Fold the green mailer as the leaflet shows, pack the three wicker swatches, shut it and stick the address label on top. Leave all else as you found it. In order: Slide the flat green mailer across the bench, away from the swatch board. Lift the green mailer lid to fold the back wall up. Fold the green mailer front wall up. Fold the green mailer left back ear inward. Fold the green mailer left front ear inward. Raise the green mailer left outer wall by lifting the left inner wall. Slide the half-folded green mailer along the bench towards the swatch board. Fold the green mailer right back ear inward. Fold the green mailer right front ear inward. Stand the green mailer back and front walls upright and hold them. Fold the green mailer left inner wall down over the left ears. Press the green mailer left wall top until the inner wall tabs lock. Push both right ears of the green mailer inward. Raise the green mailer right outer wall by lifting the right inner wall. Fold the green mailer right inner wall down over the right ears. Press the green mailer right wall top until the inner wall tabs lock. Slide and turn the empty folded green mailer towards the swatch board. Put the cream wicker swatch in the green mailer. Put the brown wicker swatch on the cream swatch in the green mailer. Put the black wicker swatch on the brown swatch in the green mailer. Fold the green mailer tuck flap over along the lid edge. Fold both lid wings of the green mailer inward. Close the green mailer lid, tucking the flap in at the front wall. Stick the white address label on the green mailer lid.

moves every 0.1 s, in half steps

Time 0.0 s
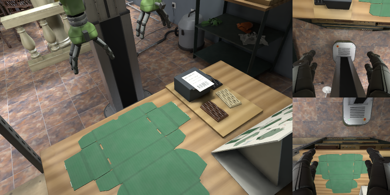C543 R437593412500600500585500553126t518426647i518574647m482574647r482426647e413557481 L497595469500600500415500448126t518574647i518426647m482426647r482574647e495552543

R499498502 L499500502
Lt500502499i500498499m500498499r500502499
Lt500510495i500490495m500490495r500510495
R500500503 Lt500519488i500480489m500480489r500520489
Lt500523483i500476484m500476484r500524484
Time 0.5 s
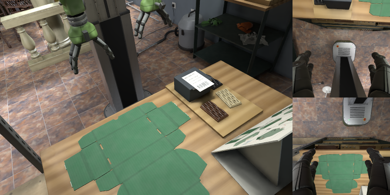C543 R437593412500600500585500553126t518426647i518574647m482574647r482426647e413557481 L497595469500600500415500448126t518588639i518413640m482413640r482587640e495552543

Lt500518485i500480486m500480486r500520486
hold
hold
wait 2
Rt500498499i500503499m500503499r500497499
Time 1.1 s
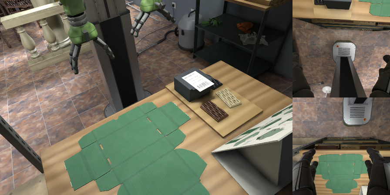C543 R437593412500600500585500553126t518426647i518574647m482574647r482426647e413557481 L497595469500600500415500448126t518601627i518398629m482398629r482602629e495552543

Rt500490495i500510495m500510495r500490495
Rt500481488i500520489m500520489r500480489
Rt500476483i500524484m500524484r500476484
Rt500481485i500520486m500520486r500480486
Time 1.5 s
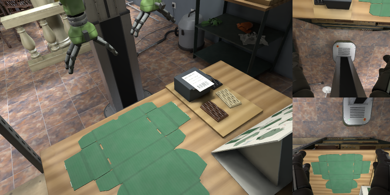C543 R437593412500600500585500553126t518404633i518594635m482594635r482406635e413557481 L497595469500600500415500448126t518601627i518398629m482398629r482602629e495552543

Rt500491491
hold
Rt500500499
Lt500499500i500501500m500501500r500499500
R464512480493484520500t500506505i500493504m500493504r500507504 L531510503499492486500t500494505i500507504m500507504r500493504
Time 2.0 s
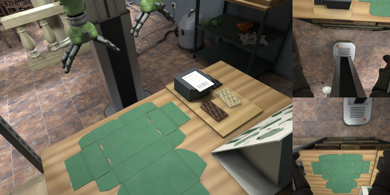C543 R437593412500600500585500553126t518399627i518602629m482602629r482398629e413557481 L497595469500600500415500448126t518601627i518398629m482398629r482602629e495552543

R411532447484462552500t500512510i500487508m500487508r500513508e503500497 L581530504497478466500t500488510i500513508m500513508r500487508
R386532423480446575500t500512510 L612536504495470454500t500487510i500513508m500513508r500487508
R391514412481438581500t500512509i500489507m500489507r500511507 L624532504493470447500t500488509i500512508m500512508r500488508
R413488404483434581500t500511508i500490507m500490507r500510507 L623522501489472446500t500489508i500511508m500511508r500489508
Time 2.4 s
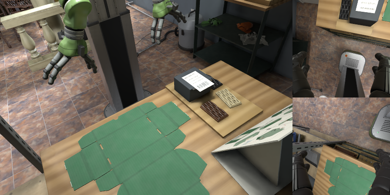C543 R415598398458589482552540576126t518412638i518589637m482590637r482410637e413558479 L519601469529596500429522433126t518587638i518412638m482412638r482588638e495556545

R436470400486432580500t500511507i500487508m500487508r500513508 L620512498485476444500t500491507i500512508m500512508r500488508
R462454396488432582500t500510506i500488507m500488507r500512507 L617498493479480442500t500490506i500512507m500512507r500488507
R489444393489432580500t500503500i500492503m500492503r500508503 L612490486476486442500t500490503i500514504m500514504r500486504
R520436394492432580500t500513504i500477507m500477507r500523507 L603482475472492444500t500491502i500513502m500513502r500487502
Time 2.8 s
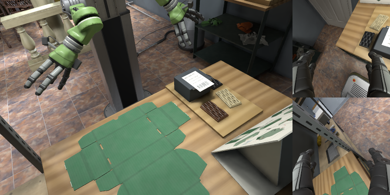C543 R405589374433553449482556581126t518424645i518576645m482576645r482424645e415562476 L545601467564576495452535419126t518575646i518426646m482426646r482574646e494562546

R548432396493432581500t500499500i500498502m500498502r500502502 L595474463468498446500i500511501m500511501r500489501
R575434401493434581500 L581466449462508449500t500497500i500511500m500511500r500489500
R601438407495434583500t500496499i500506499m500506499r500494499 L568462437460516452500t500497500i500512500m500512500r500488500
R626444418495434583500t500500501i500503499m500503499r500497499 L548464423460524458500t500493500i500511500m500511500r500489500
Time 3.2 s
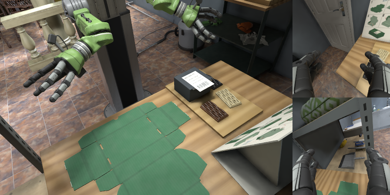C543 R420574351445514417422527556126t518424646i518573647m482573647r482427647e418563472 L564594455586545476461528412111t518568647i518441647m482441647r482559647e493567546

R644452428495434583500 L531466408459532465500t500489500i500512500m500512500r500488500
R660464443495434583500 L513474395460542473500t500489500i500512500m500512500r500488500
R673474456495434583500 L494482387463548481500t500490500i500512500m500512500r500488500
R682488472492434583500 L478494381471554491500t500491500i500512500m500512500r500488500
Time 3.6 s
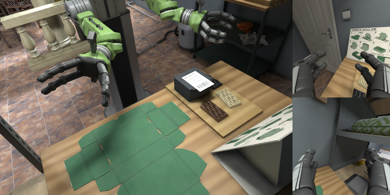C543 R454566337488491401405472514126t518425647i518574647m482574647r482426647e422563466 L567588433581517444442513419084t518555647i518455647m482455647r482545647e494571541

R685500485491436584500 L468506378477558499500t500491500i500512500m500512500r500488500
R664512499491442574500 L465514393486554507500t500490500i500511500m500511500r500489500
R630516509493452560500 L468518417495546512500t500490500i500505500m500505500r500495500
R606518515493460552500 L471520433498538514500t500490500i500504500m500504500r500496500
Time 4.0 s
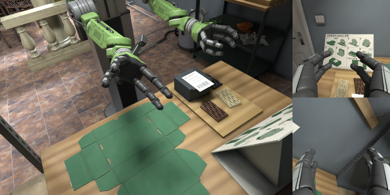C543 R489568335533491406433427484126t518426647i518574647m482574647r482426647e427562459 L560591409555512418417503445060t518543647i518467647m482467647r482533647e497571532

R596516517492464546500 L474520441500534513500t500488500
R582518518493468542500 L481520452502528513500t500497500i500508499m500508499r500492499
R568520519494470537500 L484518460507524514500t500487497i500522494m500522494r500478494
R561520518494472534500 L486518464510522513500t500497500i500499500m500499500r500501500
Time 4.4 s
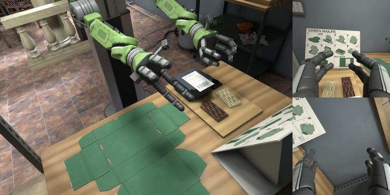C543 R508573339555500416464410476126t518426647i518574647m482574647r482426647e431562455 L556595397536518408407496463042t518533646i518476645m482476645r482524645e502558521

R559518517493474533500 L486518467511520512500
R560520520494474534500 L488522468512520513500e533446444
R560524525493470539500 L494524471515520516500e536458446
R560528528492466543500 L499526473521518518500e536470449
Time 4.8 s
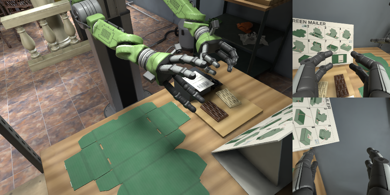C543 R521578343568513428494403477126t518426647i518574647m482574647r482426647e434562451 L553600390520529406404489476045t518531647i518470647m482470647r482530647e509545510

R559532530491466545500 L504526474524518518500
R558534534487462552500 L515524476530516520500
R558542540485454561500 L531520482540512524500
R550542540482446569500 L551514493549506523500
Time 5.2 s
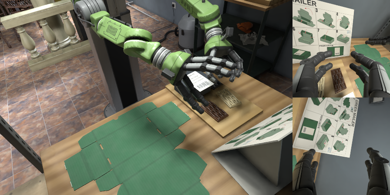C543 R535587350577536447537407490126t518426647i518574647m482574647r482426647e440558445 L556606384503550414404479484046t518531647i518469647m482469647r482531647e517542499

R534540540482442577500 L573498507555498521500
R516532537482440579500 L591478523558488516500
R494516529482440582500 L602456538557480510500
R473494519482442585500 L603438549553476506500
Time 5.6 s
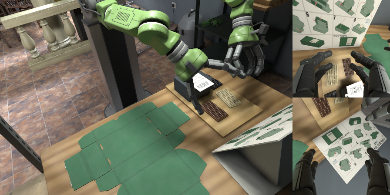C543 R539596357563572471578444527126t518426647i518574647m482574647r482426647e450546436 L574604389500580440408477469046t518531647i518469647m482469647r482531647e530532487

R451468508482444585500 L599422554548474502500
R446458501486452572500 L579430549538476499500
R467472501494474540500 L539458528520486499500
hold
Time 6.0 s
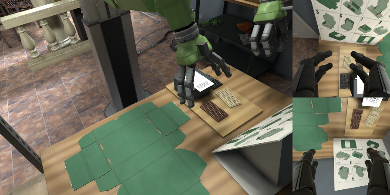C543 R530590358530593478581487558126t518426647i518574647m482574647r482426647e459531430 L592591398507593463414487450046t518531647i518469647m482469647r482531647e539520481

R493498502500500503500
L494496500
hold
hold
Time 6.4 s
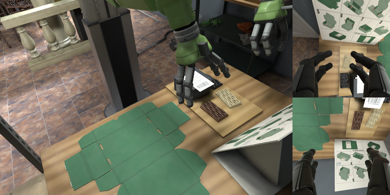C543 R529590358529593478581488558126t518426647i518574647m482574647r482426647e459530430 L592591398508593464414488450046t518531647i518469647m482469647r482531647e539520481

hold
R498498506 L495498503
L493498505
hold
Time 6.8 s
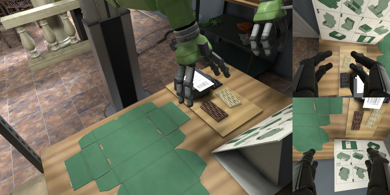C543 R530591359529593478581488558126t518426647i518574647m482574647r482426647e459531430 L591591398508593464414488450046t518531647i518469647m482469647r482531647e539520481

R495496503
hold
L496498502
B499496500
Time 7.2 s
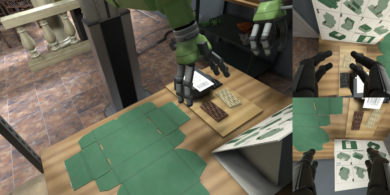C543 R529590359529593478581488558126t518426647i518574647m482574647r482426647e459531431 L591591398508593464414487450046t518531647i518469647m482469647r482531647e539520481

B498488500
B497477499
L487494500501500498500 B496466499
B495457498
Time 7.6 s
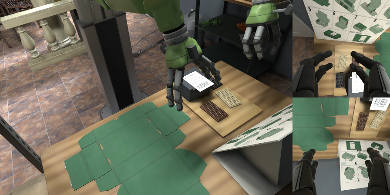C543 R520590354529593478581488557126t518426647i518574647m482574647r482426647e451531427 L582591394507593464414487450046t518531647i518469647m482469647r482531647e530520477

B494450498
B493444498
B492440498
B492438498
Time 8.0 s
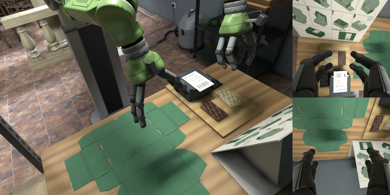C543 R495590343529593478581488557126t518426647i518574647m482574647r482426647e428531417 L557591382507593464414488451046t518531647i518469647m482469647r482531647e508520467

L500498506 B492438498
B492438498
B492441497
B493446497
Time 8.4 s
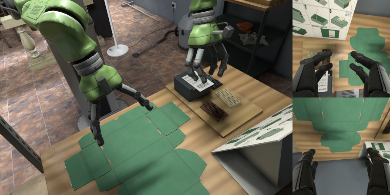C543 R469590332529593478582488556126t518426647i518574647m482574647r482426647e404531406 L532591370507593464413488451046t518531647i518469647m482469647r482531647e484520456

B494453498
B495461499
B497470499
B498480499
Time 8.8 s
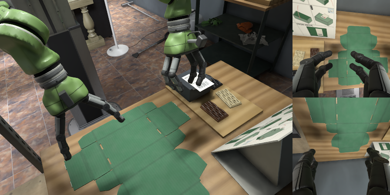C543 R454590325529593478582487556126t518426647i518574647m482574647r482426647e387531399 L516591363507593464413488452046t518531647i518469647m482469647r482531647e468520448

B499490500
hold
hold
hold
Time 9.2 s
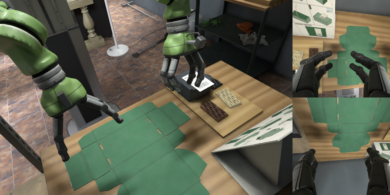C543 R454590325529593478582488556126t518426647i518574647m482574647r482426647e385531398 L516591363507593464413488452046t518531647i518469647m482469647r482531647e465520447

hold
hold
hold
hold
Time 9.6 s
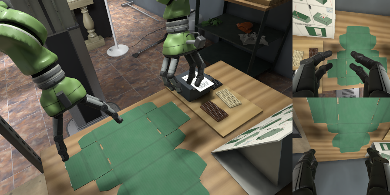C543 R453590325529593478582488556126t518426647i518574647m482574647r482426647e385531398 L516591363507593464413488452046t518531647i518469647m482469647r482531647e465520447

hold
hold
hold
R497502503 L497502503
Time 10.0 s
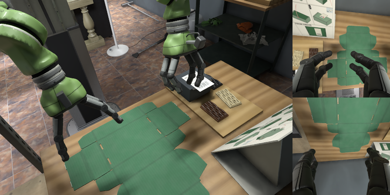C543 R453590325529593478582488556126t518426647i518574647m482574647r482426647e385531398 L516591363507593464413488452046t518531647i518469647m482469647r482531647e465520447

R496512502e504508495 L496512502e504512495
R496524502e504524495 L496524502e504526495
R496536502e503534497 L496534502e504538495
R497544503e503536497 L497542503e504542495
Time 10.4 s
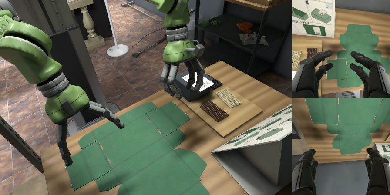C543 R453597325529593478582488556126t518426647i518574647m482574647r482426647e385536398 L516598363507593464413488452046t518531647i518469647m482469647r482531647e465525447

R497548503e503538497 L497548503e504542495
R497546503e504538495 L497548503e504542495
R497540503e504538495 L497542503e504542495
R496538502e504538495 L497538503e504542495
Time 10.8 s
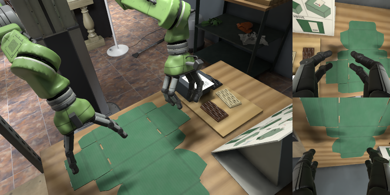C543 R453607325529593478582488556126t518426647i518574647m482574647r482426647e385545398 L516608363507593464413488452046t518531647i518469647m482469647r482531647e465535447

R496538502e504538495 L496538502e504542495
R497540503e504538495 L496538502e504540495
R497540503e503538497 L497540503e503540497
R497540503e503536497 L497540503e503540497
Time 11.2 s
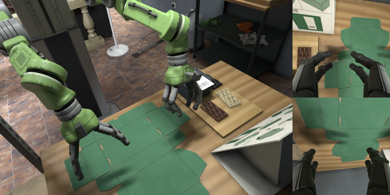C543 R453616325529593478582488556126t518426647i518574647m482574647r482426647e385554398 L516617363507593464413488452046t518531647i518469647m482469647r482531647e465544447

R497538503e504536495 L497538503e503540497
R497538503e504538495 L497538503e504540495
R496538502e504538495 L497538503e503540497
R496538502e504536495 L496538502e503540497
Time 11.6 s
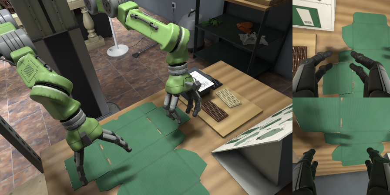C543 R453625325529593478582488556126t518426647i518574647m482574647r482426647e385563398 L516626363507593464413488452046t518531647i518469647m482469647r482531647e465553447

R497538503e504536495 L496538502e501538496
R497534503e503534497 L497534503e503536497
R497524503e503530497 L497522503e503532497
R496510502e503516497 L497510503e503518497
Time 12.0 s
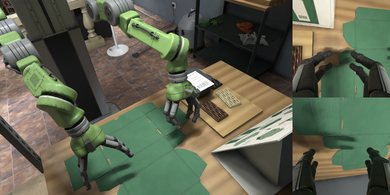C543 R453632325529593478582488556126t518426647i518574647m482574647r482426647e385571398 L516633363507593464413488452046t518531647i518469647m482469647r482531647e465561447

hold
hold
R497500503
hold
hold
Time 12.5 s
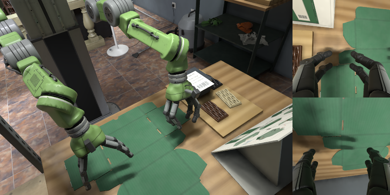C543 R453632325529593478582488556126t518426647i518574647m482574647r482426647e385572398 L516633363507593464413488452046t518531647i518469647m482469647r482531647e465561447

R497514503 L493514499
R496534505e503502497 L489534498e497532495
R496548505e503498497 L484548497e495548496
R496550505e504494495 L481550497e494546495
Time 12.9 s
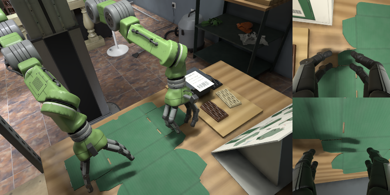C543 R453638325529593478582488556126t518426647i518574647m482574647r482426647e385573398 L514639362507593464413488452046t518531647i518469647m482469647r482531647e464567447

R498538506 L486540498
R496524507 L489526501
R498512514e501500498 L486510504e493526502
R500504521 L479502509e487534510
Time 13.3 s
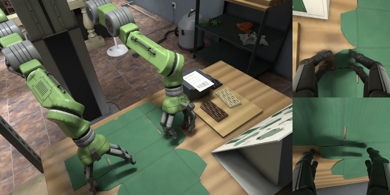C543 R453644326529593478582488556126t518425647i518574647m482574647r482426647e385573398 L512645362507593464413488452046t518531647i518469647m482469646r482531647e463573447

R491502526 L471502515
R479502527498500499500t501502500 L466502518498500499500
R464502530t501502500 L459502523
R450502534498502496500t501502500 L451502529497502500500
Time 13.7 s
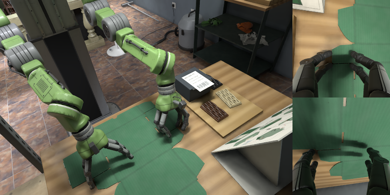C543 R450644331529593476582489556126t518425646i518574647m482574647r482426647e381578404 L506645365508593463413489452046t518531647i518469647m482469646r482531647e457579452

R440502538498502496500t501502500 L443502535496502499500
R435502542497502497500 L436502540496500499500m500501500
R434502543497502497500 L432502542496500499500
R434502543497502497500 L434502540497502497500
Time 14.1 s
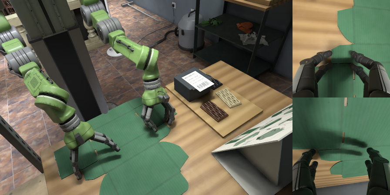C543 R437644340531591473582489556126t518427646i518574647m482574647r482426647e369588416 L493645373509591460413488453046t518531647i518469647m482469646r482531647e447587464

R436504540497502497500 L438502539497502497500
R442504537497502497500t500500501 L444502534496502499500
R451504532 L454502529m500501501
R462502526500500497500 L462502523497500500500
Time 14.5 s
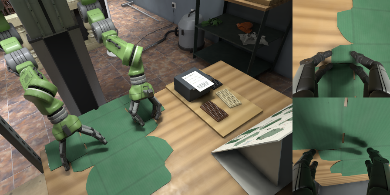C543 R426644347532590470583489555126t518427647i518574647m482574647r482426647e358593427 L482645380511590458412489454046t518531647i518469647m482469646r482531647e438591474

R474482515t501500500 L489494509497500503500
R485456505500502500500t501500500 L518482494495498509500
R495454530496504502500 L538476477489496522500
R499480581493504505500t500499500 L542482467481496534500m500499499
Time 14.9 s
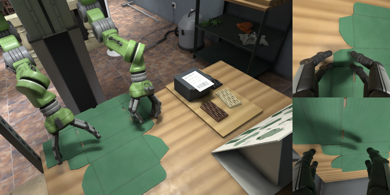C543 R422638351532589468583490554126t519427647i518574647m482574647r482426647e355593431 L484642379504589454414480454046t518531647i518469647m482470647r482531647e441590474

R500498613492504506500 L544488461475494544500
R499502621491504508500 L544492458471492549500
R497506616492504506500 L545494454470492553500
R497510611493504505500 L543496453469492555500
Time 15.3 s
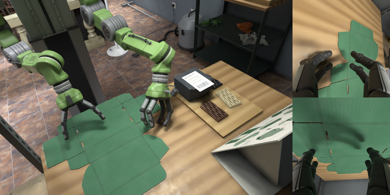C543 R422638375526588461585498552126t519426647i518574647m482574647r482426647e346595446 L492640369477575438430443457046t518531647i518469647m482469646r482531647e456586466

R495514591493504502500 L541496456471490549500
R494518569 L533498462476492540500
R491518556497500497500 L527498468479494537500
R493512539 L517498480485494524500
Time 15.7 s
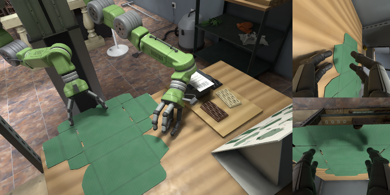C543 R421641391525587457586500551126t519426647i518574647m482574647r482426647e337595453 L499640360459552425455417467046t518531647i518469647m482469646r482531647e472579456

R497504519 L507498492494496510500
R498500506
hold
hold
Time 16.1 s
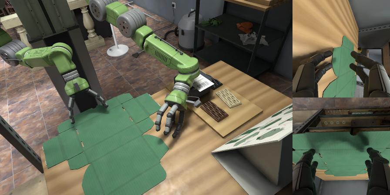C543 R421642393526587457586500551126t519426647i518574647m482574647r482426647e336596453 L501639359458548423460414468046t518531647i518469647m482469646r482531647e475578455

hold
hold
R498500499 L497496500
hold
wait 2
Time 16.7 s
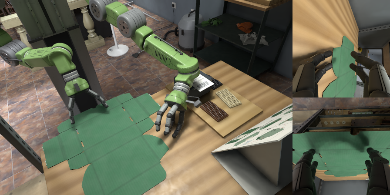C543 R421642393526587457586500551126t519426647i518574647m482574647r482426647e336596453 L501639358458548423460414468046t518531647i518469647m482469646r482531647e475578455

R504512498499502502500 L504498495498502499500
R510526498 L509498492
R508528499 L507498495
R502522501
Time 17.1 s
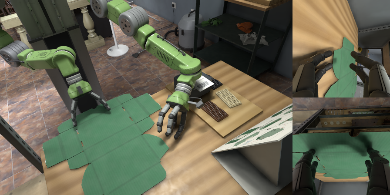C543 R423646392525587457587500550126t519426647i518574647m482574647r482426647e338597453 L502639357458547423459414469046t518531647i518469647m482469646r482531647e477576453

R497516503 L494498500e497504500
R497512503 L490496499e492514501
R497506500 L477498490e479528503
L465498483e472530499
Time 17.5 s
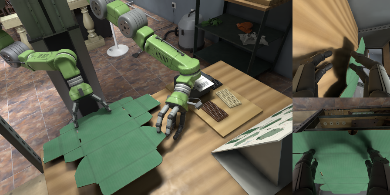C543 R423648393525587457587500550126t519426647i518575647m482574647r482426647e338598453 L500639356458548423459414469046t518531647i518469647m482469646r482531647e475579453

L454498476e467528498
Ri500499500 L448498474
R499502502t499501499 L450498475
R498498499498500499500 L460498479
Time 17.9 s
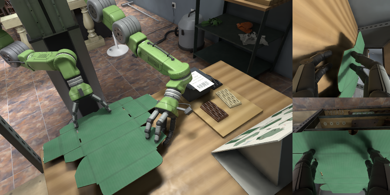C543 R423649393525587457587500550126t519426647i518575646m482574647r482426647e338597453 L490639351458548423459414469046t518531647i518469647m482469646r482531647e468584453

R498478493491500495500 L476498488
R499456480482500490500i500498501 L488498495
R501452456473500485500
R502462433470500482500t501499501i500500501
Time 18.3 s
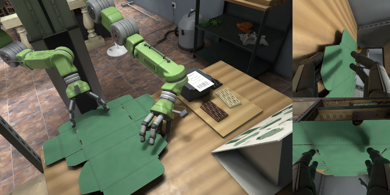C543 R423642387530579447587500550126t518427646i518573647m482574647r482426647e335597454 L487639349458548423459414469047t518531647i518468647m482469646r482531647e466585453

R506486429470500482500
R507508437470500482500 L499498502500502500500
R503526460475500486500 L497494503498502499500
R500534482484500491500 L496488505493504496500
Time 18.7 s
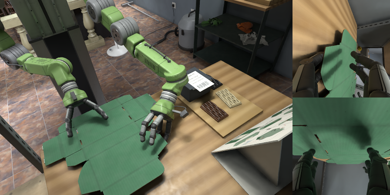C543 R425642374538564433587500550126t519426647i518574647m482574647r482426647e334602455 L487639349457547423459414470047t518531647i518468647m482469646r482531647e466585453

R498532496491500495500 L492480509482512493500
R497530500i500499500 L487468515472524489500
R496528502t500501500 L478458526460536482500i500501500m500501500
Ri500499499 L472452536450548473500m500503500
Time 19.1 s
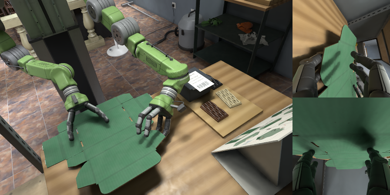C543 R425644373541559430587499550126t517424646i518574647m482574647r482426647e333603455 L484633352448536422448415495047t518531647i518468647m482466647r482531647e467586455

L461456551445560463500
Rt502503501 L455460564443566456500m500505500
Rt503504501 L447472573442560450500m500505500
R494524500i500499501 L443486578441552446500i500503500m500505500
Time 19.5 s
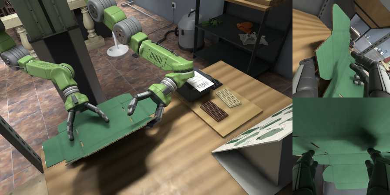C543 R425645373541559431587499550126t516424646i518575645m482574647r482426647e333603455 L475624365427526437435445552048t518531647i518467647m482467647r482531647e468588457

Rt504505501 L445502579442544445500i500503499m500506499
Rt504505502 L453514576445538445500i500504499
Rt504505502i500498501 L460522571445528447500m500506499
L464524567442520450500
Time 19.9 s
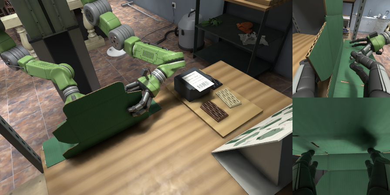C543 R425645373541559430587499550126t517424645i518575646m482574647r482426647e333603455 L465626382424533445442501581046t518531647i518469646m482468647r482531647e458600469

Rt504506503i500497502 L465528559440510453500
L468534552442502458500m500505499
Rt505507503 L475536542448500463500i500502500m500505499
L482534530457498471500
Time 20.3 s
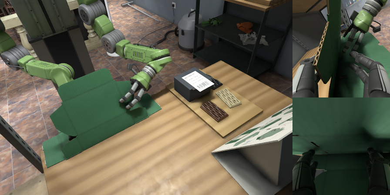C543 R425644373541559430587500550126t518425646i518575646m482574647r482426647e333603455 L459632393432531433454553571045t518531647i518470646m482469647r482531647e444611485

Ri500496501 L490522515476498485500
L496508505493500496500
Rt504507502 L501502498i500499500
L501502498500500500500
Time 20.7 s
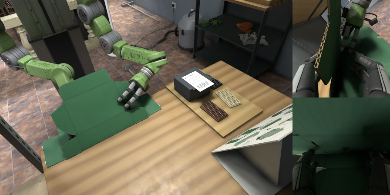C543 R425644373540559430586500550126t518425646i518575646m482574647r482426647e333603455 L458635395434528430458563565044t518531647i518471646m482470647r482531647e440613488

Rt504508502
Li500499500m500503499
Ri500495503 L502498494506500505500
Rt504509503 L512480476530502520500
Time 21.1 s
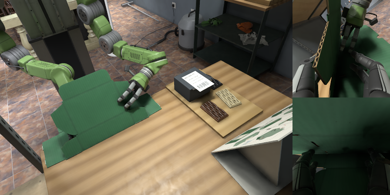C543 R425644373540559430586500550126t518425646i518575646m482574647r482426647e333603455 L458635395434528430457562565046t518531647i518470646m482470646r482531647e441613488

Ri500494503 L524462457555504540500
L534460439572500551500m500502500
L540466426577494558500
R498526499512502508500t504509503i500493502 L544470422574484561500m500501500
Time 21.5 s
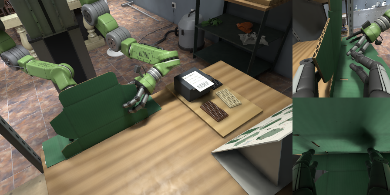C543 R425644373541559430586500550126t518425646i518575647m482574647r482426647e333603455 L464627383423533445444508583046t518531647i518469646m482471646r482531647e457601471

R498526496521502513500 L549476428565472559500e564438431
R500528494528502516500t504510503 L559494456553464543500
R501528493531502519500 L570512486539460525500m500499500
R501530493536502520500i500492503 L575512514520460507500m500498501
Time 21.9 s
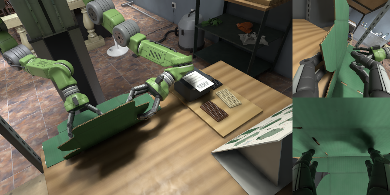C543 R426645372533574441587500550126t519425646i518576646m482574647r482426647e340601451 L476625374426530440433458561046t518531647i518469646m482471646r482531647e467592462

R502530494536500520500t504510504 L568504535506468490500
R502530494536500520500i500491503 L538494551501494459500
R500532494536502520500i500491503 L503488561501522432500
R500532494534502519500i500491503 L484486565501538419500
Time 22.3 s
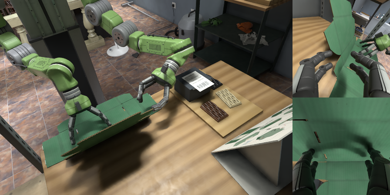C543 R427646370522590462586501550126t520425646i518575646m482574647r482426647e352596441 L485625384440549436421477556046t518531647i518469646m482469647r482531647e462597471

R500534494534502519500t503511504 L475490568502540415500
R498532496531502516500i500490504 L459494573506538416500
R497532497526502512500t501512503 L442498577511530417500
R494530500516504506500 L420504574514518428500
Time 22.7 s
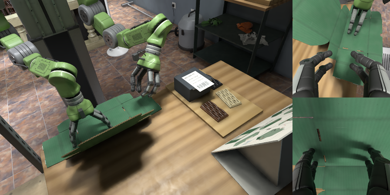C543 R427647369510598482586500551126t521425647i518576646m482574647r482426647e363589431 L478624400468581451437520575046t518531647i518469646m482469647r482531647e447602480

R495528503506504502500i500489504 L402510571515508439500
Rt500512503 L394516567514502446500
Ri500487505 L396522563515498449500
R496526505501502498500 L403536551511496457500
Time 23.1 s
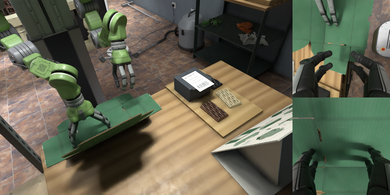C543 R427647369508598485586501550126t520426646i518577646m482574647r482426647e364588429 L458627415504591460450537578046t518531647i518469646m482469647r482531647e425610498

Rt500512504i500486505 L416550536503498466500
R496526505 L435564518497500476500
Ri500485505 L450570499493500483500
L459572489491500489500
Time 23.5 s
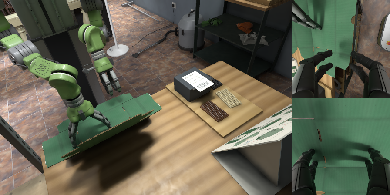C543 R427647369508598485587500550126t519425646i518576646m482574647r482426647e364588429 L444640420524588459457548577046t518531647i518469646m482469647r482531647e422614516

Ri500485505 L469568481490500494500
Rt500513505 L492542467493502496500
Ri500484505 L512510455
L515484468499500502500
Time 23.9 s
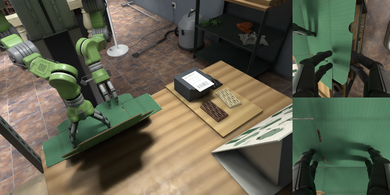C543 R427647369508598485587500550126t519425646i518576646m482574647r482426647e364588429 L441648414527585454459553574047t518532647i518469646m482469647r482531647e423615516

Ri500484505 L507468485
Rt500514504 L503458490t500496500
Ri500483505 L507454485t500495499i500504500m500505499r500495499
Rt500514504 L511454478t500491498i500510499m500511498r500488498
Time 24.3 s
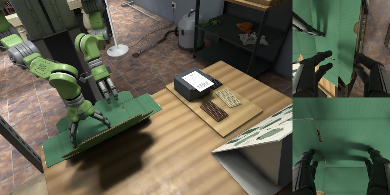C543 R427647369509598485587500549126t519425646i518575646m482574647r482426647e364588429 L443641411526585454459553574049t518535647i518470646m482470647r482533647e423615512

L515458471t500487497i500515497m500517496r500482496
L519466466t500490498i500511497m500511497r500484496
Ri500482506 L520472462i500506499m500506499r500487497
L521480457t500497500i500499501m500499501r500493499
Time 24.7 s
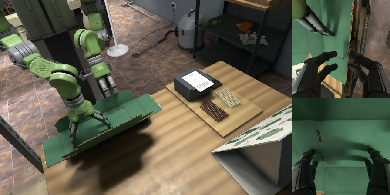C543 R427647369508598485587500549126t518425646i518575646m482574647r482426647e364588429 L446635405526585454459553574028t518526646i518483644m482484644r482525646e423614503

L524486457t500499501i500496502m500496502r500496500
L521496460t500500501i500495502m500495502r500497500
L520502464t500501500i500495501m500495501r500497499
Ri500481506 L517508467t500500499i500496500r500497499
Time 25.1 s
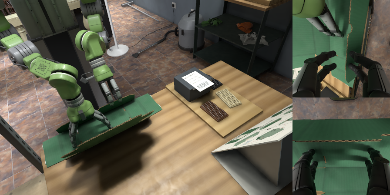C543 R427647369509598485587500549126t518425646i518575646m482574647r482426647e364588429 L450634397526585454458553574033t518528647i518478646m482479646r482528647e424614494

L515510473i500497500m500497500r500497499
L509508484t500501500i500494501m500493501r500499500
Rt500514504i500480505 L504504493t500502501i500494501m500493501r500499500
Lt500503501i500494501m500493501r500501500
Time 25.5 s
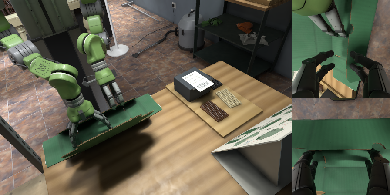C543 R427647369509598485587500549126t518425646i518575646m482574647r482426647e364588429 L452635394526585454458553574040t518529646i518473646m482473646r482531647e425614492

hold
L499502502t500497500i500503500m500504500r500497500
Ri500480506 L490498518500502500500t500494500i500505500r500495500
Rt500515505 L480496538
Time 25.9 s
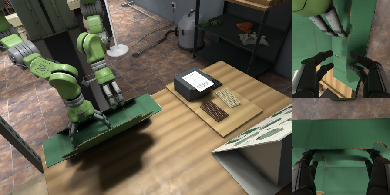C543 R427647369509598485587500549126t518425646i518575646m482574647r482426647e364588429 L451634396526585454459553574039t518527647i518472647m482473647r482529647e425614493

L474498549500502500500t500495500i500505500m500505500r500495500
Ri500479506 L474500549t500500499i500504500r500495500
L476484543t500499500i500502500m500502500r500499500
L487468534503500505500t500494498i500508497m500508497r500493498
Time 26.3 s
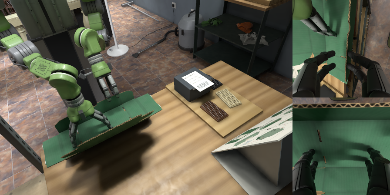C543 R427647369509598485587500549126t518425646i518575646m482574647r482426647e364588429 L446632406526585453460553574031t518524646i518477647m482478647r482524647e423614503

L527470521513506527500t500491498i500509497m500509497r500491497
L570478510525510553500t500491498i500510497m500510497r500490497
Ri500479506 L590480503527512560500t500503502i500496502m500495502r500502502
R495528503t501515504 L585480499524512552500t500506502
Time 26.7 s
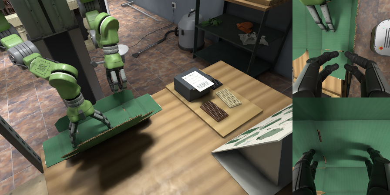C543 R427647369509598485587500549126t518425647i518574646m482574647r482426647e364588429 L456627410495594465451528583014t518516645i518485644m482486644r482516644e429606491

L575486499522510548500
Ri500479506 L572492490520508541500
L578504459518506526500r500501500
L584518430516504512500
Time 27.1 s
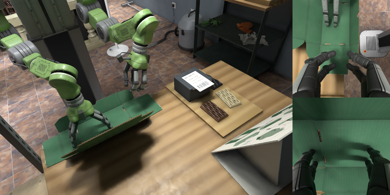C543 R427647369509598485587500549126t518425646i518574646m482574647r482426647e364588429 L473625406467592480453502588027t518522647i518479647m482478647r482522647e447591474

Rt501514505 L584526411514502499500
Ri500478507 L577530408509502492500
L563540412508502491500
L544552424506500490500
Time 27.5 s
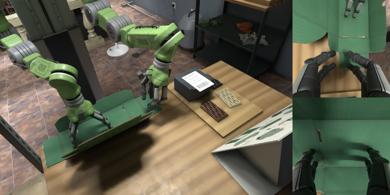C543 R427647369509598485587500550126t519425647i518574647m482574647r482426647e364588429 L490631388467594490454493589027t518522647i518479647m482478647r482522647e463582454

Rt500514504 L508566454
Ri500479506 L476572479500500494500
Rt499514504 L468556494
Ri500479505 L475530502497500500500
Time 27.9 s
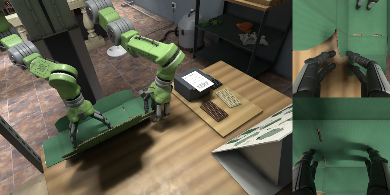C543 R427647369509598485587500550126t519425647i518574647m482574647r482426647e364588429 L489643382470595491454493589027t518522647i518478647m482478647r482522647e462584449

L473502522487498510500
L466484539477494514500
L461478543478494507500
L453480536483494498500
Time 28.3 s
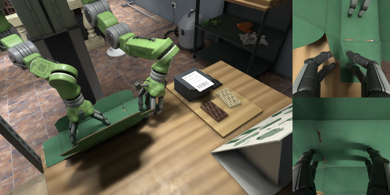C543 R427647369509599485587500549126t518425646i518574647m482574647r482426647e364588429 L482641388465591478452502587029t518522647i518477647m482478647r482522647e456594461

L446484522484492494500
L441488510485492493500i500502499
L442494497i500503499
L444502486
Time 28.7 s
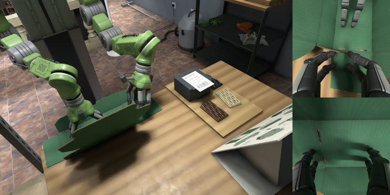C543 R427647369509598485587500549126t518425646i518574647m482574647r482426647e364588429 L471638391471590468447513584029t518522647i518477647m482478647r482522647e446601472

L450510475507502501500
Rt500514504 L458516472514506499500
L468518467518506494500i500501500
L478518468518504492500
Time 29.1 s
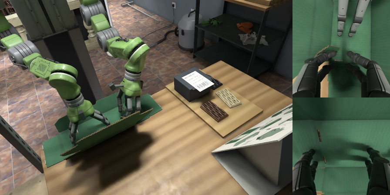C543 R427647369509598485587500549126t518425646i518574647m482574647r482426647e364588429 L462641386472593476450507586027t518522647i518479646m482478647r482522647e443600466

L485518471515504492500
L493514478511502494500i500499500
L496508489
L498502496501500498500
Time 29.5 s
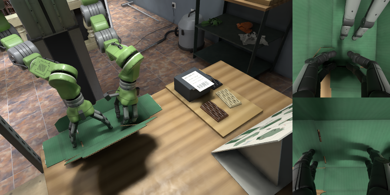C543 R427647369509598485587500549126t518425646i518574647m482574647r482426647e364588429 L460644382476596484452502587026t518522647i518480646m482478647r482522647e443597460

Li500498501
hold
hold
Li500498500
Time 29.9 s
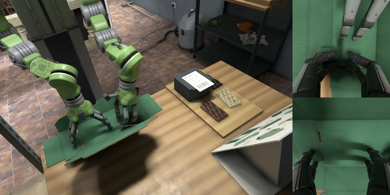C543 R427647369509598485587500549126t518425646i518574647m482574647r482426647e364588429 L460644382476596484452502588027t518522647i518479647m482478647r482522647e443597460

L501502498
L503504497
hold
hold
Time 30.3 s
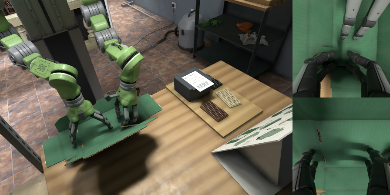C543 R427647369509598485587500549126t518425646i518574647m482574647r482426647e364588429 L460644382476596484452502588028t518522647i518478646m482478647r482522647e443597460

hold
L508488518490498505500
L520474535480496511500
L533462544475494510500i500499501
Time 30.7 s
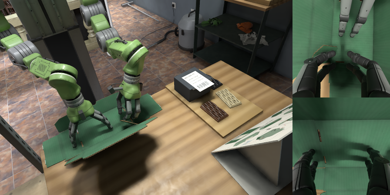C543 R427647369509599485587500549126t518425646i518574647m482574647r482426647e364588429 L463641386472592475450508586028t518522647i518478646m482478647r482522647e444599465

L543454539479494506500
L542440525487496502500i500501500
L533436520496498502500
Ri500480506 L519464551503502508500
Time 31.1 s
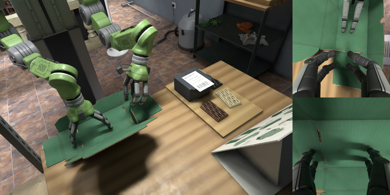C543 R427647369509598485587500549126t518425646i518574647m482574647r482426647e364588429 L471628393470589466447514584028t518522647i518478647m482478647r482522647e446598472

L511500591507508517500
Rt501514505 L508516610507510522500
L505522610509510521500
L497534595511508515500
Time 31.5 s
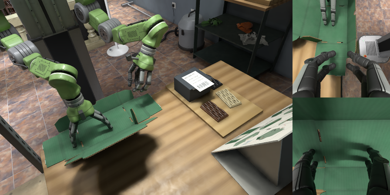C543 R427647369509598485587500549126t519425647i518574647m482574647r482426647e364588429 L473631416456586473451503587028t518522647i518478647m482478647r482522647e445595482

Ri500480505 L486546572513508506500
L474556530515506495500
Rt500513504 L468558494514502483500
L474546481509500487500
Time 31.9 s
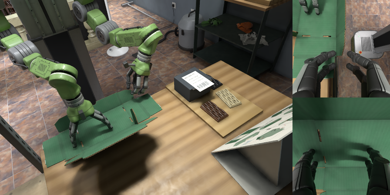C543 R427647369509598485587500549126t519425647i518574647m482574647r482426647e364588429 L468642422461590482454498589028t518522647i518478647m482478647r482522647e440599486

L486526480
L502500467501500498500
L515482452
L517478443498498499500
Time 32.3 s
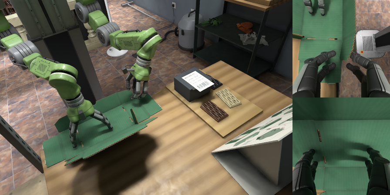C543 R427647369509598485587500549126t518425647i518574647m482574647r482426647e364588429 L469642414462591483453497588029t518523647i518478647m482478647r482522647e442600482

L509480444494496498500t500499500
L496484446491496495500
L483488449491496495500
L471494451497498497500t500497499
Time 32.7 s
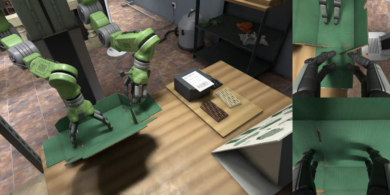C543 R427647369509598485587500549126t518425647i518574647m482574647r482426647e364588429 L467639403465591477451503587029t518523647i518478647m482478647r482522647e444599477

Rt500513504i500481506 L461502456504500501500
Rt500512504 L455512466511504502500
Rt500512503 L451518477516506500500
L454522486518506497500
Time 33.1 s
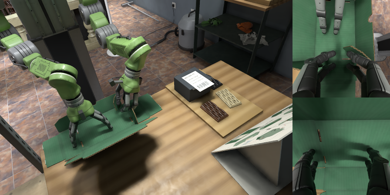C543 R427647369509598485587500549126t518425647i518574647m482574647r482426647e364588429 L458642397464592487454495589026t518520646i518478647m482478647r482522647e443597471

Ri500481505 L460522494521504491500
L467518501520504486500
L476512503517502483500
L486506501510502488500t501501501
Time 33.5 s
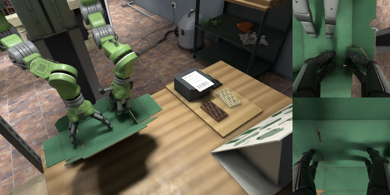C543 R427647369509598485587500549126t518425646i518574647m482574647r482426647e364588429 L452645398473596500455487589026t518520646i518478647m482478647r482522647e439596467

hold
Lt500502501
hold
L504498498499498502500
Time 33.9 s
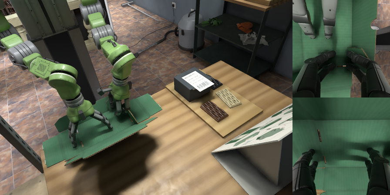C543 R427647369509598485587500549126t518425646i518574647m482574647r482426647e364588429 L452645397474597501456487589027t519521647i518478647m482478647r482522647e438596467

Rt500513504 L523488498485496511500t500502500
L542476497472496521500
Ri500481505 L554464507470494516500
L557452517474494506500
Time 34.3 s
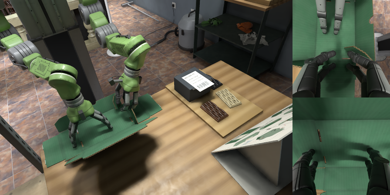C543 R427647369509598485587500549126t518425646i518574647m482574647r482426647e364588429 L461639398464592483453498588028t519523647i518478647m482478647r482522647e442596471

L546436524482494500500t500499500
Rt500513505 L530428526489500498500t500499500
L521450537479526490500
Ri500482505 L517478551467554483500
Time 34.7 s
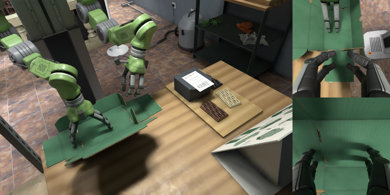C543 R427647369509598485587500549126t518425647i518574647m482574647r482426647e364588429 L468627405466590472463515592027t519522647i518478647m482478647r482522647e443594477

L514492557462568480500
L515496556459570480500
L518504553458570482500e494514534
L525512548458568482500e499506528
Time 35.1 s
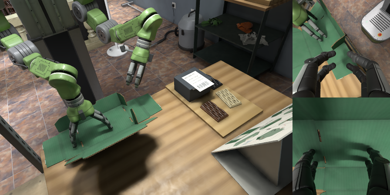C543 R427647369509598485587500549126t518425647i518574647m482574647r482426647e364588429 L472626417461584462515546587027t519522647i518478647m482478647r482522647e441598486

L533524539456568483500e510506519
L539536531455568485500e522510508
Rt500512504 L544546525455568485500e534508500
L544554522456566486500e545500494
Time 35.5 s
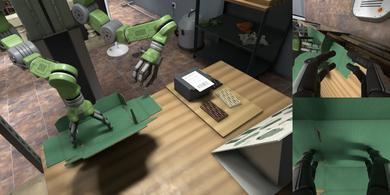C543 R427647369509598485587500549126t518425647i518574647m482574647r482426647e364589429 L480634423449575457556567549027t519522647i518478647m482478647r482522647e446600489

L533564517471550494500e544498488
L518570513489532501500e536500486
L499568504503516505500
Rt501512504 L483556496512506505500
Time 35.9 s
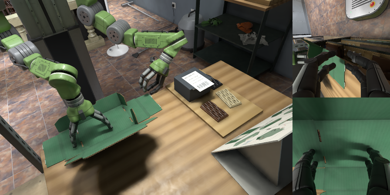C543 R427647369509598485587500549126t518425647i518573647m482574647r482426647e364589429 L483647426439570464563571531027t519522647i518478647m482478647r482517645e454600486

Rt501512503i500483505 L462534483510500503500
L453510472
L464474480498500499500
L484444488497500497500
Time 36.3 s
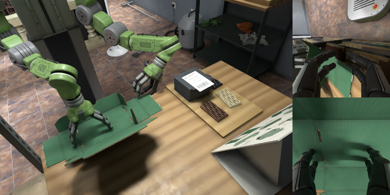C543 R427647369509598485587500549126t519425646i518574647m482574647r482426647e364589429 L475647423439571465563570533027t519522647i518478647m482478647r482522647e450602486

L494430482495500496500
L492426467494500498500
L484426452493500496500
Ri500483506 L473430442493500496500r500497499
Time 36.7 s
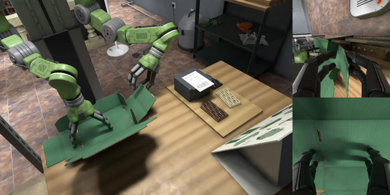C543 R427647369509598485587500549126t519425646i518574647m482574647r482426647e364589429 L473631415441571462565570530027t519522647i518478647m482478647r482524647e449596484

Rt500512504 L461438438494500498500
L455448432496500499500
L454464434r500497499
L453478438497500500500
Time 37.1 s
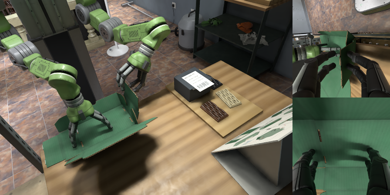C543 R427647369509598485587500549126t519426646i518574647m482574647r482426647e364589429 L463621402442571461566570528028t519522647i518478647m482478647r482522646e447593479

Ri500484505 L454488450
L460494463
Rt500512504i500484504 L474500481
hold
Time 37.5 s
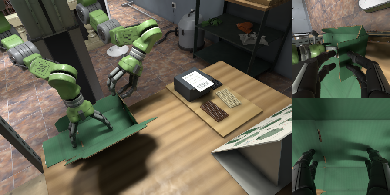C543 R427647369509598485587500549126t518426646i518574647m482574647r482426647e364589429 L456620395442571460566570528028t519522647i518478647m482478647r482521646e445594477

hold
Lr500499500
Rt500510503i500489503m500497500r500503500 L501500498t499502499i500497500m500497500r500502500
R493526505t500511501i500489501m500492500r500508500 L515494507503500497500t499509499i500492500m500492500r500509500
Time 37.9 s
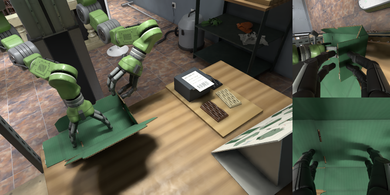C543 R427647369509598485587500549126t518425646i518574646m482572647r482428647e364589429 L457620396442571460566570528030t518523646i518477647m482477647r482522646e445594477

R495524503t500513501i500487501m500489500r500511500 L528488516507500492500t500515500i500486500m500487500r500517501
R495520503t500514501i500486501m500489500r500511500 L534482522509498487500t500517500i500483500m500483500r500524500
R495516506t500516502i500483502m500490499r500510499e493506505 L533476520513498482500t501516501i500482500m500483500r500527499e508484494
R495512506i500481503m500490499r500510499e493502505 L512462508518496473500t500510500r500522498e499472483
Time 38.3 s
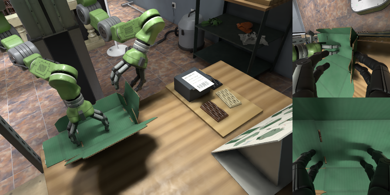C543 R427647369508599485587500549126t518429644i518571644m482558647r482442647e364589429 L464616400451580465573560534069t518543647i518458647m482459647r482548646e447591477

R496506505t501515502i500481503m500489499r500511499 L489450491522496466500t500506500i500493500r500505500
R496492505t501513502i500481503m500488500r500512500e497504503 L471462478516496466500r500496501e474460481
R493472505t500511501i500482502m500487500r500513500e497510503 L465488470511498472500r500492501e472480484
R481446516494500495500t500508501i500485501m500487501r500513501 L466502466507498474500m500499500
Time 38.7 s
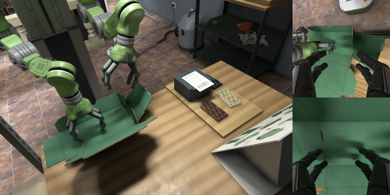C543 R426643370509598485587500549091t518444646i518551646m482544646r482456646e363589430 L460611395471592474583538541076t518547647i518454647m482455647r482548647e442584473

R467432529490504494500t500507500i500487500m500488500r500512500 L469506465507498474500t500499500
R458432540489516491500t500508500i500488500m500488500r500512500 L472508468507496474500
R459440544492530485500t500510500i500488500m500488500r500512500 L475514471507496477500
R468460546497548479500t500511500i500488500m500488500r500512500 L485520471505496478500
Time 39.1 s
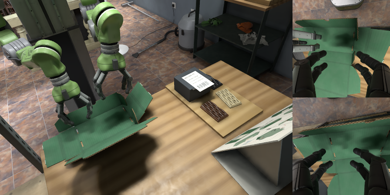C543 R418629378515596475593495535066t518455647i518537647m482530647r482470647e353589440 L455613388489597478587520545075t518546647i518454647m482454647r482546647e437586467

R475480547502564473500t500511500i500488500m500495500r500506500 L494526474506498481500
R482492545506570471500t500512500i500488500m500495500r500505500 L497528476507498482500
R486498544508572470500t500512500i500494500m500496500r500504500 L497528479506496484500
R486500544508572470500t500512500i500495500r500503500 L499528480504496483500
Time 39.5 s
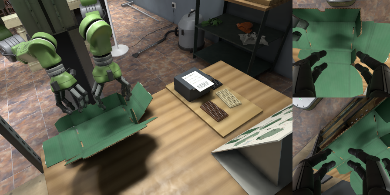C543 R415628387521593469595473484040t518470647i518525647m482523647r482477647e342588449 L455620382502599483588506547075t518546647i518454647m482454647r482546647e435588462

R486500544508572470500t500502500i500498500 L499526483503498484500
R486500544509572471500t500512496i500479493m500481493r500519493 L499514489503500490500
R489502543509572471500t500502500i500498500m500499500r500501500 L500504497501500496500
R489502543506572471500t500504501m500503501r500497501
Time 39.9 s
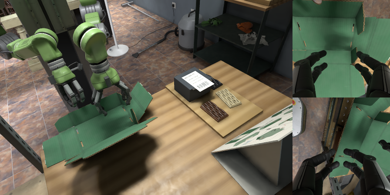C543 R412628396523590462565457438022t518478645i518516644m482514644r482485644e333587455 L455622380509598485588499548075t518546647i518454647m482454647r482546647e433589459

R490504539505568473500
R500522516504542483500
R508542491502516494500
R512550476
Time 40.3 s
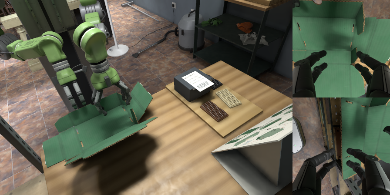C543 R413634397522588458542453423028t518478647i518522646m482521647r482478647e330588456 L455622380509598485588500548075t518546647i518454647m482454647r482546647e433589459

R512548476
R510538485
R505526491
R501512496
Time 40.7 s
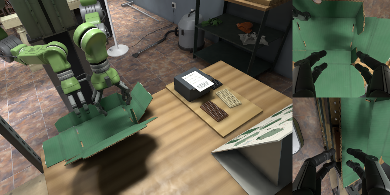C543 R415641394522588458543453423028t518478647i518522646m482521647r482478647e332591455 L455622380509598485588500548075t518546647i518454647m482454647r482546647e433589460

R500504500
hold
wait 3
R500498503 L499498504
hold
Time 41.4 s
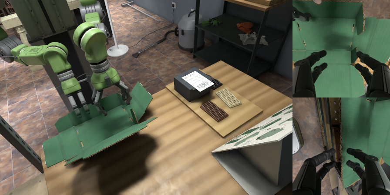C543 R415641394522588458542453423028t518478647i518522646m482521647r482478647e333591455 L455622381509598485588500548075t518546647i518454647m482454647r482546647e433589460

hold
hold
Rt500506500i500495500m500495500r500505500
hold
Rt500506500m500495500r500505500
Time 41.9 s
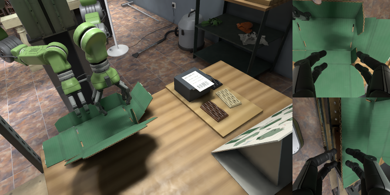C543 R415641394522588458542453423019t518483647i518518646m482518647r482482647e333591455 L455622381509598485588500548075t518546647i518454647m482454647r482546647e433589460

Rt500506500i500495500m500495500r500505500
Rt500506500i500495500m500495500r500505500
Rt500506500i500495500m500495500r500505500
Rt500506500i500495500m500495500r500505500
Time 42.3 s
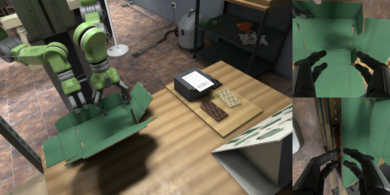C543 R415641394522588458542453423007t518490647i518513647m482512647r482487647e333591455 L455622381509598485588500548075t518546647i518454647m482454647r482546647e433589460

Rt500506500i500495500m500495500r500505500
Rt500505500i500495500m500495500r500505500
Rt500501500i500495500m500494500r500505500
Rt500503499i500499499m500498499r500501499
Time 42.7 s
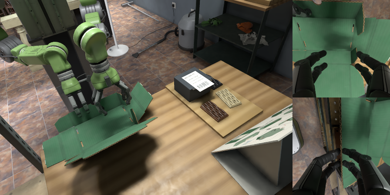C543 R415641394522588458543453423000t518493648i518509647m482509648r482492647e333591455 L455622381509598485588500548075t518546647i518454647m482454647r482546647e433589460

Rt500509496i500490496m500489495r500509496
Rt500516492i500482491m500481490r500518491
Rt500519489i500476487m500475486r500523487
R504498501 L500502503
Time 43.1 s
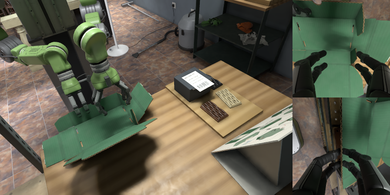C543 R415641394522588458543453423000t518495647i518508646m482508646r482494646e333591455 L455622381509598485588500548075t518546647i518454647m482454647r482546647e433589460

R510498501r500521488 L504508501500498500500
R519498503501498498500t500517491e515514492 L510518501e501500498
R527500502m500477487 L517528499500498500500
R536500502500496500500 L520534499500496500500
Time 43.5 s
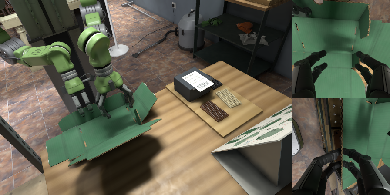C543 R420641394523588459543453423000t519495647i518508646m482507646r482494645e336593454 L457627380509599485587500549075t518546647i518454647m482454647r482546647e434590460

R538498501 L520532499
R533498502500496500500 L517530499499498502500
R523498501 L513522500
R513500503 L507512501498498499500
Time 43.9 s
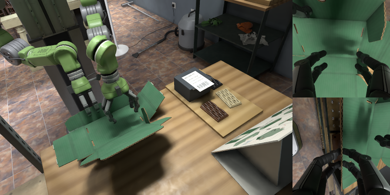C543 R426641394523588459545453424000t519495647i518508646m482507646r482494646e341593451 L461633380508599485586500550075t518546647i518454647m482454647r482546647e435593460

Re504498498 Le501510498
hold
R499498502
hold
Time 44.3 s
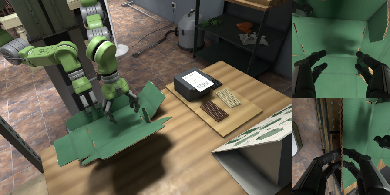C543 R426641394523588459545453424000t519495647i518508646m482507646r482494646e342593451 L461633379509598485586500551075t518546647i518454647m482454647r482546647e435594460

hold
hold
Ri500476486r500520489 B500504496
B499513490
B498522482
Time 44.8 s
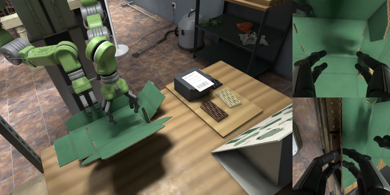C543 R426641394523588459544453423000t519495647i518508646m482507646r482494646e343593452 L461633379509598485587499550075t518546647i518454647m482454647r482546647e437594460

B497531475
B497539469
B497547463
B497553458
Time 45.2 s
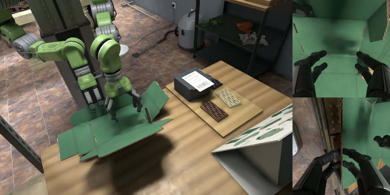C543 R431641399519588457537453420000t519495647i518508646m482507646r482494646e353593464 L464633381508598484591500542075t518546647i518454647m482454647r482546647e447594464

R500500500 B497558453
B497562450
B497565448
B497566447
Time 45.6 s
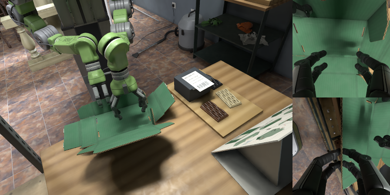C543 R438641405513588455525453415000t519495647i518508646m482507646r482494646e371593481 L468633382505598483596500528075t518546647i518454647m482454647r482546647e463594467

B497566446
B497566447
B497564449
B497560452
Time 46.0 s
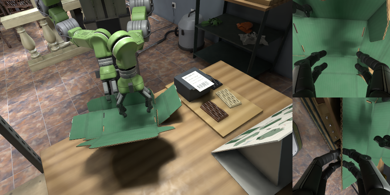C543 R448641410505588453511453412000t519495647i518508646m482507646r482494646e393593496 L474633383502598482599500512075t518546647i518454647m482454647r482546647e482594467

B497554456
B497548461
B498542466
B498534472
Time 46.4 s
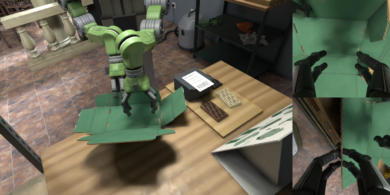C543 R455641413499588453501453412000t519495647i518508646m482507646r482494646e411593504 L478633383500598482600500500075t518546647i518454647m482454647r482546647e496594465

B498526479
B498517487
R496498502498500499500 B499508494
hold
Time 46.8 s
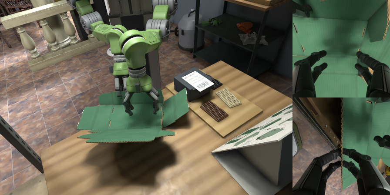C543 R458641413497588453497453412000t519495647i518508646m482507646r482494646e418593507 L480633383499598482600500496075t518546647i518454647m482454647r482546647e501594464

hold
hold
Rr500519490
hold
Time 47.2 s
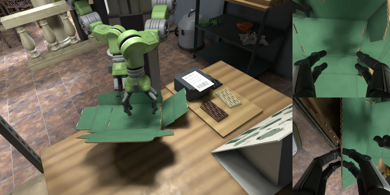C543 R457641413498588453496453412000t519495647i518508646m482507646r482494646e417593507 L479633383500598482600500496075t518546647i518454647m482454647r482546647e501594464

hold
hold
hold
R500496503t500515492i500479489m500480490r500516492 L499522502
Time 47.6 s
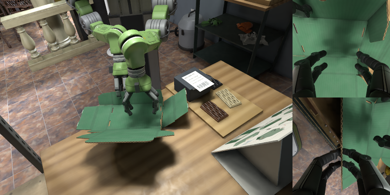C543 R458641413498588453496453412000t519495647i518508646m482507646r482494646e418593507 L479633383499598482600500496075t518546647i518454647m482454647r482546647e501594464

R499492504t500506497i500491496m500491496r500507497e500506500 L499544502500502500500e500508503
R499484510t500499500i500501500m500501500r500499500e500504500 L499552502e502520507
R501472517t500499500e498504506 L500548503500502500500e500514503
R502458525t500499500i500502500m500501500r500499500 L500542503
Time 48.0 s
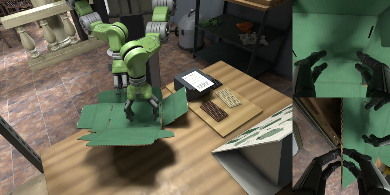C543 R458638415498588453496453412001t519493647i518510647m482509647r482493646e417594508 L479644383499599483600500495075t518546647i518454647m482454647r482546647e502597466

R496448523501500498500t500498500i500502500m500502500r500498500 L500536503
R474452488509500489500t500496500i500504500m500504500r500496500 L500526503
R448460447517500480500t500489499i500510500m500510500r500490500e518510455 Le500516503
R434470420522502477500t500487499i500512500m500512500r500487500e520506425 L502518501
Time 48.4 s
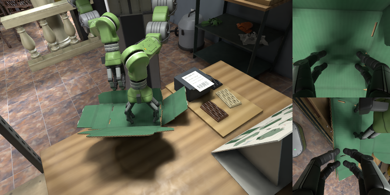C543 R453628413505591458493458409010t519488647i518514646m482513647r482488646e418593506 L479646382498598482600501495075t518546646i518455646m482454647r482546647e502598465

R434480411525500480500i500508500m500509500r500490500e514488404 Li500499501
R434494409529498488500t500495500e505474383
R436504405531496495500e500466368
R441510407530496499500e494456366
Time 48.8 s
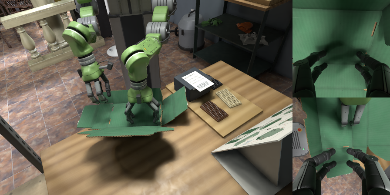C543 R438627395515596478491480403027t518478646i518522646m482522647r482479646e419588481 L479647382498599483600501494075t518546646i518454646m482454647r482546647e502598465

R445512411528496501500 Le502512507
R450512417526496501500 L502518504i500499502
R455510424524496500500 Lt500500501
R459512431521496500500
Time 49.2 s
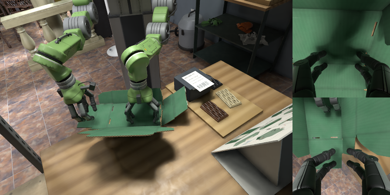C543 R427630378516599500494501400028t518478646i518522646m482522647r482478646e416576454 L479646382498599483600501494075t518546646i518455646m482454647r482546647e502598465

R470520443517498502500 Li500498502
R479528453514498502500
R486536461511498502500
R500548482506498502500
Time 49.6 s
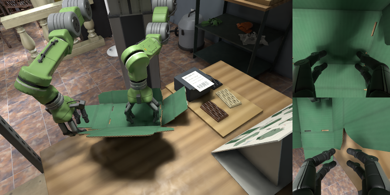C543 R421635368516598514496514401028t518478646i518522646m482522647r482478646e413565435 L479646382498599483600501494075t518546647i518455647m482454647r482546647e502598465

R515560505
R521552513 Li500497501
R516530512497502497500
R510506519493502478500e483558541
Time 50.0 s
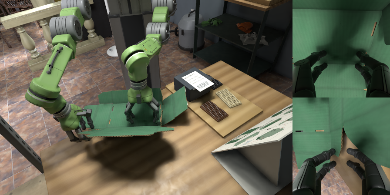C543 R423645369517598514496515401028t518478646i518522646m482522647r482478646e414569436 L479646382498599483600501494075t518546647i518455647m482454647r482546647e502598465

R504492535487504457500e463574568 Le499512504
R503484545482504453500e462564581 Lt500501500e499514504
R511476546479506472500
R525476545477510490500
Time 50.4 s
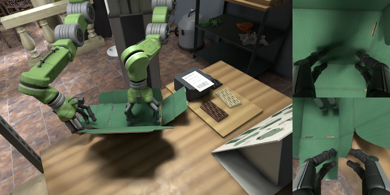C543 R425641377542591501496503400029t518478646i518523647m482522647r482478646e409584453 L479646382498599483600501494075t518546647i518455646m482454647r482546647e502599465

R541478541474512499500
R551482533479510500500i500498500 Li500496501
R557490523487506500500
R556500511497500500500i500498500
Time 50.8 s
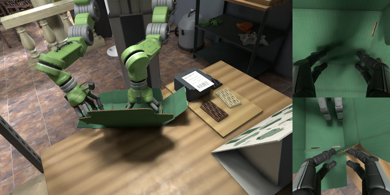C543 R434638384540590483488487402030t519477647i518524647m482522647r482478646e413592470 L479646382498599483600501494074t519547647i518456646m482454647r482546647e502599465

R558508503506496502500 Lt500499500i500494502
R556516496512492508500t499502499i500496499 Li500491502
R546520489515494513500t500501500 Lt500497500i500490502
R533522486513494516500i500499500 Li500489502
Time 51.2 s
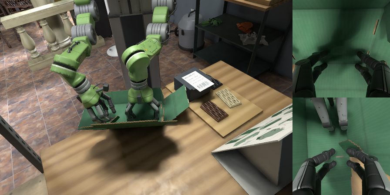C543 R445641383536593491491494401027t518478646i518521646m482522647r482478646e418590465 L479646382498598483600501494073t519547647i518458646m482454647r482546647e502599465

R522520487508496515500 Li500489501
R513514490505498510500i500501500 Li500488501
R507506495503500505500 Lt500498500i500488501
R501502498 Li500487501
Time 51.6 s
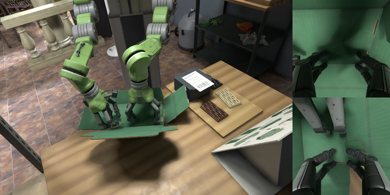C543 R449644381528596497494498400026t519478647i518520646m482522647r482478646e422587460 L479646382498599483600501494073t519546647i518457647m482454647r482546647e502599465

Ri500502501
Li500486501
Ri500502501 Li500485500
hold
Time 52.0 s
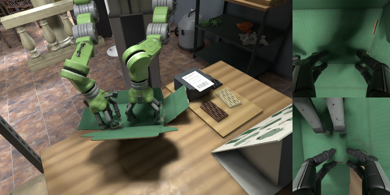C543 R449644381528596496493498400027t519478647i518521647m482522647r482478646e422587460 L479646382498598483600501494073t519546646i518457647m482454647r482546647e502599465

R497500497 Li500484500
Li500484500
Li500484500
Ri500502501 Li500483500
hold
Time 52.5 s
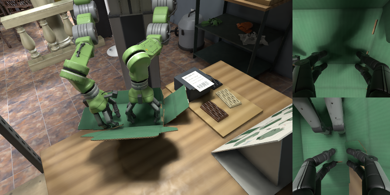C543 R448644381528596496493498400027t519478647i518521647m482522647r482478646e421587459 L480646382498599483600501494073t519545646i518456647m482454647r482546647e502599465

Li500482500
Ri500502500
R492494509497498495500 Li500482499
R480480523490494484500 Li500481499
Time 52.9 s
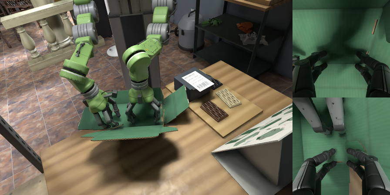C543 R448643381530595496494497400028t519478647i518522647m482522647r482478646e421588460 L480646382498599483600501494075t519545646i518454647m482454647r482546647e502599465

R465466528484496478500 Lt499500500
R450458518484502481500
R448448505486504488500i500499500 Li500492500
R456434496 Lt500498501i500495501m500501500r500498500
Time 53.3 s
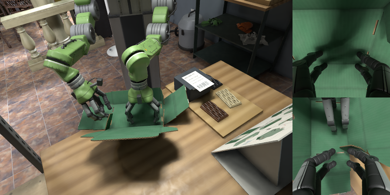C543 R439634385541590485493486401029t519478647i518523647m482522647r482478646e415591470 L479647382499599483600501495085t518547646i518445646m482454647r482546647e502599465

R456446517501500496500 L499510504t500494500i500507501m500507499r500493499
R448484561511496491500 L499498504t501490500i500515501m500513499r500487499
R440514594517492486500 L500494513498498499500t500486499i500521500m500517498r500484499
R438520605519490484500 L505494525498492499500t500493500m500509500r500491500
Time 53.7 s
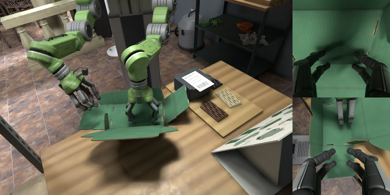C543 R428629395547588490495492400028t519478647i518522647m482522647r482478646e410589477 L479646383499599483600500495066t518538646i518456647m482465646r482535646e502599466

R448526603516490487500 L508502528498492499500t500508501i500498500m500489501r500511501
R463536595515492495500 L507514517t500511501
R489550565513494506500e505520534 L505520504e500504503
R521562528507496519500e517534517 Li500491501e500500500
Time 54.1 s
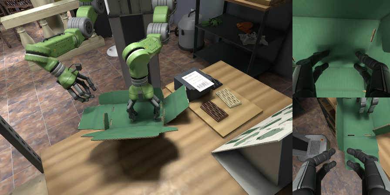C543 R421636414551586501499501400028t519478647i518522647m482522647r482478646e409590487 L480646386499598482600500499066t518543647i518461646m482456647r482544647e503600469

R534558503503498521500e519532506 Lt500503500i500490501e499500502
R528538495 Lt500504500i500489501
R517514483 Li500487501m500499500
R510490461502500501500 Lt500505500i500486501
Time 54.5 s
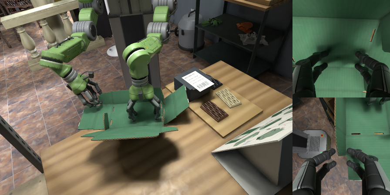C543 R426644413543590502500503400028t519478647i518522647m482522647r482478646e412595487 L480646386499598483600500498067t518543646i518460646m482455647r482546647e503599469

R510478445499500502500 L500518503t500505500i500485501
R514478444494502500500 Lt500505500i500484501
R523482451491504498500 Li500483500
R534484461490504499500 Lt500504500i500482500
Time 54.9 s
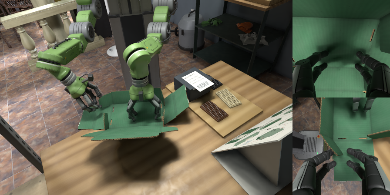C543 R429640402543590500499500400029t519477647i518522647m482522647r482478646e412592478 L480647386499599483600501498071t518546646i518459646m482454647r482546647e503600469

R543490468 Li500481500
R552498479500500500500
R554508489506498502500t500502500
R554516499512496505500t500502500 Lt500503501i500487501
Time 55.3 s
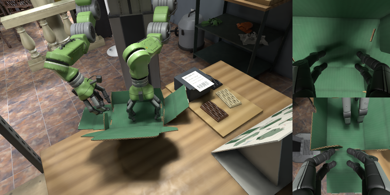C543 R439640397542591500499500400028t519478647i518522647m482522647r482478646e415591474 L480647386499598483600501498078t518546646i518452646m482454647r482546647e503600469

R549518508515494510500t500501500
R542520515515494516500
R533520517511496520500 Li500491501
R523516517509498523500
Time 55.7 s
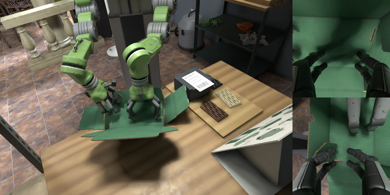C543 R448644400531594511503510401027t518479647i518522647m482522647r482478646e420589469 L480646386499598483600501499080t518546647i518451647m482454647r482546647e503599469

R503502505501500511500t500499500 Li500492501
R479486487490504484500 Lt500502500i500493500
R454470479484506470500e463518518 Le499506504
R441456483480508475500 Li500494500
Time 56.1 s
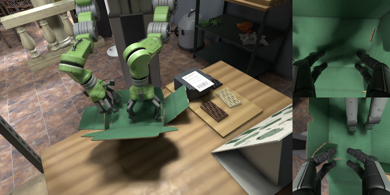C543 R445641398537593505501505400027t518479647i518522647m482522647r482478646e418590471 L480646386499599483600501498080t518546647i518450647m482454647r482546647e503599469

R443442493482506487500t500499500 Li500495501
R453428502488504495500 Li500495501
R472438505494502498500 Li500496501
R489470504
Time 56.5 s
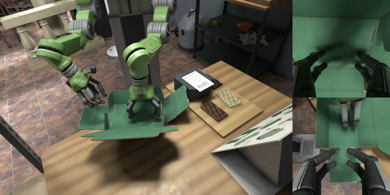C543 R435628398543590495497495400028t518478647i518522647m482522647r482478646e413588476 L480646386499598483600501498080t518547647i518451647m482454647r482546647e503599469

Lt500501500i500497501
R500500500502500501500
R501500498 Li500498501
R500504497501500498500t500495500i500504500m500504500r500495501
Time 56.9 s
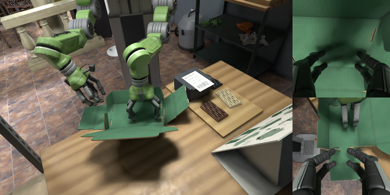C543 R435627398542590495497496400028t518478647i518522647m482522647r482478646e413587476 L480646386499598483600501498080t518547646i518451647m482454647r482546647e503599469

R492514493502498491500t500490500i500510500m500510500r500490501 Lt500500501i500499501
R488520490502496486500t500485500i500515500m500515500r500485501
R486524488503494481500t500483500i500518500m500518500r500482500 Li500500501
R488522487503494481500t500482500i500519500m500519500r500481500 Lt500499500
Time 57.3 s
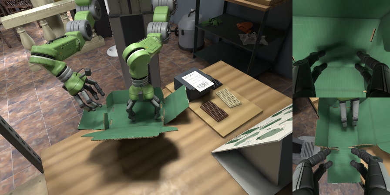C543 R433631396551586498500498400056t518463647i518535647m482535647r482465647e411588473 L480646386499598483600501499080t518547647i518452647m482454647r482546647e503599469

R488522487502496483500t500482500i500519500m500519500r500481500 Li500501501
R489522488502496483500t500482500i500519500m500519500r500481500
R488522490502496483500t500482499i500519499m500519499r500481499 Lt500498500i500501500
R486522488502496483500t500484500i500518499m500519499r500481499 Li500502500
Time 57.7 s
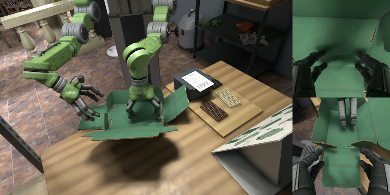C543 R431635393562579501503499400102t518440647i518559647m482559647r482442647e407589468 L480646386499598483600501499080t518547647i518452647m482454647r482546647e503599469

R486524488502494483500t500483498i500518498m500518498r500481498
R489518491502496486500t500483495i500518495m500518495r500482495 Lt500497500i500503501
R494508495501498493500t500484493i500518491m500517491r500483491 Li500504501
Rt500483489i500518488m500518488r500482488
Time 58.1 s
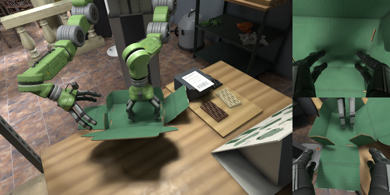C543 R428639391569572504506500400126t519419642i518581643m482580643r482419643e404588463 L480647386499599483600501499080t518548646i518452646m482454647r482546647e503599469

R502500501t500482487i500520487m500520487r500480487 Lt500496500
Rt500484487i500517489m500517489r500483489 Li500505502
Rt500491492 Lt500495500
Ri500504497r500496497 Li500506502
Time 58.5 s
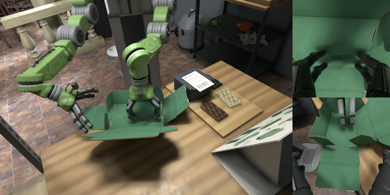C543 R428639391569572504506500400126t519400628i518601629m482600630r482399629e404588463 L480646386499598483600501499079t518547646i518452646m482454647r482546647e503599469

R504500501
Rm500501499 Li500507502
hold
Li500507501
Lt501496501i500507501
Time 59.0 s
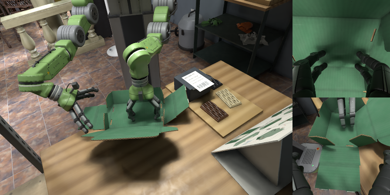C543 R429639392569572504506500400126t519399627i518602629m482601629r482398629e404589464 L480646386498598483600501498078t518546646i518452647m482454647r482546647e503599469

R501502498 Li500508501
R507510482501496493500
R513520464502492486500 L503518503500498497500
R516524451502490483500 Lt500496500i500509501
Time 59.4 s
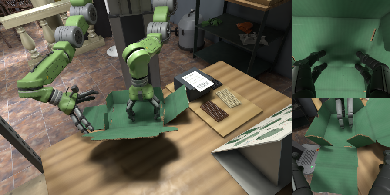C543 R430641388573568507509500400126t519399627i518602629m482601629r482398629e403587457 L480646386499598483600501498077t519546647i518452647m482454647r482546647e503599469

R517526449502490483500
R532522459500494487500
R555516476501498493500 L505518504
R556510509502500489500 Li500509501
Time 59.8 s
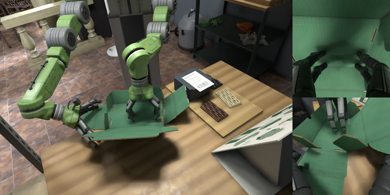C543 R437646380579560512515501401126t519399627i518602629m482601629r482398629e402582443 L480646386499599483600501499077t519546647i518453647m482454647r482546647e503599469

R536502547502500476500
R518500577502500467500 Li500510500
R511500586500500466500
R515502571499508470500e503548576 Li500511500
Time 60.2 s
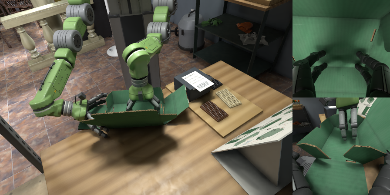C543 R443645393589543512514499401126t519399627i518603628m482601629r482398629e403590455 L480646386499598483600501499077t518546647i518453646m482454647r482546647e503599469

R524502542498522477500e510554580
R526502519500522484500 L505518504e500512503
R515500507501512493500
R506500502 Li500511501
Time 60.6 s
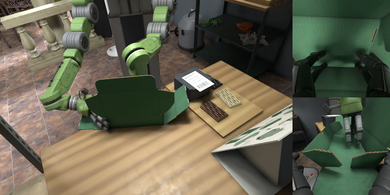C543 R447645398595533500501497400126t519399627i518603628m482601629r482398629e405599468 L480646386499598482600501499077t518546647i518453646m482454647r482546647e503600469

Ri500498501
hold
R504500498501500498500t500506505i500499501m500493504r500506504 Li500512501
R507500495500502497500t500512510m500488508r500512508
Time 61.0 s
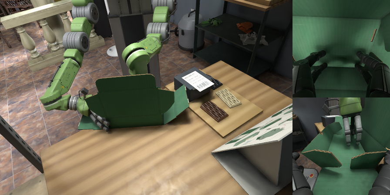C543 R447645397595532499500497400126t519400628i518601629m482600630r482399629e405599468 L480646386499598483600501499077t518546647i518453646m482454647r482546647e503600469

R505498491501504498500t500512510i500501499m500487508r500513508
R500496487503502500500t500512509m500492505r500512507 Lt500495500
R499494486503500500500t500499500m500503498r500509506
R500494487503500500500t500509504i500485510m500487506r500512505
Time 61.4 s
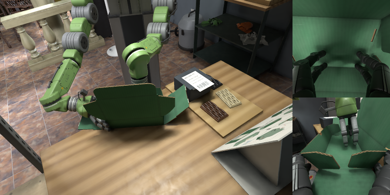C543 R447644395595531498499499400126t519412638i518601629m482590636r482413639e404598466 L480646386499598483600501499077t518546647i518453647m482454647r482546647e503600469

R501494490t500520508i500468518m500467512r500529510
R501496493t500533511i500454520m500450513r500546509 Li500513501
Rt500528508m500457509r500540506
R506500500t500526507i500470507m500455509r500543507
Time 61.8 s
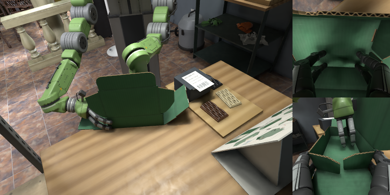C543 R446644393595530498498500400126t518428644i518577643m482577642r482426644e404597464 L480646386499598483600501499076t518546647i518454647m482454647r482546647e503600469

R506500500502498501500t500517506i500486504m500468509r500531508 Li500512500
Rt500509504i500498500m500479508r500520507 Lt501496500
Rt500505502i500502499m500484506r500514505
Rt500501501i500503499m500488505r500509503
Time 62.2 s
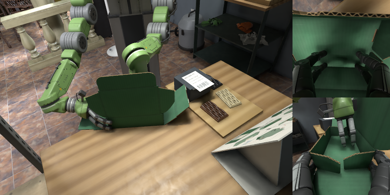C543 R446643393595531499499500400126t518427646i518579642m482579643r482427646e404597464 L480646386499598482600501499071t519544646i518457646m482454647r482546647e503600469

Rt500499500i500503499m500490505r500505502
Rt500499500i500504499m500492504r500502501 Li500505501
Rt500499500i500504498m500494503r500500501 Lt500499500i500503501
Ri500501499m500497501r500501500 L505510504t500494500i500506501m500505500r500495500
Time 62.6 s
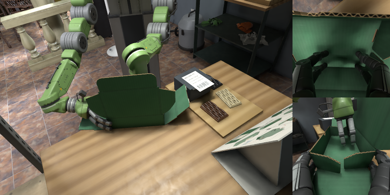C543 R447643393595531499499500400126t518425645i518584640m482580643r482425645e404597464 L480646386499598483600501499067t519544646i518461646m482454647r482546647e503600469

Rt500501500i500498501m500499500 L505496504t499495500i500504501r500490500
R503500500t500501500i500498500m500500499r500501500 L502468504t499495500r500495500
R500500494t500499500i500499500m500501499r500500501 L497430503t500496500i500502500m500505500r500495500
R495498485t500498500i500501499m500502499r500499501 L501408498499500502500t500497500m500505500r500497500
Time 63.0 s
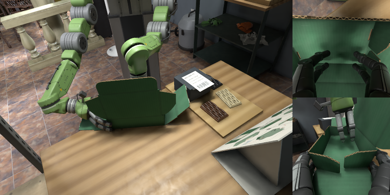C543 R447644392595531499499500400126t518423645i518584639m482581642r482423644e404596463 L480639386500598483600500499058t518538646i518464647m482459647r482539647e502597468

R491498477t500498499i500502498m500503498r500499500 L510406495500502506500t500499500i500502500m500502500r500498500
R491500474t500498499i500503498r500499500 L535418493500504516500t500488498i500517496m500517497r500482497
R492500475t500499498i500502498m500500499r500499499e490474462 L568438495499506528500t500499500i500499500m500502500r500499500
R494498482m500498501e492478469 L597458501499506538500t500502500i500496500e564492502
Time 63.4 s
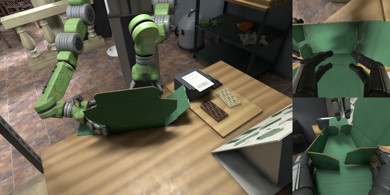C543 R444644387595530499499501400126t518420643i518588637m482583640r482421644e402592456 L487622385488598482599512497041t518530646i518473645m482470646r482529646e507590466

R496496489m500497503 L611468509498508543500t500506501e569496506
R498498496t500503502i500499501m500500501r500507503 L615480514500508543500e570492505
Rt500509504i500491505m500492503r500516506 L616488513503506542500e572486493
R500500503t500515506i500481509m500482506r500526508 L616504510506506539500
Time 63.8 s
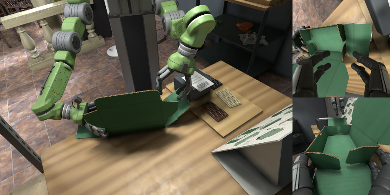C543 R444644385595531499499500400126t518422644i518589636m482580643r482426646e401590453 L510617386457589484590542492056t518536647i518464646m482464647r482536647e522589467

Rt500514505i500479509m500481506r500525506 L617516505508506536500
Rt500491496i500500502m500507497r500484493 L608528500512504532500
Rm500514495 L596542496515502526500
Rt500486494m500516494 L565542495513502516500
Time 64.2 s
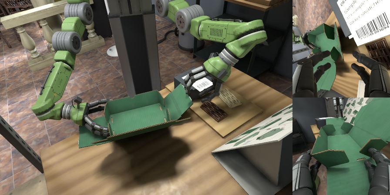C543 R444644385595531499499500400126t518423644i518578643m482575644r482428647e401590453 L533623386436576493577564494056t518536647i518464646m482464647r482536647e538583459

Rt500495498m500507497 L527522499
Rt500499500i500501500m500502500
L495498503
hold
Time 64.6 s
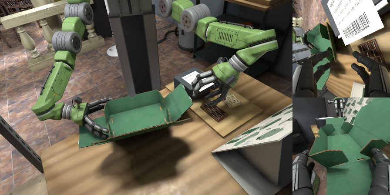C543 R444644385595531499499500400126t518418642i518582642m482582642r482419642e401590453 L536626386434575496575566495056t518536647i518464646m482464647r482536647e541582457

Rm500499500
hold
L503508500503500500500
L510536495508500499500
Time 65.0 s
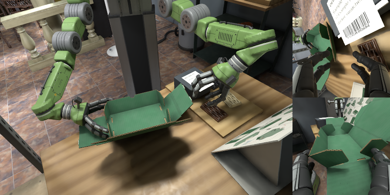C543 R444644385595531499499500400126t518418642i518582642m482581642r482419642e401590453 L537627385434575496575566496056t518536647i518464646m482464647r482536647e541582456

R499496504e502506504 L513554490513500498500
L510536495
L503510500
hold
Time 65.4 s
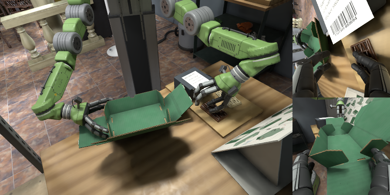C543 R444644385595531499499500400126t518418642i518582642m482581642r482419642e401591454 L539634384435576501576565500056t518536647i518464646m482464647r482536647e543583452

hold
hold
hold
hold
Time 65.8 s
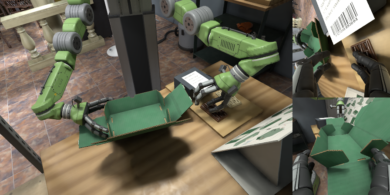C543 R444644385595531499499500400126t518418642i518582642m482581642r482419642e401591454 L539634384435576500576565500056t518536647i518464646m482464647r482536647e543583452

R499498504 L499498502
hold
hold
hold
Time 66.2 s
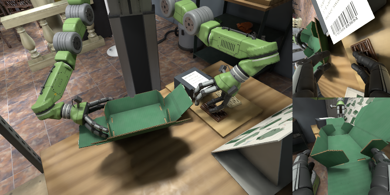C543 R444643385595531499499500400126t518418642i518582642m482581642r482419642e401591454 L539634384435576500576565500056t518536647i518464646m482464647r482536647e543583452

R487494502t500499499i500501499m500501499r500499499 L505456504498502499500t500499500i500501500m500501500r500499500
R476490503t500493495i500507495m500507495r500493495 L505416507497506495500t500493500i500507500m500507500r500493500
R470488504499500504500t500488491i500513492m500513492r500487492 L474406515486522483500t500488500i500512500m500512500r500488500
R469488505499500510500t500484487i500518488m500518488r500482488e494498500 L430422527476540469500t500488500i500512500m500512500r500488500e436464532
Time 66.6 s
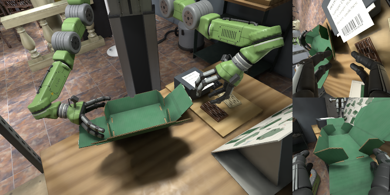C543 R440642385595532499499500400126t518412638i518587638m482587638r482413638e399590454 L538622385440580501579560491045t518530647i518469646m482470647r482531647e541576454

R469486505500500516500t500487489i500515490m500515490r500485490 L398438536467552458500t500496499i500505499m500506498r500494498
R472488505500500518500 L384454540464558453500t500486496i500520494m500521493r500479493
R479488506500500524500 L380474544462562452500t500498500i500503500m500502500r500497500
R486488504499500531500m500503498e505498510 L383490547464562453500t500492498i500511497m500511497r500489497e419536573
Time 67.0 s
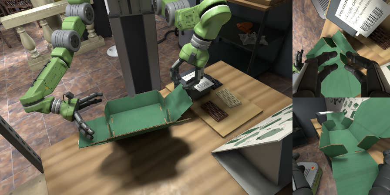C543 R434640386589545499499500400126t518399627i518602629m482600630r482400630e399590458 L516612393469595496581524446017t518517644i518485644m482486643r482515643e522579467

R490490505500498534500e515492516 L393512553465558454500t500505502i500494503m500493503r500507503e432550579
R490490505500500534500 L402530558467554458500i500495502
R492490506500500534500 L408544561470550461500
R495488503499498531500 L411550561470550461500
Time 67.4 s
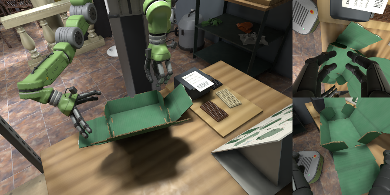C543 R431639387575566499499500400126t518399627i518602629m482602628r482399630e403589462 L495618404496598478554484417026t518522646i518479646m482480646r482520646e510593485

R496494502499498520500 L414552560470548461500
R499496502499500507500 L423552555472544465500
L455550525481528479500
L490552494
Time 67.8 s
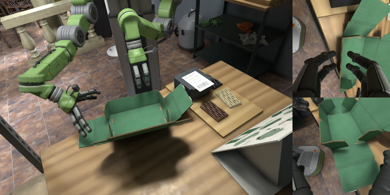C543 R430638387569572499499500400126t518399627i518602629m482602628r482399630e404588462 L480629414510591459520458412027t518522646i518479646m482479646r482521646e509607499

L507552477500502500500m500499500
R501500498 L510548477
L507538482
L503526490
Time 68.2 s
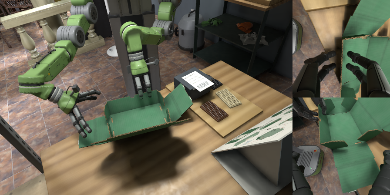C543 R430639386569572500499500400126t518399627i518602629m482602628r482399630e404588462 L481639409509591459519458411027t518522646i518479646m482478646r482521646e510610498

L501512496
hold
hold
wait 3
R503498503 L503498503
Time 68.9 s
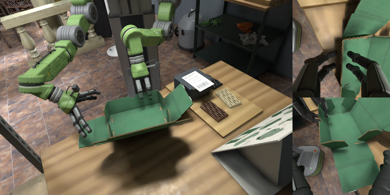C543 R430639387569572500499500400126t518399627i518602629m482602628r482399630e404588462 L481641408509591459519458411027t518522646i518479646m482478646r482521646e510610498

hold
hold
hold
Lt500495500i500504500m500504500r500496500
hold
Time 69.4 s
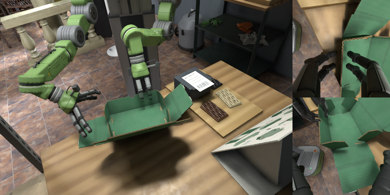C543 R431639387569572500499500400126t518399627i518602629m482602628r482399630e404588462 L481641408509591459519458411026t518521646i518479646m482479646r482521646e510610498

Lt500495500i500505500m500504500r500496500
Lt500495500i500505500m500504500r500496500
Lt500495500i500505500m500504500r500496500
Lt500495500i500505500m500504500r500496500
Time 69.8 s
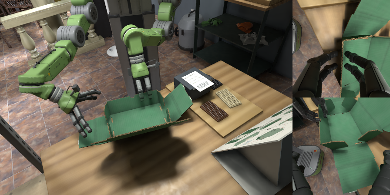C543 R431639387569572500499500400126t518399627i518602629m482602628r482399630e404588462 L481641408509591459519458411013t518514646i518485646m482484646r482516646e510610498

Lt500495500i500505500m500504500r500496500
Lt500495500i500505500m500504500r500496500
Lt500495500i500505500m500504500r500496500
Lt500495500i500505500m500504500r500496500
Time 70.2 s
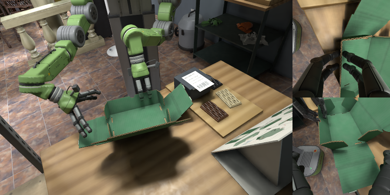C543 R431639387569572500499500400126t518399627i518602629m482602628r482399630e404588462 L481641408509591459519458411002t518508647i518490647m482488646r482511646e510610498

Lt500498500i500505500m500505500r500496500
Lt500501500i500500499r500496500
Li500500499m500505500r500496500
Lt500495498i500506497m500504498r500496498
Lt500488495i500516493m500513493r500487493
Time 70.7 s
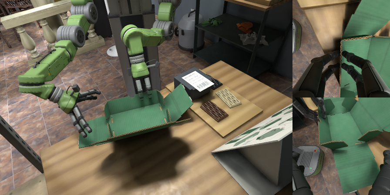C543 R431639387569572500499500400126t518399627i518602629m482602628r482399630e404588462 L481641408509591459519458411000t518508647i518492646m482492647r482507646e510610498

Lt500483492i500524488m500521488r500479488
Lt500482491i500525487m500524487r500477487
Lm500523487r500478488
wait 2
L502500501500502500500
L504500501500504500500
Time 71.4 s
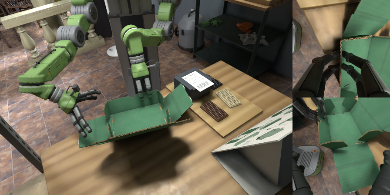C543 R431639387569572500499500400126t518399627i518602629m482602628r482399630e404588462 L482641408509591459518458411000t518506646i518493646m482493646r482506645e510610498

L508498499499510502500
L513498498499516502500
L514498496500520500500
L515500495500522500500
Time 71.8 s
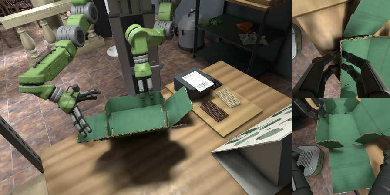C543 R431638387569572500499500400126t518399627i518602629m482602628r482399630e404588462 L484641407504591458507458410000t518506646i518493646m482493646r482506645e511611500

L515500495500524500500i500525486m500522488
L515500495500522500500
L512498495500518500500
L508498497500512500500
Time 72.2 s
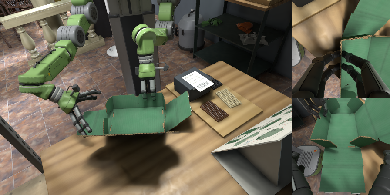C543 R431638387569572500499500400126t518399627i518602629m482602628r482399630e404588462 L487641406498591458494458410000t518506646i518493646m482493646r482506646e512611500

L505498497499508502500
L503498500
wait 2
Lt500487493i500520490m500517491r500484492
Lt500496498i500507497m500506498r500494498
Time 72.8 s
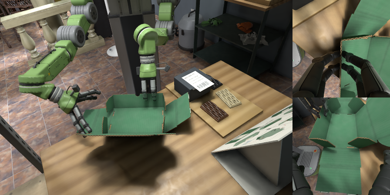C543 R431638387569572500499500400126t518399627i518602629m482602628r482399630e404588462 L487641406497590457492457410000t518506646i518493646m482493646r482506646e512611501

Lt500501500i500499500m500499500r500501500
Lt500501500m500499500r500501500
Lt500501500i500498500m500498500r500502500
Lt500502500i500498500
Lt500506500i500495500m500495500r500506500
Lt500512500i500489500m500489500r500511500
Lt500515500i500485500m500484500r500516500
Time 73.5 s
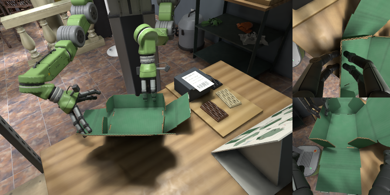C543 R431639387569572500499500400126t518399627i518602629m482602628r482399630e404588462 L487641406496590458492457410012t518514647i518487647m482486646r482513646e512611501

Lt500517499i500482500m500481500r500519500
Lt500517499i500481500m500480500r500520500
Lt500518500i500481500m500480500r500520500
Lt500516500i500483500m500484500r500517500
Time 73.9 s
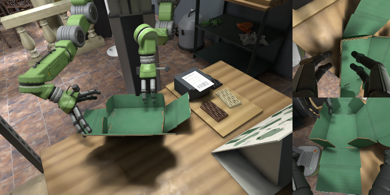C543 R431639387569572500499500400126t518399627i518602629m482602628r482399630e404588462 L487641406496590458492457410054t518536646i518465647m482464647r482535646e512611501

Lr500511500
hold
hold
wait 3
L500496503
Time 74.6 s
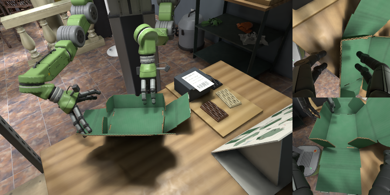C543 R431639387569572500499500400126t518399627i518602629m482602628r482399630e404588462 L487641406496590458492457410076t518546646i518454647m482454647r482546646e512611501

L500488506
L501468514
L503448518502494501500
L496450502506464511500
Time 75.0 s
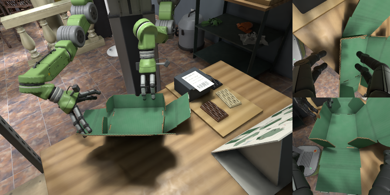C543 R431639387569572500499500400126t518399627i518602629m482602628r482399630e404588462 L487635408497591458494458410076t518546646i518454647m482454647r482546646e512610501

L490460478511432520500
L487468463515418526500
L487474457513416527500
L489482451512414526500
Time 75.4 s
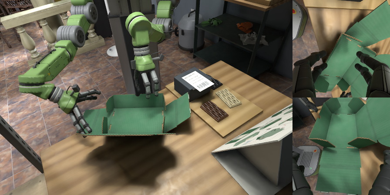C543 R431639386569572500499500400126t518399627i518602629m482602628r482399630e404588462 L485628401502594466549470418076t518546646i518454647m482454647r482546646e507602487

L489494446512414526500
L491512437513418525500
L492530427512424523500
L493542425510428522500
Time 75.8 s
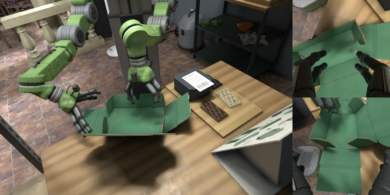C543 R431638387569572499499500400126t518399627i518602629m482602628r482399630e404588462 L482630387503598478591489460076t518546646i518454647m482454647r482546646e503593471

L494546434507436519500
L497554458504458514500
L500560482499482507500
L501558498497494503500
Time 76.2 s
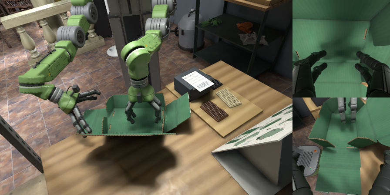C543 R431639386569572500499500400126t518399627i518602629m482602628r482399630e404588462 L481642377499599483600499492076t518546646i518454647m482454647r482546646e502592462

L502550504
L502530504
L503518503
hold
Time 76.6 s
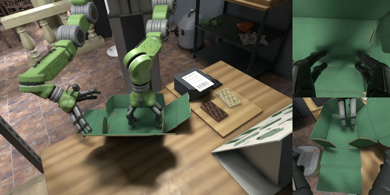C543 R431638387569572499499500400126t518399627i518602629m482602628r482399630e404588462 L481646377498598482600501492075t518546646i518454646m482454647r482546646e502593462

hold
R505516478501494490500
R510532461501488480500 Lt500500501
R513534451501488477500
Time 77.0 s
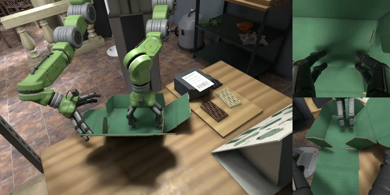C543 R432642383575567503504500400126t518399627i518602629m482602628r482399630e402586455 L481647377498598482600501492075t518546646i518454646m482454647r482546646e502593462

R531528461500492484500 Li500500502
R555518476499496492500
R554508507499500486500
R534500540501500474500
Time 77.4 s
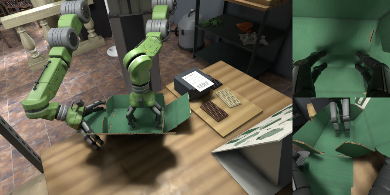C543 R441646378581558507508500400126t518399627i518602628m482602628r482399630e403583446 L481646377498598483600501492075t519546647i518454646m482454647r482546646e502593462

R519500561500500466500
R515500566499502465500 Lt499501500
R521502552498510472500
R528502529499522480500
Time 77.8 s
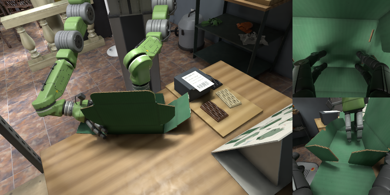C543 R445645390593538503504498400126t518399627i518603628m482602628r482399630e403592458 L481646377498598483600501492075t518546647i518455647m482454647r482546646e502593462

R525500514499522489500 Li500499501
R515500505500510494500i500498501
Ri500498502
Li500499501
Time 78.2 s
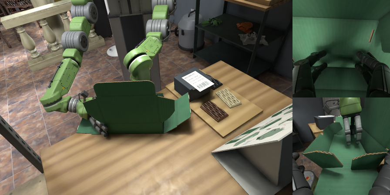C543 R448645391594532493494497400126t518399627i518603628m482602628r482399630e405596465 L481646377498598483600501492075t518546647i518454646m482454647r482546646e502593462

Rt500501501m500499501r500501501
R504500498500500500500t500507506m500492505r500508505
R507498492500504497500t500512510i500498502m500487508r500513508
R505498488503504497500t500512509m500487508r500512508 Lt501500500i500498501
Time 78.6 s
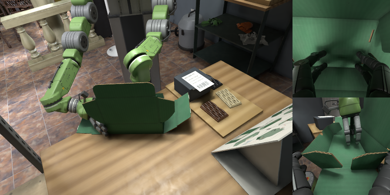C543 R448645391595531492492497400126t518405632i518605627m482596632r482406634e405597465 L481646377498598483600501492076t518546647i518454646m482454647r482546646e502593462

R503496487t500512509m500502499r500511507
R502494486t500502501i500491507m500495504r500503502 Li500498502
R503494487503498500500i500490507m500494503r500502500
R503494490t500502501i500487509m500489506r500504501
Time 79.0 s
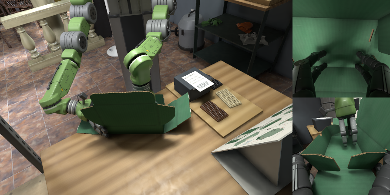C543 R448644388595530492492500400126t518412637i518600630m482591636r482414639e404595462 L481646377497598483600501492076t519546647i518454647m482454647r482546646e502593462

R504496493502500501500t500505503i500491506m500492504
R504498495i500495503m500494503 Li500498501
Rt500505502m500495502r500502501
Rt500504502m500495502r500502501
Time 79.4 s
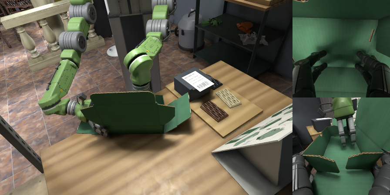C543 R448644387595531492492500400126t518414639i518595633m482585639r482418640e404595461 L481646377497598483600501492075t519546647i518455647m482454647r482546646e502593462

Li500497501
hold
hold
R504498498m500495503
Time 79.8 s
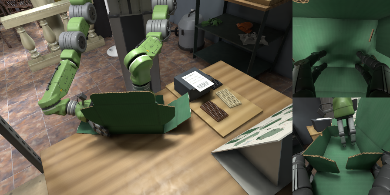C543 R448644387595531493492500400126t518415639i518595633m482584639r482419641e404595461 L481646377497598483600501492076t519546646i518454647m482454647r482546646e502593462

R503498497 Lt499500500
R503498497
Rt500503502i500498502m500495503r500501501
Rt500504502i500497501m500494503r500502501
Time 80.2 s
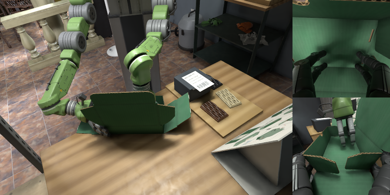C543 R448643387595531493492500400126t518416640i518594634m482583640r482420641e404594461 L481646377497598483600501492076t518546646i518454647m482454647r482546646e502593462

Rm500493503 Lt500500501
Rt500504502i500497501m500493503r500502501
Rt500505503i500497502m500491504r500504502
Rt501505503i500497502m500490504r500505502
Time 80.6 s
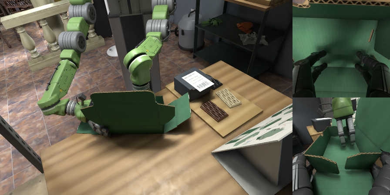C543 R447643387595531493492500400126t518418641i518591635m482582641r482422642e404594460 L481646377498598483600501492075t518546647i518454647m482454647r482546646e502593462

Rt501506503i500496503m500488505r500507503
Rt500510505i500491505m500482507r500512505
Rt500510505i500491505m500481508r500514506
R503500500500502500500t500509504i500492504m500479508r500515506 Li500497500
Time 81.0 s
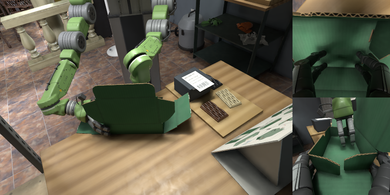C543 R447643387595531493492500400126t519426645i518584640m482579642r482425645e404594460 L481646377498598483600501492075t518546647i518454647m482454647r482546646e502593462

R500500503500506500500t500506503i500494503m500477508r500518506 Lt501500499
R500500503t500505502i500485506m500478507r500519505 Li500496500
Rt500506502i500484506r500520506
Ri500485505m500476507r500521505 Li500497501
Rt500504501i500490504m500480506r500517505
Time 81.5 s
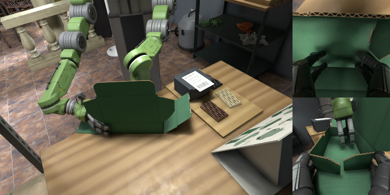C543 R447643387595530491491500400126t519426645i518577642m482578643r482426645e404595462 L481647377498598483600501492076t519546646i518453646m482454647r482546646e502593462

Rt500501500i500497502m500487505r500511504 Li500498502
Rt500500501i500499501m500494502r500505502 Lt500501501
Rt500500501i500499500m500501500r500501500
Rt500500499i500499500m500501499r500499500
Rt500500499i500501500m500501499
Rt500499499m500501499r500498501
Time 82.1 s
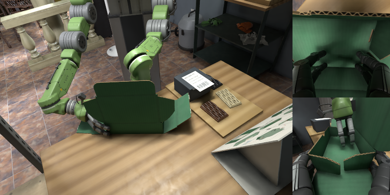C543 R447643387595531491490500400126t519424644i518581641m482581642r482423644e404595462 L481646377498598483600501492076t519546647i518454646m482454647r482546646e502593462

Rt500497498i500502500m500503498r500497499
Rt500497498i500502501m500503498
Rt500497498r500499499
Rt500498501i500503499m500501501r500498499
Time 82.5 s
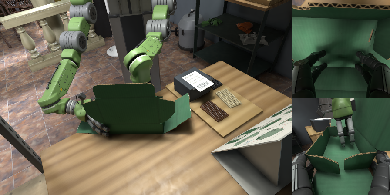C543 R447643387595531490490500401126t519419641i518586640m482584640r482421644e404595462 L481646377498598483600501492076t519546647i518454646m482454647r482546646e502593462

Rt500498501i500501499m500499502r500498499
Rt500499500m500497502
Rt500504502i500491505r500505502
Rt500508503i500485507m500493502r500511504
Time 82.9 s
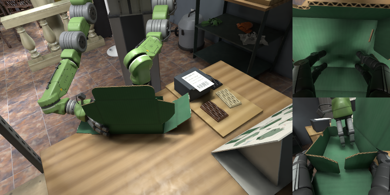C543 R447643387595531490490500401126t519418642i518586640m482582642r482422644e404595462 L481646377498598483600501492076t519546647i518454646m482454647r482546646e502593462

R501502498i500485507m500494502
Ri500489505m500494502r500508503
R504502498t500504502m500494503r500510504
Ri500493503m500492503r500511504 Lt500501500
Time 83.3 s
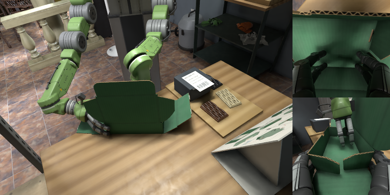C543 R447643386595530490489500401126t519423644i518579643m482578643r482424645e404595462 L481646377498598483600501492076t519546647i518454647m482454647r482546646e502593462

Ri500494502m500495502r500510503
Rt500499500i500497501m500498501r500506502 Li500498501m500501500r500499500
Rt500499500i500499501m500499501r500503502 L502508504t500494500i500504500m500505500r500495500
Rt500501500i500501500m500500501r500500501 L502492504t500490500i500505500e499504502
Rt500500499i500501500m500501500r500499501 L501464508m500505500r500495500e499498502
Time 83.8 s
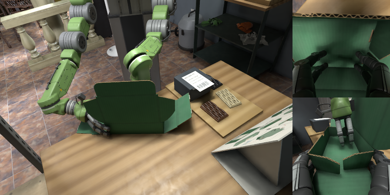C543 R447643386595531490489500401126t519422644i518580643m482579643r482423645e404595462 L481646377498599483600500492069t518541647i518456647m482457647r482543646e502594462

Rt500499499i500501499m500502499r500499500 L502426513t500495500i500505500m500505500r500495500
Rt500498499i500502499m500502498r500499500 L510408519500500503500i500505500m500505500r500495500
Rt500498498i500502498m500503497r500499499 L521406521502502507500i500501500m500501500r500499500
Rt500498499m500502498 L548422518501504517500t500487497i500518497m500517497r500483497
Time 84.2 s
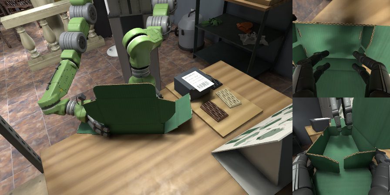C543 R447644386595531490490500401126t519420642i518583641m482581641r482420644e404595462 L483629380496598483600503492059t518537647i518461647m482462647r482538646e503589463

Rt500499499m500501499 L581444517501506530500t500499500i500503500m500502500r500498500
Rm500499501 L606462515501508538500t500502500
Rm500497502 L617472514503510542500i500494501
Rm500496503 L620484511505508544500
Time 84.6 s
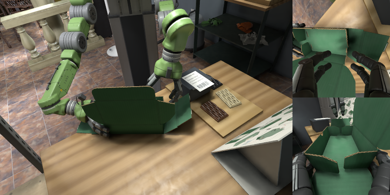C543 R447644386595531490490500401126t519418641i518584639m482581641r482419643e404595462 L502619383470594485595528487053t518535646i518465646m482465647r482535646e517586465

Rt500501501i500498501m500497502 L618496507506508542500
L616508500510506538500
Rt500502501m500497501 L616518494513506535500
Rt500502501i500497501 L607528492513504527500
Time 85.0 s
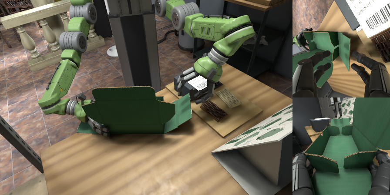C543 R447644386595531490490500401126t519418641i518584640m482580642r482419643e404595462 L527620382443582493582555485055t518536646i518464646m482464647r482536646e534579458

Rm500497501r500501500e500496497 L594540492515502516500e572476441
Rt500502501i500497501m500497501 L567554489516500500500
Rt500503502i500498502r500502501 L539566486516498482500
R497498503 L513552488511498478500
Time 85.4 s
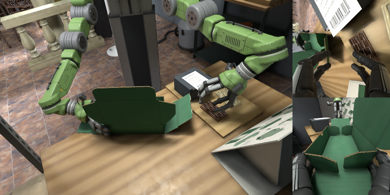C543 R448644386595531490490500401126t519418641i518583640m482579643r482419643e404595462 L543631380440580503580560492055t518536646i518464646m482464647r482536646e545575447

L500524494
Rm500497501
hold
Rm500497502 L497500503
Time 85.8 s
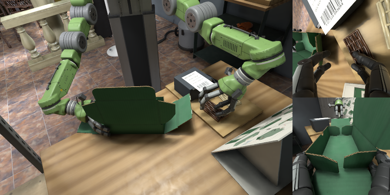C543 R447644386595531490490500401126t519419642i518584640m482578643r482420643e404595462 L543635379445583505583556493055t518536646i518464646m482464647r482536646e544576446

Rt500503501
L497500503
R496498505i500497501 L495500503
Rt500502500m500496501
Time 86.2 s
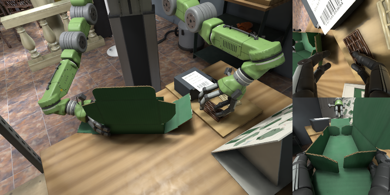C543 R447644386595531490490500401126t519420642i518583641m482579643r482420643e404595462 L543635379445583504583555493055t518536646i518464646m482464647r482536646e544577446

hold
hold
Rr500502501
Rt500501501 L493502502499500492500
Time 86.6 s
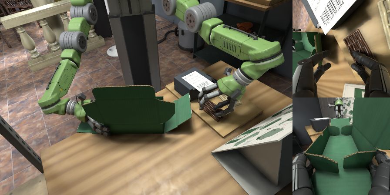C543 R447644386595531490490500401126t519420641i518582641m482578643r482420643e404595463 L543635379445584504583555493055t518536646i518464646m482464647r482536646e544577446

Ri500499501 L470510504497502466500
L445512506496502452500
L433498508498500487500
L430484508503500534500
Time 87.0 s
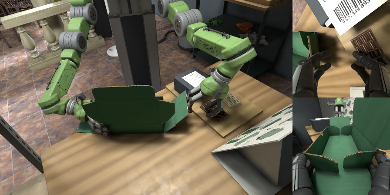C543 R447644387595531490490500401126t519419642i518583641m482578643r482420643e404595462 L531636380458591503590542492055t518536646i518464646m482464647r482536646e533584451

L430484508506500561500
L425484507506500563500
L423484507503500542500
Ri500499500 L424482509500500513500
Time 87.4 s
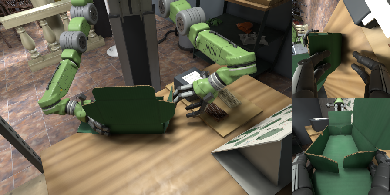C543 R447644386595531490490500401126t519419642i518583641m482578643r482420643e404595462 L515633381430571506571570494055t518536646i518464646m482464647r482536646e534581450

Rm500498502r500503502 L433480508499500489500
L447478507498500475500i500499500
L457484507496500470500
R502498501 L462494507498500472500m500499500
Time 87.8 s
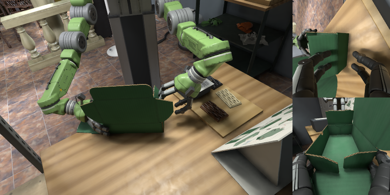C543 R446644387595531490490500401126t519420642i518583640m482579643r482420644e404595462 L505630382444583504583556493053t518536646i518467646m482467646r482536646e526582455

Rm500496501r500503501 L465504504498500469500i500497501
L466512503499500465500i500495501m500495500
L470518504497500463500i500494501m500495500
Ri500498501 L478524505497500463500i500494501m500495501
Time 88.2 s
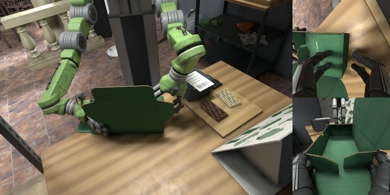C543 R447644387595531490490500401126t519420642i518583640m482578643r482420644e404595462 L499633382467594503594533492054t518536646i518465646m482464646r482536646e517584457

Rm500496501 L486528504497500463500m500498500
Rt500502501 L495528503498500469500i500496501m500501500
L500516503499500480500
Rt500503501 L502506501
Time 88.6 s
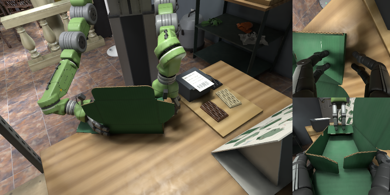C543 R447644387595531490490500401126t519420642i518583640m482578643r482420644e404595462 L498637383485599501598515491059t518536646i518461647m482463646r482536646e512587458

Li500502500m500502501
Li500503499
hold
Rt500503501m500496502
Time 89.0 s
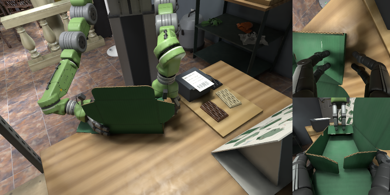C543 R447644387595531490490500401126t519421642i518583640m482578643r482420644e404595462 L498637383485599501598515491056t518536646i518464646m482463647r482536646e512587458

Li500501500m500502500
hold
Rt500503502 Lt500498500i500502500m500501500r500498500
L503508500500500494500t500495500i500505500r500495500
Rt500504502 L504516495499500489500i500500501m500500499
Ri500498502 L505520497499500489500t500495500m500499500r500495500
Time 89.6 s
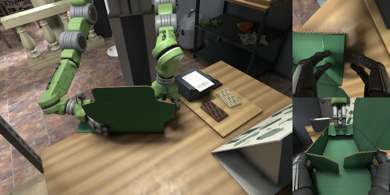C543 R447644387595531490490500401126t519421643i518583640m482579643r482420644e404595462 L498638382489599501599512491051t518532646i518465646m482464647r482532646e511587458

L506518500501500490500t500495500i500499500m500499500r500495500
Rm500495502 L506514502r500495500
L506508502500500497500t500496500r500495500
L509504502t500496500r500495500
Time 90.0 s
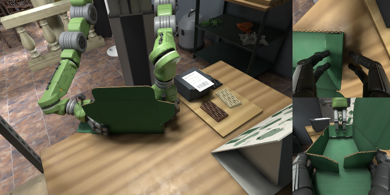C543 R447644386595531490490500401126t519421643i518584640m482579643r482420644e404595462 L499641382493600501599507491048t518527646i518463646m482463646r482527646e510588458

Rr500502500 L509504502t500496500r500495500
Ri500496501 L510504501t500496500i500500501r500495500
L510504501t500496500m500501500r500495500
L509504502t500496500m500501500r500496500
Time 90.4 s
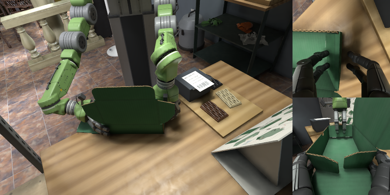C543 R447644386595531490490500401126t519421643i518583640m482578643r482421643e404595462 L501642381493600501599507491045t518522646i518461647m482461647r482521646e511589457

Rr500501501 L509504502t500496500i500501500m500501500r500496500
Rm500494503 Lt500496500i500500499m500501500r500496500
Rr500501501 L506504502t500496500m500501500r500496500
Rr500501501 Lt500496500m500501500r500495500
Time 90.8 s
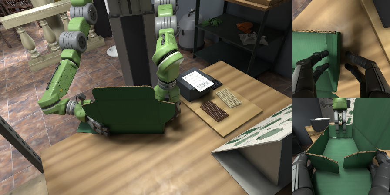C543 R447644386595531490490500401126t519421643i518583640m482578643r482420643e404595462 L502642381493600501599507491041t518517646i518460646m482460646r482517646e511589458

Lt500496500m500501500r500495500
Rr500501501 L502502501t500496500m500501500r500495500
Lt500496500m500501500r500495500
Rm500494502 Lt500496500m500501500r500495500e498510499
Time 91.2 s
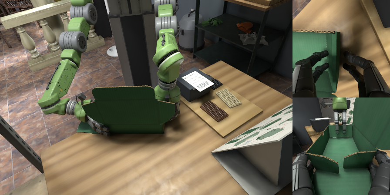C543 R447644386595531490490500401126t519422643i518582640m482578643r482420644e404595462 L502642381493600501599507491036t518512646i518460646m482459646r482511646e511589457

Lt500496500m500501500r500495500
Lt500496500i500500501r500495500
Rt500504502i500498502m500494502r500502501 Lt500496500m500501500r500496500
R499498502t500497497i500505497m500503497r500494495 Lt500496500r500497500
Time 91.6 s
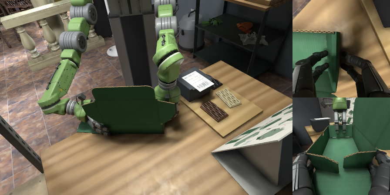C543 R447644386595531490490500401126t519422643i518582641m482578643r482420644e404595462 L502643381493600501599507491032t518507646i518459647m482459646r482506647e511590457

R496496499t500494496i500509495m500508495r500488491 L500502503t500496498i500510499m500509499r500493496
R493496499t500492495i500511493m500510493r500488490 L500504503t500488493i500526495m500526496r500480488
R490496502t500492496i500506496m500510495r500494495 L500504503t500479486i500541487m500541488r500468477
R478490505t500494497i500500499r500499499 L502502501t500477483i500543482m500543483r500465471
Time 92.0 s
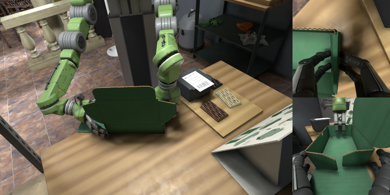C543 R445643386595531490490500401126t519414638i518592635m482586638r482409635e403595462 L502643381493600501599507491016t518501643i518469645m482469646r482500643e511590458

R458482506i500498501 L500502503i500538484m500539484r500466472
R437476509 L500504503t500480486i500534486m500535486r500467473
R423472510 L499504502t500484489i500527489m500528489r500472477
R442476509500500500500
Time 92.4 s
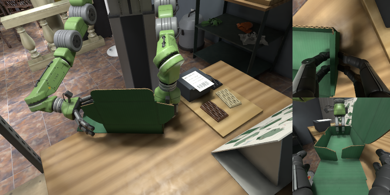C543 R433639387595531490489500401126t519410636i518590636m482590636r482410636e398592462 L502644381493600501599507491003t518496640i518478643m482477643r482495641e511590458

R475490505
Lm500529488
hold
hold
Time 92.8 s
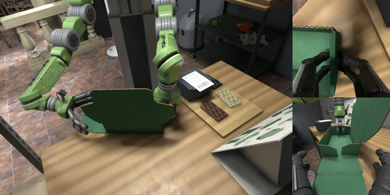C543 R430638388595531490489500401126t519410636i518590636m482590636r482410636e396591462 L502644381493600501599507491003t518496641i518477643m482476643r482495641e511590458

hold
R502498501
R503498503
hold
R502498501
hold
R502498501 Lt500485490r500473478
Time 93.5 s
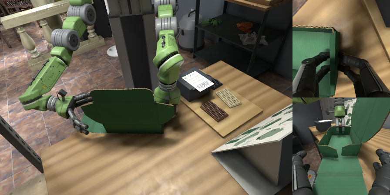C543 R430637388595531490489500401126t519410636i518590636m482590636r482410636e397591462 L502644381493600501599507491003t518496641i518477643m482477643r482495641e511590458

R501492508495502503500t500503503i500497503m500496503r500503503e507510517
R497474521481504516500t500509506i500492506m500490506r500509506e522526561
R494456537467506527500t500511508i500488508m500488508r500512508e531536593
R495444546460506531500t500512507i500487508m500489507r500512508e534526601 Le498508499
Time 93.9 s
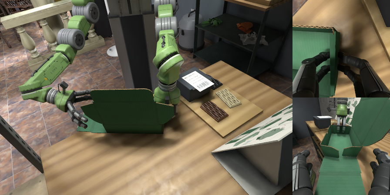C543 R429633391590539483487486402126t519418641i518584641m482582641r482416641e401596474 L502644381493600501599507491003t518497641i518478643m482477643r482495641e511590458

R505442544447496537500t500509505i500488506m500490505r500511506
R516444537434482543500t500508503i500488504m500489503r500512504
R529456525427466545500t500506502i500489502m500489502r500513502
R539472510429452542500t500505500i500488500m500489500r500511500
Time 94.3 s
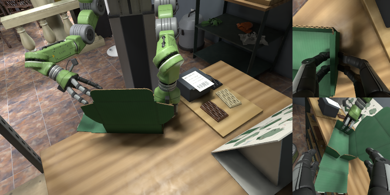C543 R431622399578555470509443419124t519429647i518569647m482569647r482431647e408599490 L502644381493600501599507491003t518496641i518477643m482477643r482495641e511591457

R548482499432444542500t500505500i500489500m500488500r500511500
R549486495435440542500t500506500i500489500m500488500r500511500
R549488495437440543500t500510500i500489500m500488500r500511500 Lt500486490m500530487r500473479
R549488495435440542500t500510500i500489500m500488500r500511500
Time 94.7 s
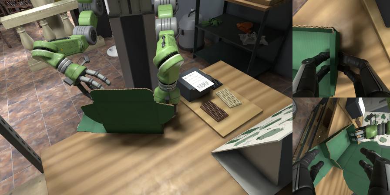C543 R441619398571565473557424467102t519437647i518555647m482555647r482445647e411600488 L502644381493600501599507491003t518497641i518477643m482477643r482495641e511591457

R554490496436438540500t500509500i500489500m500489500r500511500
R556490493436438540500t500508500i500496500m500495500r500504500
R559494490439436537500t500509500i500496500m500496500r500504500
R563498485443432535500t500509500i500497500r500503500
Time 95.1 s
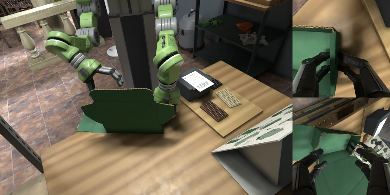C543 R453618396563572472577445532082t519448647i518547647m482546647r482453647e415603485 L502644381493600501599507491003t518497641i518477643m482477643r482495641e511591457

R571506479450428531500t500500499i500495500m500494500r500505500
R577514472458424527500t500509500i500480498m500480498r500521498
R580518469466426524500t500501500i500500499m500501500r500501500
R580518466472428523500t500504500i500504500m500505500r500496500
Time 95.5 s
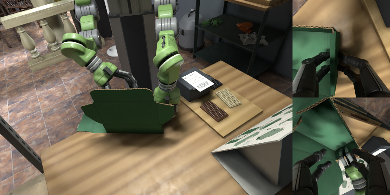C543 R469621390560578482553478582062t519456647i518534646m482534646r482466646e421600472 L502644381493600501599507491003t518497641i518477643m482477643r482495641e511591457

R578520467473428522500
R577518469473430522500
R554512480481452516500 Lt500486491m500530486
R522502493
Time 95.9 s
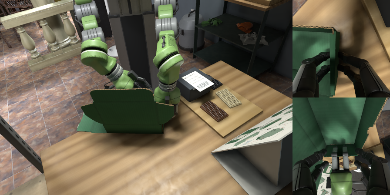C543 R484625384553585495510499600071t519456647i518544647m482543646r482457647e430593458 L502644381493600501599507491003t518497641i518477643m482476643r482495641e511591457

hold
hold
hold
hold
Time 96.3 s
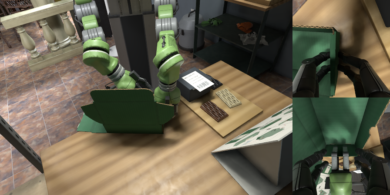C543 R484625384553585495509500600071t519456647i518544647m482544646r482456647e431593458 L502644381493600501599507491003t518497641i518478643m482477643r482495641e511591457

R499500502
R496500502
Lt500487491r500474480
R499498502
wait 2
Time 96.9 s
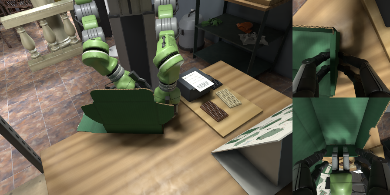C543 R484625384553585495509500600071t519456647i518544647m482544646r482456647e431593458 L502644381493600501599507491003t518497641i518478643m482477643r482495641e511591457

R519506503500502500500
R537514503500504500500
R541518501
R537520500
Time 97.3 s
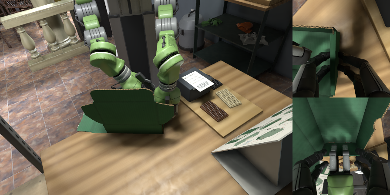C543 R490628383552585495511499599071t519456647i518544647m482544646r482456647e433593458 L502644381493600501599507491003t518497641i518478643m482477643r482495641e511591457

R524518500 L500504503
R510518501 L500506503
R502516501 L500508503
R499516502 L500512503
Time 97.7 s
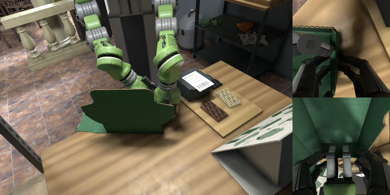C543 R494632383552585494511500599071t519456647i518544647m482544646r482456647e435594458 L502644381493600501599507491003t518497641i518478643m482477643r482495641e511591457

R499516502 L500514503t500487492i500528488m500531485
R499518502 L500518503
R497524503 L500520503
R496532505 L500522503
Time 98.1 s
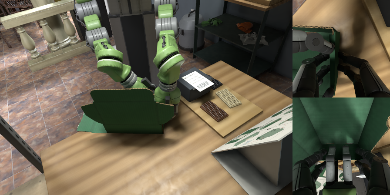C543 R494633383554584493511501599071t519456647i518544647m482544646r482456646e434594458 L502644381492600500599508491003t518496641i518478643m482477643r482495641e511591457

R495540506m500500501 L500524503
R496544507 L500526503501500498500t500484488i500530487m500530487r500472477
R495546509m500500502
R496548507r500500501
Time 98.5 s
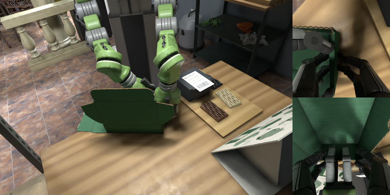C543 R494634384555583493512501599071t519456647i518544647m482544645r482455646e434595459 L502645381492600500599508491002t518496640i518477643m482476643r482495640e511591457

Rm500501503
hold
R496546507
Lt500486490r500474479
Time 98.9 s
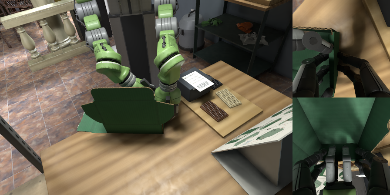C543 R494634383556583493511501599071t519456647i518544647m482544645r482455646e434595459 L502645381492600500599508491002t518495639i518477643m482476644r482494640e511591457

Rm500501504r500501502
hold
Lt500486491i500529488m500530488r500475481
R498530506m500502503 L499514502t500493496i500515496m500515496r500487492
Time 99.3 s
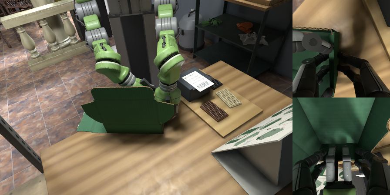C543 R493634383556583493511500599071t519456647i518544647m482543647r482456647e434595458 L502645381492600500599508491002t518495639i518477643m482476644r482494640e511591457

R500504503 L499502502t500501500i500501500m500501500r500499500
R490482502 L499498502i500499500m500499500r500501500
R475464505m500503500 L497498503t500501500i500499500m500499500r500501500
R458454506498500506500m500500498r500500499 L496496505t500502500i500499500m500499500r500502500
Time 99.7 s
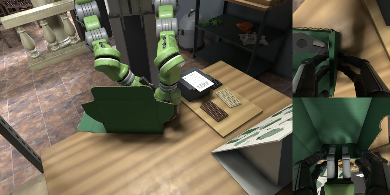C543 R491631383553585495511499599071t519456647i518544647m482545649r482456648e433594459 L502645381493600501599508491007t518497640i518474644m482473644r482496640e511591457

R447464510500500513500 L495490506t500503500i500498500m500498500r500503500
R444474510501500520500m500499498 L495474506t500521504i500489501m500490501r500520504
R444480507503498521500 L496456505t500529506i500482502m500484502r500536505
R442486506503498518500 L495438503t500531506i500479502m500480502r500535505
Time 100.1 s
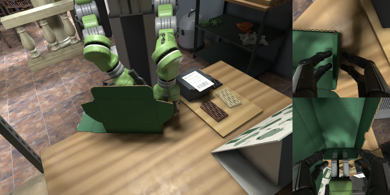C543 R479624385543590495511500599071t519456647i518544647m482544647r482456647e431591459 L501639382493600500599507491034t518515644i518465645m482465646r482512644e511589458

R441488507503500515500 L492422503t500526503i500480501m500480501r500529503
R440492509501500514500 L485432505498524499500t500518501i500486500m500485500r500518501
R440496509501500511500 L474466509497562497500t500511500i500493500m500492500r500511500
R439498506501500511500 L468490509498586496500i500499500m500499500
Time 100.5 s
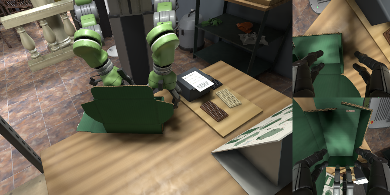C543 R466623386534594496511500599071t519456647i518544647m482544647r482456647e428590460 L498627382494600500595506470080t518542647i518446647m482445647r482541647e509583457

R439502506501500511500 L464496508498592496500i500502500m500503500
R439502506502500510500 L465498507497592497500i500504500m500504500r500501500
R440502509502500510500 L465498510497592497500i500505500m500505500e481506497
R440502509502500510500e483504501 L465498510497592497500i500505500m500505500e483500501
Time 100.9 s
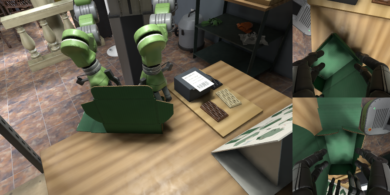C543 R453623387527596497511500599071t519456647i518544647m482544647r482456647e424590461 L491627384497600502555503416078t518544647i518449647m482448647r482544646e505585456

R442502509501500508500e483504501 L465502510497594497500i500505500m500505500e483506501
R442504506501500508500e483496504 L469522505497584497500i500505500m500505500e484518500
R442506506502500510500e483486507 L476542498497568497500i500504500m500505500e487528500
R449516507501500508500e486494507 L484564497498542499500m500503500e494522498
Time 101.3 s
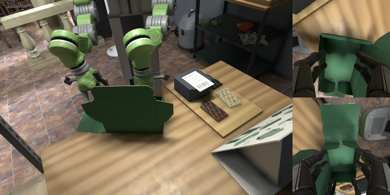C543 R440624389521598498511500599071t519456647i518544647m482544647r482456647e420589463 L484631384500600500497500400073t518544647i518454647m482454647r482544646e502588457

R461524506500500506500 L494576495498518499500
R471532506499500504500e494506500 L500570497e500540503
R476540506500500503500 L502552501499500502500
R483530504 L500538503
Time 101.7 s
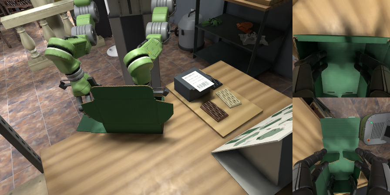C543 R433631390518598498511500599071t519456647i518544647m482544647r482456647e418591465 L484646384500600501488501401072t518544647i518455647m482455647r482544646e502595457

R493512502e498518496 L500534503e500504500
L500528503
hold
L502528504i500502501m500502501r500502501
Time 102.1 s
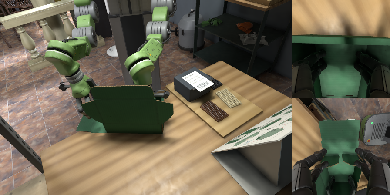C543 R432633390518598498511500599071t519456647i518544647m482544647r482456647e418593465 L484647383500600500488500401073t518544647i518454646m482454646r482543646e502594457

Li500503501m500503501
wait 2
Li500505501m500505501r500504501
R503502497 Lr500504502
Li500506502m500506502r500505502
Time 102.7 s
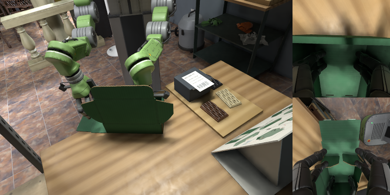C543 R432633390518598498511500599071t519456647i518544647m482544647r482456647e418593464 L483647383500600500488500401074t518544647i518453646m482453646r482542646e502594457

R501500498
Li500507502m500507502
Lm500507501r500506501
R501506498 Li500507501m500507501
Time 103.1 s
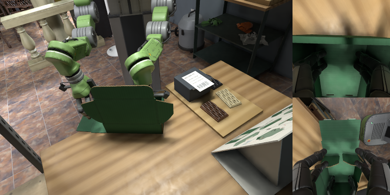C543 R432633390518598498511500599071t519456647i518544647m482544647r482456647e418593464 L483647383500600500488500401073t518544647i518454647m482454647r482543647e502594456

R505526497 Li500507501r500506501
R514542496 Lm500508501
R529532494 Li500508500m500508500r500506501
R545516494 Lr500507501
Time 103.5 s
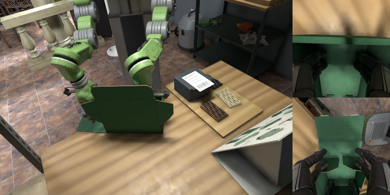C543 R435639389518598498511500599071t519456647i518544647m482544647r482456647e419596465 L483647383500600500488500401073t518544647i518455647m482455647r482543647e502594457

R555510494
R559514493 Lm500508500
R560522491
R553526493m500502500 Li500508501
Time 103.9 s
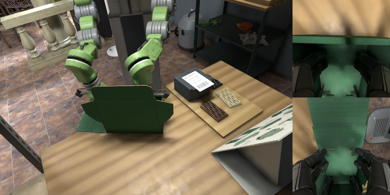C543 R447642388518598498511500599071t519456647i518544647m482542647r482457647e423596463 L484647383500600500488500401072t518544647i518455646m482455647r482544647e502594457

R538524493r500499500
R520516496m500504500 Lr500507501
R494500500 Lm500508500
R470482504499500502500m500505500
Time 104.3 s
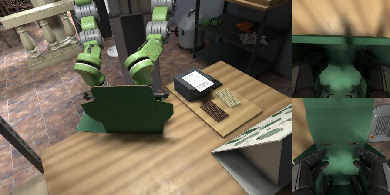C543 R451644388518598498511500599071t519456647i518544647m482541647r482457647e425596462 L484647383500600500488500401073t518544647i518455647m482456646r482543647e502594457

R448472505m500506500 Li500509500
R432472505 Li500510500r500508500
R425474504r500498500
R428478504r500499500 Lm500504501
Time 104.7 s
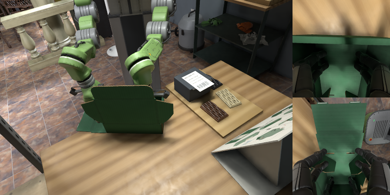C543 R438638389517598497511501599071t519456647i518544647m482546647r482456647e420596465 L484647383500600500488500401072t518544647i518455646m482459646r482544646e502594457

R456488502m500499500 Lm500503501
R486498498m500498500
Lm500502501r500508501
Rm500498500 Li500510501
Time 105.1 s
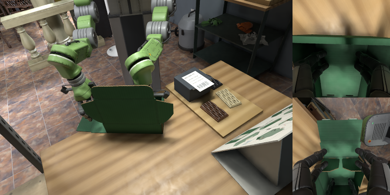C543 R432636390517598498511501599071t519456647i518544647m482545647r482455647e418595465 L484647383500600500488500401072t518544647i518455646m482459646r482544646e502594457

Lm500501501
Lm500500501
R501502496
Lm500499501
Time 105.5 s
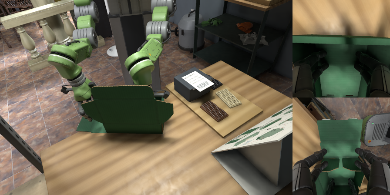C543 R432636390517599498511500599071t519456647i518544647m482544647r482455647e418595465 L484647383500600500488500401073t518544647i518455646m482458646r482544646e502594457

hold
R500502497 Li500511501
Lm500498501
Ri500499500 Lm500498502
R491496508506520490500t500506500i500494500m500494500r500506500 Lm500497502
R475484523514552475500t500512500i500488500m500489500r500512500 Li500512501e502522510
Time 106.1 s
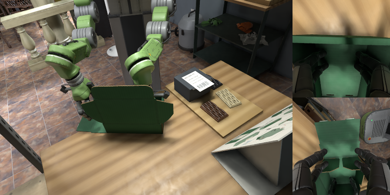C543 R431636391522598498522497598066t519459647i518541647m482542647r482458647e417595465 L483647383500600501488501401073t518544647i518455647m482458647r482544646e502594456

R462480535520574464500t500512500i500488500m500488500r500512500 Lm500496501r500509501
R459482539524582460500t500512500i500488500m500488500r500512500
R459490539527580460500t500501500i500498500m500498500r500502500 Li500513500
R457500537531578461500t500510498i500485497m500485497r500515497e471506549 Lm500496501
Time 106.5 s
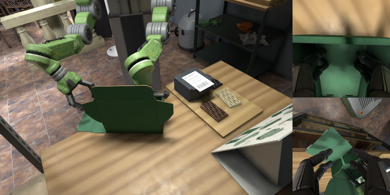C543 R423632400547588493567469567044t519470647i518530647m482531647r482469647e409593476 L483647383500600500488500401073t518544647i518455647m482458647r482544647e502595456

R456512536534574461500t500503500i500497500m500497500r500503500e474510546 Li500513500m500495501
R454522535538572459500t500504500i500497500m500495500r500504500e478510544 Li500513500
R457538529541566461500t500510498i500487497m500486497r500513497 Lm500494501e501518511
R463558521543556468500t500501500i500501500m500499500r500501500
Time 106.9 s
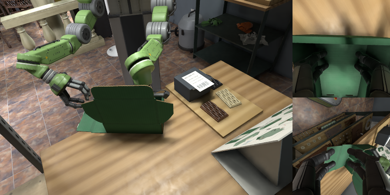C543 R414637407566574487575435515024t519479645i518519645m482519645r482480645e404596485 L483647383500600500488500401072t518544647i518456647m482458647r482545647e502594456

R479570506540538479500t500498501i500502501m500502501 Lm500493500
R499570489530516489500i500507502m500507502 Li500512499
R527554484518504497500 Lm500492500
R551526486507500501500
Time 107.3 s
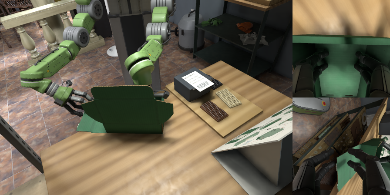C543 R416650406571570492570429492034t519475647i518525647m482524647r482476646e402598481 L483647383500600500488500401065t518544647i518462646m482456646r482543647e502595457

R548488494 Li500506500
R525454498496500502500 Li500503501m500494501
R514434493493500502500 Li500502501
R517428483493500502500 Li500501501
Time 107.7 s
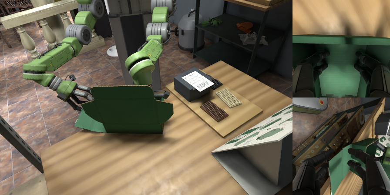C543 R422640404570571490571430494034t519475647i518525647m482525647r482474647e405596483 L483647383500600500488500401065t518544647i518463646m482456646r482543647e502595457

R531426474492500501500 Li500499501m500493501
R543428471492498501500r500501500 Li500498501
R556436469493498499500r500502500 Li500496501
R566446467494500500500 Li500495501r500510500
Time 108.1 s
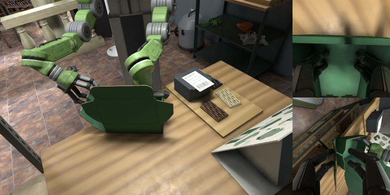C543 R431625398569571486571430498034t519474647i518525647m482525647r482473647e407592481 L483647383500600500488499401065t518544647i518462646m482456646r482543647e502595457

R571458466 Li500494501
R571472469498500499500r500503500 Lt500501500i500493501
R565484474t500501499 Li500492501
R557494483 Li500491502r500506500
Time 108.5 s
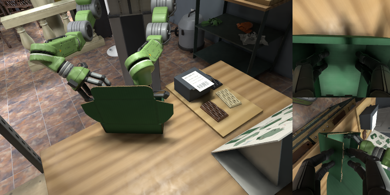C543 R446619392569571486571430499034t519475647i518525647m482525647r482475647e411590476 L483647383500600500488500401066t518544647i518462646m482455646r482547647e502595457

R539498491 Li500490502m500494502r500505500
Li500488502
R481494497r500503499 Li500487502
R444482497r500504499 Li500486501r500504500
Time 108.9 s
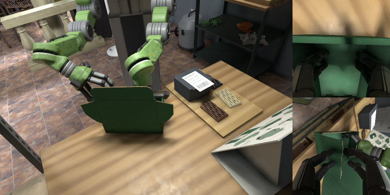C543 R446618391569571485571430499033t519475646i518525647m482525647r482475647e412590475 L483647382500600500488500401066t518544647i518461647m482455647r482547647e502595456

R412484498503500500500 Li500485501m500495501r500503500
R389500500 Li500484500
R382524502506500500500 Li500484500r500502500
R387542503508500499500r500499500 Li500484500m500496501
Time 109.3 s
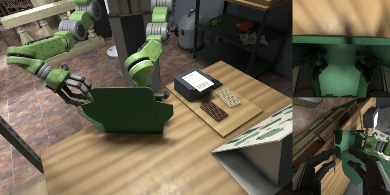C543 R422620392570570488571429497033t519475646i518525647m482525647r482477646e404586472 L483647382500600500488500401074t518544647i518454647m482455647r482547647e502595456

R401556502508500499500 Lt500501500r500501500
R419564499510500501500 Lt500499499i500497500m500499500r500500501
R449550498510500501500 Lt500495500i500509500m500507500r500493500
R480524499 Lt500490499i500517499m500514499r500486499
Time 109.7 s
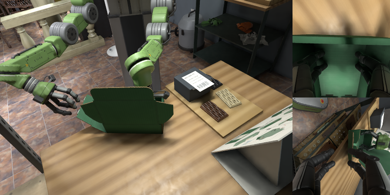C543 R407631392571570493570429492033t519475646i518525647m482525647r482475647e396586467 L483647382500600500488500401074t518541646i518451646m482455646r482547647e502595456

Lt500489500i500521499m500518499r500482499
R503500500 Lt500505500i500506500m500500501r500497500
Li500502501
Lt500510500i500499501m500494501
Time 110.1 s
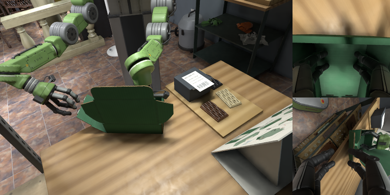C543 R407631392571570492570429492033t519475646i518525647m482525647r482475647e395586467 L483647383500600500488500401069t518542646i518458646m482460646r482541646e502595456

Lt500505500i500499501r500504501
R507514498t500495500i500505500m500505500r500495500 Lt500501501i500499502m500494502
R518546500t500489500i500510500m500511500r500489500 Lt500501500m500493502r500506502
R533556499i500511500m500511500 Li500498502
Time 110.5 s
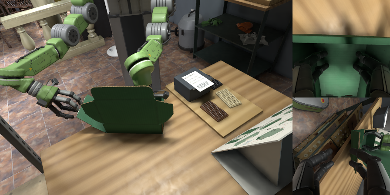C543 R410637392570571493570429492046t519468646i518531647m482531647r482469647e396588467 L483647383500600500488500401071t518544647i518457646m482459646r482540646e502595456

R548522496i500507500 Lm500492502r500507502
R558484494 Lr500508502
R569470493 Lm500491501r500509501
R573470492i500501500r500499500 Lr500510501
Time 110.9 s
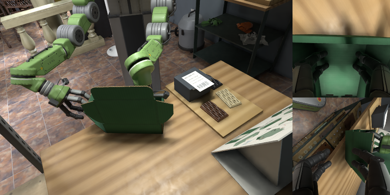C543 R422634391570571492570429492055t519465646i518535647m482535647r482465646e401590469 L483647383500600500488500401071t518544647i518457646m482459647r482540647e502595456

R576478491 Li500497501m500490501r500511500
R570486492500500506500 Lt500501500m500489501r500512500
R559486493503500518500 Lr500512500
R549484495503500527500 Lm500488501r500509500
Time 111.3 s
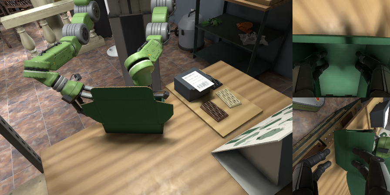C543 R436631389564577493576436491054t519465646i518535647m482534647r482464646e408589469 L483647382500600500488500401071t518544647i518457646m482459647r482547647e502595456

R544486495502500528500m500502500 Lt500501500r500506500
R541496496504500530500 Lm500487501
R538508496504500532500i500504500m500505500 Li500497501r500505500
R532516496503500537500 Lm500486500
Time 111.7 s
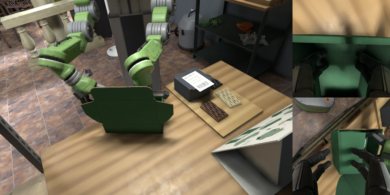C543 R443631388545589495589455490054t519465646i518534646m482535646r482464646e414587468 L483647382500600500488500401072t518544647i518457646m482459647r482547647e502595456

R527520497504500538500i500504500m500505500 Lr500504500
R520524499504500538500 Li500496501m500485500
R511530499504500535500i500504501m500499500 Lr500503500
R506526500504500530500i500503501 Lr500502500
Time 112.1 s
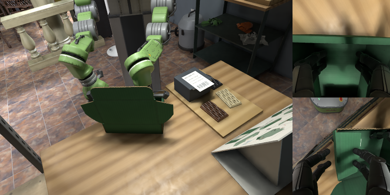C543 R446636388520598498597480489057t519465646i518538646m482538646r482464646e421586465 L483647382500600500488500401072t518544647i518457646m482452646r482547647e502595456

R503514500501500517500
Ri500499500 Lm500493501
Ri500498500m500498501 Li500496502m500494501r500501501
Ri500497500
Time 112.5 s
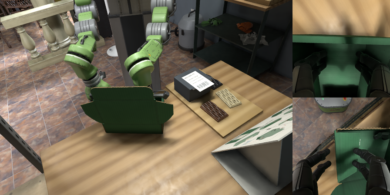C543 R446637388516599498598484489057t519465646i518538647m482537646r482464646e423586464 L483647382500600500488500401072t518544647i518457647m482452647r482547647e502595456

R500506500500500503500t500504500i500496500m500496500r500504500 Lm500495501r500500501
R497514500501500508500i500495500m500495500r500505500 Li500495501m500496500r500499500
R496520502502500513500t500504500i500499500m500499500 L504530511m500497500
R493520502502500513500t500504500r500505500
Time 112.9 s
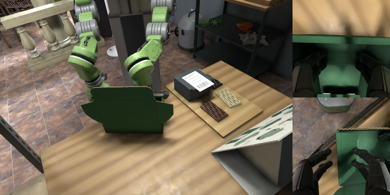C543 R445640388510599499599490489051t519468646i518536647m482536647r482468647e424586464 L483647382500600500488500401072t518544647i518457647m482452647r482547647e502595456

R493516502502500510500t500504500i500501500m500501500r500505500 Lm500498500r500498500
R496512502t500504500r500505500 Lm500499500r500497500
R497508500t500504500r500505500 Li500494501m500500501
R494506500t500504500r500505500 Lr500496500
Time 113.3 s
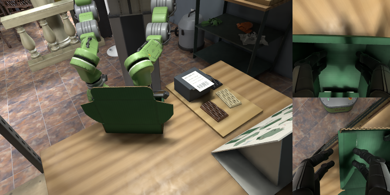C543 R444641388507600499599493489048t519474646i518537647m482537647r482474647e425587464 L483647383500600500488500401072t518544647i518457646m482452646r482547646e502595456

R493506502t500504500r500505500 Lm500501501
R492506501t500504500r500505500 Lt501500499m500502501r500495500
R492504501t500504500r500505500
R494504500t500504500i500499500m500499500r500505500 Lm500503501r500495500
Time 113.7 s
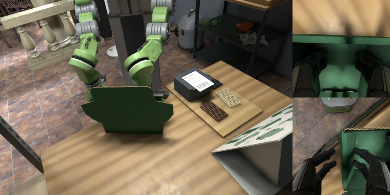C543 R442642389507600499599493489044t519479646i518539647m482539647r482480647e424587464 L483647383500600500488500401070t519543646i518457646m482453646r482546646e502595456

R494504500t500504501i500499500m500499500r500505500 Lt500501500i500493501m500504501r500494500
Rt500504501i500499500m500499500r500505500
R497504500t500504500i500499500m500499500r500505500 L502522510m500505501
Rt500506500i500499500m500499500r500505500 L502506510t499501500i500492501r500495501
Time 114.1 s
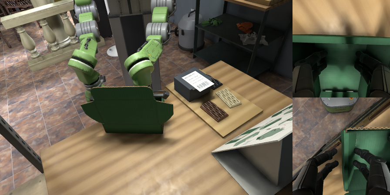C543 R442642389507600499599493489040t519483647i518539647m482539647r482486647e424587464 L483647383500600501488501401071t519544646i518457647m482454647r482544646e502595456

R500504500t500506500m500499500r500505500 L501480508499500504500m500506501
Rt500505500r500505500 L495444509498500511500i500493501
R500502503t500506500r500505500 L485416508500500521500i500502500m500500499r500501501
R500502506t500501500r500501500 L470418511504500530500i500506499m500498499r500503499
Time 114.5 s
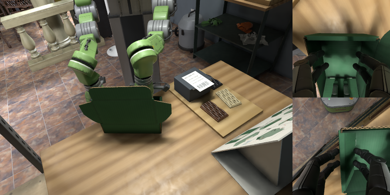C543 R441643388507600500599493489034t519489647i518539647m482540647r482490647e424588465 L481635384489599501488500401078t518544646i518451648m482458647r482541647e503592457

R502504504t500510495i500483497m500483497r500514493 L454434511506500536500r500503499
R502506501t500520488i500464490m500464490r500529482 L440458509504500541500
R500506500t500529481i500452480m500452480r500540470 L428474510505500544500r500502500
R500502500t500523485i500462484m500461484r500534475 L424482511505500546500
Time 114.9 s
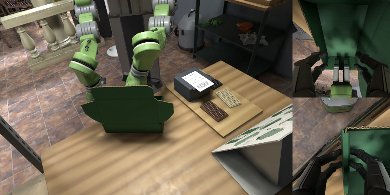C543 R442644388507600500599493489007t519499642i518522643m482523643r482500642e424588465 L466627386460592504488500401073t518544646i518455647m482456646r482544646e505588457

R500502503i500466485m500465485 L437486512504500541500
Rt500521488i500470487m500469487r500531479 L467492508503500524500
Rt500520488
Rm500469486r500530478
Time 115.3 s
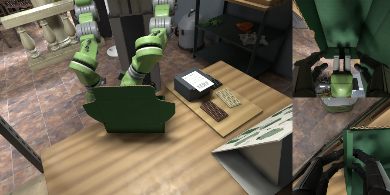C543 R442645389507600500599493489003t519502642i518521644m482522644r482503642e424588465 L460625387447585506488500401073t518544646i518455646m482456646r482544646e506589458

hold
Rt500519487i500468485m500467484r500530476
hold
R499498504 L500500503
R498496506
hold
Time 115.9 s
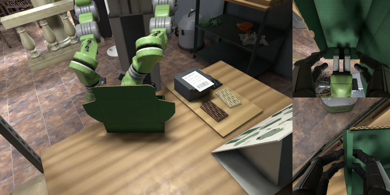C543 R442644389507600499599493489003t519502642i518521644m482522644r482503642e424588465 L460625387447585506488500401073t518544646i518455646m482456646r482544646e506589458

hold
hold
L479506506500496500500
L458514509500494500500
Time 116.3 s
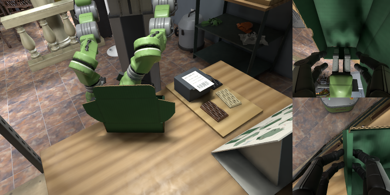C543 R441644389507600500599493489003t519502642i518521644m482522644r482503642e424588465 L457626388447585506490500400073t518544646i518455646m482456646r482544646e505590458

L454520511
Ri500468484r500529477 L462518507
R500502503 L476518503
R502504501 L490518502
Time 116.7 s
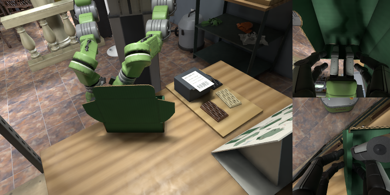C543 R441645389507600500599493489003t519502642i518521644m482522644r482503642e424588465 L450631389447585505491500400073t518544646i518455646m482456646r482544646e502592459

R502506501 L497516503
R500506503 L500516503
R500510503 L502516501
R500512503t500518488m500466483r500529478 L502518501
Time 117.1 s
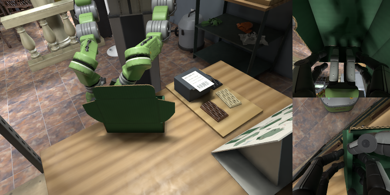C543 R442645389507600499599493489003t519502642i518521644m482522644r482503642e424589465 L450633389447585505491500400073t518544646i518455646m482456646r482544646e502593459

R500514503 L503524505
R500518503 L505532507
R500520503 L505540507m500500501
R500520503 L505544507m500500502
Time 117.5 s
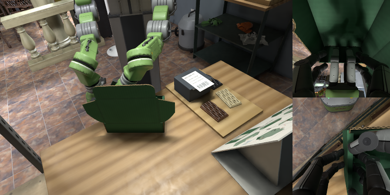C543 R441645389507600498599493489003t518503642i518521644m482522644r482504642e424589465 L450634389445583504491499400073t518544646i518455646m482456645r482545646e502594459

R500520503 L505546507
L505548507m500500503r500499501
Rt500517489i500467483m500466482r500528479
Lm500500504r500499502
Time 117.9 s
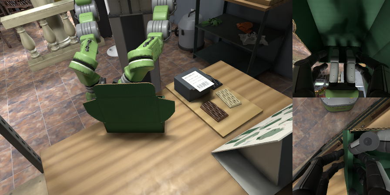C543 R441645389507600498599493489002t518503642i518521644m482522644r482504642e424589465 L450634389444583504491499400073t518544646i518455646m482456645r482545646e503594459

hold
hold
L503548508
R500520503t500516490m500465482r500527480
R500524503 L503550508
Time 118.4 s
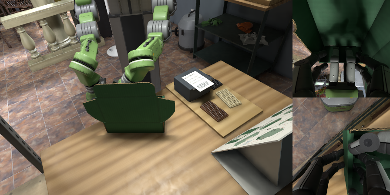C543 R441645389507600498599493489002t518503642i518521644m482522644r482504642e424589465 L450634389444583505491499400073t518544646i518455646m482456646r482544646e503594459

R500528503 L503552508m500500503
R500532503t500520486i500467484m500466483r500530476
R500536503 L503554508m500499504
hold
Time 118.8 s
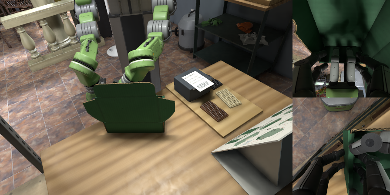C543 R441646389508600498599492489002t518504641i518522644m482523644r482505640e423589465 L450634389444582505491499400073t518544646i518455646m482457646r482545647e503594459

Lr500498501
hold
Lm500497503r500497501
hold
hold
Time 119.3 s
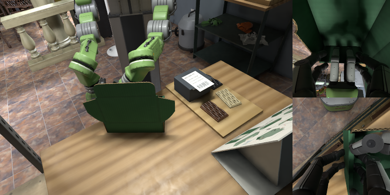C543 R441646389508600498599492489002t518504641i518522644m482523644r482505640e423589465 L450634389444582505491500400073t518544646i518455646m482457647r482545647e503594459

R503514503 L500524506t500498500i500502500m500501501r500498500
R503498503 L503496503t500494501i500508500m500508500r500492500
R502496501 L521474497t500488499i500516498m500515497r500483498
R500496503 L548458496498494493500t500484498i500523496m500522495r500476496
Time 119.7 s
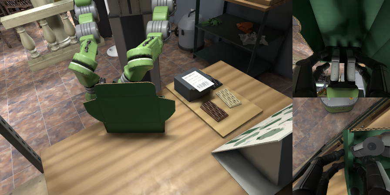C543 R441645388508600500599492489002t518504641i518522644m482523644r482505641e424589465 L452632388446584506491501400060t518538647i518462646m482464647r482539647e503593459

R489496504 L584460498505474488500t500503500i500496500m500494500r500503500
R470496501499500502500 L612472502510452482500t500509501m500487501r500508500
R456498493500498500500 L625480499514440478500
R448500490500496500500t500518487i500465482 L625486496517438477500m500494500r500505500
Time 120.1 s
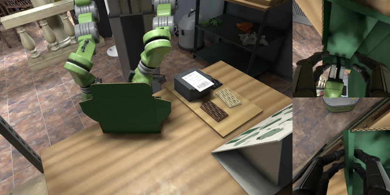C543 R436644388507600500599493490002t518504641i518523644m482523644r482505641e422588465 L474626387456590496521506402064t518541647i518461646m482460646r482541646e509591463

R445502487500496500500 L624488494517438477500
R445502487499496502500 L626488492517438477500
R453500491 L626484495518438476500
R463498494499498502500 L626484495518438476500
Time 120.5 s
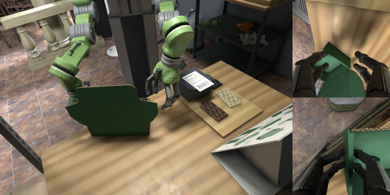C543 R425645385507600500599493492002t518504641i518523644m482523644r482505641e417588463 L500623385474596492563510423067t518542647i518459646m482458646r482542646e515586464

R480500499 L626484495517436477500
L626484495517436477500e526472473
L627484493515438476500e530472465
Re501506496 L619486494515442476500e530468462
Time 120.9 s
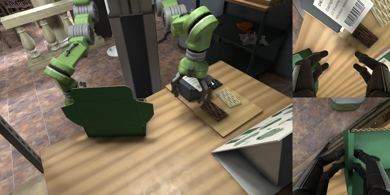C543 R422645385507600500600493493002t518504641i518523644m482523644r482505641e416588462 L528620383493600496592505460067t518542647i518459646m482458646r482542646e521579459

L574490497510462485500e519478474
L526496501
L503498503
R497498503
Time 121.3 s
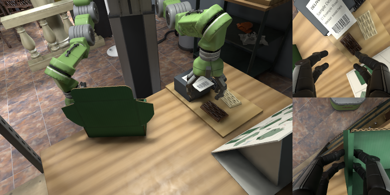C543 R422645385507600500600493493002t518504641i518523644m482523644r482505641e416589462 L538619383500600500597501476067t518542647i518459646m482458646r482542646e524576456

hold
hold
B501498503
B505493513
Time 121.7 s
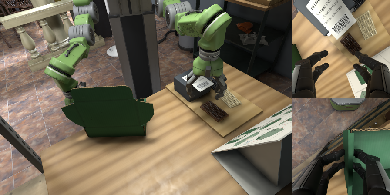C543 R422645384507600500600493493002t518504641i518523644m482523644r482505641e416589462 L538619383500600500597500476067t518542647i518459646m482458646r482542646e524577456

B511486527
B517478540
B522471552
B527466561
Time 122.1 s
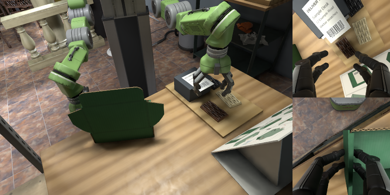C543 R430645374507600500600493504002t518504641i518523644m482523644r482505641e415589450 L545619385500600500599500487067t518542647i518459646m482458646r482542646e523577456

B530463569
R500500503500500500500 B532461573
B533461575
B532461574
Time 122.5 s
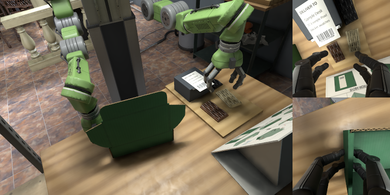C543 R447645357507600502596493526002t518504641i518523644m482523644r482505641e417589428 L557619392500600500600500509067t518542647i518459646m482458646r482542646e520577457

R502498501 B530463571
B527467564
B523472554
B518477543
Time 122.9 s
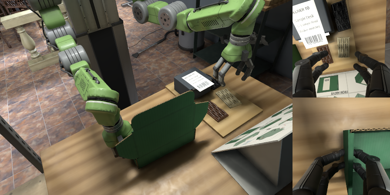C543 R466645344506600503590493544002t518504641i518523644m482523644r482505641e422589409 L566619400500600500596500528067t518542647i518459646m482458646r482542646e518577457

B513483530
B507491516
hold
hold
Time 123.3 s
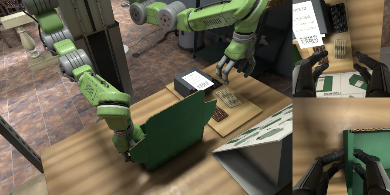C543 R472645341506600504587493549002t518504641i518523644m482523644r482505641e425589403 L569619402500600500594500533067t518542647i518459646m482458646r482542646e518577457

hold
hold
hold
hold
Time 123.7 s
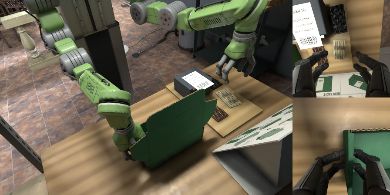C543 R472645342506600503587493549002t518504641i518523644m482523644r482505641e425589403 L570619403500600500594500533067t518542647i518459646m482458646r482542646e518577457

hold
hold
hold
R499500502t500510494i500481493m500481493r500516490 L498540490
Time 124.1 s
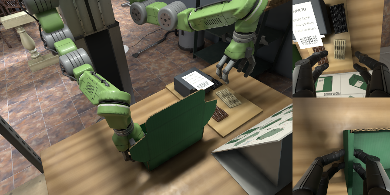C543 R472645342506600504587493549002t518504641i518523644m482523644r482505641e425589403 L569619403500600500594500533067t518542647i518459646m482458646r482542646e518577457

R499502502t500499500i500499500m500499500r500501500 L495582478
Ri500501500m500501500r500499500 L494598476
Rt500498500i500501500m500501500r500499500 L496588483
R499492502t500498500i500501500m500501500r500499500 L498564493498498499500
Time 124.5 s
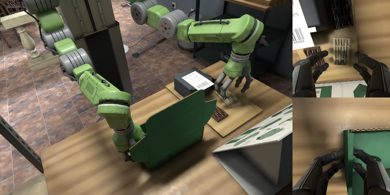C543 R472645341506600503587493549007t518502642i518525645m482526645r482503642e425589403 L569637398499600500594501533067t518542647i518459646m482458646r482542646e518585455

R500480503t500498500i500502500m500501500r500498500 L498540499
R503462503t500484503i500509501m500509501r500483503 L497524500
R505446504t500480504i500510501m500512501r500473503 L496514502
R507428504t500482504i500507501m500508501r500478504 L497506503
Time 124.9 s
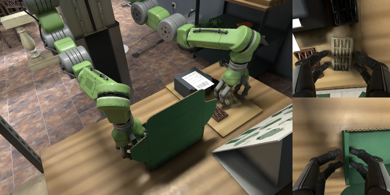C543 R473638342506600503587493549027t518488644i518532646m482533646r482490644e425585403 L569644398500600500594500534067t518542647i518459646m482458646r482542646e517588455

R506414502503500497500t500490502i500502501m500502501
R494404495511498481500t500495501i500498501m500497501
R484402488526502464500i500496500m500496500
R483404480540518460500i500495500m500495500
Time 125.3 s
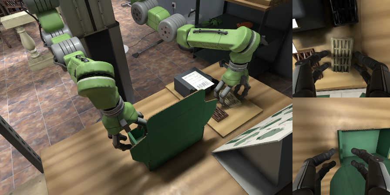C543 R473619341519597511585478547038t518478646i518533647m482534647r482477646e423575399 L569644398500600500594500534067t518542647i518459646m482458646r482542646e517589455

R488410474551536465500t500499500i500495500m500495500e476420429 Le503500497
R499424470561552476500i500495500m500495500e483434422 Le503502497
R508440470566560485500i500496500m500495500e489456424
R512450471566562494500i500496500m500495500e490472436
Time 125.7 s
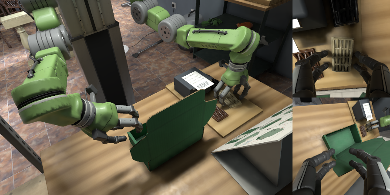C543 R474602336546580537587450500034t518477646i518527647m482528647r482477646e418561385 L569644398500600500594500534067t518542647i518459646m482458646r482542646e517589455

R512456474565564498500i500496500m500495500e489486448
R512458476564564499500e484506463 Le503500497
R514460478564564499500
R514460478565564501500
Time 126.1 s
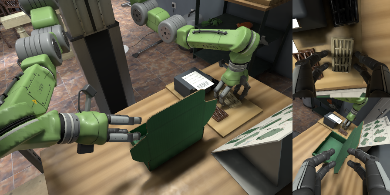C543 R477592330567559545572464440030t518477646i518523646m482524647r482477646e415559377 L569644398500600500594500534067t518542647i518459646m482458646r482542646e517590455

R513462479561560500500
R508478488538538499500
hold
hold
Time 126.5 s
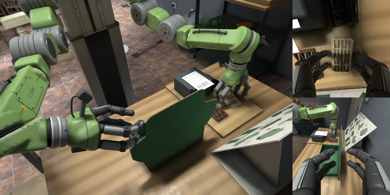C543 R479587326579546540551486415030t518477646i518523646m482523647r482477646e412558377 L569644398500600500594500534067t518542647i518459646m482458646r482542646e517590455

R499500504500500500500
hold
hold
R500498503
hold
hold
L499498502
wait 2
Lt500495500i500505500m500505500r500495500
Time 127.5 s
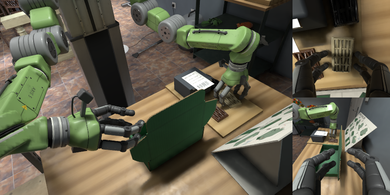C543 R480587326579546540551486415030t518477646i518523646m482523647r482477646e412558377 L569644398500600500594500534067t518542647i518459646m482458646r482542646e517589455

L500498503
Lt500495500i500505500m500505500r500495500
Lt500495500i500505500m500505500r500495500
L499498502t500495500i500505500m500505500r500495500
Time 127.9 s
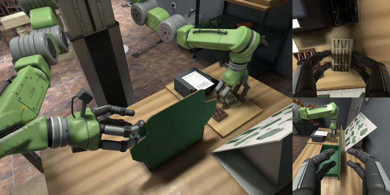C543 R480587326579546540551486415030t518477646i518523646m482523647r482477646e412558377 L569644398500600500594500534056t518536647i518464646m482463646r482537646e517589455

Lt500495500i500505500m500505500r500495500
Lt500501500i500500501m500500501r500499500
Lt500496499i500506499m500506499r500494499
Lt500491498i500513498m500513498r500488498
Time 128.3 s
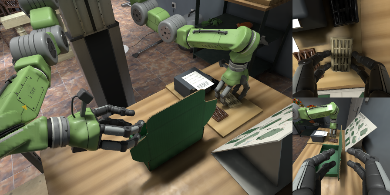C543 R480587326579546540551486415030t518477646i518523646m482523647r482477646e412558377 L569644398500600500594500534053t518534647i518466647m482465647r482534646e517589455

Lt500487498i500519496m500519496r500483497
L499492502t500488497
L499478502i500517496m500517496
L499458502
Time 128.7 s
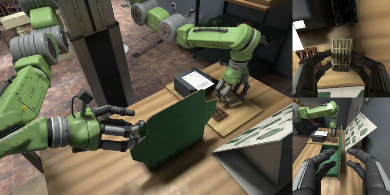C543 R480587326579546540551486415030t518477646i518523646m482523647r482477646e412558377 L569641398500600500594500534051t518533646i518467646m482466646r482533646e517589455

L497440503
L497446503
L500472503
hold
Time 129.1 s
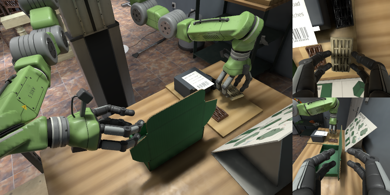C543 R480587326579546540551486415030t518477646i518523646m482523647r482477646e412558377 L569633398500600500594500534051t518534646i518467646m482467646r482533646e518584455

hold
hold
L494450500500502500500
L485406495500508500500
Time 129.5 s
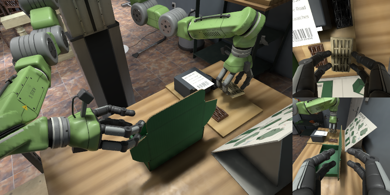C543 R480587326579546540551486415030t518477646i518523646m482523647r482477646e412558377 L568626398500600500594500533051t518534646i518467646m482467646r482533646e518582455

L454408476500524500500
L419438456500542500500
Re501502496 L398466441500554500500e458476475
L390484434502560501500
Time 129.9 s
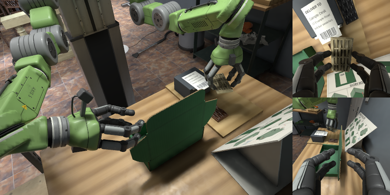C543 R480587326579546540551486415030t518477646i518523646m482523647r482477646e412559377 L551615388500600500600500501051t518534646i518467646m482467646r482533646e512574451

L389496436502562501500
L388500437500562500500
L388498437499562502500
L389496436499562502500
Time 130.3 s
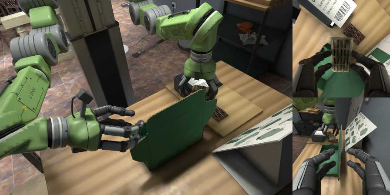C543 R480587326579546540551486415030t518477646i518523646m482523647r482477646e412559377 L527615374500600500590500456051t518534646i518467646m482467646r482533646e502574444

L390500437499560502500
L392504439499560502500
L398518441500556500500
L410536449500550500500
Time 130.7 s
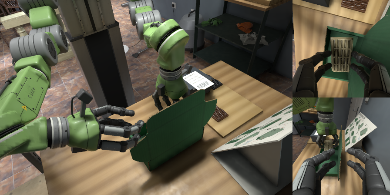C543 R480587326579546540551486415030t518477646i518523646m482523647r482477646e412559377 L504618360500600501563501422051t518534646i518467646m482467646r482533646e493574435

L433562464499536502500
L463586481497522500500
L487600494
L499598502
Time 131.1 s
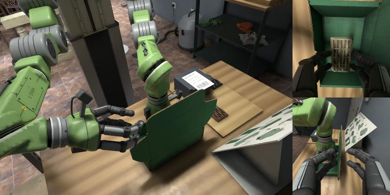C543 R480587326579546540551486415030t518477646i518523646m482523647r482477646e412559377 L496637356500600501551501414051t518534646i518467646m482467646r482533646e488582432

L505572504
L505542504
L503522503
L502514504
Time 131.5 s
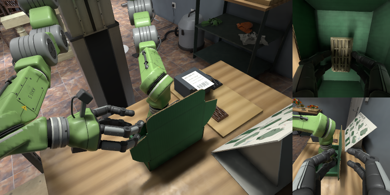C543 R480587326579546540551486415030t518477646i518523646m482523647r482477646e412559377 L496646356500600500551500414051t518534646i518467646m482467646r482533646e488587433

L502506504499500502500
hold
hold
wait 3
L502496504
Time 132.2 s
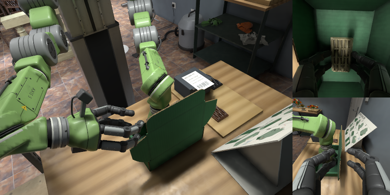C543 R480587326579546540551486415030t518477646i518523646m482523647r482477646e412559377 L496646356500600500551500414051t518534646i518467646m482467646r482533646e488587433

hold
hold
hold
L500496503t500494499i500508498m500508498r500491498
L500494503t500499500i500501500m500501500r500499500
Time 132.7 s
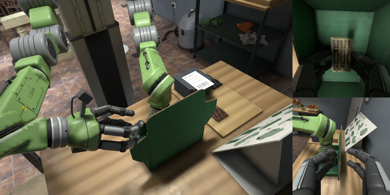C543 R480587326579546540551486415030t518477646i518523646m482523647r482477646e412559377 L497646356500600500551500414051t518534646i518467646m482466646r482533646e488587433

Lt500501500i500499500m500499500r500501500
Lt500502500i500499500m500499500r500502500
Lt500502500i500498500m500498500r500502500
L500494503t500503500i500498500m500498500r500503500
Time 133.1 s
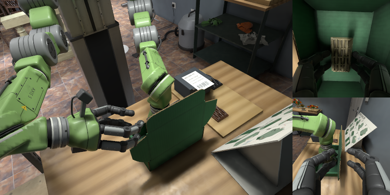C543 R480587326579546540551486415030t518477646i518523646m482523647r482477646e412559377 L497646356500600500551500414055t518536646i518464646m482464647r482536646e489587433

L500476503t500506500i500494500m500494500r500506500
L502454504500498500500i500494500
L509428511500492500500
L520412520500482500500
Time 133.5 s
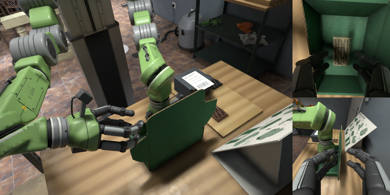C543 R480587326579546540551486415030t518477646i518523646m482523647r482477646e412559377 L497636357500600500553500416066t518542646i518459646m482459647r482541646e489584433

L547430540500456500500
L573460560500432500500
L586484569502420501500
L589494569502418501500
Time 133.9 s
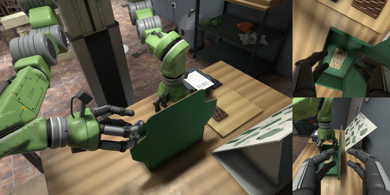C543 R480587326579546540551486415030t518477646i518523646m482523647r482477646e412559377 L510626367500600499584499446067t518542646i518458646m482459647r482541646e494581441

L589500566503418500500
L588502563503420500500
L592506556502420501500
L598510545500420500500
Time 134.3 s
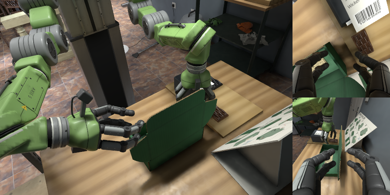C543 R480587326579546540551486415030t518477646i518523646m482523647r482477646e412559377 L530627379500600500600500503067t518542646i518458646m482459647r482541646e501580449

L607516532501420498500
L605520522501424498500
L567512511500452500500
L523504504
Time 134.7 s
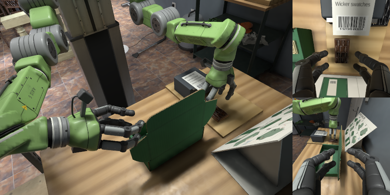C543 R480587326579546540551486415030t518477646i518523646m482523647r482477646e412559377 L550630384499600500586501551067t518542646i518458646m482459647r482541646e510578449

hold
hold
hold
hold
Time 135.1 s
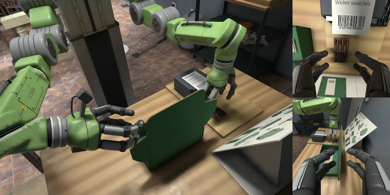C543 R479587326579546540551486415030t518477646i518523646m482523647r482477646e412559377 L550630384500600500585500552067t518542646i518458646m482459647r482541646e510578449

hold
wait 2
L499498502
hold
hold
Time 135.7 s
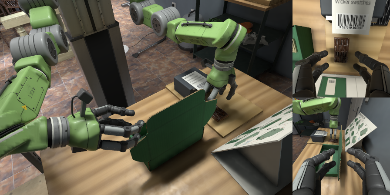C543 R480587326579546540551486415030t518477646i518523646m482523647r482477646e412559377 L550630383500600500586500552067t518542646i518458646m482459647r482541646e510578449

L495534506
L488566511498502499500
L491564511
L496540505
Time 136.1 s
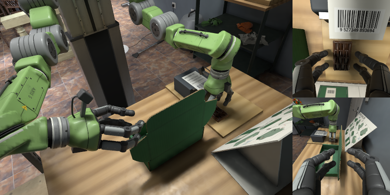C543 R480587326579546540551486415030t518477646i518523646m482523647r482477646e412559377 L549641385500600500586500551067t518542646i518458646m482459647r482541646e508584451

L499522502500502500500
L499512502
L500506503
hold
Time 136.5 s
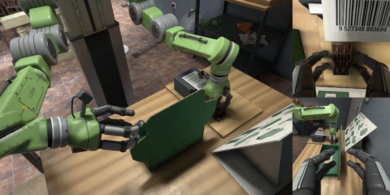C543 R480587326579546540551486415030t518477646i518523646m482523647r482477646e412559377 L548644385500600500587500550067t518542646i518458646m482459647r482541646e508586451

hold
hold
Lt500495500i500505500m500505500r500495500
hold
Lt500495500i500505500m500505500r500495500
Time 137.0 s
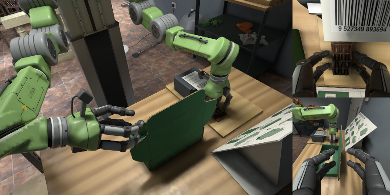C543 R480587326579546540551486415030t518477646i518523646m482523647r482477646e412559377 L549644385500600500586500550060t518538646i518462646m482462647r482538646e508586451

Lt500495500i500505500m500505500r500495500
Lt500495500i500505500m500505500r500495500
Lt500495500i500505500m500505500r500495500
Lt500499500i500501500m500502500r500499500
Lt500495499i500508499m500508499r500492499
Lt500491498i500515497m500515497r500486497
Lt500488497i500518496m500518496r500482496
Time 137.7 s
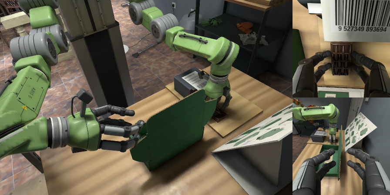C543 R480587326579546540551486415030t518477646i518523646m482523647r482477646e412559377 L549644385500600500586500550051t518534646i518466646m482466647r482534646e508586451

L499490502
L499478502
L499460502t500489498
L499442504
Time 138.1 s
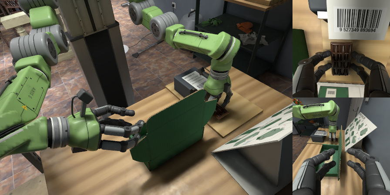C543 R480587326579546540551486415030t518477646i518523646m482523647r482477646e412559377 L548638384500600500587500550051t518533646i518466646m482467646r482533646e508584451

L500446503
L500472503
hold
hold
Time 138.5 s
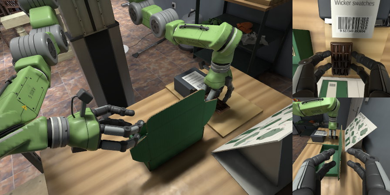C543 R480587326579546540551486415030t518477646i518523646m482523647r482477646e412559377 L548633385500600500586500550051t518533646i518466646m482467646r482533646e508580451

L489474480500512500500
L472452462500528500500
L442460466500550500500e481490476
L415484479500566500500
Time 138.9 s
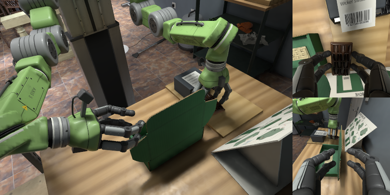C543 R480588326579546540551486415030t518477646i518523646m482523647r482477646e412559377 L540627378500600500597500525051t518533646i518466646m482467646r482533646e507577447

L408496481500572500500
L413496472500572500500
L418498464500574500500
L422500459500574500500
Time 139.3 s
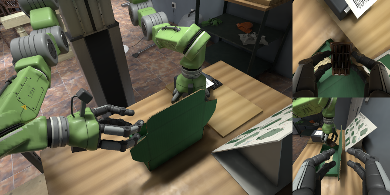C543 R480587326579546540551486415030t518477646i518523646m482523647r482477646e412559377 L521626371501600500596499471051t518533646i518466646m482467646r482533646e499580445

L423500455502572501500
L424502453502572501500
L425508452499574502500
L430520456499570502500
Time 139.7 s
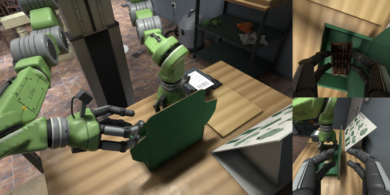C543 R480587326579546540551486415030t518477646i518523646m482523647r482477646e412559377 L505628361500600501566500425051t518533646i518466646m482467646r482533646e493580437

L452544470497550500500
L473566485497526500500
L490560497499510502500
L500538503
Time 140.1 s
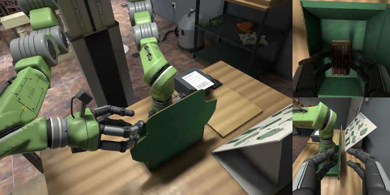C543 R480587326579546540551486415030t518477646i518523646m482523647r482477646e412559377 L499640357500600501551501414051t518533646i518466646m482467646r482533646e489584433

L505522504
L502514504
L500506503498500499500
hold
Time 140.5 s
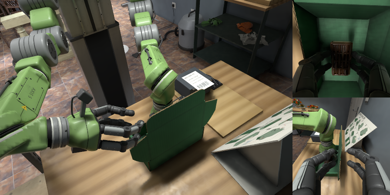C543 R480587326579546540551486415030t518477646i518523646m482523647r482477646e412559377 L499643357500600500551500414051t518533646i518466646m482467646r482533646e490586434

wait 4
L502498504
hold
L502498504
hold
hold
L499496504t500492499i500513498m500513498r500487498
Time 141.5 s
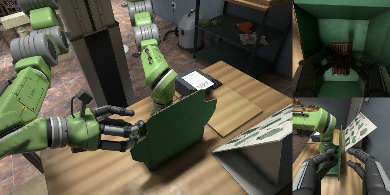C543 R480587326579546540551486415030t518477646i518523646m482523647r482477646e412559377 L500643358500600500551500414051t518533646i518466646m482467646r482533646e490586434

L499494504t500497499i500504499m500504499r500496499
Lt500501500i500499500m500499500r500501500
Lt500501500i500499500m500499500r500501500
Lt500502500i500498500m500498500r500502500
L500494503t500502500i500498500m500498500r500502500
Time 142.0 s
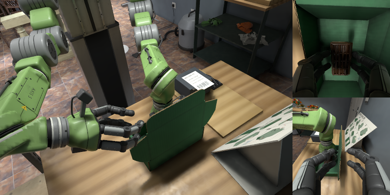C543 R480587326579546540551486415030t518477646i518523646m482523647r482477646e412559377 L499642358500600500551500414055t518535646i518464646m482465647r482536646e489586434

L500484503t500506500i500494500m500494500r500506500
L500474503t500506500i500494500m500493500r500506500
L502464504t500505500i500495500
L502460504i500497500r500503500
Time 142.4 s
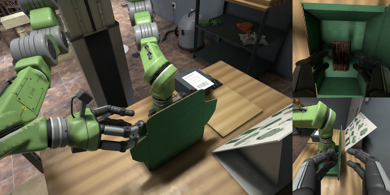C543 R480587326579546540551486415030t518477646i518523646m482523647r482477646e412559377 L499637358500600500551500414066t518541646i518459646m482458647r482541646e490584434

L500470503
hold
hold
hold
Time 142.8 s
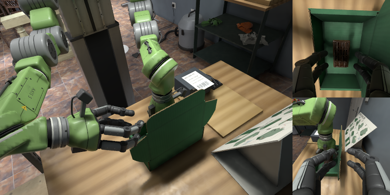C543 R480587326579546540551486415030t518477646i518523646m482523647r482477646e412559377 L499634358500600500551500414068t518542646i518458646m482457647r482542646e490582434

L505456510t500506500i500495500m500495500r500505500
L514418520t500511500i500489500m500489500r500511500
L536422547t500516500i500484500m500484500r500516500
L555452577t500516500i500483500m500483500r500517500
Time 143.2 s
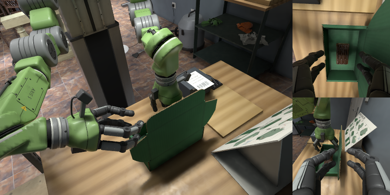C543 R479587326579546540551486415030t518477646i518523646m482523647r482477646e412559377 L504621364500600499551499414094t518555647i518445647m482445647r482555647e491578437

L569476594
L575490599
L575496599502498501500
L575498599
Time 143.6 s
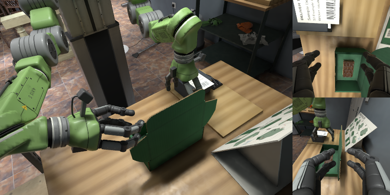C543 R480587326579546540551486415030t518477646i518523646m482523647r482477646e412559377 L520619384500600499552499415110t518563647i518437647m482437647r482563647e496581452

L575500599
L575500599
L575500599
L575500599
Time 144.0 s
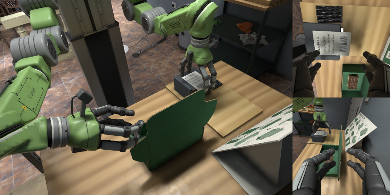C543 R480587326579546540551486415030t518477646i518523646m482523647r482477646e412559377 L536619404500600499552499415110t518563646i518437647m482437647r482563647e498583466

Re501502498 L575500599e508494546
L574502598
Re501494498 L569510594501498498500
L563522586
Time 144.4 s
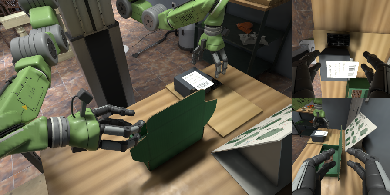C543 R480587326579546540551486415030t518477646i518523646m482523647r482477646e412559377 L552621424500600499553499415110t518563646i518437647m482437647r482563647e500583475

L546546560
L524566534e500542513
L508550515
hold
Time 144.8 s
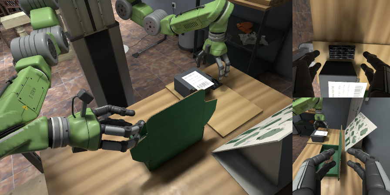C543 R480587326579546540551486415030t518477646i518523646m482523647r482477646e412559377 L557631430500600500553500415110t518563646i518437647m482437647r482563647e501590478

L499498502
hold
hold
hold
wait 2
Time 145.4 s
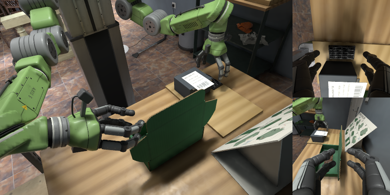C543 R480587326579546540551486415030t518477646i518523646m482523647r482477646e412559377 L557631430500600500553500415110t518563646i518437647m482437647r482563647e501591478

hold
L497500500
hold
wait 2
L499532502
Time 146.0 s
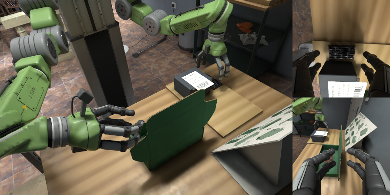C543 R480587326579546540551486415030t518477646i518523646m482523647r482477646e412559377 L557631430500600500553500415110t518563646i518437647m482437647r482563647e500591478

L498564499500502500500
L498562499
L500538500
L499522502
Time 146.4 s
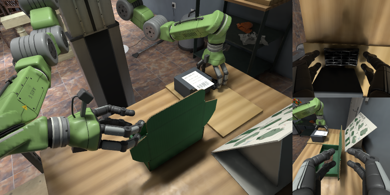C543 R480587326579546540551486415030t518477646i518523646m482523647r482477646e412559377 L557642430500600500552500415110t518563646i518437647m482437647r482563647e500597479

L497514503
hold
L500500503
hold
hold
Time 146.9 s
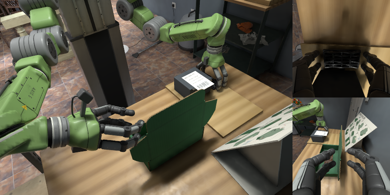C543 R480587326579546540551486415030t518477646i518523646m482523647r482477646e412559377 L557644430500600500552500415110t518563646i518437647m482437647r482563647e499598479

Lt500496500i500503500m500502500r500498500
Lt500493500i500505500m500505500r500495500
Lt500494500
Li500505500m500505500r500495500
Li500505500m500505500r500495500
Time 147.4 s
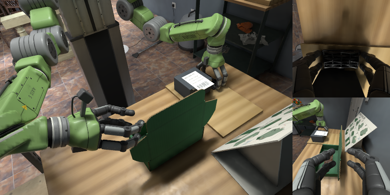C543 R480587326579546540551486415030t518477646i518523646m482523647r482477646e412559377 L557644430500600500552500415099t518557646i518442647m482442647r482558647e499598479

Li500505500m500505500r500495500
Lt500498500i500499500m500505500r500499500
Lt500499501i500504501r500495501
Lt500494501i500512501m500511501r500487501
Lt500489501i500520501m500518501r500480501
L499498502t500488501m500519501r500480501
L499486502r500480501
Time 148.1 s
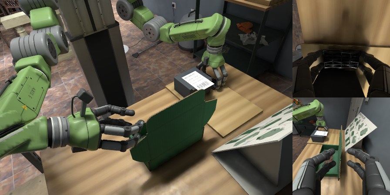C543 R480587326579546540551486415030t518477646i518523646m482523647r482477646e412559377 L557644430500600500552500415095t518556647i518445647m482445647r482556647e499598479

L499470502
L499450502i500518500
L499440502
L499458502
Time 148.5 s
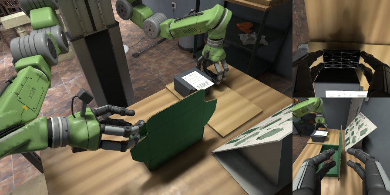C543 R480587326579546540551486415030t518477646i518523646m482523647r482477646e412559377 L557635430500600500552500415095t518556647i518445647m482446647r482556647e500593479

L499484502
hold
hold
L508456507500496500500
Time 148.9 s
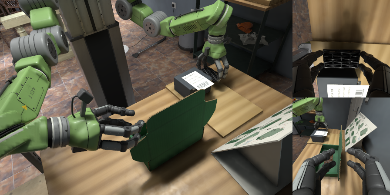C543 R480587326579546540551486415030t518477646i518523646m482523647r482477646e412559377 L557633430500600500552500415095t518556647i518445647m482446647r482556647e500592478

L507416504500488500500
L478424470500468500500e508452478
Re501502498 L442458429500450500500e498472469
L426482405500442500500e493486459
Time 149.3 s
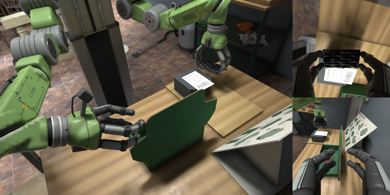C543 R480587326579546540551486415030t518477646i518523646m482523647r482477646e412559377 L552620423500600500569500428095t518556647i518445647m482446647r482556647e501583475

L422492401500440500500
L419500401499440502500e491490452
L419498401499440502500e493490447
R500498506 L419498401499440502500
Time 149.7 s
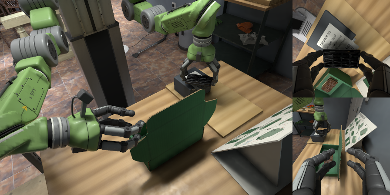C543 R480587326579546540551486415030t518477646i518523646m482523647r482477646e412560377 L535619402500600501594500465095t518556647i518445647m482446647r482556647e498581465

R503498508 L420498402497442500500
R503500508e503514503 L420498402497442500500
R503500508e503518500 L420498402497440500500
R503502508e503516500 L420500402497442500500
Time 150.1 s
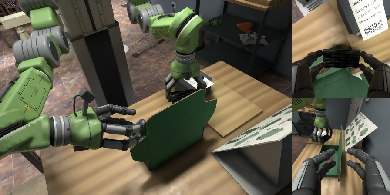C543 R480588327579546539550486415030t518477646i518523646m482523647r482477646e413562378 L517619380500600501600499508095t518556647i518445647m482446647r482556647e495575452

R506502508e504512501 L422504404497444500500
R516508512 L428516409497446500500
R527514518 L437532420497452500500
R531516522e515528507 L461560450497468500500e490494465
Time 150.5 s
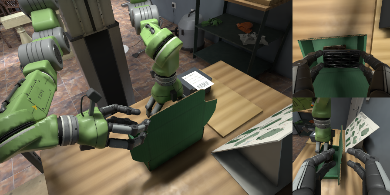C543 R484590329579546540551486415030t518477646i518523646m482523647r482477646e414565379 L501623361501600502589499545095t518556647i518445647m482446647r482556647e490569436

R533514520 L484582478496484502500
R528514519 L500570497
R523510517 L503542503
R514508512 L503524503
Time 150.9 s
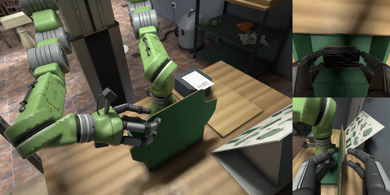C543 R490593332579546540551486415030t518477646i518523646m482523647r482477646e417569381 L499637358500600501586500551095t518556647i518445647m482446647r482556647e489573434

R508504507 L503514503498500499500
hold
R502498504 L500502503
hold
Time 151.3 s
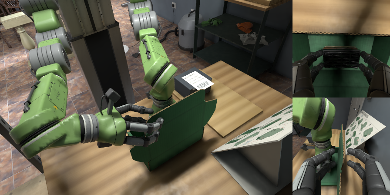C543 R491594332579546540551486415030t518477646i518523646m482523647r482477646e417570381 L499639358500600500586500551095t518556647i518445647m482446647r482556647e489574434

hold
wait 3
R502498504
hold
hold
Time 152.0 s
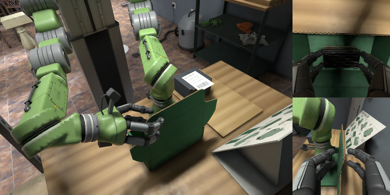C543 R491594333579546540551486415030t518477646i518523646m482523647r482477646e417570382 L499639358500600500586500551095t518556647i518445647m482446647r482556647e489574434

hold
R503498503t500505500i500495500m500495500r500504500 L500498503t500495501i500509501m500509501r500489501
R504500501 Lt500501500i500500501m500500501r500500501
Ri500495500m500495500r500504500 Li500499500m500499500r500501500
Rt500505500i500495500m500495500r500504500 Lt500501500i500499500m500499500r500501500
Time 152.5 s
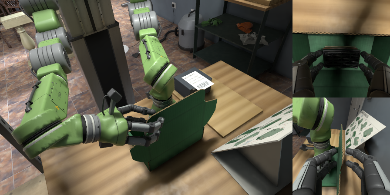C543 R492594332579546540551486415020t518482646i518518646m482518647r482481646e418570381 L499639358500600500586500551098t518558647i518443647m482444647r482558647e489574434

Ri500495500m500495500r500504500 L502496504t500502500i500498500m500498500r500502500
R500498503t500505500i500495500m500495500r500504500 L502492504t500503500i500498500m500498500r500503500
Rt500505500i500495500m500495500r500504500 L500478503t500504500i500496500m500496500r500504500
R500498506497500500500t500505500i500495500m500495500r500504500 L500458506500502500500r500502500
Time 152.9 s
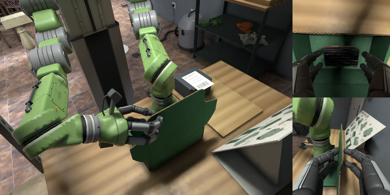C543 R492594332579546540551486415008t518488646i518513647m482513647r482486646e418570381 L499636358500600500586500551105t518561647i518440647m482441647r482561647e490573435

R497498510491500495500t500505500i500495500m500495500r500504500e502500501 L504434514496510502500t500501500m500497500e502498513
R493500518481500489500t500505500i500495500m500495500r500504500 L512420529490520502500
R488504524457500473500t500505500i500495500m500495500r500504500 L533426539483542504500
R486508528433500458500t500504500i500500499m500495500r500499500 L553438546476562506500
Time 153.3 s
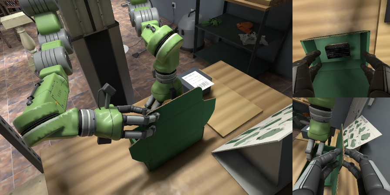C543 R490594335586543529547460421001t518494647i518511648m482507647r482487647e415576388 L504621363497600491595506530106t518562647i518439647m482439647r482562647e491573442

R486516528417500449500t500510495i500482491m500484492r500517492 L566452546474572506500
R489524525411500447500t500519487i500465478m500471480r500533480 L570458544474572506500
R491530519409498446500t500525481i500453466m500464470r500544469 L572462539474572506500
R494534513412498446500t500523483m500466472 L573462531474572506500
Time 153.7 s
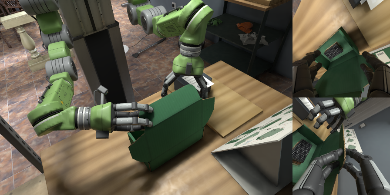C543 R488598339598519509521408466000t519499644i518511647m482503644r482489646e407596406 L518611371482595476596511475106t518562647i518439647m482439647r482562647e499577452

R496534507420500449500t500522484i500456468r500541471 L577462518474572506500
R497532503429500457500i500457469r500539473 L580460503474570506500t500500499
R497526500446500467500t500523484 L580462487476564506500
R497520500464500477500t500524483r500536475 L576466473478556505500
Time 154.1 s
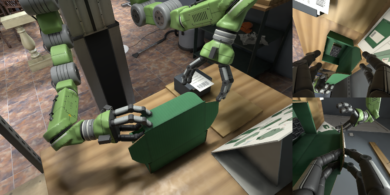C543 R488602340600494505493401511000t519498644i518510646m482504644r482492644e406606411 L535603370464589472571507430106t518562646i518439647m482439647r482560647e513572449

R499512502481500489500 L573470465479550503500
R499508502 L565474464482544503500
L539482476487526502500
L512492492
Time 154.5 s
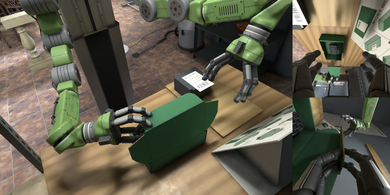C543 R488602340599491505490402517000t519498644i518510646m482504644r482492644e406607412 L546599364454584473550500414106t518562646i518439647m482439647r482561647e527561440

hold
hold
hold
Rr500535476
L497502500
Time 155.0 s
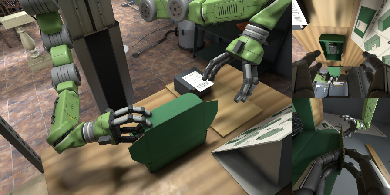C543 R488602340599491505490402517000t519498644i518510646m482504644r482492644e406607412 L546598364454585473551500414106t518562646i518439647m482439647r482561647e527562440

L497502500
hold
hold
hold
R499500502515498510500t500513492i500476487m500479488r500519490 L496500502t500494500i500504499m500504499r500496499
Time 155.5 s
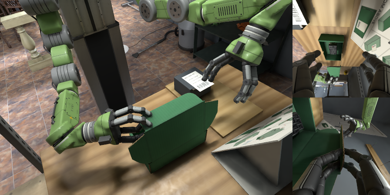C543 R488602340599491505490402517000t519498644i518510646m482504644r482492644e406607412 L546599364454585473551500414106t518562646i518439647m482439647r482561647e526562440

R499494502533498520500t500501500i500499500m500499500r500501500 L495502503498500499500t500488500i500510499m500510499r500490499
R499488502550500530500t500499500i500501500m500501500r500499500 L495502503497500497500t500488501i500511500m500511500r500489500
R500482500562500538500t500498500i500501500m500501500r500499500 L496502505497500497500t500492500i500512500m500512500r500488500
R500478497564500539500i500500499m500500499r500498499 L495502506497500497500t500496500i500513500m500513500r500487500
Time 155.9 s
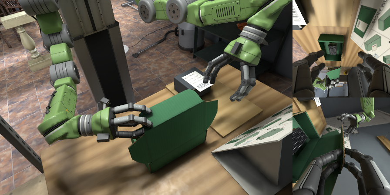C543 R487600340599509505510402483001t519496645i518513648m482507645r482490645e406603411 L545599364456585471551498414083t518549647i518450647m482450647r482550647e525564441

R497478495560500538500t500497500i500501499m500501499r500497500 L496502505t500497500i500512500m500512500r500488500
R481478491546500529500t500489501i500507499m500510500r500490501 Lt500495500i500512500m500512500r500488500
R464476490531500519500t500483502i500513500m500519501r500484502 L496498502t500493500i500505500m500505500r500495500
R448474490521500513500t500479502i500516500m500527501r500480502 Lt500492500i500505500m500505500r500495500
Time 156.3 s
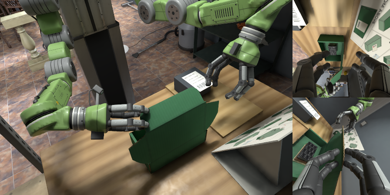C543 R484596338596527512529418451017t519486646i518519647m482516645r482482646e406595405 L545600365456585471551497414064t518544647i518463647m482463647r482537647e525565442

R442474487511496509500t500482501i500515500m500519501r500483501 L497498503t500490500i500503500m500504500r500496500
R459486483479474503500t500488500m500510500r500490500 Lt500497499i500507499m500507499r500493499
R483500480446450496500i500505500m500502500r500497500 Lt500487498i500523495m500523495r500478495
R495506478428438491500 Lt500497500i500501500m500500501r500499500
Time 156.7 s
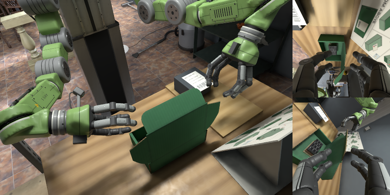C543 R475593335592532524539413469049t519467646i518533647m482534646r482466647e405589394 L544600365456585471551497414047t518535646i518472645m482472645r482528645e525565442

R498506477426436491500 Lt500490499i500509499m500509499r500491499
R497504479426438491500 Lt500503501i500489502m500489502r500511502
R494502482426438491500
R495502485426438491500
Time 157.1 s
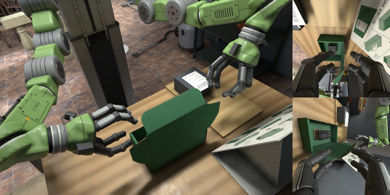C543 R474596330578545544531412537050t519467646i518533647m482533646r482467647e410577378 L545600364456585471551497414044t518531646i518471646m482471646r482529646e525565442

R496502483426440491500
R496504483424440493500e528456474
R496504483424438493500e526454488 Le503504497
R495504485426438491500e524468497
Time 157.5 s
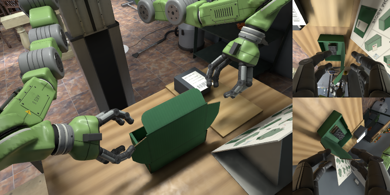C543 R473597326560567544497447584050t519467646i518533647m482533646r482467647e416566372 L545600365456585471551497414049t518533646i518468646m482467647r482533646e525565442

R493504486424438490500e518486510 Le503504497
R493504486424438490500e516502519
R494504489430442492500e511520520
R497502495457464495500e505520515
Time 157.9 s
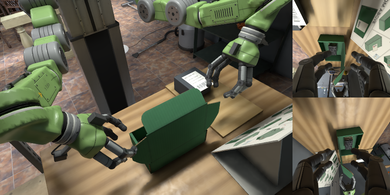C543 R471599322548583528454497589050t519467646i518533647m482533646r482467647e418567376 L545600365456585471551497414049t518533646i518467646m482467647r482533646e525566442

R498498499483486498500
R499498502
hold
hold
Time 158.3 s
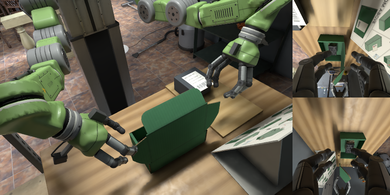C543 R471600321547585524449504586050t519467646i518533647m482533646r482467647e419568377 L545600365456585471551497414049t518533646i518467646m482467647r482533646e525566441

hold
L498496506
hold
R497498503 L499496504
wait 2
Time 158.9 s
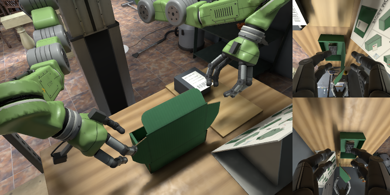C543 R471600321547585524449504586050t519467646i518533647m482533646r482467647e419568377 L545600365456585471551497414049t518533646i518467646m482467647r482533646e525566442

hold
R503508505501510498500t500505500i500495500m500495500r500505500 L500510487498502499500t500495500i500504500m500505500r500496500
R511520509500520497500 L501522472498504499500
R519536511i500495500r500505500 L489534470t500495500i500505500m500505500r500496500
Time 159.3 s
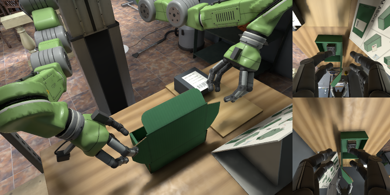C543 R473603322550585520456504590042t519471646i518529647m482530646r482471647e418572379 L545603361456585471550496413042t518529647i518470646m482471647r482530646e526566439

R526546512500506500500t500505500i500495500m500495500r500505500 L477546478t500495500i500504500m500505500r500496500
R528548514t500505500i500495500r500505500 L473548485t500495500i500504500m500505500r500496500
R525542514i500495500m500496500r500505500 L476542488t500495500i500504500m500505500r500496500
R516530512t500505500i500495500m500496500r500505500 L481530491t500495500i500504500m500505500r500496500
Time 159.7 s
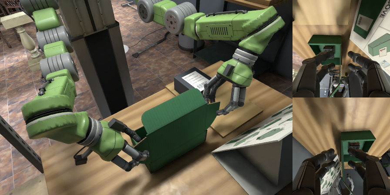C543 R479613324549585520457504590032t519476646i518524647m482525646r482476647e421579381 L540613357456585471550496413032t518523646i518475646m482476646r482526646e523572437

R509518508t500505500i500495500m500496500r500505500 L487518497t500495500i500504500m500505500r500496500
R503506505i500495500m500496500r500505500 L493506499t500495500i500504500m500505500r500496500
Rt500504500i500495500m500496500r500505500 Lt500495500i500504500m500505500r500496500
Rt500504500i500495500m500496500r500505500 Lt500495500i500504500m500505500r500496500
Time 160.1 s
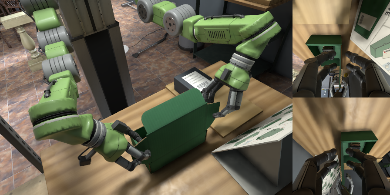C543 R480614325550585520457504590020t519482646i518518647m482521646r482482647e421580382 L539615356456585471550496413021t518517646i518480646m482482647r482521646e522574437

R499498504500504500500t500504500i500495500m500496500r500505500 L499498504499496502500t500495500i500504500m500505500r500496500
R497500510498528499500t500504500i500495500m500496500r500505500 L492500512499472502500t500495500i500504500m500505500r500496500
R495500522500556497500t500504500i500495500m500496500r500505500 L486500519499442502500t500495500i500504500m500505500r500496500
R495498530500576494500t500504500i500495500m500496500r500505500 L478498523496418502500t500495500i500504500m500505500r500496500
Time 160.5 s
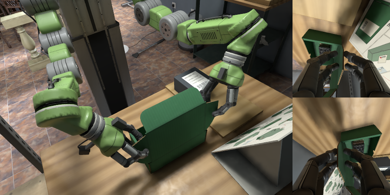C543 R479615326554584505484504599010t519486647i518513647m482516646r482488647e419587389 L537615358466584459573496432012t518512647i518484646m482487647r482517646e518581444

R499496531498588493500t500499500i500494500m500496500r500505500 L473496522492406501500t500501500i500504500m500505500r500496500
R505500531496594489500t500499500i500494500m500496500r500505500 L469500515487402502500i500504500m500501499r500496500
R512504529495594485500i500494500m500501500r500505500 L467504508485400503500i500504500m500501499r500496500
R518508528493594481500t500504499i500498499m500498499r500502499e493558591 L465510504479400503500i500504500r500496500e453530533
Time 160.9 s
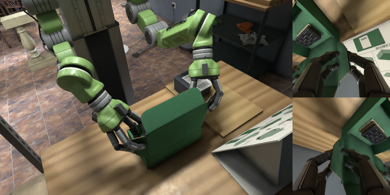C543 R480614331551579465551506586008t518482648i518506647m482516647r482492647e415601410 L532614361504579439600494498012t518517648i518488646m482487647r482513646e500596460

R521512528490594478500t500516494i500483491m500482492r500517491 L462514501473400503500i500504501r500496501
R522518530488590471500t500527487i500470479m500466482r500533478 L460518500466402503500i500504500r500496500
R522518527485580469500t500531482i500464471m500458472r500543466 L462518499463412503500i500505500r500495500
R520518517487548475500m500470481r500543466 L474516493472446499500i500505500r500495500
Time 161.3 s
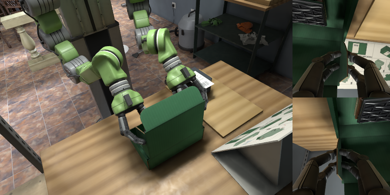C543 R483616336533564431591497541000t518489645i518501643m482505642r482493646e414610426 L526616361544565438580504560007t518516648i518493647m482489646r482510647e487604470

R516518506489516485500m500472482r500542466 L488516492483480496500t500491496i500508496m500507497r500492496
R506528508479502485500 L490526502476496488500t500480491i500523486m500524488r500474485
R496542520466500478500 L486538517466500478500t500472484i500534473m500537475r500460470
R488552526460500476500i500467474m500469479r500540469 L482546524460502473500t501472483i500536470m500534475r500458467
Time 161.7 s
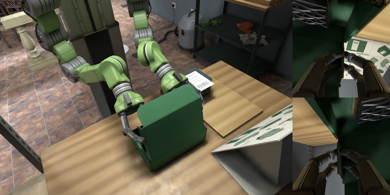C543 R483618338538543418592491538000t518489645i518501643m482505642r482493646e406615435 L525619363554544428577509563000t518510645i518498644m482495643r482508646e484610479

R487558521460498476500 L485552521460502473500i500536471
R492560509464498480500 L490552512466502476500m500533476r500459469
R497556503473498485500 L495548506474502481500
R500548497485496493500 L497540500486504488500r500460471
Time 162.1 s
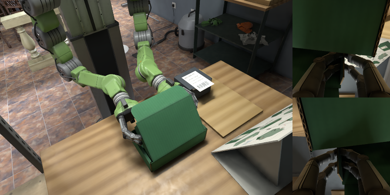C543 R481624342543514411590489541000t518489645i518501644m482505641r482493646e395620445 L523625366558515420579512560000t518510645i518498644m482496643r482507645e482617492

R501538496496496499500 L498530499497504495500
hold
R502528494506498505500
hold
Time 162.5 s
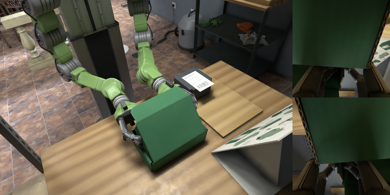C543 R481624342544511411589489543000t518489645i518501644m482505641r482493646e394621446 L523626366557512419580512559000t518510645i518498644m482496643r482507645e482618493

hold
R501522498506500502500 L497518500506502500500
R500518503 L497516503
R499514504504500501500 L496514505504500501500
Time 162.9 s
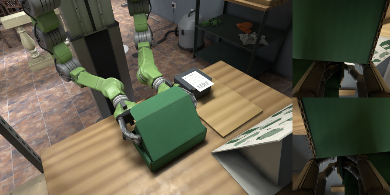C543 R480624343544510411590489543000t518489645i518501644m482505641r482493646e393621447 L522625367557511419581511558000t518510645i518498644m482496643r482507645e482618494

R499510507 L497512503502500501500
hold
L501512498
hold
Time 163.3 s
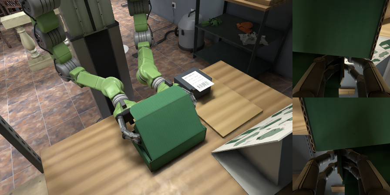C543 R480624343544510411590489543000t518489645i518501644m482505641r482493646e392621447 L522625368557510419581512558000t518510645i518498644m482495643r482507645e482619496

Lt500474484m500533477r500459469
Lt500479489i500528480m500526484r500467479
R503506500 L500506500t500493497i500511495m500510496r500488495
R503502500 L497500503t500501500i500499500m500500501r500500501
L496500507504500501500t500501500i500499500m500499500r500501500
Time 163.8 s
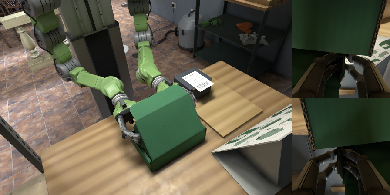C543 R480623343544511411590489543000t518489645i518501644m482505642r482494646e392621447 L522625368557511419581511558000t518513646i518497645m482494644r482509647e482618496

R502504501502498501500 L494502510t500501499i500498499m500499499r500501499
L487506521504500501500t500501499i500498500m500498499r500501499
L481508534507502504500t500505499i500492500m500494500r500506499
L472508547513502509500t501512500i500482502m500486502r500514500
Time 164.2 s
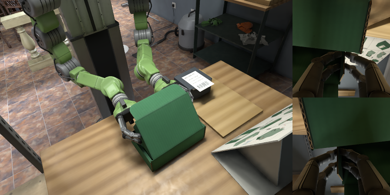C543 R480623343545511411589489544000t518489645i518501644m482505642r482493646e392621447 L519626374556516419581510558009t518517646i518492645m482490644r482513646e482618500

L470506559522502511500t501520500i500477502m500480503r500520500
L483496572535506512500t501515501r500515501
L500482579546512511500t500505501i500489501m500489502r500508501
L514460570555514516500t500498500i500495500e485462514
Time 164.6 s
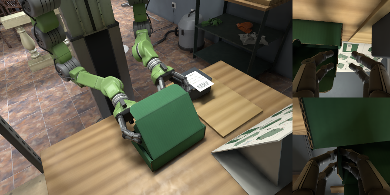C543 R480623344545511411589489544000t518489645i518501644m482505642r482493646e392621447 L516625389549542424583502555044t519533647i518472647m482472647r482530647e481611512

Rm500468478r500539470e500496500 L518444555563514522500m500497500e487466460
L514432536568520522500t500498500
L508422515571532516500
L502414494567546511500
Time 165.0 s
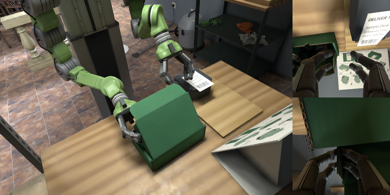C543 R480623344545511411589489544000t518489645i518501644m482505642r482493646e392620447 L518611396529579447593490536043t519530646i518470646m482470646r482530647e481603497

Re500502500 L488414468558564503500e546418352
Re500504500 L473420445551580496500e545418356
Re501504498 L463432429545588491500e534410368
Re501504498 L457448421537588487500e520410382
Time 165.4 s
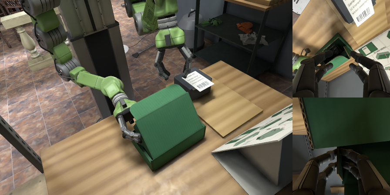C543 R480623344545511411589489544000t518489645i518501644m482505642r482493646e392621447 L511596384508595469595483473043t519530647i518470646m482470646r482530647e490585467

L450476414533586483500e505432393
Re501498498 L446502409527584481500e491448403
L445516408523582480500e483460409
Re501502498 L452528421517570480500e479472429
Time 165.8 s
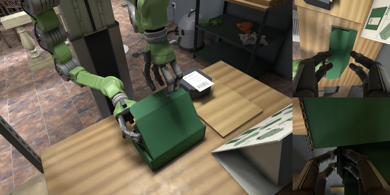C543 R480623344545511411589489544000t518489645i518501644m482505642r482493646e392621447 L500596365507598484559483421043t519530647i518470646m482470646r482530647e488571445

L470540458508540488500e485500469
L487546494e492524503
L498534509
L500518506
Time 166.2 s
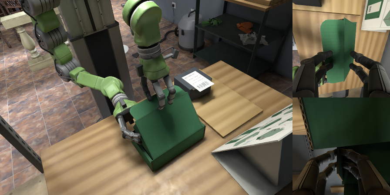C543 R480624344545511411589489544000t518489645i518501644m482505642r482493646e392621447 L497604363509598485549483415043t519530647i518471646m482471646r482530647e486573442

hold
hold
Lm500499501
hold
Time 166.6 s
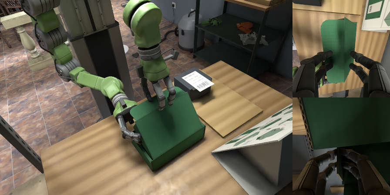C543 R480624344545511411589489544000t518489645i518501644m482505642r482493646e392621447 L497604363509598485549483415043t519530647i518471646m482470646r482530647e486573442

Rt501523487i500471479m500472482r500535476 Li500499501
R502502501t500510496i500486493m500487494r500516492
R499498504t500499500i500500501m500500501r500500501
R499498507t500499500i500501500m500501500r500499500 L499504504
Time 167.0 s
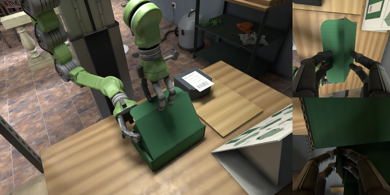C543 R480624344545511411589489544000t518486646i518502645m482506642r482492647e392621448 L497605363509599485549483415044t519530647i518470647m482470647r482530647e486573442

R497498510t500499499i500502499m500501500r500499499 L498504506
R490502521503500503500t500500499i500503499m500502500r500499499 L496504507
R483506535505500504500t500498499i500506500m500505500r500496499 L496504507500498500500i500500499
R474510549510498506500t500490500i500518502m500515503r500485500 L498506509
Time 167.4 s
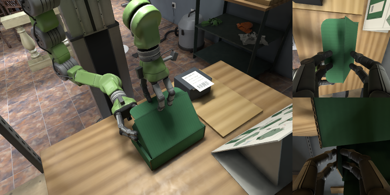C543 R477625349545515412589490544007t518483646i518506644m482509642r482488646e388621450 L496606364509599486550483415044t519530647i518470647m482470647r482530647e486574443

R466512555518498510500t501482500i500523503m500521504r500477499 L499506507m500500499
R453506549521494521500t501479500i500525502m500524503r500477500 L498506506
R440500536522488532500t500481500i500523501m500523502r500480500 L498506506498498499500m500499500
R439494513532488536500t500484500i500522500m500521500r500483500 L498506506i500500501
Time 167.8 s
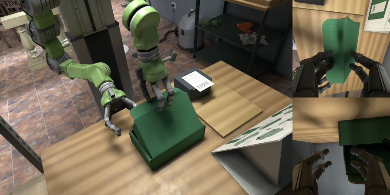C543 R466627358545537419588498548059t518459646i518534647m482536647r482463646e380617457 L496607365509598485551482416043t519530647i518470646m482471646r482530647e485575444

R446488496544490535500t500484500i500521500m500521500r500483500 L499506507
R456486483551488533500t500483500i500520500m500520500r500482500 L499506507500498500500m500498501
R461486475552486534500t500483500i500519500m500520500r500482500 L499508507
R465486467545474534500t500482500i500519500m500519500r500482500 L498508506
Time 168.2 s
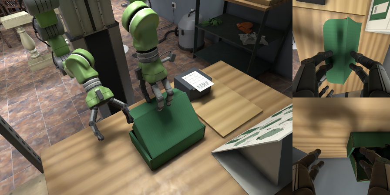C543 R457625355539572443583500556104t518438646i518558647m482561647r482441647e392615451 L495608366509598485552482416043t519530647i518471647m482470647r482530647e485576446

R467488461535460530500t500483500i500519500m500518499r500482500 L498506506i500499500
R476492458523448522500t500484496i500518496m500518495r500482496 L496506507500498500500
R486496459512442513500t500486493i500517493m500517492r500482493 L496506507
R496502462506438505500t500485491i500514492m500514492r500485492 Lm500498500
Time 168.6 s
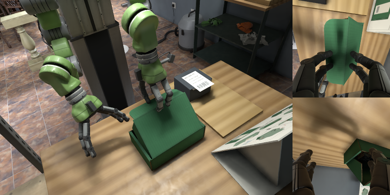C543 R452625347544585471554500584126t518418642i518580643m482582642r482419643e402610431 L495610367509598485552483417044t519530647i518470647m482471646r482530647e485577447

R503506466503438500500t500491494i500510494m500508495r500490494
R512508471502438494500 L500500503
R521510476503440487500t500501500
R528512482503440481500
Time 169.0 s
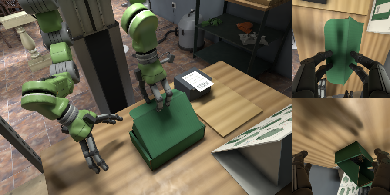C543 R456627341558582497511496599126t518412638i518588638m482588638r482412638e404605415 L495610367509598485552483417044t519530647i518470647m482470646r482530647e485577447

R536514486502442476500 Lm500499501
R540516487502444473500
R542518488502444473500
R543518490504444474500
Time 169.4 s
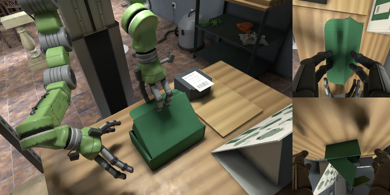C543 R465631339567569526467497594126t518413638i518588638m482588638r482412638e406600399 L495609367509598485552483417044t519530647i518470647m482470647r482530647e485577447

R543516490504446474500e528442413
R529510494502464483500
hold
R500500506498500499500
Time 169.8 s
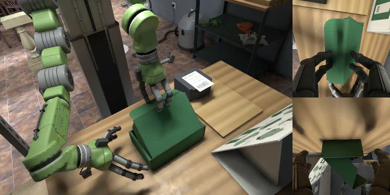C543 R470633338567561542447500585126t518413638i518588638m482588638r482412638e410592387 L495610366509599486552483416044t519530647i518470647m482469647r482530647e485577447

hold
hold
hold
R515514516e505500510 Lm500500499
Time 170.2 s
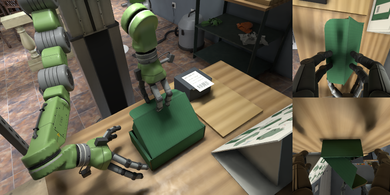C543 R470633338567561541447500585126t518413638i518588638m482588638r482412638e410592387 L495610367509598485552483416044t519530647i518470647m482469647r482530647e485577447

R529528528499502502500
R535534533
R536532528500502500500 Lm500501500
R531524522
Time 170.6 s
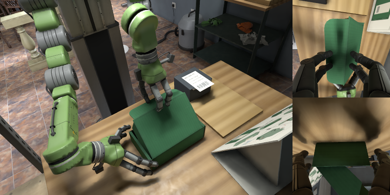C543 R477640344567562541448500586126t518413638i518588638m482588638r482412638e412596392 L495610367509598485552483417043t519530647i518470646m482469646r482530647e485577447

R521518515
R509508508
hold
Lm500501500
R500498503
hold
Lm500502500
Lm500502501
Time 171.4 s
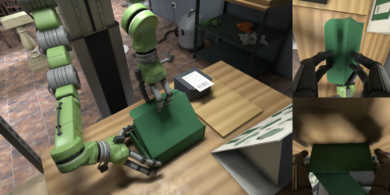C543 R479642345568561541448500586126t518413638i518588638m482588638r482412638e413597393 L495610367509599486552483416043t519530647i518470646m482469646r482530647e485577447

R502498501
hold
hold
hold
R505500504t500505503i500494504m500493504r500505503 L502502504500502500500
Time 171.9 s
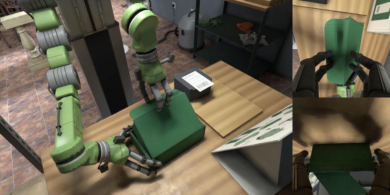C543 R479642345568561541448500586126t518413638i518588638m482588638r482412638e413597393 L495610367509599486552483416044t519530647i518470647m482470647r482530647e485577447

R506502505 L503502505
R503502505t500504503i500494504m500494504r500505503 L503504505498502499500
Rt500503503i500494504m500501500r500499500 L502506504m500501500
Ri500494503m500501499 L502512504m500500499
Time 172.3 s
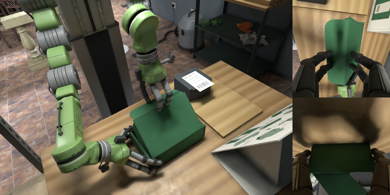C543 R480642345568561541448500586126t518417642i518581643m482585640r482415640e414597393 L495610367509598485551482416044t519530647i518470647m482471647r482530647e485578448

Rt500504502i500494503 L502516504
Rt500504502i500498501 L500522503495500496500
Rt500504502i500499500 L500524503490500494500
Rt500500499i500495502m500496502r500507503 L502524501487500491500
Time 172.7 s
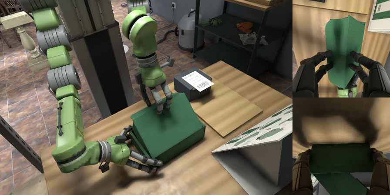C543 R480642345568562541448500586126t518421644i518579644m482586639r482413639e414597393 L495614367511598482550479416044t519530647i518470647m482471646r482530647e484582450

Rt500507502i500483506m500486506r500517507 L504522498485500490500i500501500m500500501
Rt500514505i500473508m500476509r500526510 L505524497481500489500
Rt500517505i500470507m500476508r500526509 L505524494479500487500
Rt500517505i500470507m500482506r500523508 L505522494478500486500
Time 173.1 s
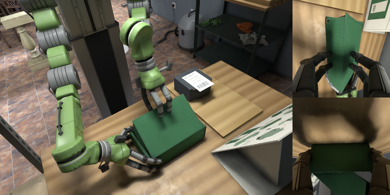C543 R480642345568562541449500586126t519423644i518576645m482576643r482420642e414597393 L496619366518594470548465420044t519530647i518469647m482469647r482530647e483590456

Rm500485505r500521507 L505520494476500485500
Ri500472507m500486505 L501524498478500486500m500502500
L499526504481500489500m500502500
L496528507m500502500
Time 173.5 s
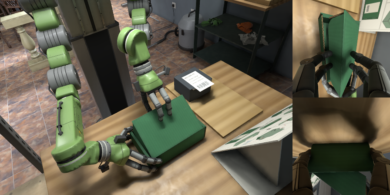C543 R480642345568561541449500586126t519423644i518576645m482576643r482421642e414597393 L496623366526586457544449426044t519530647i518470647m482469647r482530647e481598464

L496526507
L499524504503500503500i500502500m500502500
Ri500471507m500487505r500519507 L502520501509500505500i500502500
L500516500516500509500m500504500
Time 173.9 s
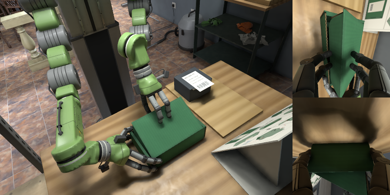C543 R480642345568561541449500586126t519423644i518575645m482576643r482421642e414597393 L496627367526587458545450426046t519531647i518469647m482468647r482531647e481599466

L500512500521500513500r500497499
L502506501515500510500t500496499i500508498m500509498r500492498
Lt500494499i500511497m500511497r500490498
Rt499518506i500470508m500487505r500518507
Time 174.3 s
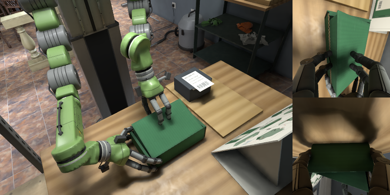C543 R480642345568561541449500586126t519423644i518576645m482577643r482421642e414597393 L495629367521592466547460421043t519529646i518470646m482469647r482531646e482596461

Li500509498
Li500506499m500507499r500491499
Lt500497499i500505499m500506499r500492499
Ri500469507m500488504 L494502510503500503500t500498500i500504500m500504500r500494500
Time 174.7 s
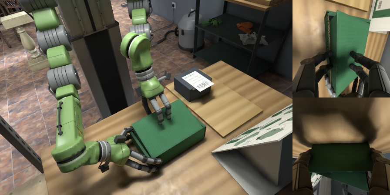C543 R480642345568562540449500586126t518423644i518576645m482577643r482421642e414597393 L495629367521592466547460421041t519529646i518471646m482471646r482530646e482596461

L486500522505502504500t500499500i500502500m500503500r500496500
L485504524510502506500t500499500i500501500m500502500
Ri500468507r500517506 L488512516516500509500m500499500r500497499
L495518509519500511500t499500500i500498500m500498500
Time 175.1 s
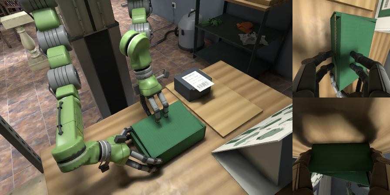C543 R480642345568562540449500586126t518423644i518576645m482577642r482421642e414597393 L493629371517594472548467419040t519529646i518473646m482473646r482532647e482595461

L498520506522500514500
L498522506521500513500t500499500i500499500
L499522504518500510500m500501500
L499522504513502506500t500497500i500503500m500503500r500492500
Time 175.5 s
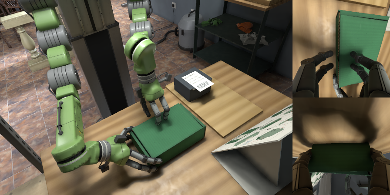C543 R480642345568562540449500586126t518423644i518576645m482578642r482421642e414597393 L493632371510598483550481416042t518530646i518472646m482472646r482533646e484591456

Ri500467508m500488505r500515506 L499522504510502506500t500496499i500505499m500505499r500490499
L498522506i500504499m500503499
L498518506506500502500t500498500i500501500m500501500r500492500
Li500498500m500498500r500494500
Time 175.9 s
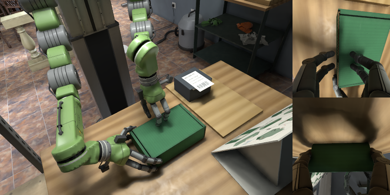C543 R480642345567562540449500586126t518423644i518576645m482579641r482421642e414597393 L493633371508599486550484415037t518529646i518476645m482476646r482533646e484590454

Lt500499500i500497501
Rt500517505i500470507m500487505r500514505 Lt500499500m500497501r500495500
R500502503t500507503i500487505m500494503r500506503 L498510506i500498501
R499500502t500499500i500501500m500501500r500500501 L498502506t500499500
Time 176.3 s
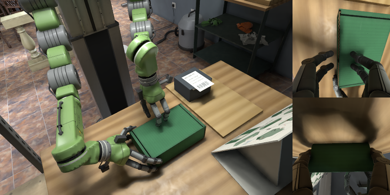C543 R480642345567562541448500586126t518422644i518577645m482580641r482420642e414597393 L493633371508599486550484415040t518529646i518473646m482472647r482534646e484590454

Rt500499499m500501499r500499499 L499500504m500499500
R497498500t500499499i500501499m500501499r500500499 Li500499500
R497498500t500498499i500501499m500501499r500499499 Lt500501500i500498500m500498500r500496500
Rt500496498i500503498m500503498r500497498
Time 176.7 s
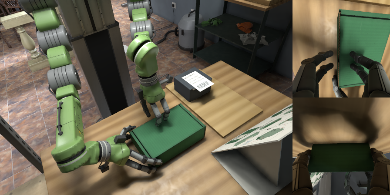C543 R480642345567562541448500586126t518420643i518579643m482583640r482418640e414597393 L493633371508599487550485415041t518529646i518471647m482471647r482533646e484590454

Rt500491494i500510493m500512494r500490494 Lr500496500
Rm500514493r500487493 Li500499500r500495500
Ri500507495m500509495r500491495 Lr500494500
R500494503m500501499r500498499e501496498 L499498504e500496497
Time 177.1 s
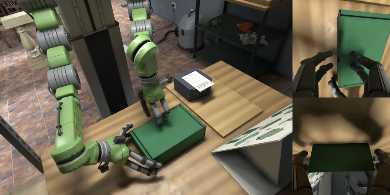C543 R479642345568562541448500586126t518412637i518588637m482595633r482406634e413597393 L493633371508599488551485415043t518530646i518470647m482471647r482532647e484590454

R500484503m500497502r500503502e501486498 L499488504r500493500e500486497
R500470503m500496502r500505503e501474498 L497472503e501474496
R500458503m500496503e501466498 L499456502r500499500e501464493
R500458503e501464498 L499456502r500503500e501462496
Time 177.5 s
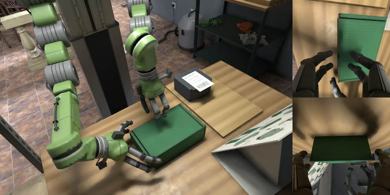C543 R479635345568562541449500586126t518411637i518589637m482591636r482411637e413593393 L492626372507599488550486415043t518530646i518470647m482471647r482527647e484585454

R500462503e503464497 L500462503e501464496
R500464503m500499501e503464497 L500466503e500466497
R500466503e501464498 L502466501e501466498
R500466503e501464498 L502466501e501466498
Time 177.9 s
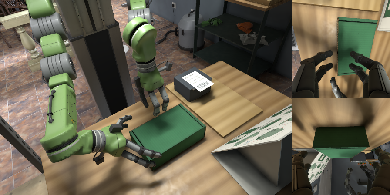C543 R479628345568562541448500586126t518411637i518589637m482590637r482411637e413585393 L492619371507599488550486415043t518530646i518470647m482471647r482530647e484577454

R500466503e501464498 L500466503e501466498
R500464503e503464497 L500466503e501466498
R500462503e503464497 L500462503e501464498
R500462503e503464497 L500464503e501466498
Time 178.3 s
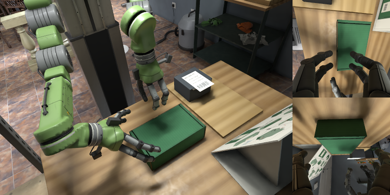C543 R480620345568561541448500586126t518411637i518589637m482589637r482411637e413578393 L492611371507599488550486415043t518530646i518470647m482471647r482530647e484570454

R500466503e503464497 L500466503e501466498
R500468503e501464498 L500468503e501466498
R500464503e501464498 L500466503e501466498
R500464503e501464498 L500466503e501466498
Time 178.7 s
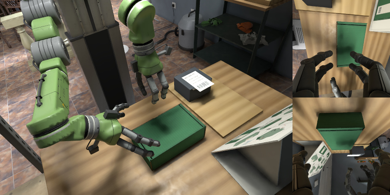C543 R480613345568561541449500586126t518411637i518589637m482589637r482411637e413570393 L492604371507599488550486415043t518530646i518470647m482471647r482530647e484562454

R500466503e503464497 L500466503e501466498
R500474503e501466496 L500474503e501470498
R500486503e501476498 L500486503e500482500
hold
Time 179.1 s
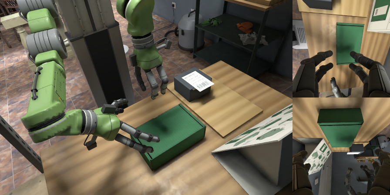C543 R480609345568561541449500586126t518411637i518589637m482589637r482411637e414564393 L492600372507599488550486415043t518530646i518470647m482471647r482530647e484556454

L500498503
hold
hold
R493500496503526518500t500501501i500499501m500498501r500502501 L536500523507500501500
R488502487508554536500i500497502m500494503r500503502 L573502544514500502500
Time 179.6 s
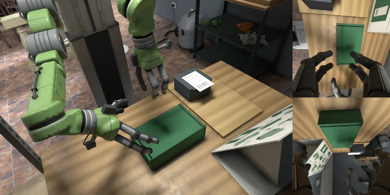C543 R479609344567565537455496589126t518411637i518589637m482589637r482411637e413565395 L495600373507599490550488414043t518530646i518470647m482470647r482530647e485556454

R487502484510566543500t500506503i500490505m500487506r500511505 L589504556517500504500
R487502484510566543500t500501501i500498501m500497502r500501501 L589508556517498504500
R487502481510564543500t500505503i500492504m500493504r500507504 L589510553517498504500
R489504480509564545500t500498499i500504498m500506497r500495498 L587512549516500506500
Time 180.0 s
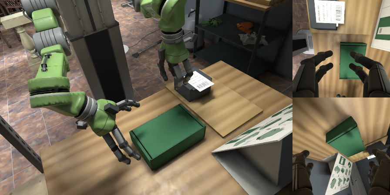C543 R476611339555582512505482598126t518415639i518583640m482582641r482417640e413567403 L514602384504600503551501414043t518530646i518470647m482470647r482530647e492554456

R487504478509566545500t500498499 L587514549516500506500
R487504478510566543500 L586518550515500507500
R489504480510564543500i500503499 L583524551513498509500
R489504480509564545500 L582534549516498512500
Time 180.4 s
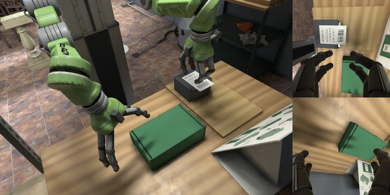C543 R472613334528596499556484582126t518413638i518586639m482586639r482413639e419563402 L533606395497599514551513415043t518530646i518470647m482470647r482530647e501553455

R489504480509566545500 L571548543517498517500
R491504479509560542500 L556562533517498520500
R493502486506538526500 L531566519514500515500
L509556508509500508500
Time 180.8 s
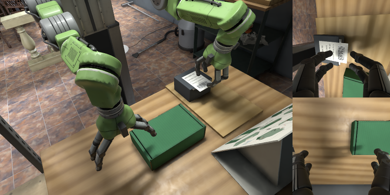C543 R470614329500600500586500552126t518413638i518587639m482586639r482413639e428554395 L545619402484595526549531418043t518530646i518470647m482470647r482530647e512553450

L495530503
R495496506498500499500 L493506505
hold
hold
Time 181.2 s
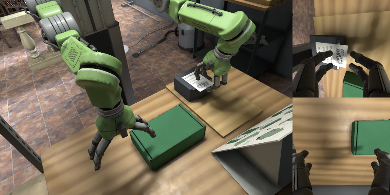C543 R469614330500600499586501551126t518413638i518587639m482586639r482413639e428554395 L544623402483594528549533419043t518530646i518470647m482470647r482530647e512554449

hold
hold
R500498500
hold
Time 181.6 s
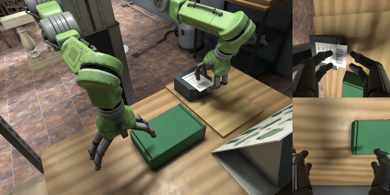C543 R469614329500600500586501551126t518413638i518587639m482586639r482413639e428554395 L545623402483595528549533419043t518530646i518470647m482470647r482530647e512554449

L497498500
hold
hold
hold
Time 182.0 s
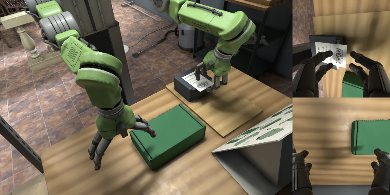C543 R469614329500600500586500551126t518413638i518587639m482586639r482413639e428554395 L544623402483595528549532419043t518530646i518470647m482470647r482530647e512554448

hold
L498510499509502505500t500499500i500501500m500501500r500499500
L500522494518502510500t500493499i500510498m500510498r500489498
L501524493519502511500t500498500i500502500m500502500r500498500
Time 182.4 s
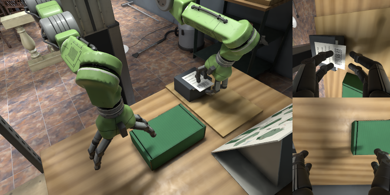C543 R469614329500600499586501551126t518413638i518587639m482586639r482413639e428554395 L544626401479591536546542422035t518526646i518475646m482475646r482525646e516552443

L498520499518500510500t500496500i500507499m500507499r500493499
L491512511510500506500t500500501i500498501m500498501r500502501
L486502522
L487498521i500498501
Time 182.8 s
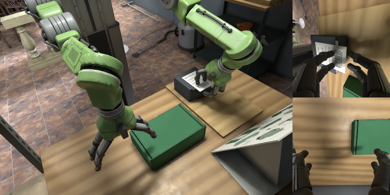C543 R470614329500600500586500551126t518413638i518587639m482586639r482413639e428554395 L543629403475587542544549425035t518525647i518475647m482475647r482525647e518549438

Lm500499500
hold
hold
L497496500t500496500i500503500m500503500r500497500
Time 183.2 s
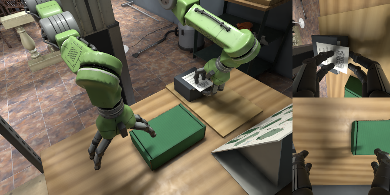C543 R469614329500600500586500551126t518413638i518587639m482586639r482413639e428554395 L543629404475587542544549425035t518525647i518474647m482474646r482526647e518549439

L496494505t500494500i500506500m500505500r500495500
L495492506t500494500r500495500
L496492507t500494500i500506500m500505500r500495500
L497490503t500494500i500506500m500505500r500495500
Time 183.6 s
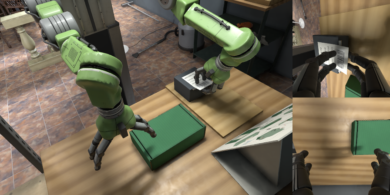C543 R469614329500600500586500551126t518413638i518587639m482586639r482413639e428554395 L543627404475588542544548424021t518518647i518481647m482480647r482520647e517549440

L497492503t500494500i500506500m500505500r500495500
L499492502t500494500i500506500m500505500r500494500
L497492503t500494500i500506500m500505500r500494500
L497492503t500494500i500506500m500505500r500494500
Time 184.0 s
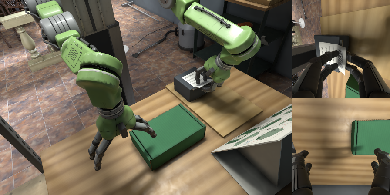C543 R469614329500600500586500551126t518413638i518587639m482586639r482413639e428554395 L543626404475587542544549425006t518510647i518488647m482486647r482514647e517548440

Lt500494500i500506500m500505500r500494500
Lt500495500i500506500m500505500r500494500
Li500506500m500505500r500494500
Li500501499m500505500r500495499
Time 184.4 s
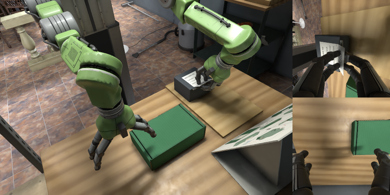C543 R469614329500600500586500551126t518413638i518587639m482586639r482413639e428554395 L543626404475587542544548425000t518507648i518491648m482491647r482507647e517548440

Lm500505500
L499498504t500493497i500510496m500506497r500493497
L495492509497500497500t500487494i500520491m500515492r500484492
L492482512494500495500t500482490i500528485m500524486r500476486
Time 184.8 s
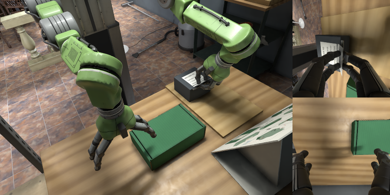C543 R469614329500600500586500551126t518413638i518587639m482586639r482413639e428554395 L542625405476588541545547424000t518504647i518492647m482492646r482505646e517549441

L491472516491500495500t500482490i500528484m500524486
L489466519491500495500
L486464522491500495500i500527485r500479488
L486460522490500494500
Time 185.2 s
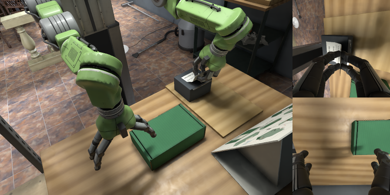C543 R469614329500600500586500551126t518413638i518587639m482586639r482413639e428554395 L540618408480592534546539421000t518503646i518493647m482493646r482504645e511550450

L486458522490500494500
L486456522490500494500i500526486
L485454524490500494500
L485454524490500494500
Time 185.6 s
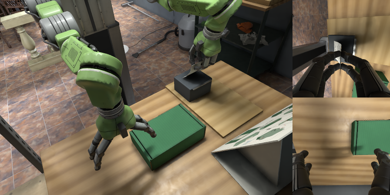C543 R469614329500600500586500551126t518413638i518587639m482586639r482413639e428554395 L537608412486596525548529417000t518503646i518493647m482493646r482504645e504548460

L489458519490500494500
L492464512488500495500
L498470506488500495500
L500474503490500494500
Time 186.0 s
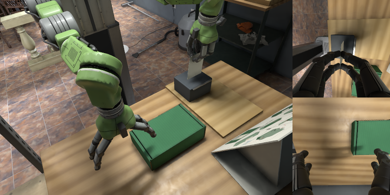C543 R469614329500600500586500551126t518413638i518587639m482586639r482413639e428554395 L537601414490598517549519415000t518503646i518493647m482493646r482504645e500547467

L500484500
hold
L499498502
hold
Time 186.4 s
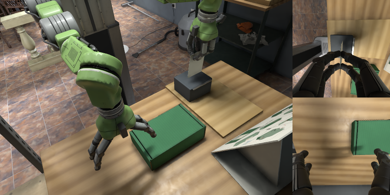C543 R469614329500600500586500551126t518413638i518587639m482586639r482413639e428554395 L537600414491598515550518415000t518503646i518493647m482493646r482504645e499547468

L496498499500494500500i500527485m500523487r500480489
L483498483499472492500
L472496465499446483500
L465496454496434480500
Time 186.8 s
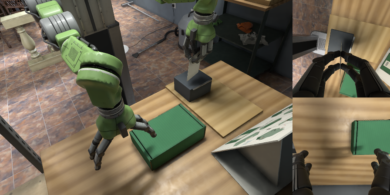C543 R469614329500600500586501551126t518413638i518587639m482586639r482413639e428554395 L533599409495599513572512431000t518503646i518493647m482493646r482504645e498546467

L462496452493432481500
L461498450492432482500
L461498450489434482500
L461498450486434483500
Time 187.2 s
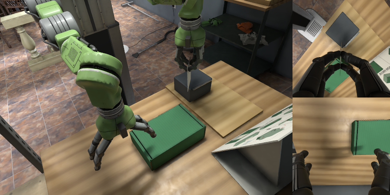C543 R469614329500600500586500551126t518413638i518587639m482586639r482413639e428554395 L525599397504600506597497474000t518503646i518493647m482493646r482504645e494545465

L461500450485432484500
L461502450482432487500
L461502450479434487500
L461504450476436488500
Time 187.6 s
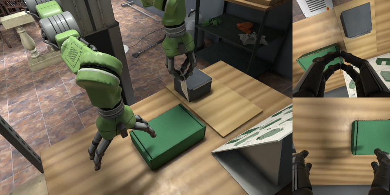C543 R469614329500600500586501551126t518413638i518587639m482586639r482413639e428554395 L517600386514599497596487524000t518503646i518493647m482493646r482504645e490545463

L461504450472436489500
L461504453470436492500
L461506453468436494500m500524486r500481490
L464508456466438497500
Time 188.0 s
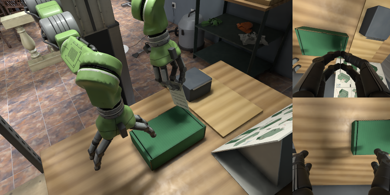C543 R469614329500600500586500551126t518413638i518587639m482586639r482413639e428554395 L509601375524596485573492568000t518503646i518493647m482493646r482504645e486547461

L466510457463440497500
L467512461460442500500
L469512463456442505500
L471514467454444508500
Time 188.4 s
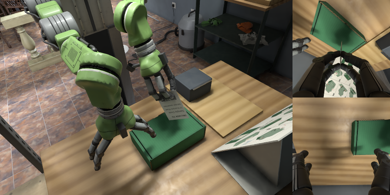C543 R469614329500600500586500551126t518413638i518587639m482586639r482413639e428554395 L502604365533590470537517591000t518503646i518493647m482493646r482504645e482550461

L474516469452448509500
L477518472451450514500
L480518477450452518500
L483522483449456519500
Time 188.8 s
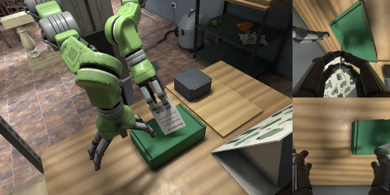C543 R469614329500600500586500551126t518413638i518587639m482586639r482413639e428554395 L498608359538580453499551586000t518503646i518493647m482493646r482504645e480555465

L488524487446458522500
L491526492445462527500
L494526498450468528500
L497526503469480518500
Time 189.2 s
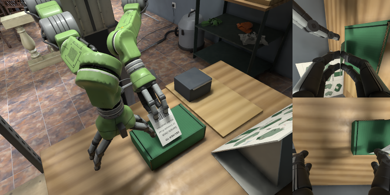C543 R469614329500600500586500551126t518413638i518587639m482586639r482413639e428554395 L496613356539567437468574559000t518503646i518493647m482493646r482504645e480562472

R502502504 L499526507
R516522512 L493528515497500500500
R533544520 L486534522
R540554527 L486538525
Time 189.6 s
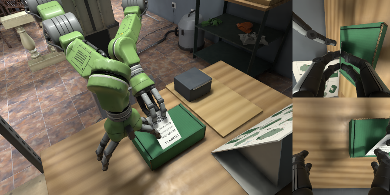C543 R474620332500600500586500551126t518413638i518587639m482586639r482413639e430555396 L494620359539566435466575556000t518503646i518493647m482493646r482504645e480565475

R539552528 L490538523
R527550526 L490536521
R516548522 L490530515
R505542512 L495520509
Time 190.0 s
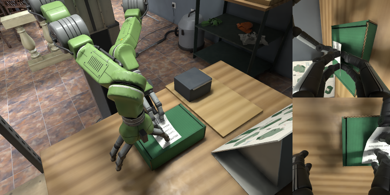C543 R479631336499600500586501551126t518413638i518587639m482586639r482413639e433558397 L492627363539566435466575556000t518503646i518493647m482493646r482504645e479568477

R500536506
R500532503
R496536505500500500500
R496530507i500494503
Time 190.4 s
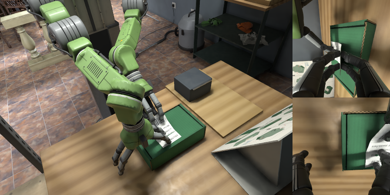C543 R480636336504600501586496551126t518413638i518594634m482590636r482413639e433558396 L492628363539566436466575557000t518504646i518493647m482493646r482504645e479568477

Ri500492505
Ri500490506
Ri500489507m500496503
Ri500487507 Lt500488494i500521489m500518490r500486493
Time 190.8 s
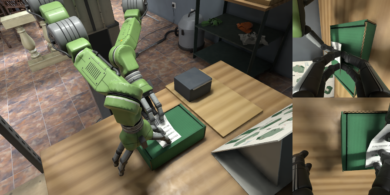C543 R480636336505600502586495551126t518413638i518593634m482589637r482413639e432558396 L492628363539566436466575557000t518504646i518493647m482493646r482504645e479568477

Ri500486508m500495503 Lt500496498i500508497m500507497r500495498
Ri500485508m500495503 Lt500501500i500499500m500499500r500501500
Ri500485509m500495504 Lt500501500r500501500
Ri500484509 Lt500501500i500498500m500498500r500501500
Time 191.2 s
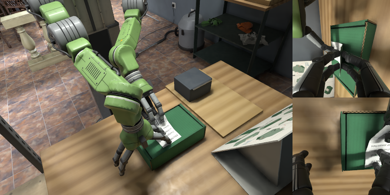C543 R480636336506600502586494551126t518413638i518591636m482588638r482413639e432559396 L492628363539566435466575556000t518506647i518492647m482492646r482506646e479568477

Ri500483509m500495504 Lt500501500i500497500m500497500r500502500
Ri500483509 Lt500506499i500494500m500494500r500505500
Ri500482509m500495503 Lt500513498i500490499m500488500r500513499
Ri500482509m500494503 Lt500519498i500486500m500484501r500520499
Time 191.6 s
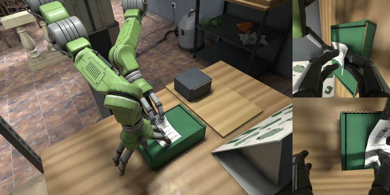C543 R480636336506600502586494551126t518413638i518590637m482588638r482413639e432559396 L492627363539566435466575556016t518517647i518485647m482484646r482515646e479568477

R493520508i500481509 Lt501520498i500486500m500484501r500523499
R493520508i500481509 Lt501516498i500490500m500491501r500519499
Ri500481509 Lt501511498m500497500r500513499
Ri500481509 Lt500505499i500503499m500503499r500505499
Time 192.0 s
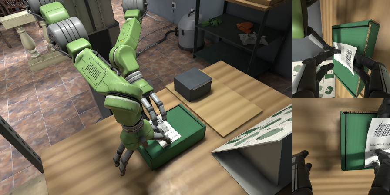C543 R480636336506600502585494552126t518413638i518589637m482588638r482413639e432559396 L493627361539565435466576556044t519533645i518473647m482473647r482533646e479568476

Ri500480509 Lt500491499i500515496m500514496r500487498
Ri500480509m500493504 Lt500478496i500530489m500528490r500470492
Lt500468490i500540479m500538480r500457482
Ri500480509 Lt500503502i500486503m500488503r500505502
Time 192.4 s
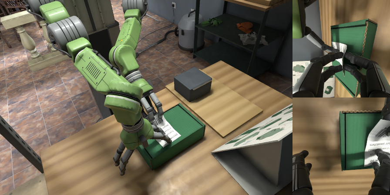C543 R480636336506600502585494552126t518413638i518588637m482588638r482413639e432558396 L492628363539566435466576556000t519512640i518500637m482500637r482511641e479568477

Rm500493504 L499498502t500514506i500473509m500475509r500517505
Rm500492504 Lt500518506i500466509m500468510r500522506
Ri500480509m500492505 Lt500507502i500485503m500486503r500515503
Rm500492505 Lt500501500i500497500m500497500r500509501
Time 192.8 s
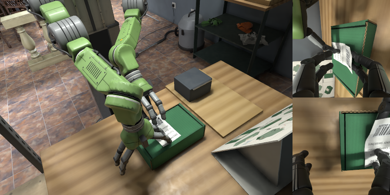C543 R481636336506600502586494552126t518413638i518587638m482588638r482413639e432558396 L492627363539566435466575556044t519529647i518470647m482471647r482531648e479568477

Ri500480509m500492505 Lt500498500i500503500
Rm500491505 Lr500503500
Lt500497500r500502500
L499502504r500501500
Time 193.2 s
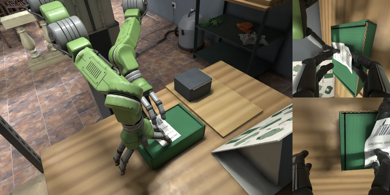C543 R481636336506600502586494552126t518413638i518587638m482588638r482413639e432559396 L492627363539566435466575556039t519528647i518473647m482473646r482531648e479568477

Rm500491505 L496502507t500497499
L495500509r500500499
Rm500490505 L492498512
L491496516r500500499
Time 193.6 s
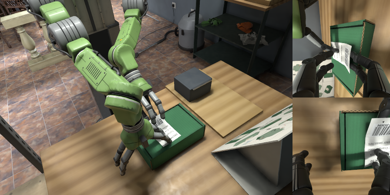C543 R481636336506600502585494552126t518413638i518587638m482588638r482413639e432559396 L491628364539565435466576556037t519526647i518473647m482473646r482530647e479568478

L489494519r500498499
Ri500480509 L486494522t499500499r500497500
L483494523t499501499
L486494517t500501499
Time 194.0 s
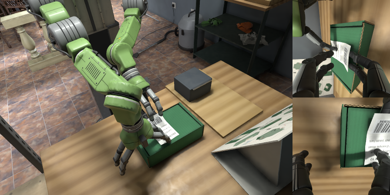C543 R480636337506600502584494553126t518413638i518586639m482588638r482413639e432559396 L490627368540565435466576556037t518526647i518473647m482473646r482528647e480568481

Ri500481509m500490505
Rm500490505 L497498503
Ri500482509
Rm500490505
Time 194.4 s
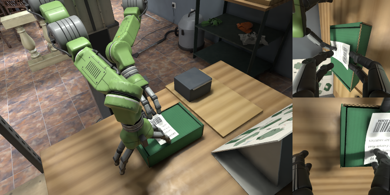C543 R480635337506600502585494552126t518413638i518586640m482587638r482413639e432558396 L489626369539566435466575556038t518527646i518473647m482473646r482527647e480568482

Ri500483508
L503502497
L504504495
Ri500483507
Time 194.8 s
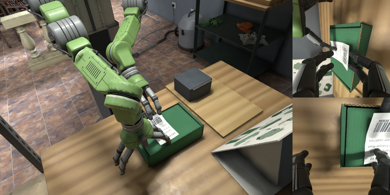C543 R480635337506600502585494552126t518413638i518586640m482587638r482413639e432558396 L489627368539566435466575556038t518527646i518473647m482473646r482527647e480568482

Ri500484507
hold
hold
Ri500485507 L494496513
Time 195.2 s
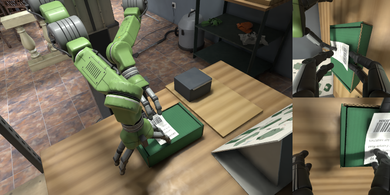C543 R480636337506600502585494553126t518413638i518586639m482587638r482413639e432558396 L489627368539566435466575556038t518527646i518473647m482473646r482527647e480568482

R493518502 L488488532
R493500505494508513500i500485506 L488474551
R495480509494510513500 L496460560
R509474523i500487505m500491505 L512448563
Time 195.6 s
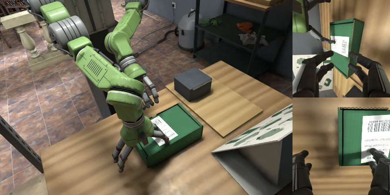C543 R480633337502600501587497549126t518413638i518576644m482580642r482413638e432559397 L488620379538566435466575557038t518527646i518473647m482473646r482527647e482566492

R524482536i500494502m500497502 L526442562
R524500534i500507497m500506497 L537444553
R513518522i500513495m500508496e509498505 L541454541e505492546
R505528510i500513495m500508496e506502500 L536470526e499502531
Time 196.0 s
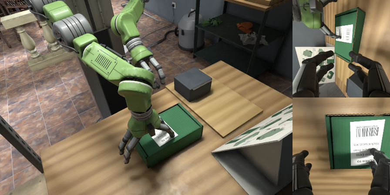C543 R485634343501600500587500549126t518413638i518582641m482584640r482413638e434559401 L495610389538566435466575557038t518527646i518473647m482473646r482527647e484562505

R500524503i500509496m500505497e504506498 L525484514
R496506502i500506497m500503498 L515492505
R492486509
R478478541
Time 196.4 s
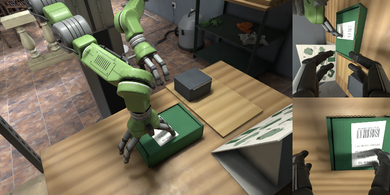C543 R484633344501600500587499549126t518413638i518589638m482589637r482413638e434560401 L498608390538566435466575557038t518527646i518473647m482473646r482527647e484562507

R461482572i500499500m500499501
R460502568i500498501m500499501
R473518540
R488526516
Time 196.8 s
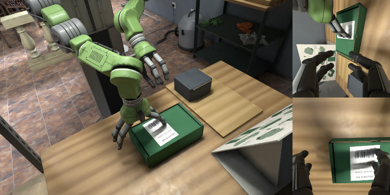C543 R477634356500600499587500549126t518413638i518588638m482588638r482413638e426566412 L498608391539566435466575556038t518527646i518473647m482473646r482527647e484562507

R497524503
R500500500
R494482498m500498501 L500502500
R472476486i500498501
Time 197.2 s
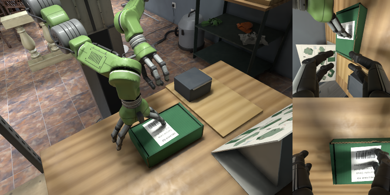C543 R477633355501600500587500549126t518413638i518588638m482588638r482413638e425566413 L498608390539566435466575557038t518527646i518473647m482473646r482527647e484563507

R453480475i500499500
R454502479
R472520486
R487528494
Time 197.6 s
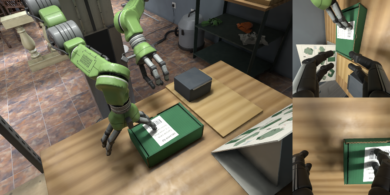C543 R469635351500600500587500549126t518413638i518587638m482587638r482413638e422567412 L498608390539566435466575556038t518527646i518473647m482473646r482527647e484562507

R496520499
R499498502
R497474503i500499501
R490446497m500497502
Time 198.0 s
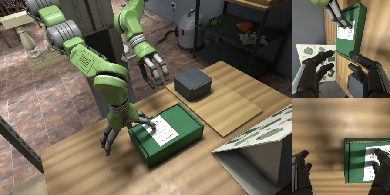C543 R468632351501600500587500549126t518413638i518587638m482588638r482413638e421567412 L498608390539566435466575557038t518527646i518473647m482473646r482527647e484563507

R477428490m500499501e491488498 Le500498500
R459430486
R446440480
R436452474
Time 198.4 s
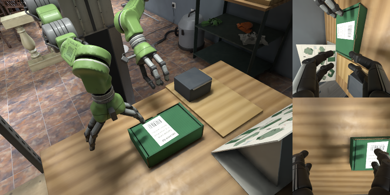C543 R459618347500600499587500549126t518413638i518587638m482587639r482413638e418564412 L498608390539566435466575556038t518527646i518473647m482473646r482527647e484562507

R428464470
R424470469
R428474470
R455484482
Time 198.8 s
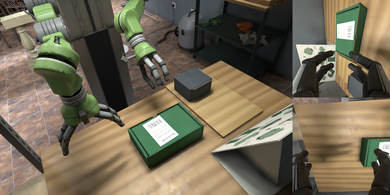C543 R444612340500600500587500549126t518413638i518587638m482587639r482413638e413562410 L498608390539566435466575557038t518527646i518473647m482473646r482527647e484562507

R483494496
hold
hold
hold
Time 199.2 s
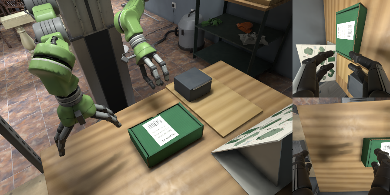C543 R443612340500600500587500549126t518413638i518587638m482587639r482413638e412562410 L498608390539566435466575557038t518527646i518473647m482473646r482527647e484562507

hold
L499498504
L498496506
hold
hold
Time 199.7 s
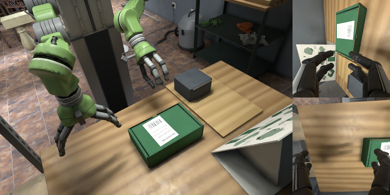C543 R443612340500600500587500549126t518413638i518587638m482587639r482413638e412562410 L498608391539566435466575557038t518527646i518473647m482473646r482527647e484562508

hold
hold
hold
hold
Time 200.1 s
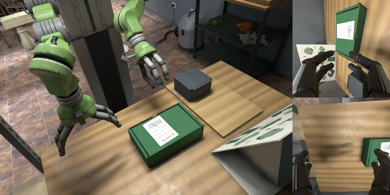C543 R443612340500600500587500549126t518413638i518587638m482587639r482413638e412562410 L498608391539566435466575557038t518527646i518473647m482473646r482527647e484562508

hold
hold
hold
hold
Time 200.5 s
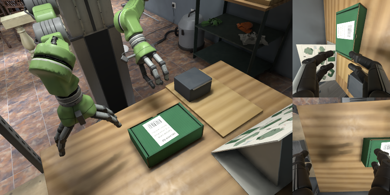C543 R443612340500600500587500549126t518413638i518587638m482587639r482413638e412562410 L498608391539566435466575557038t518527646i518473647m482473646r482527647e484562508

done
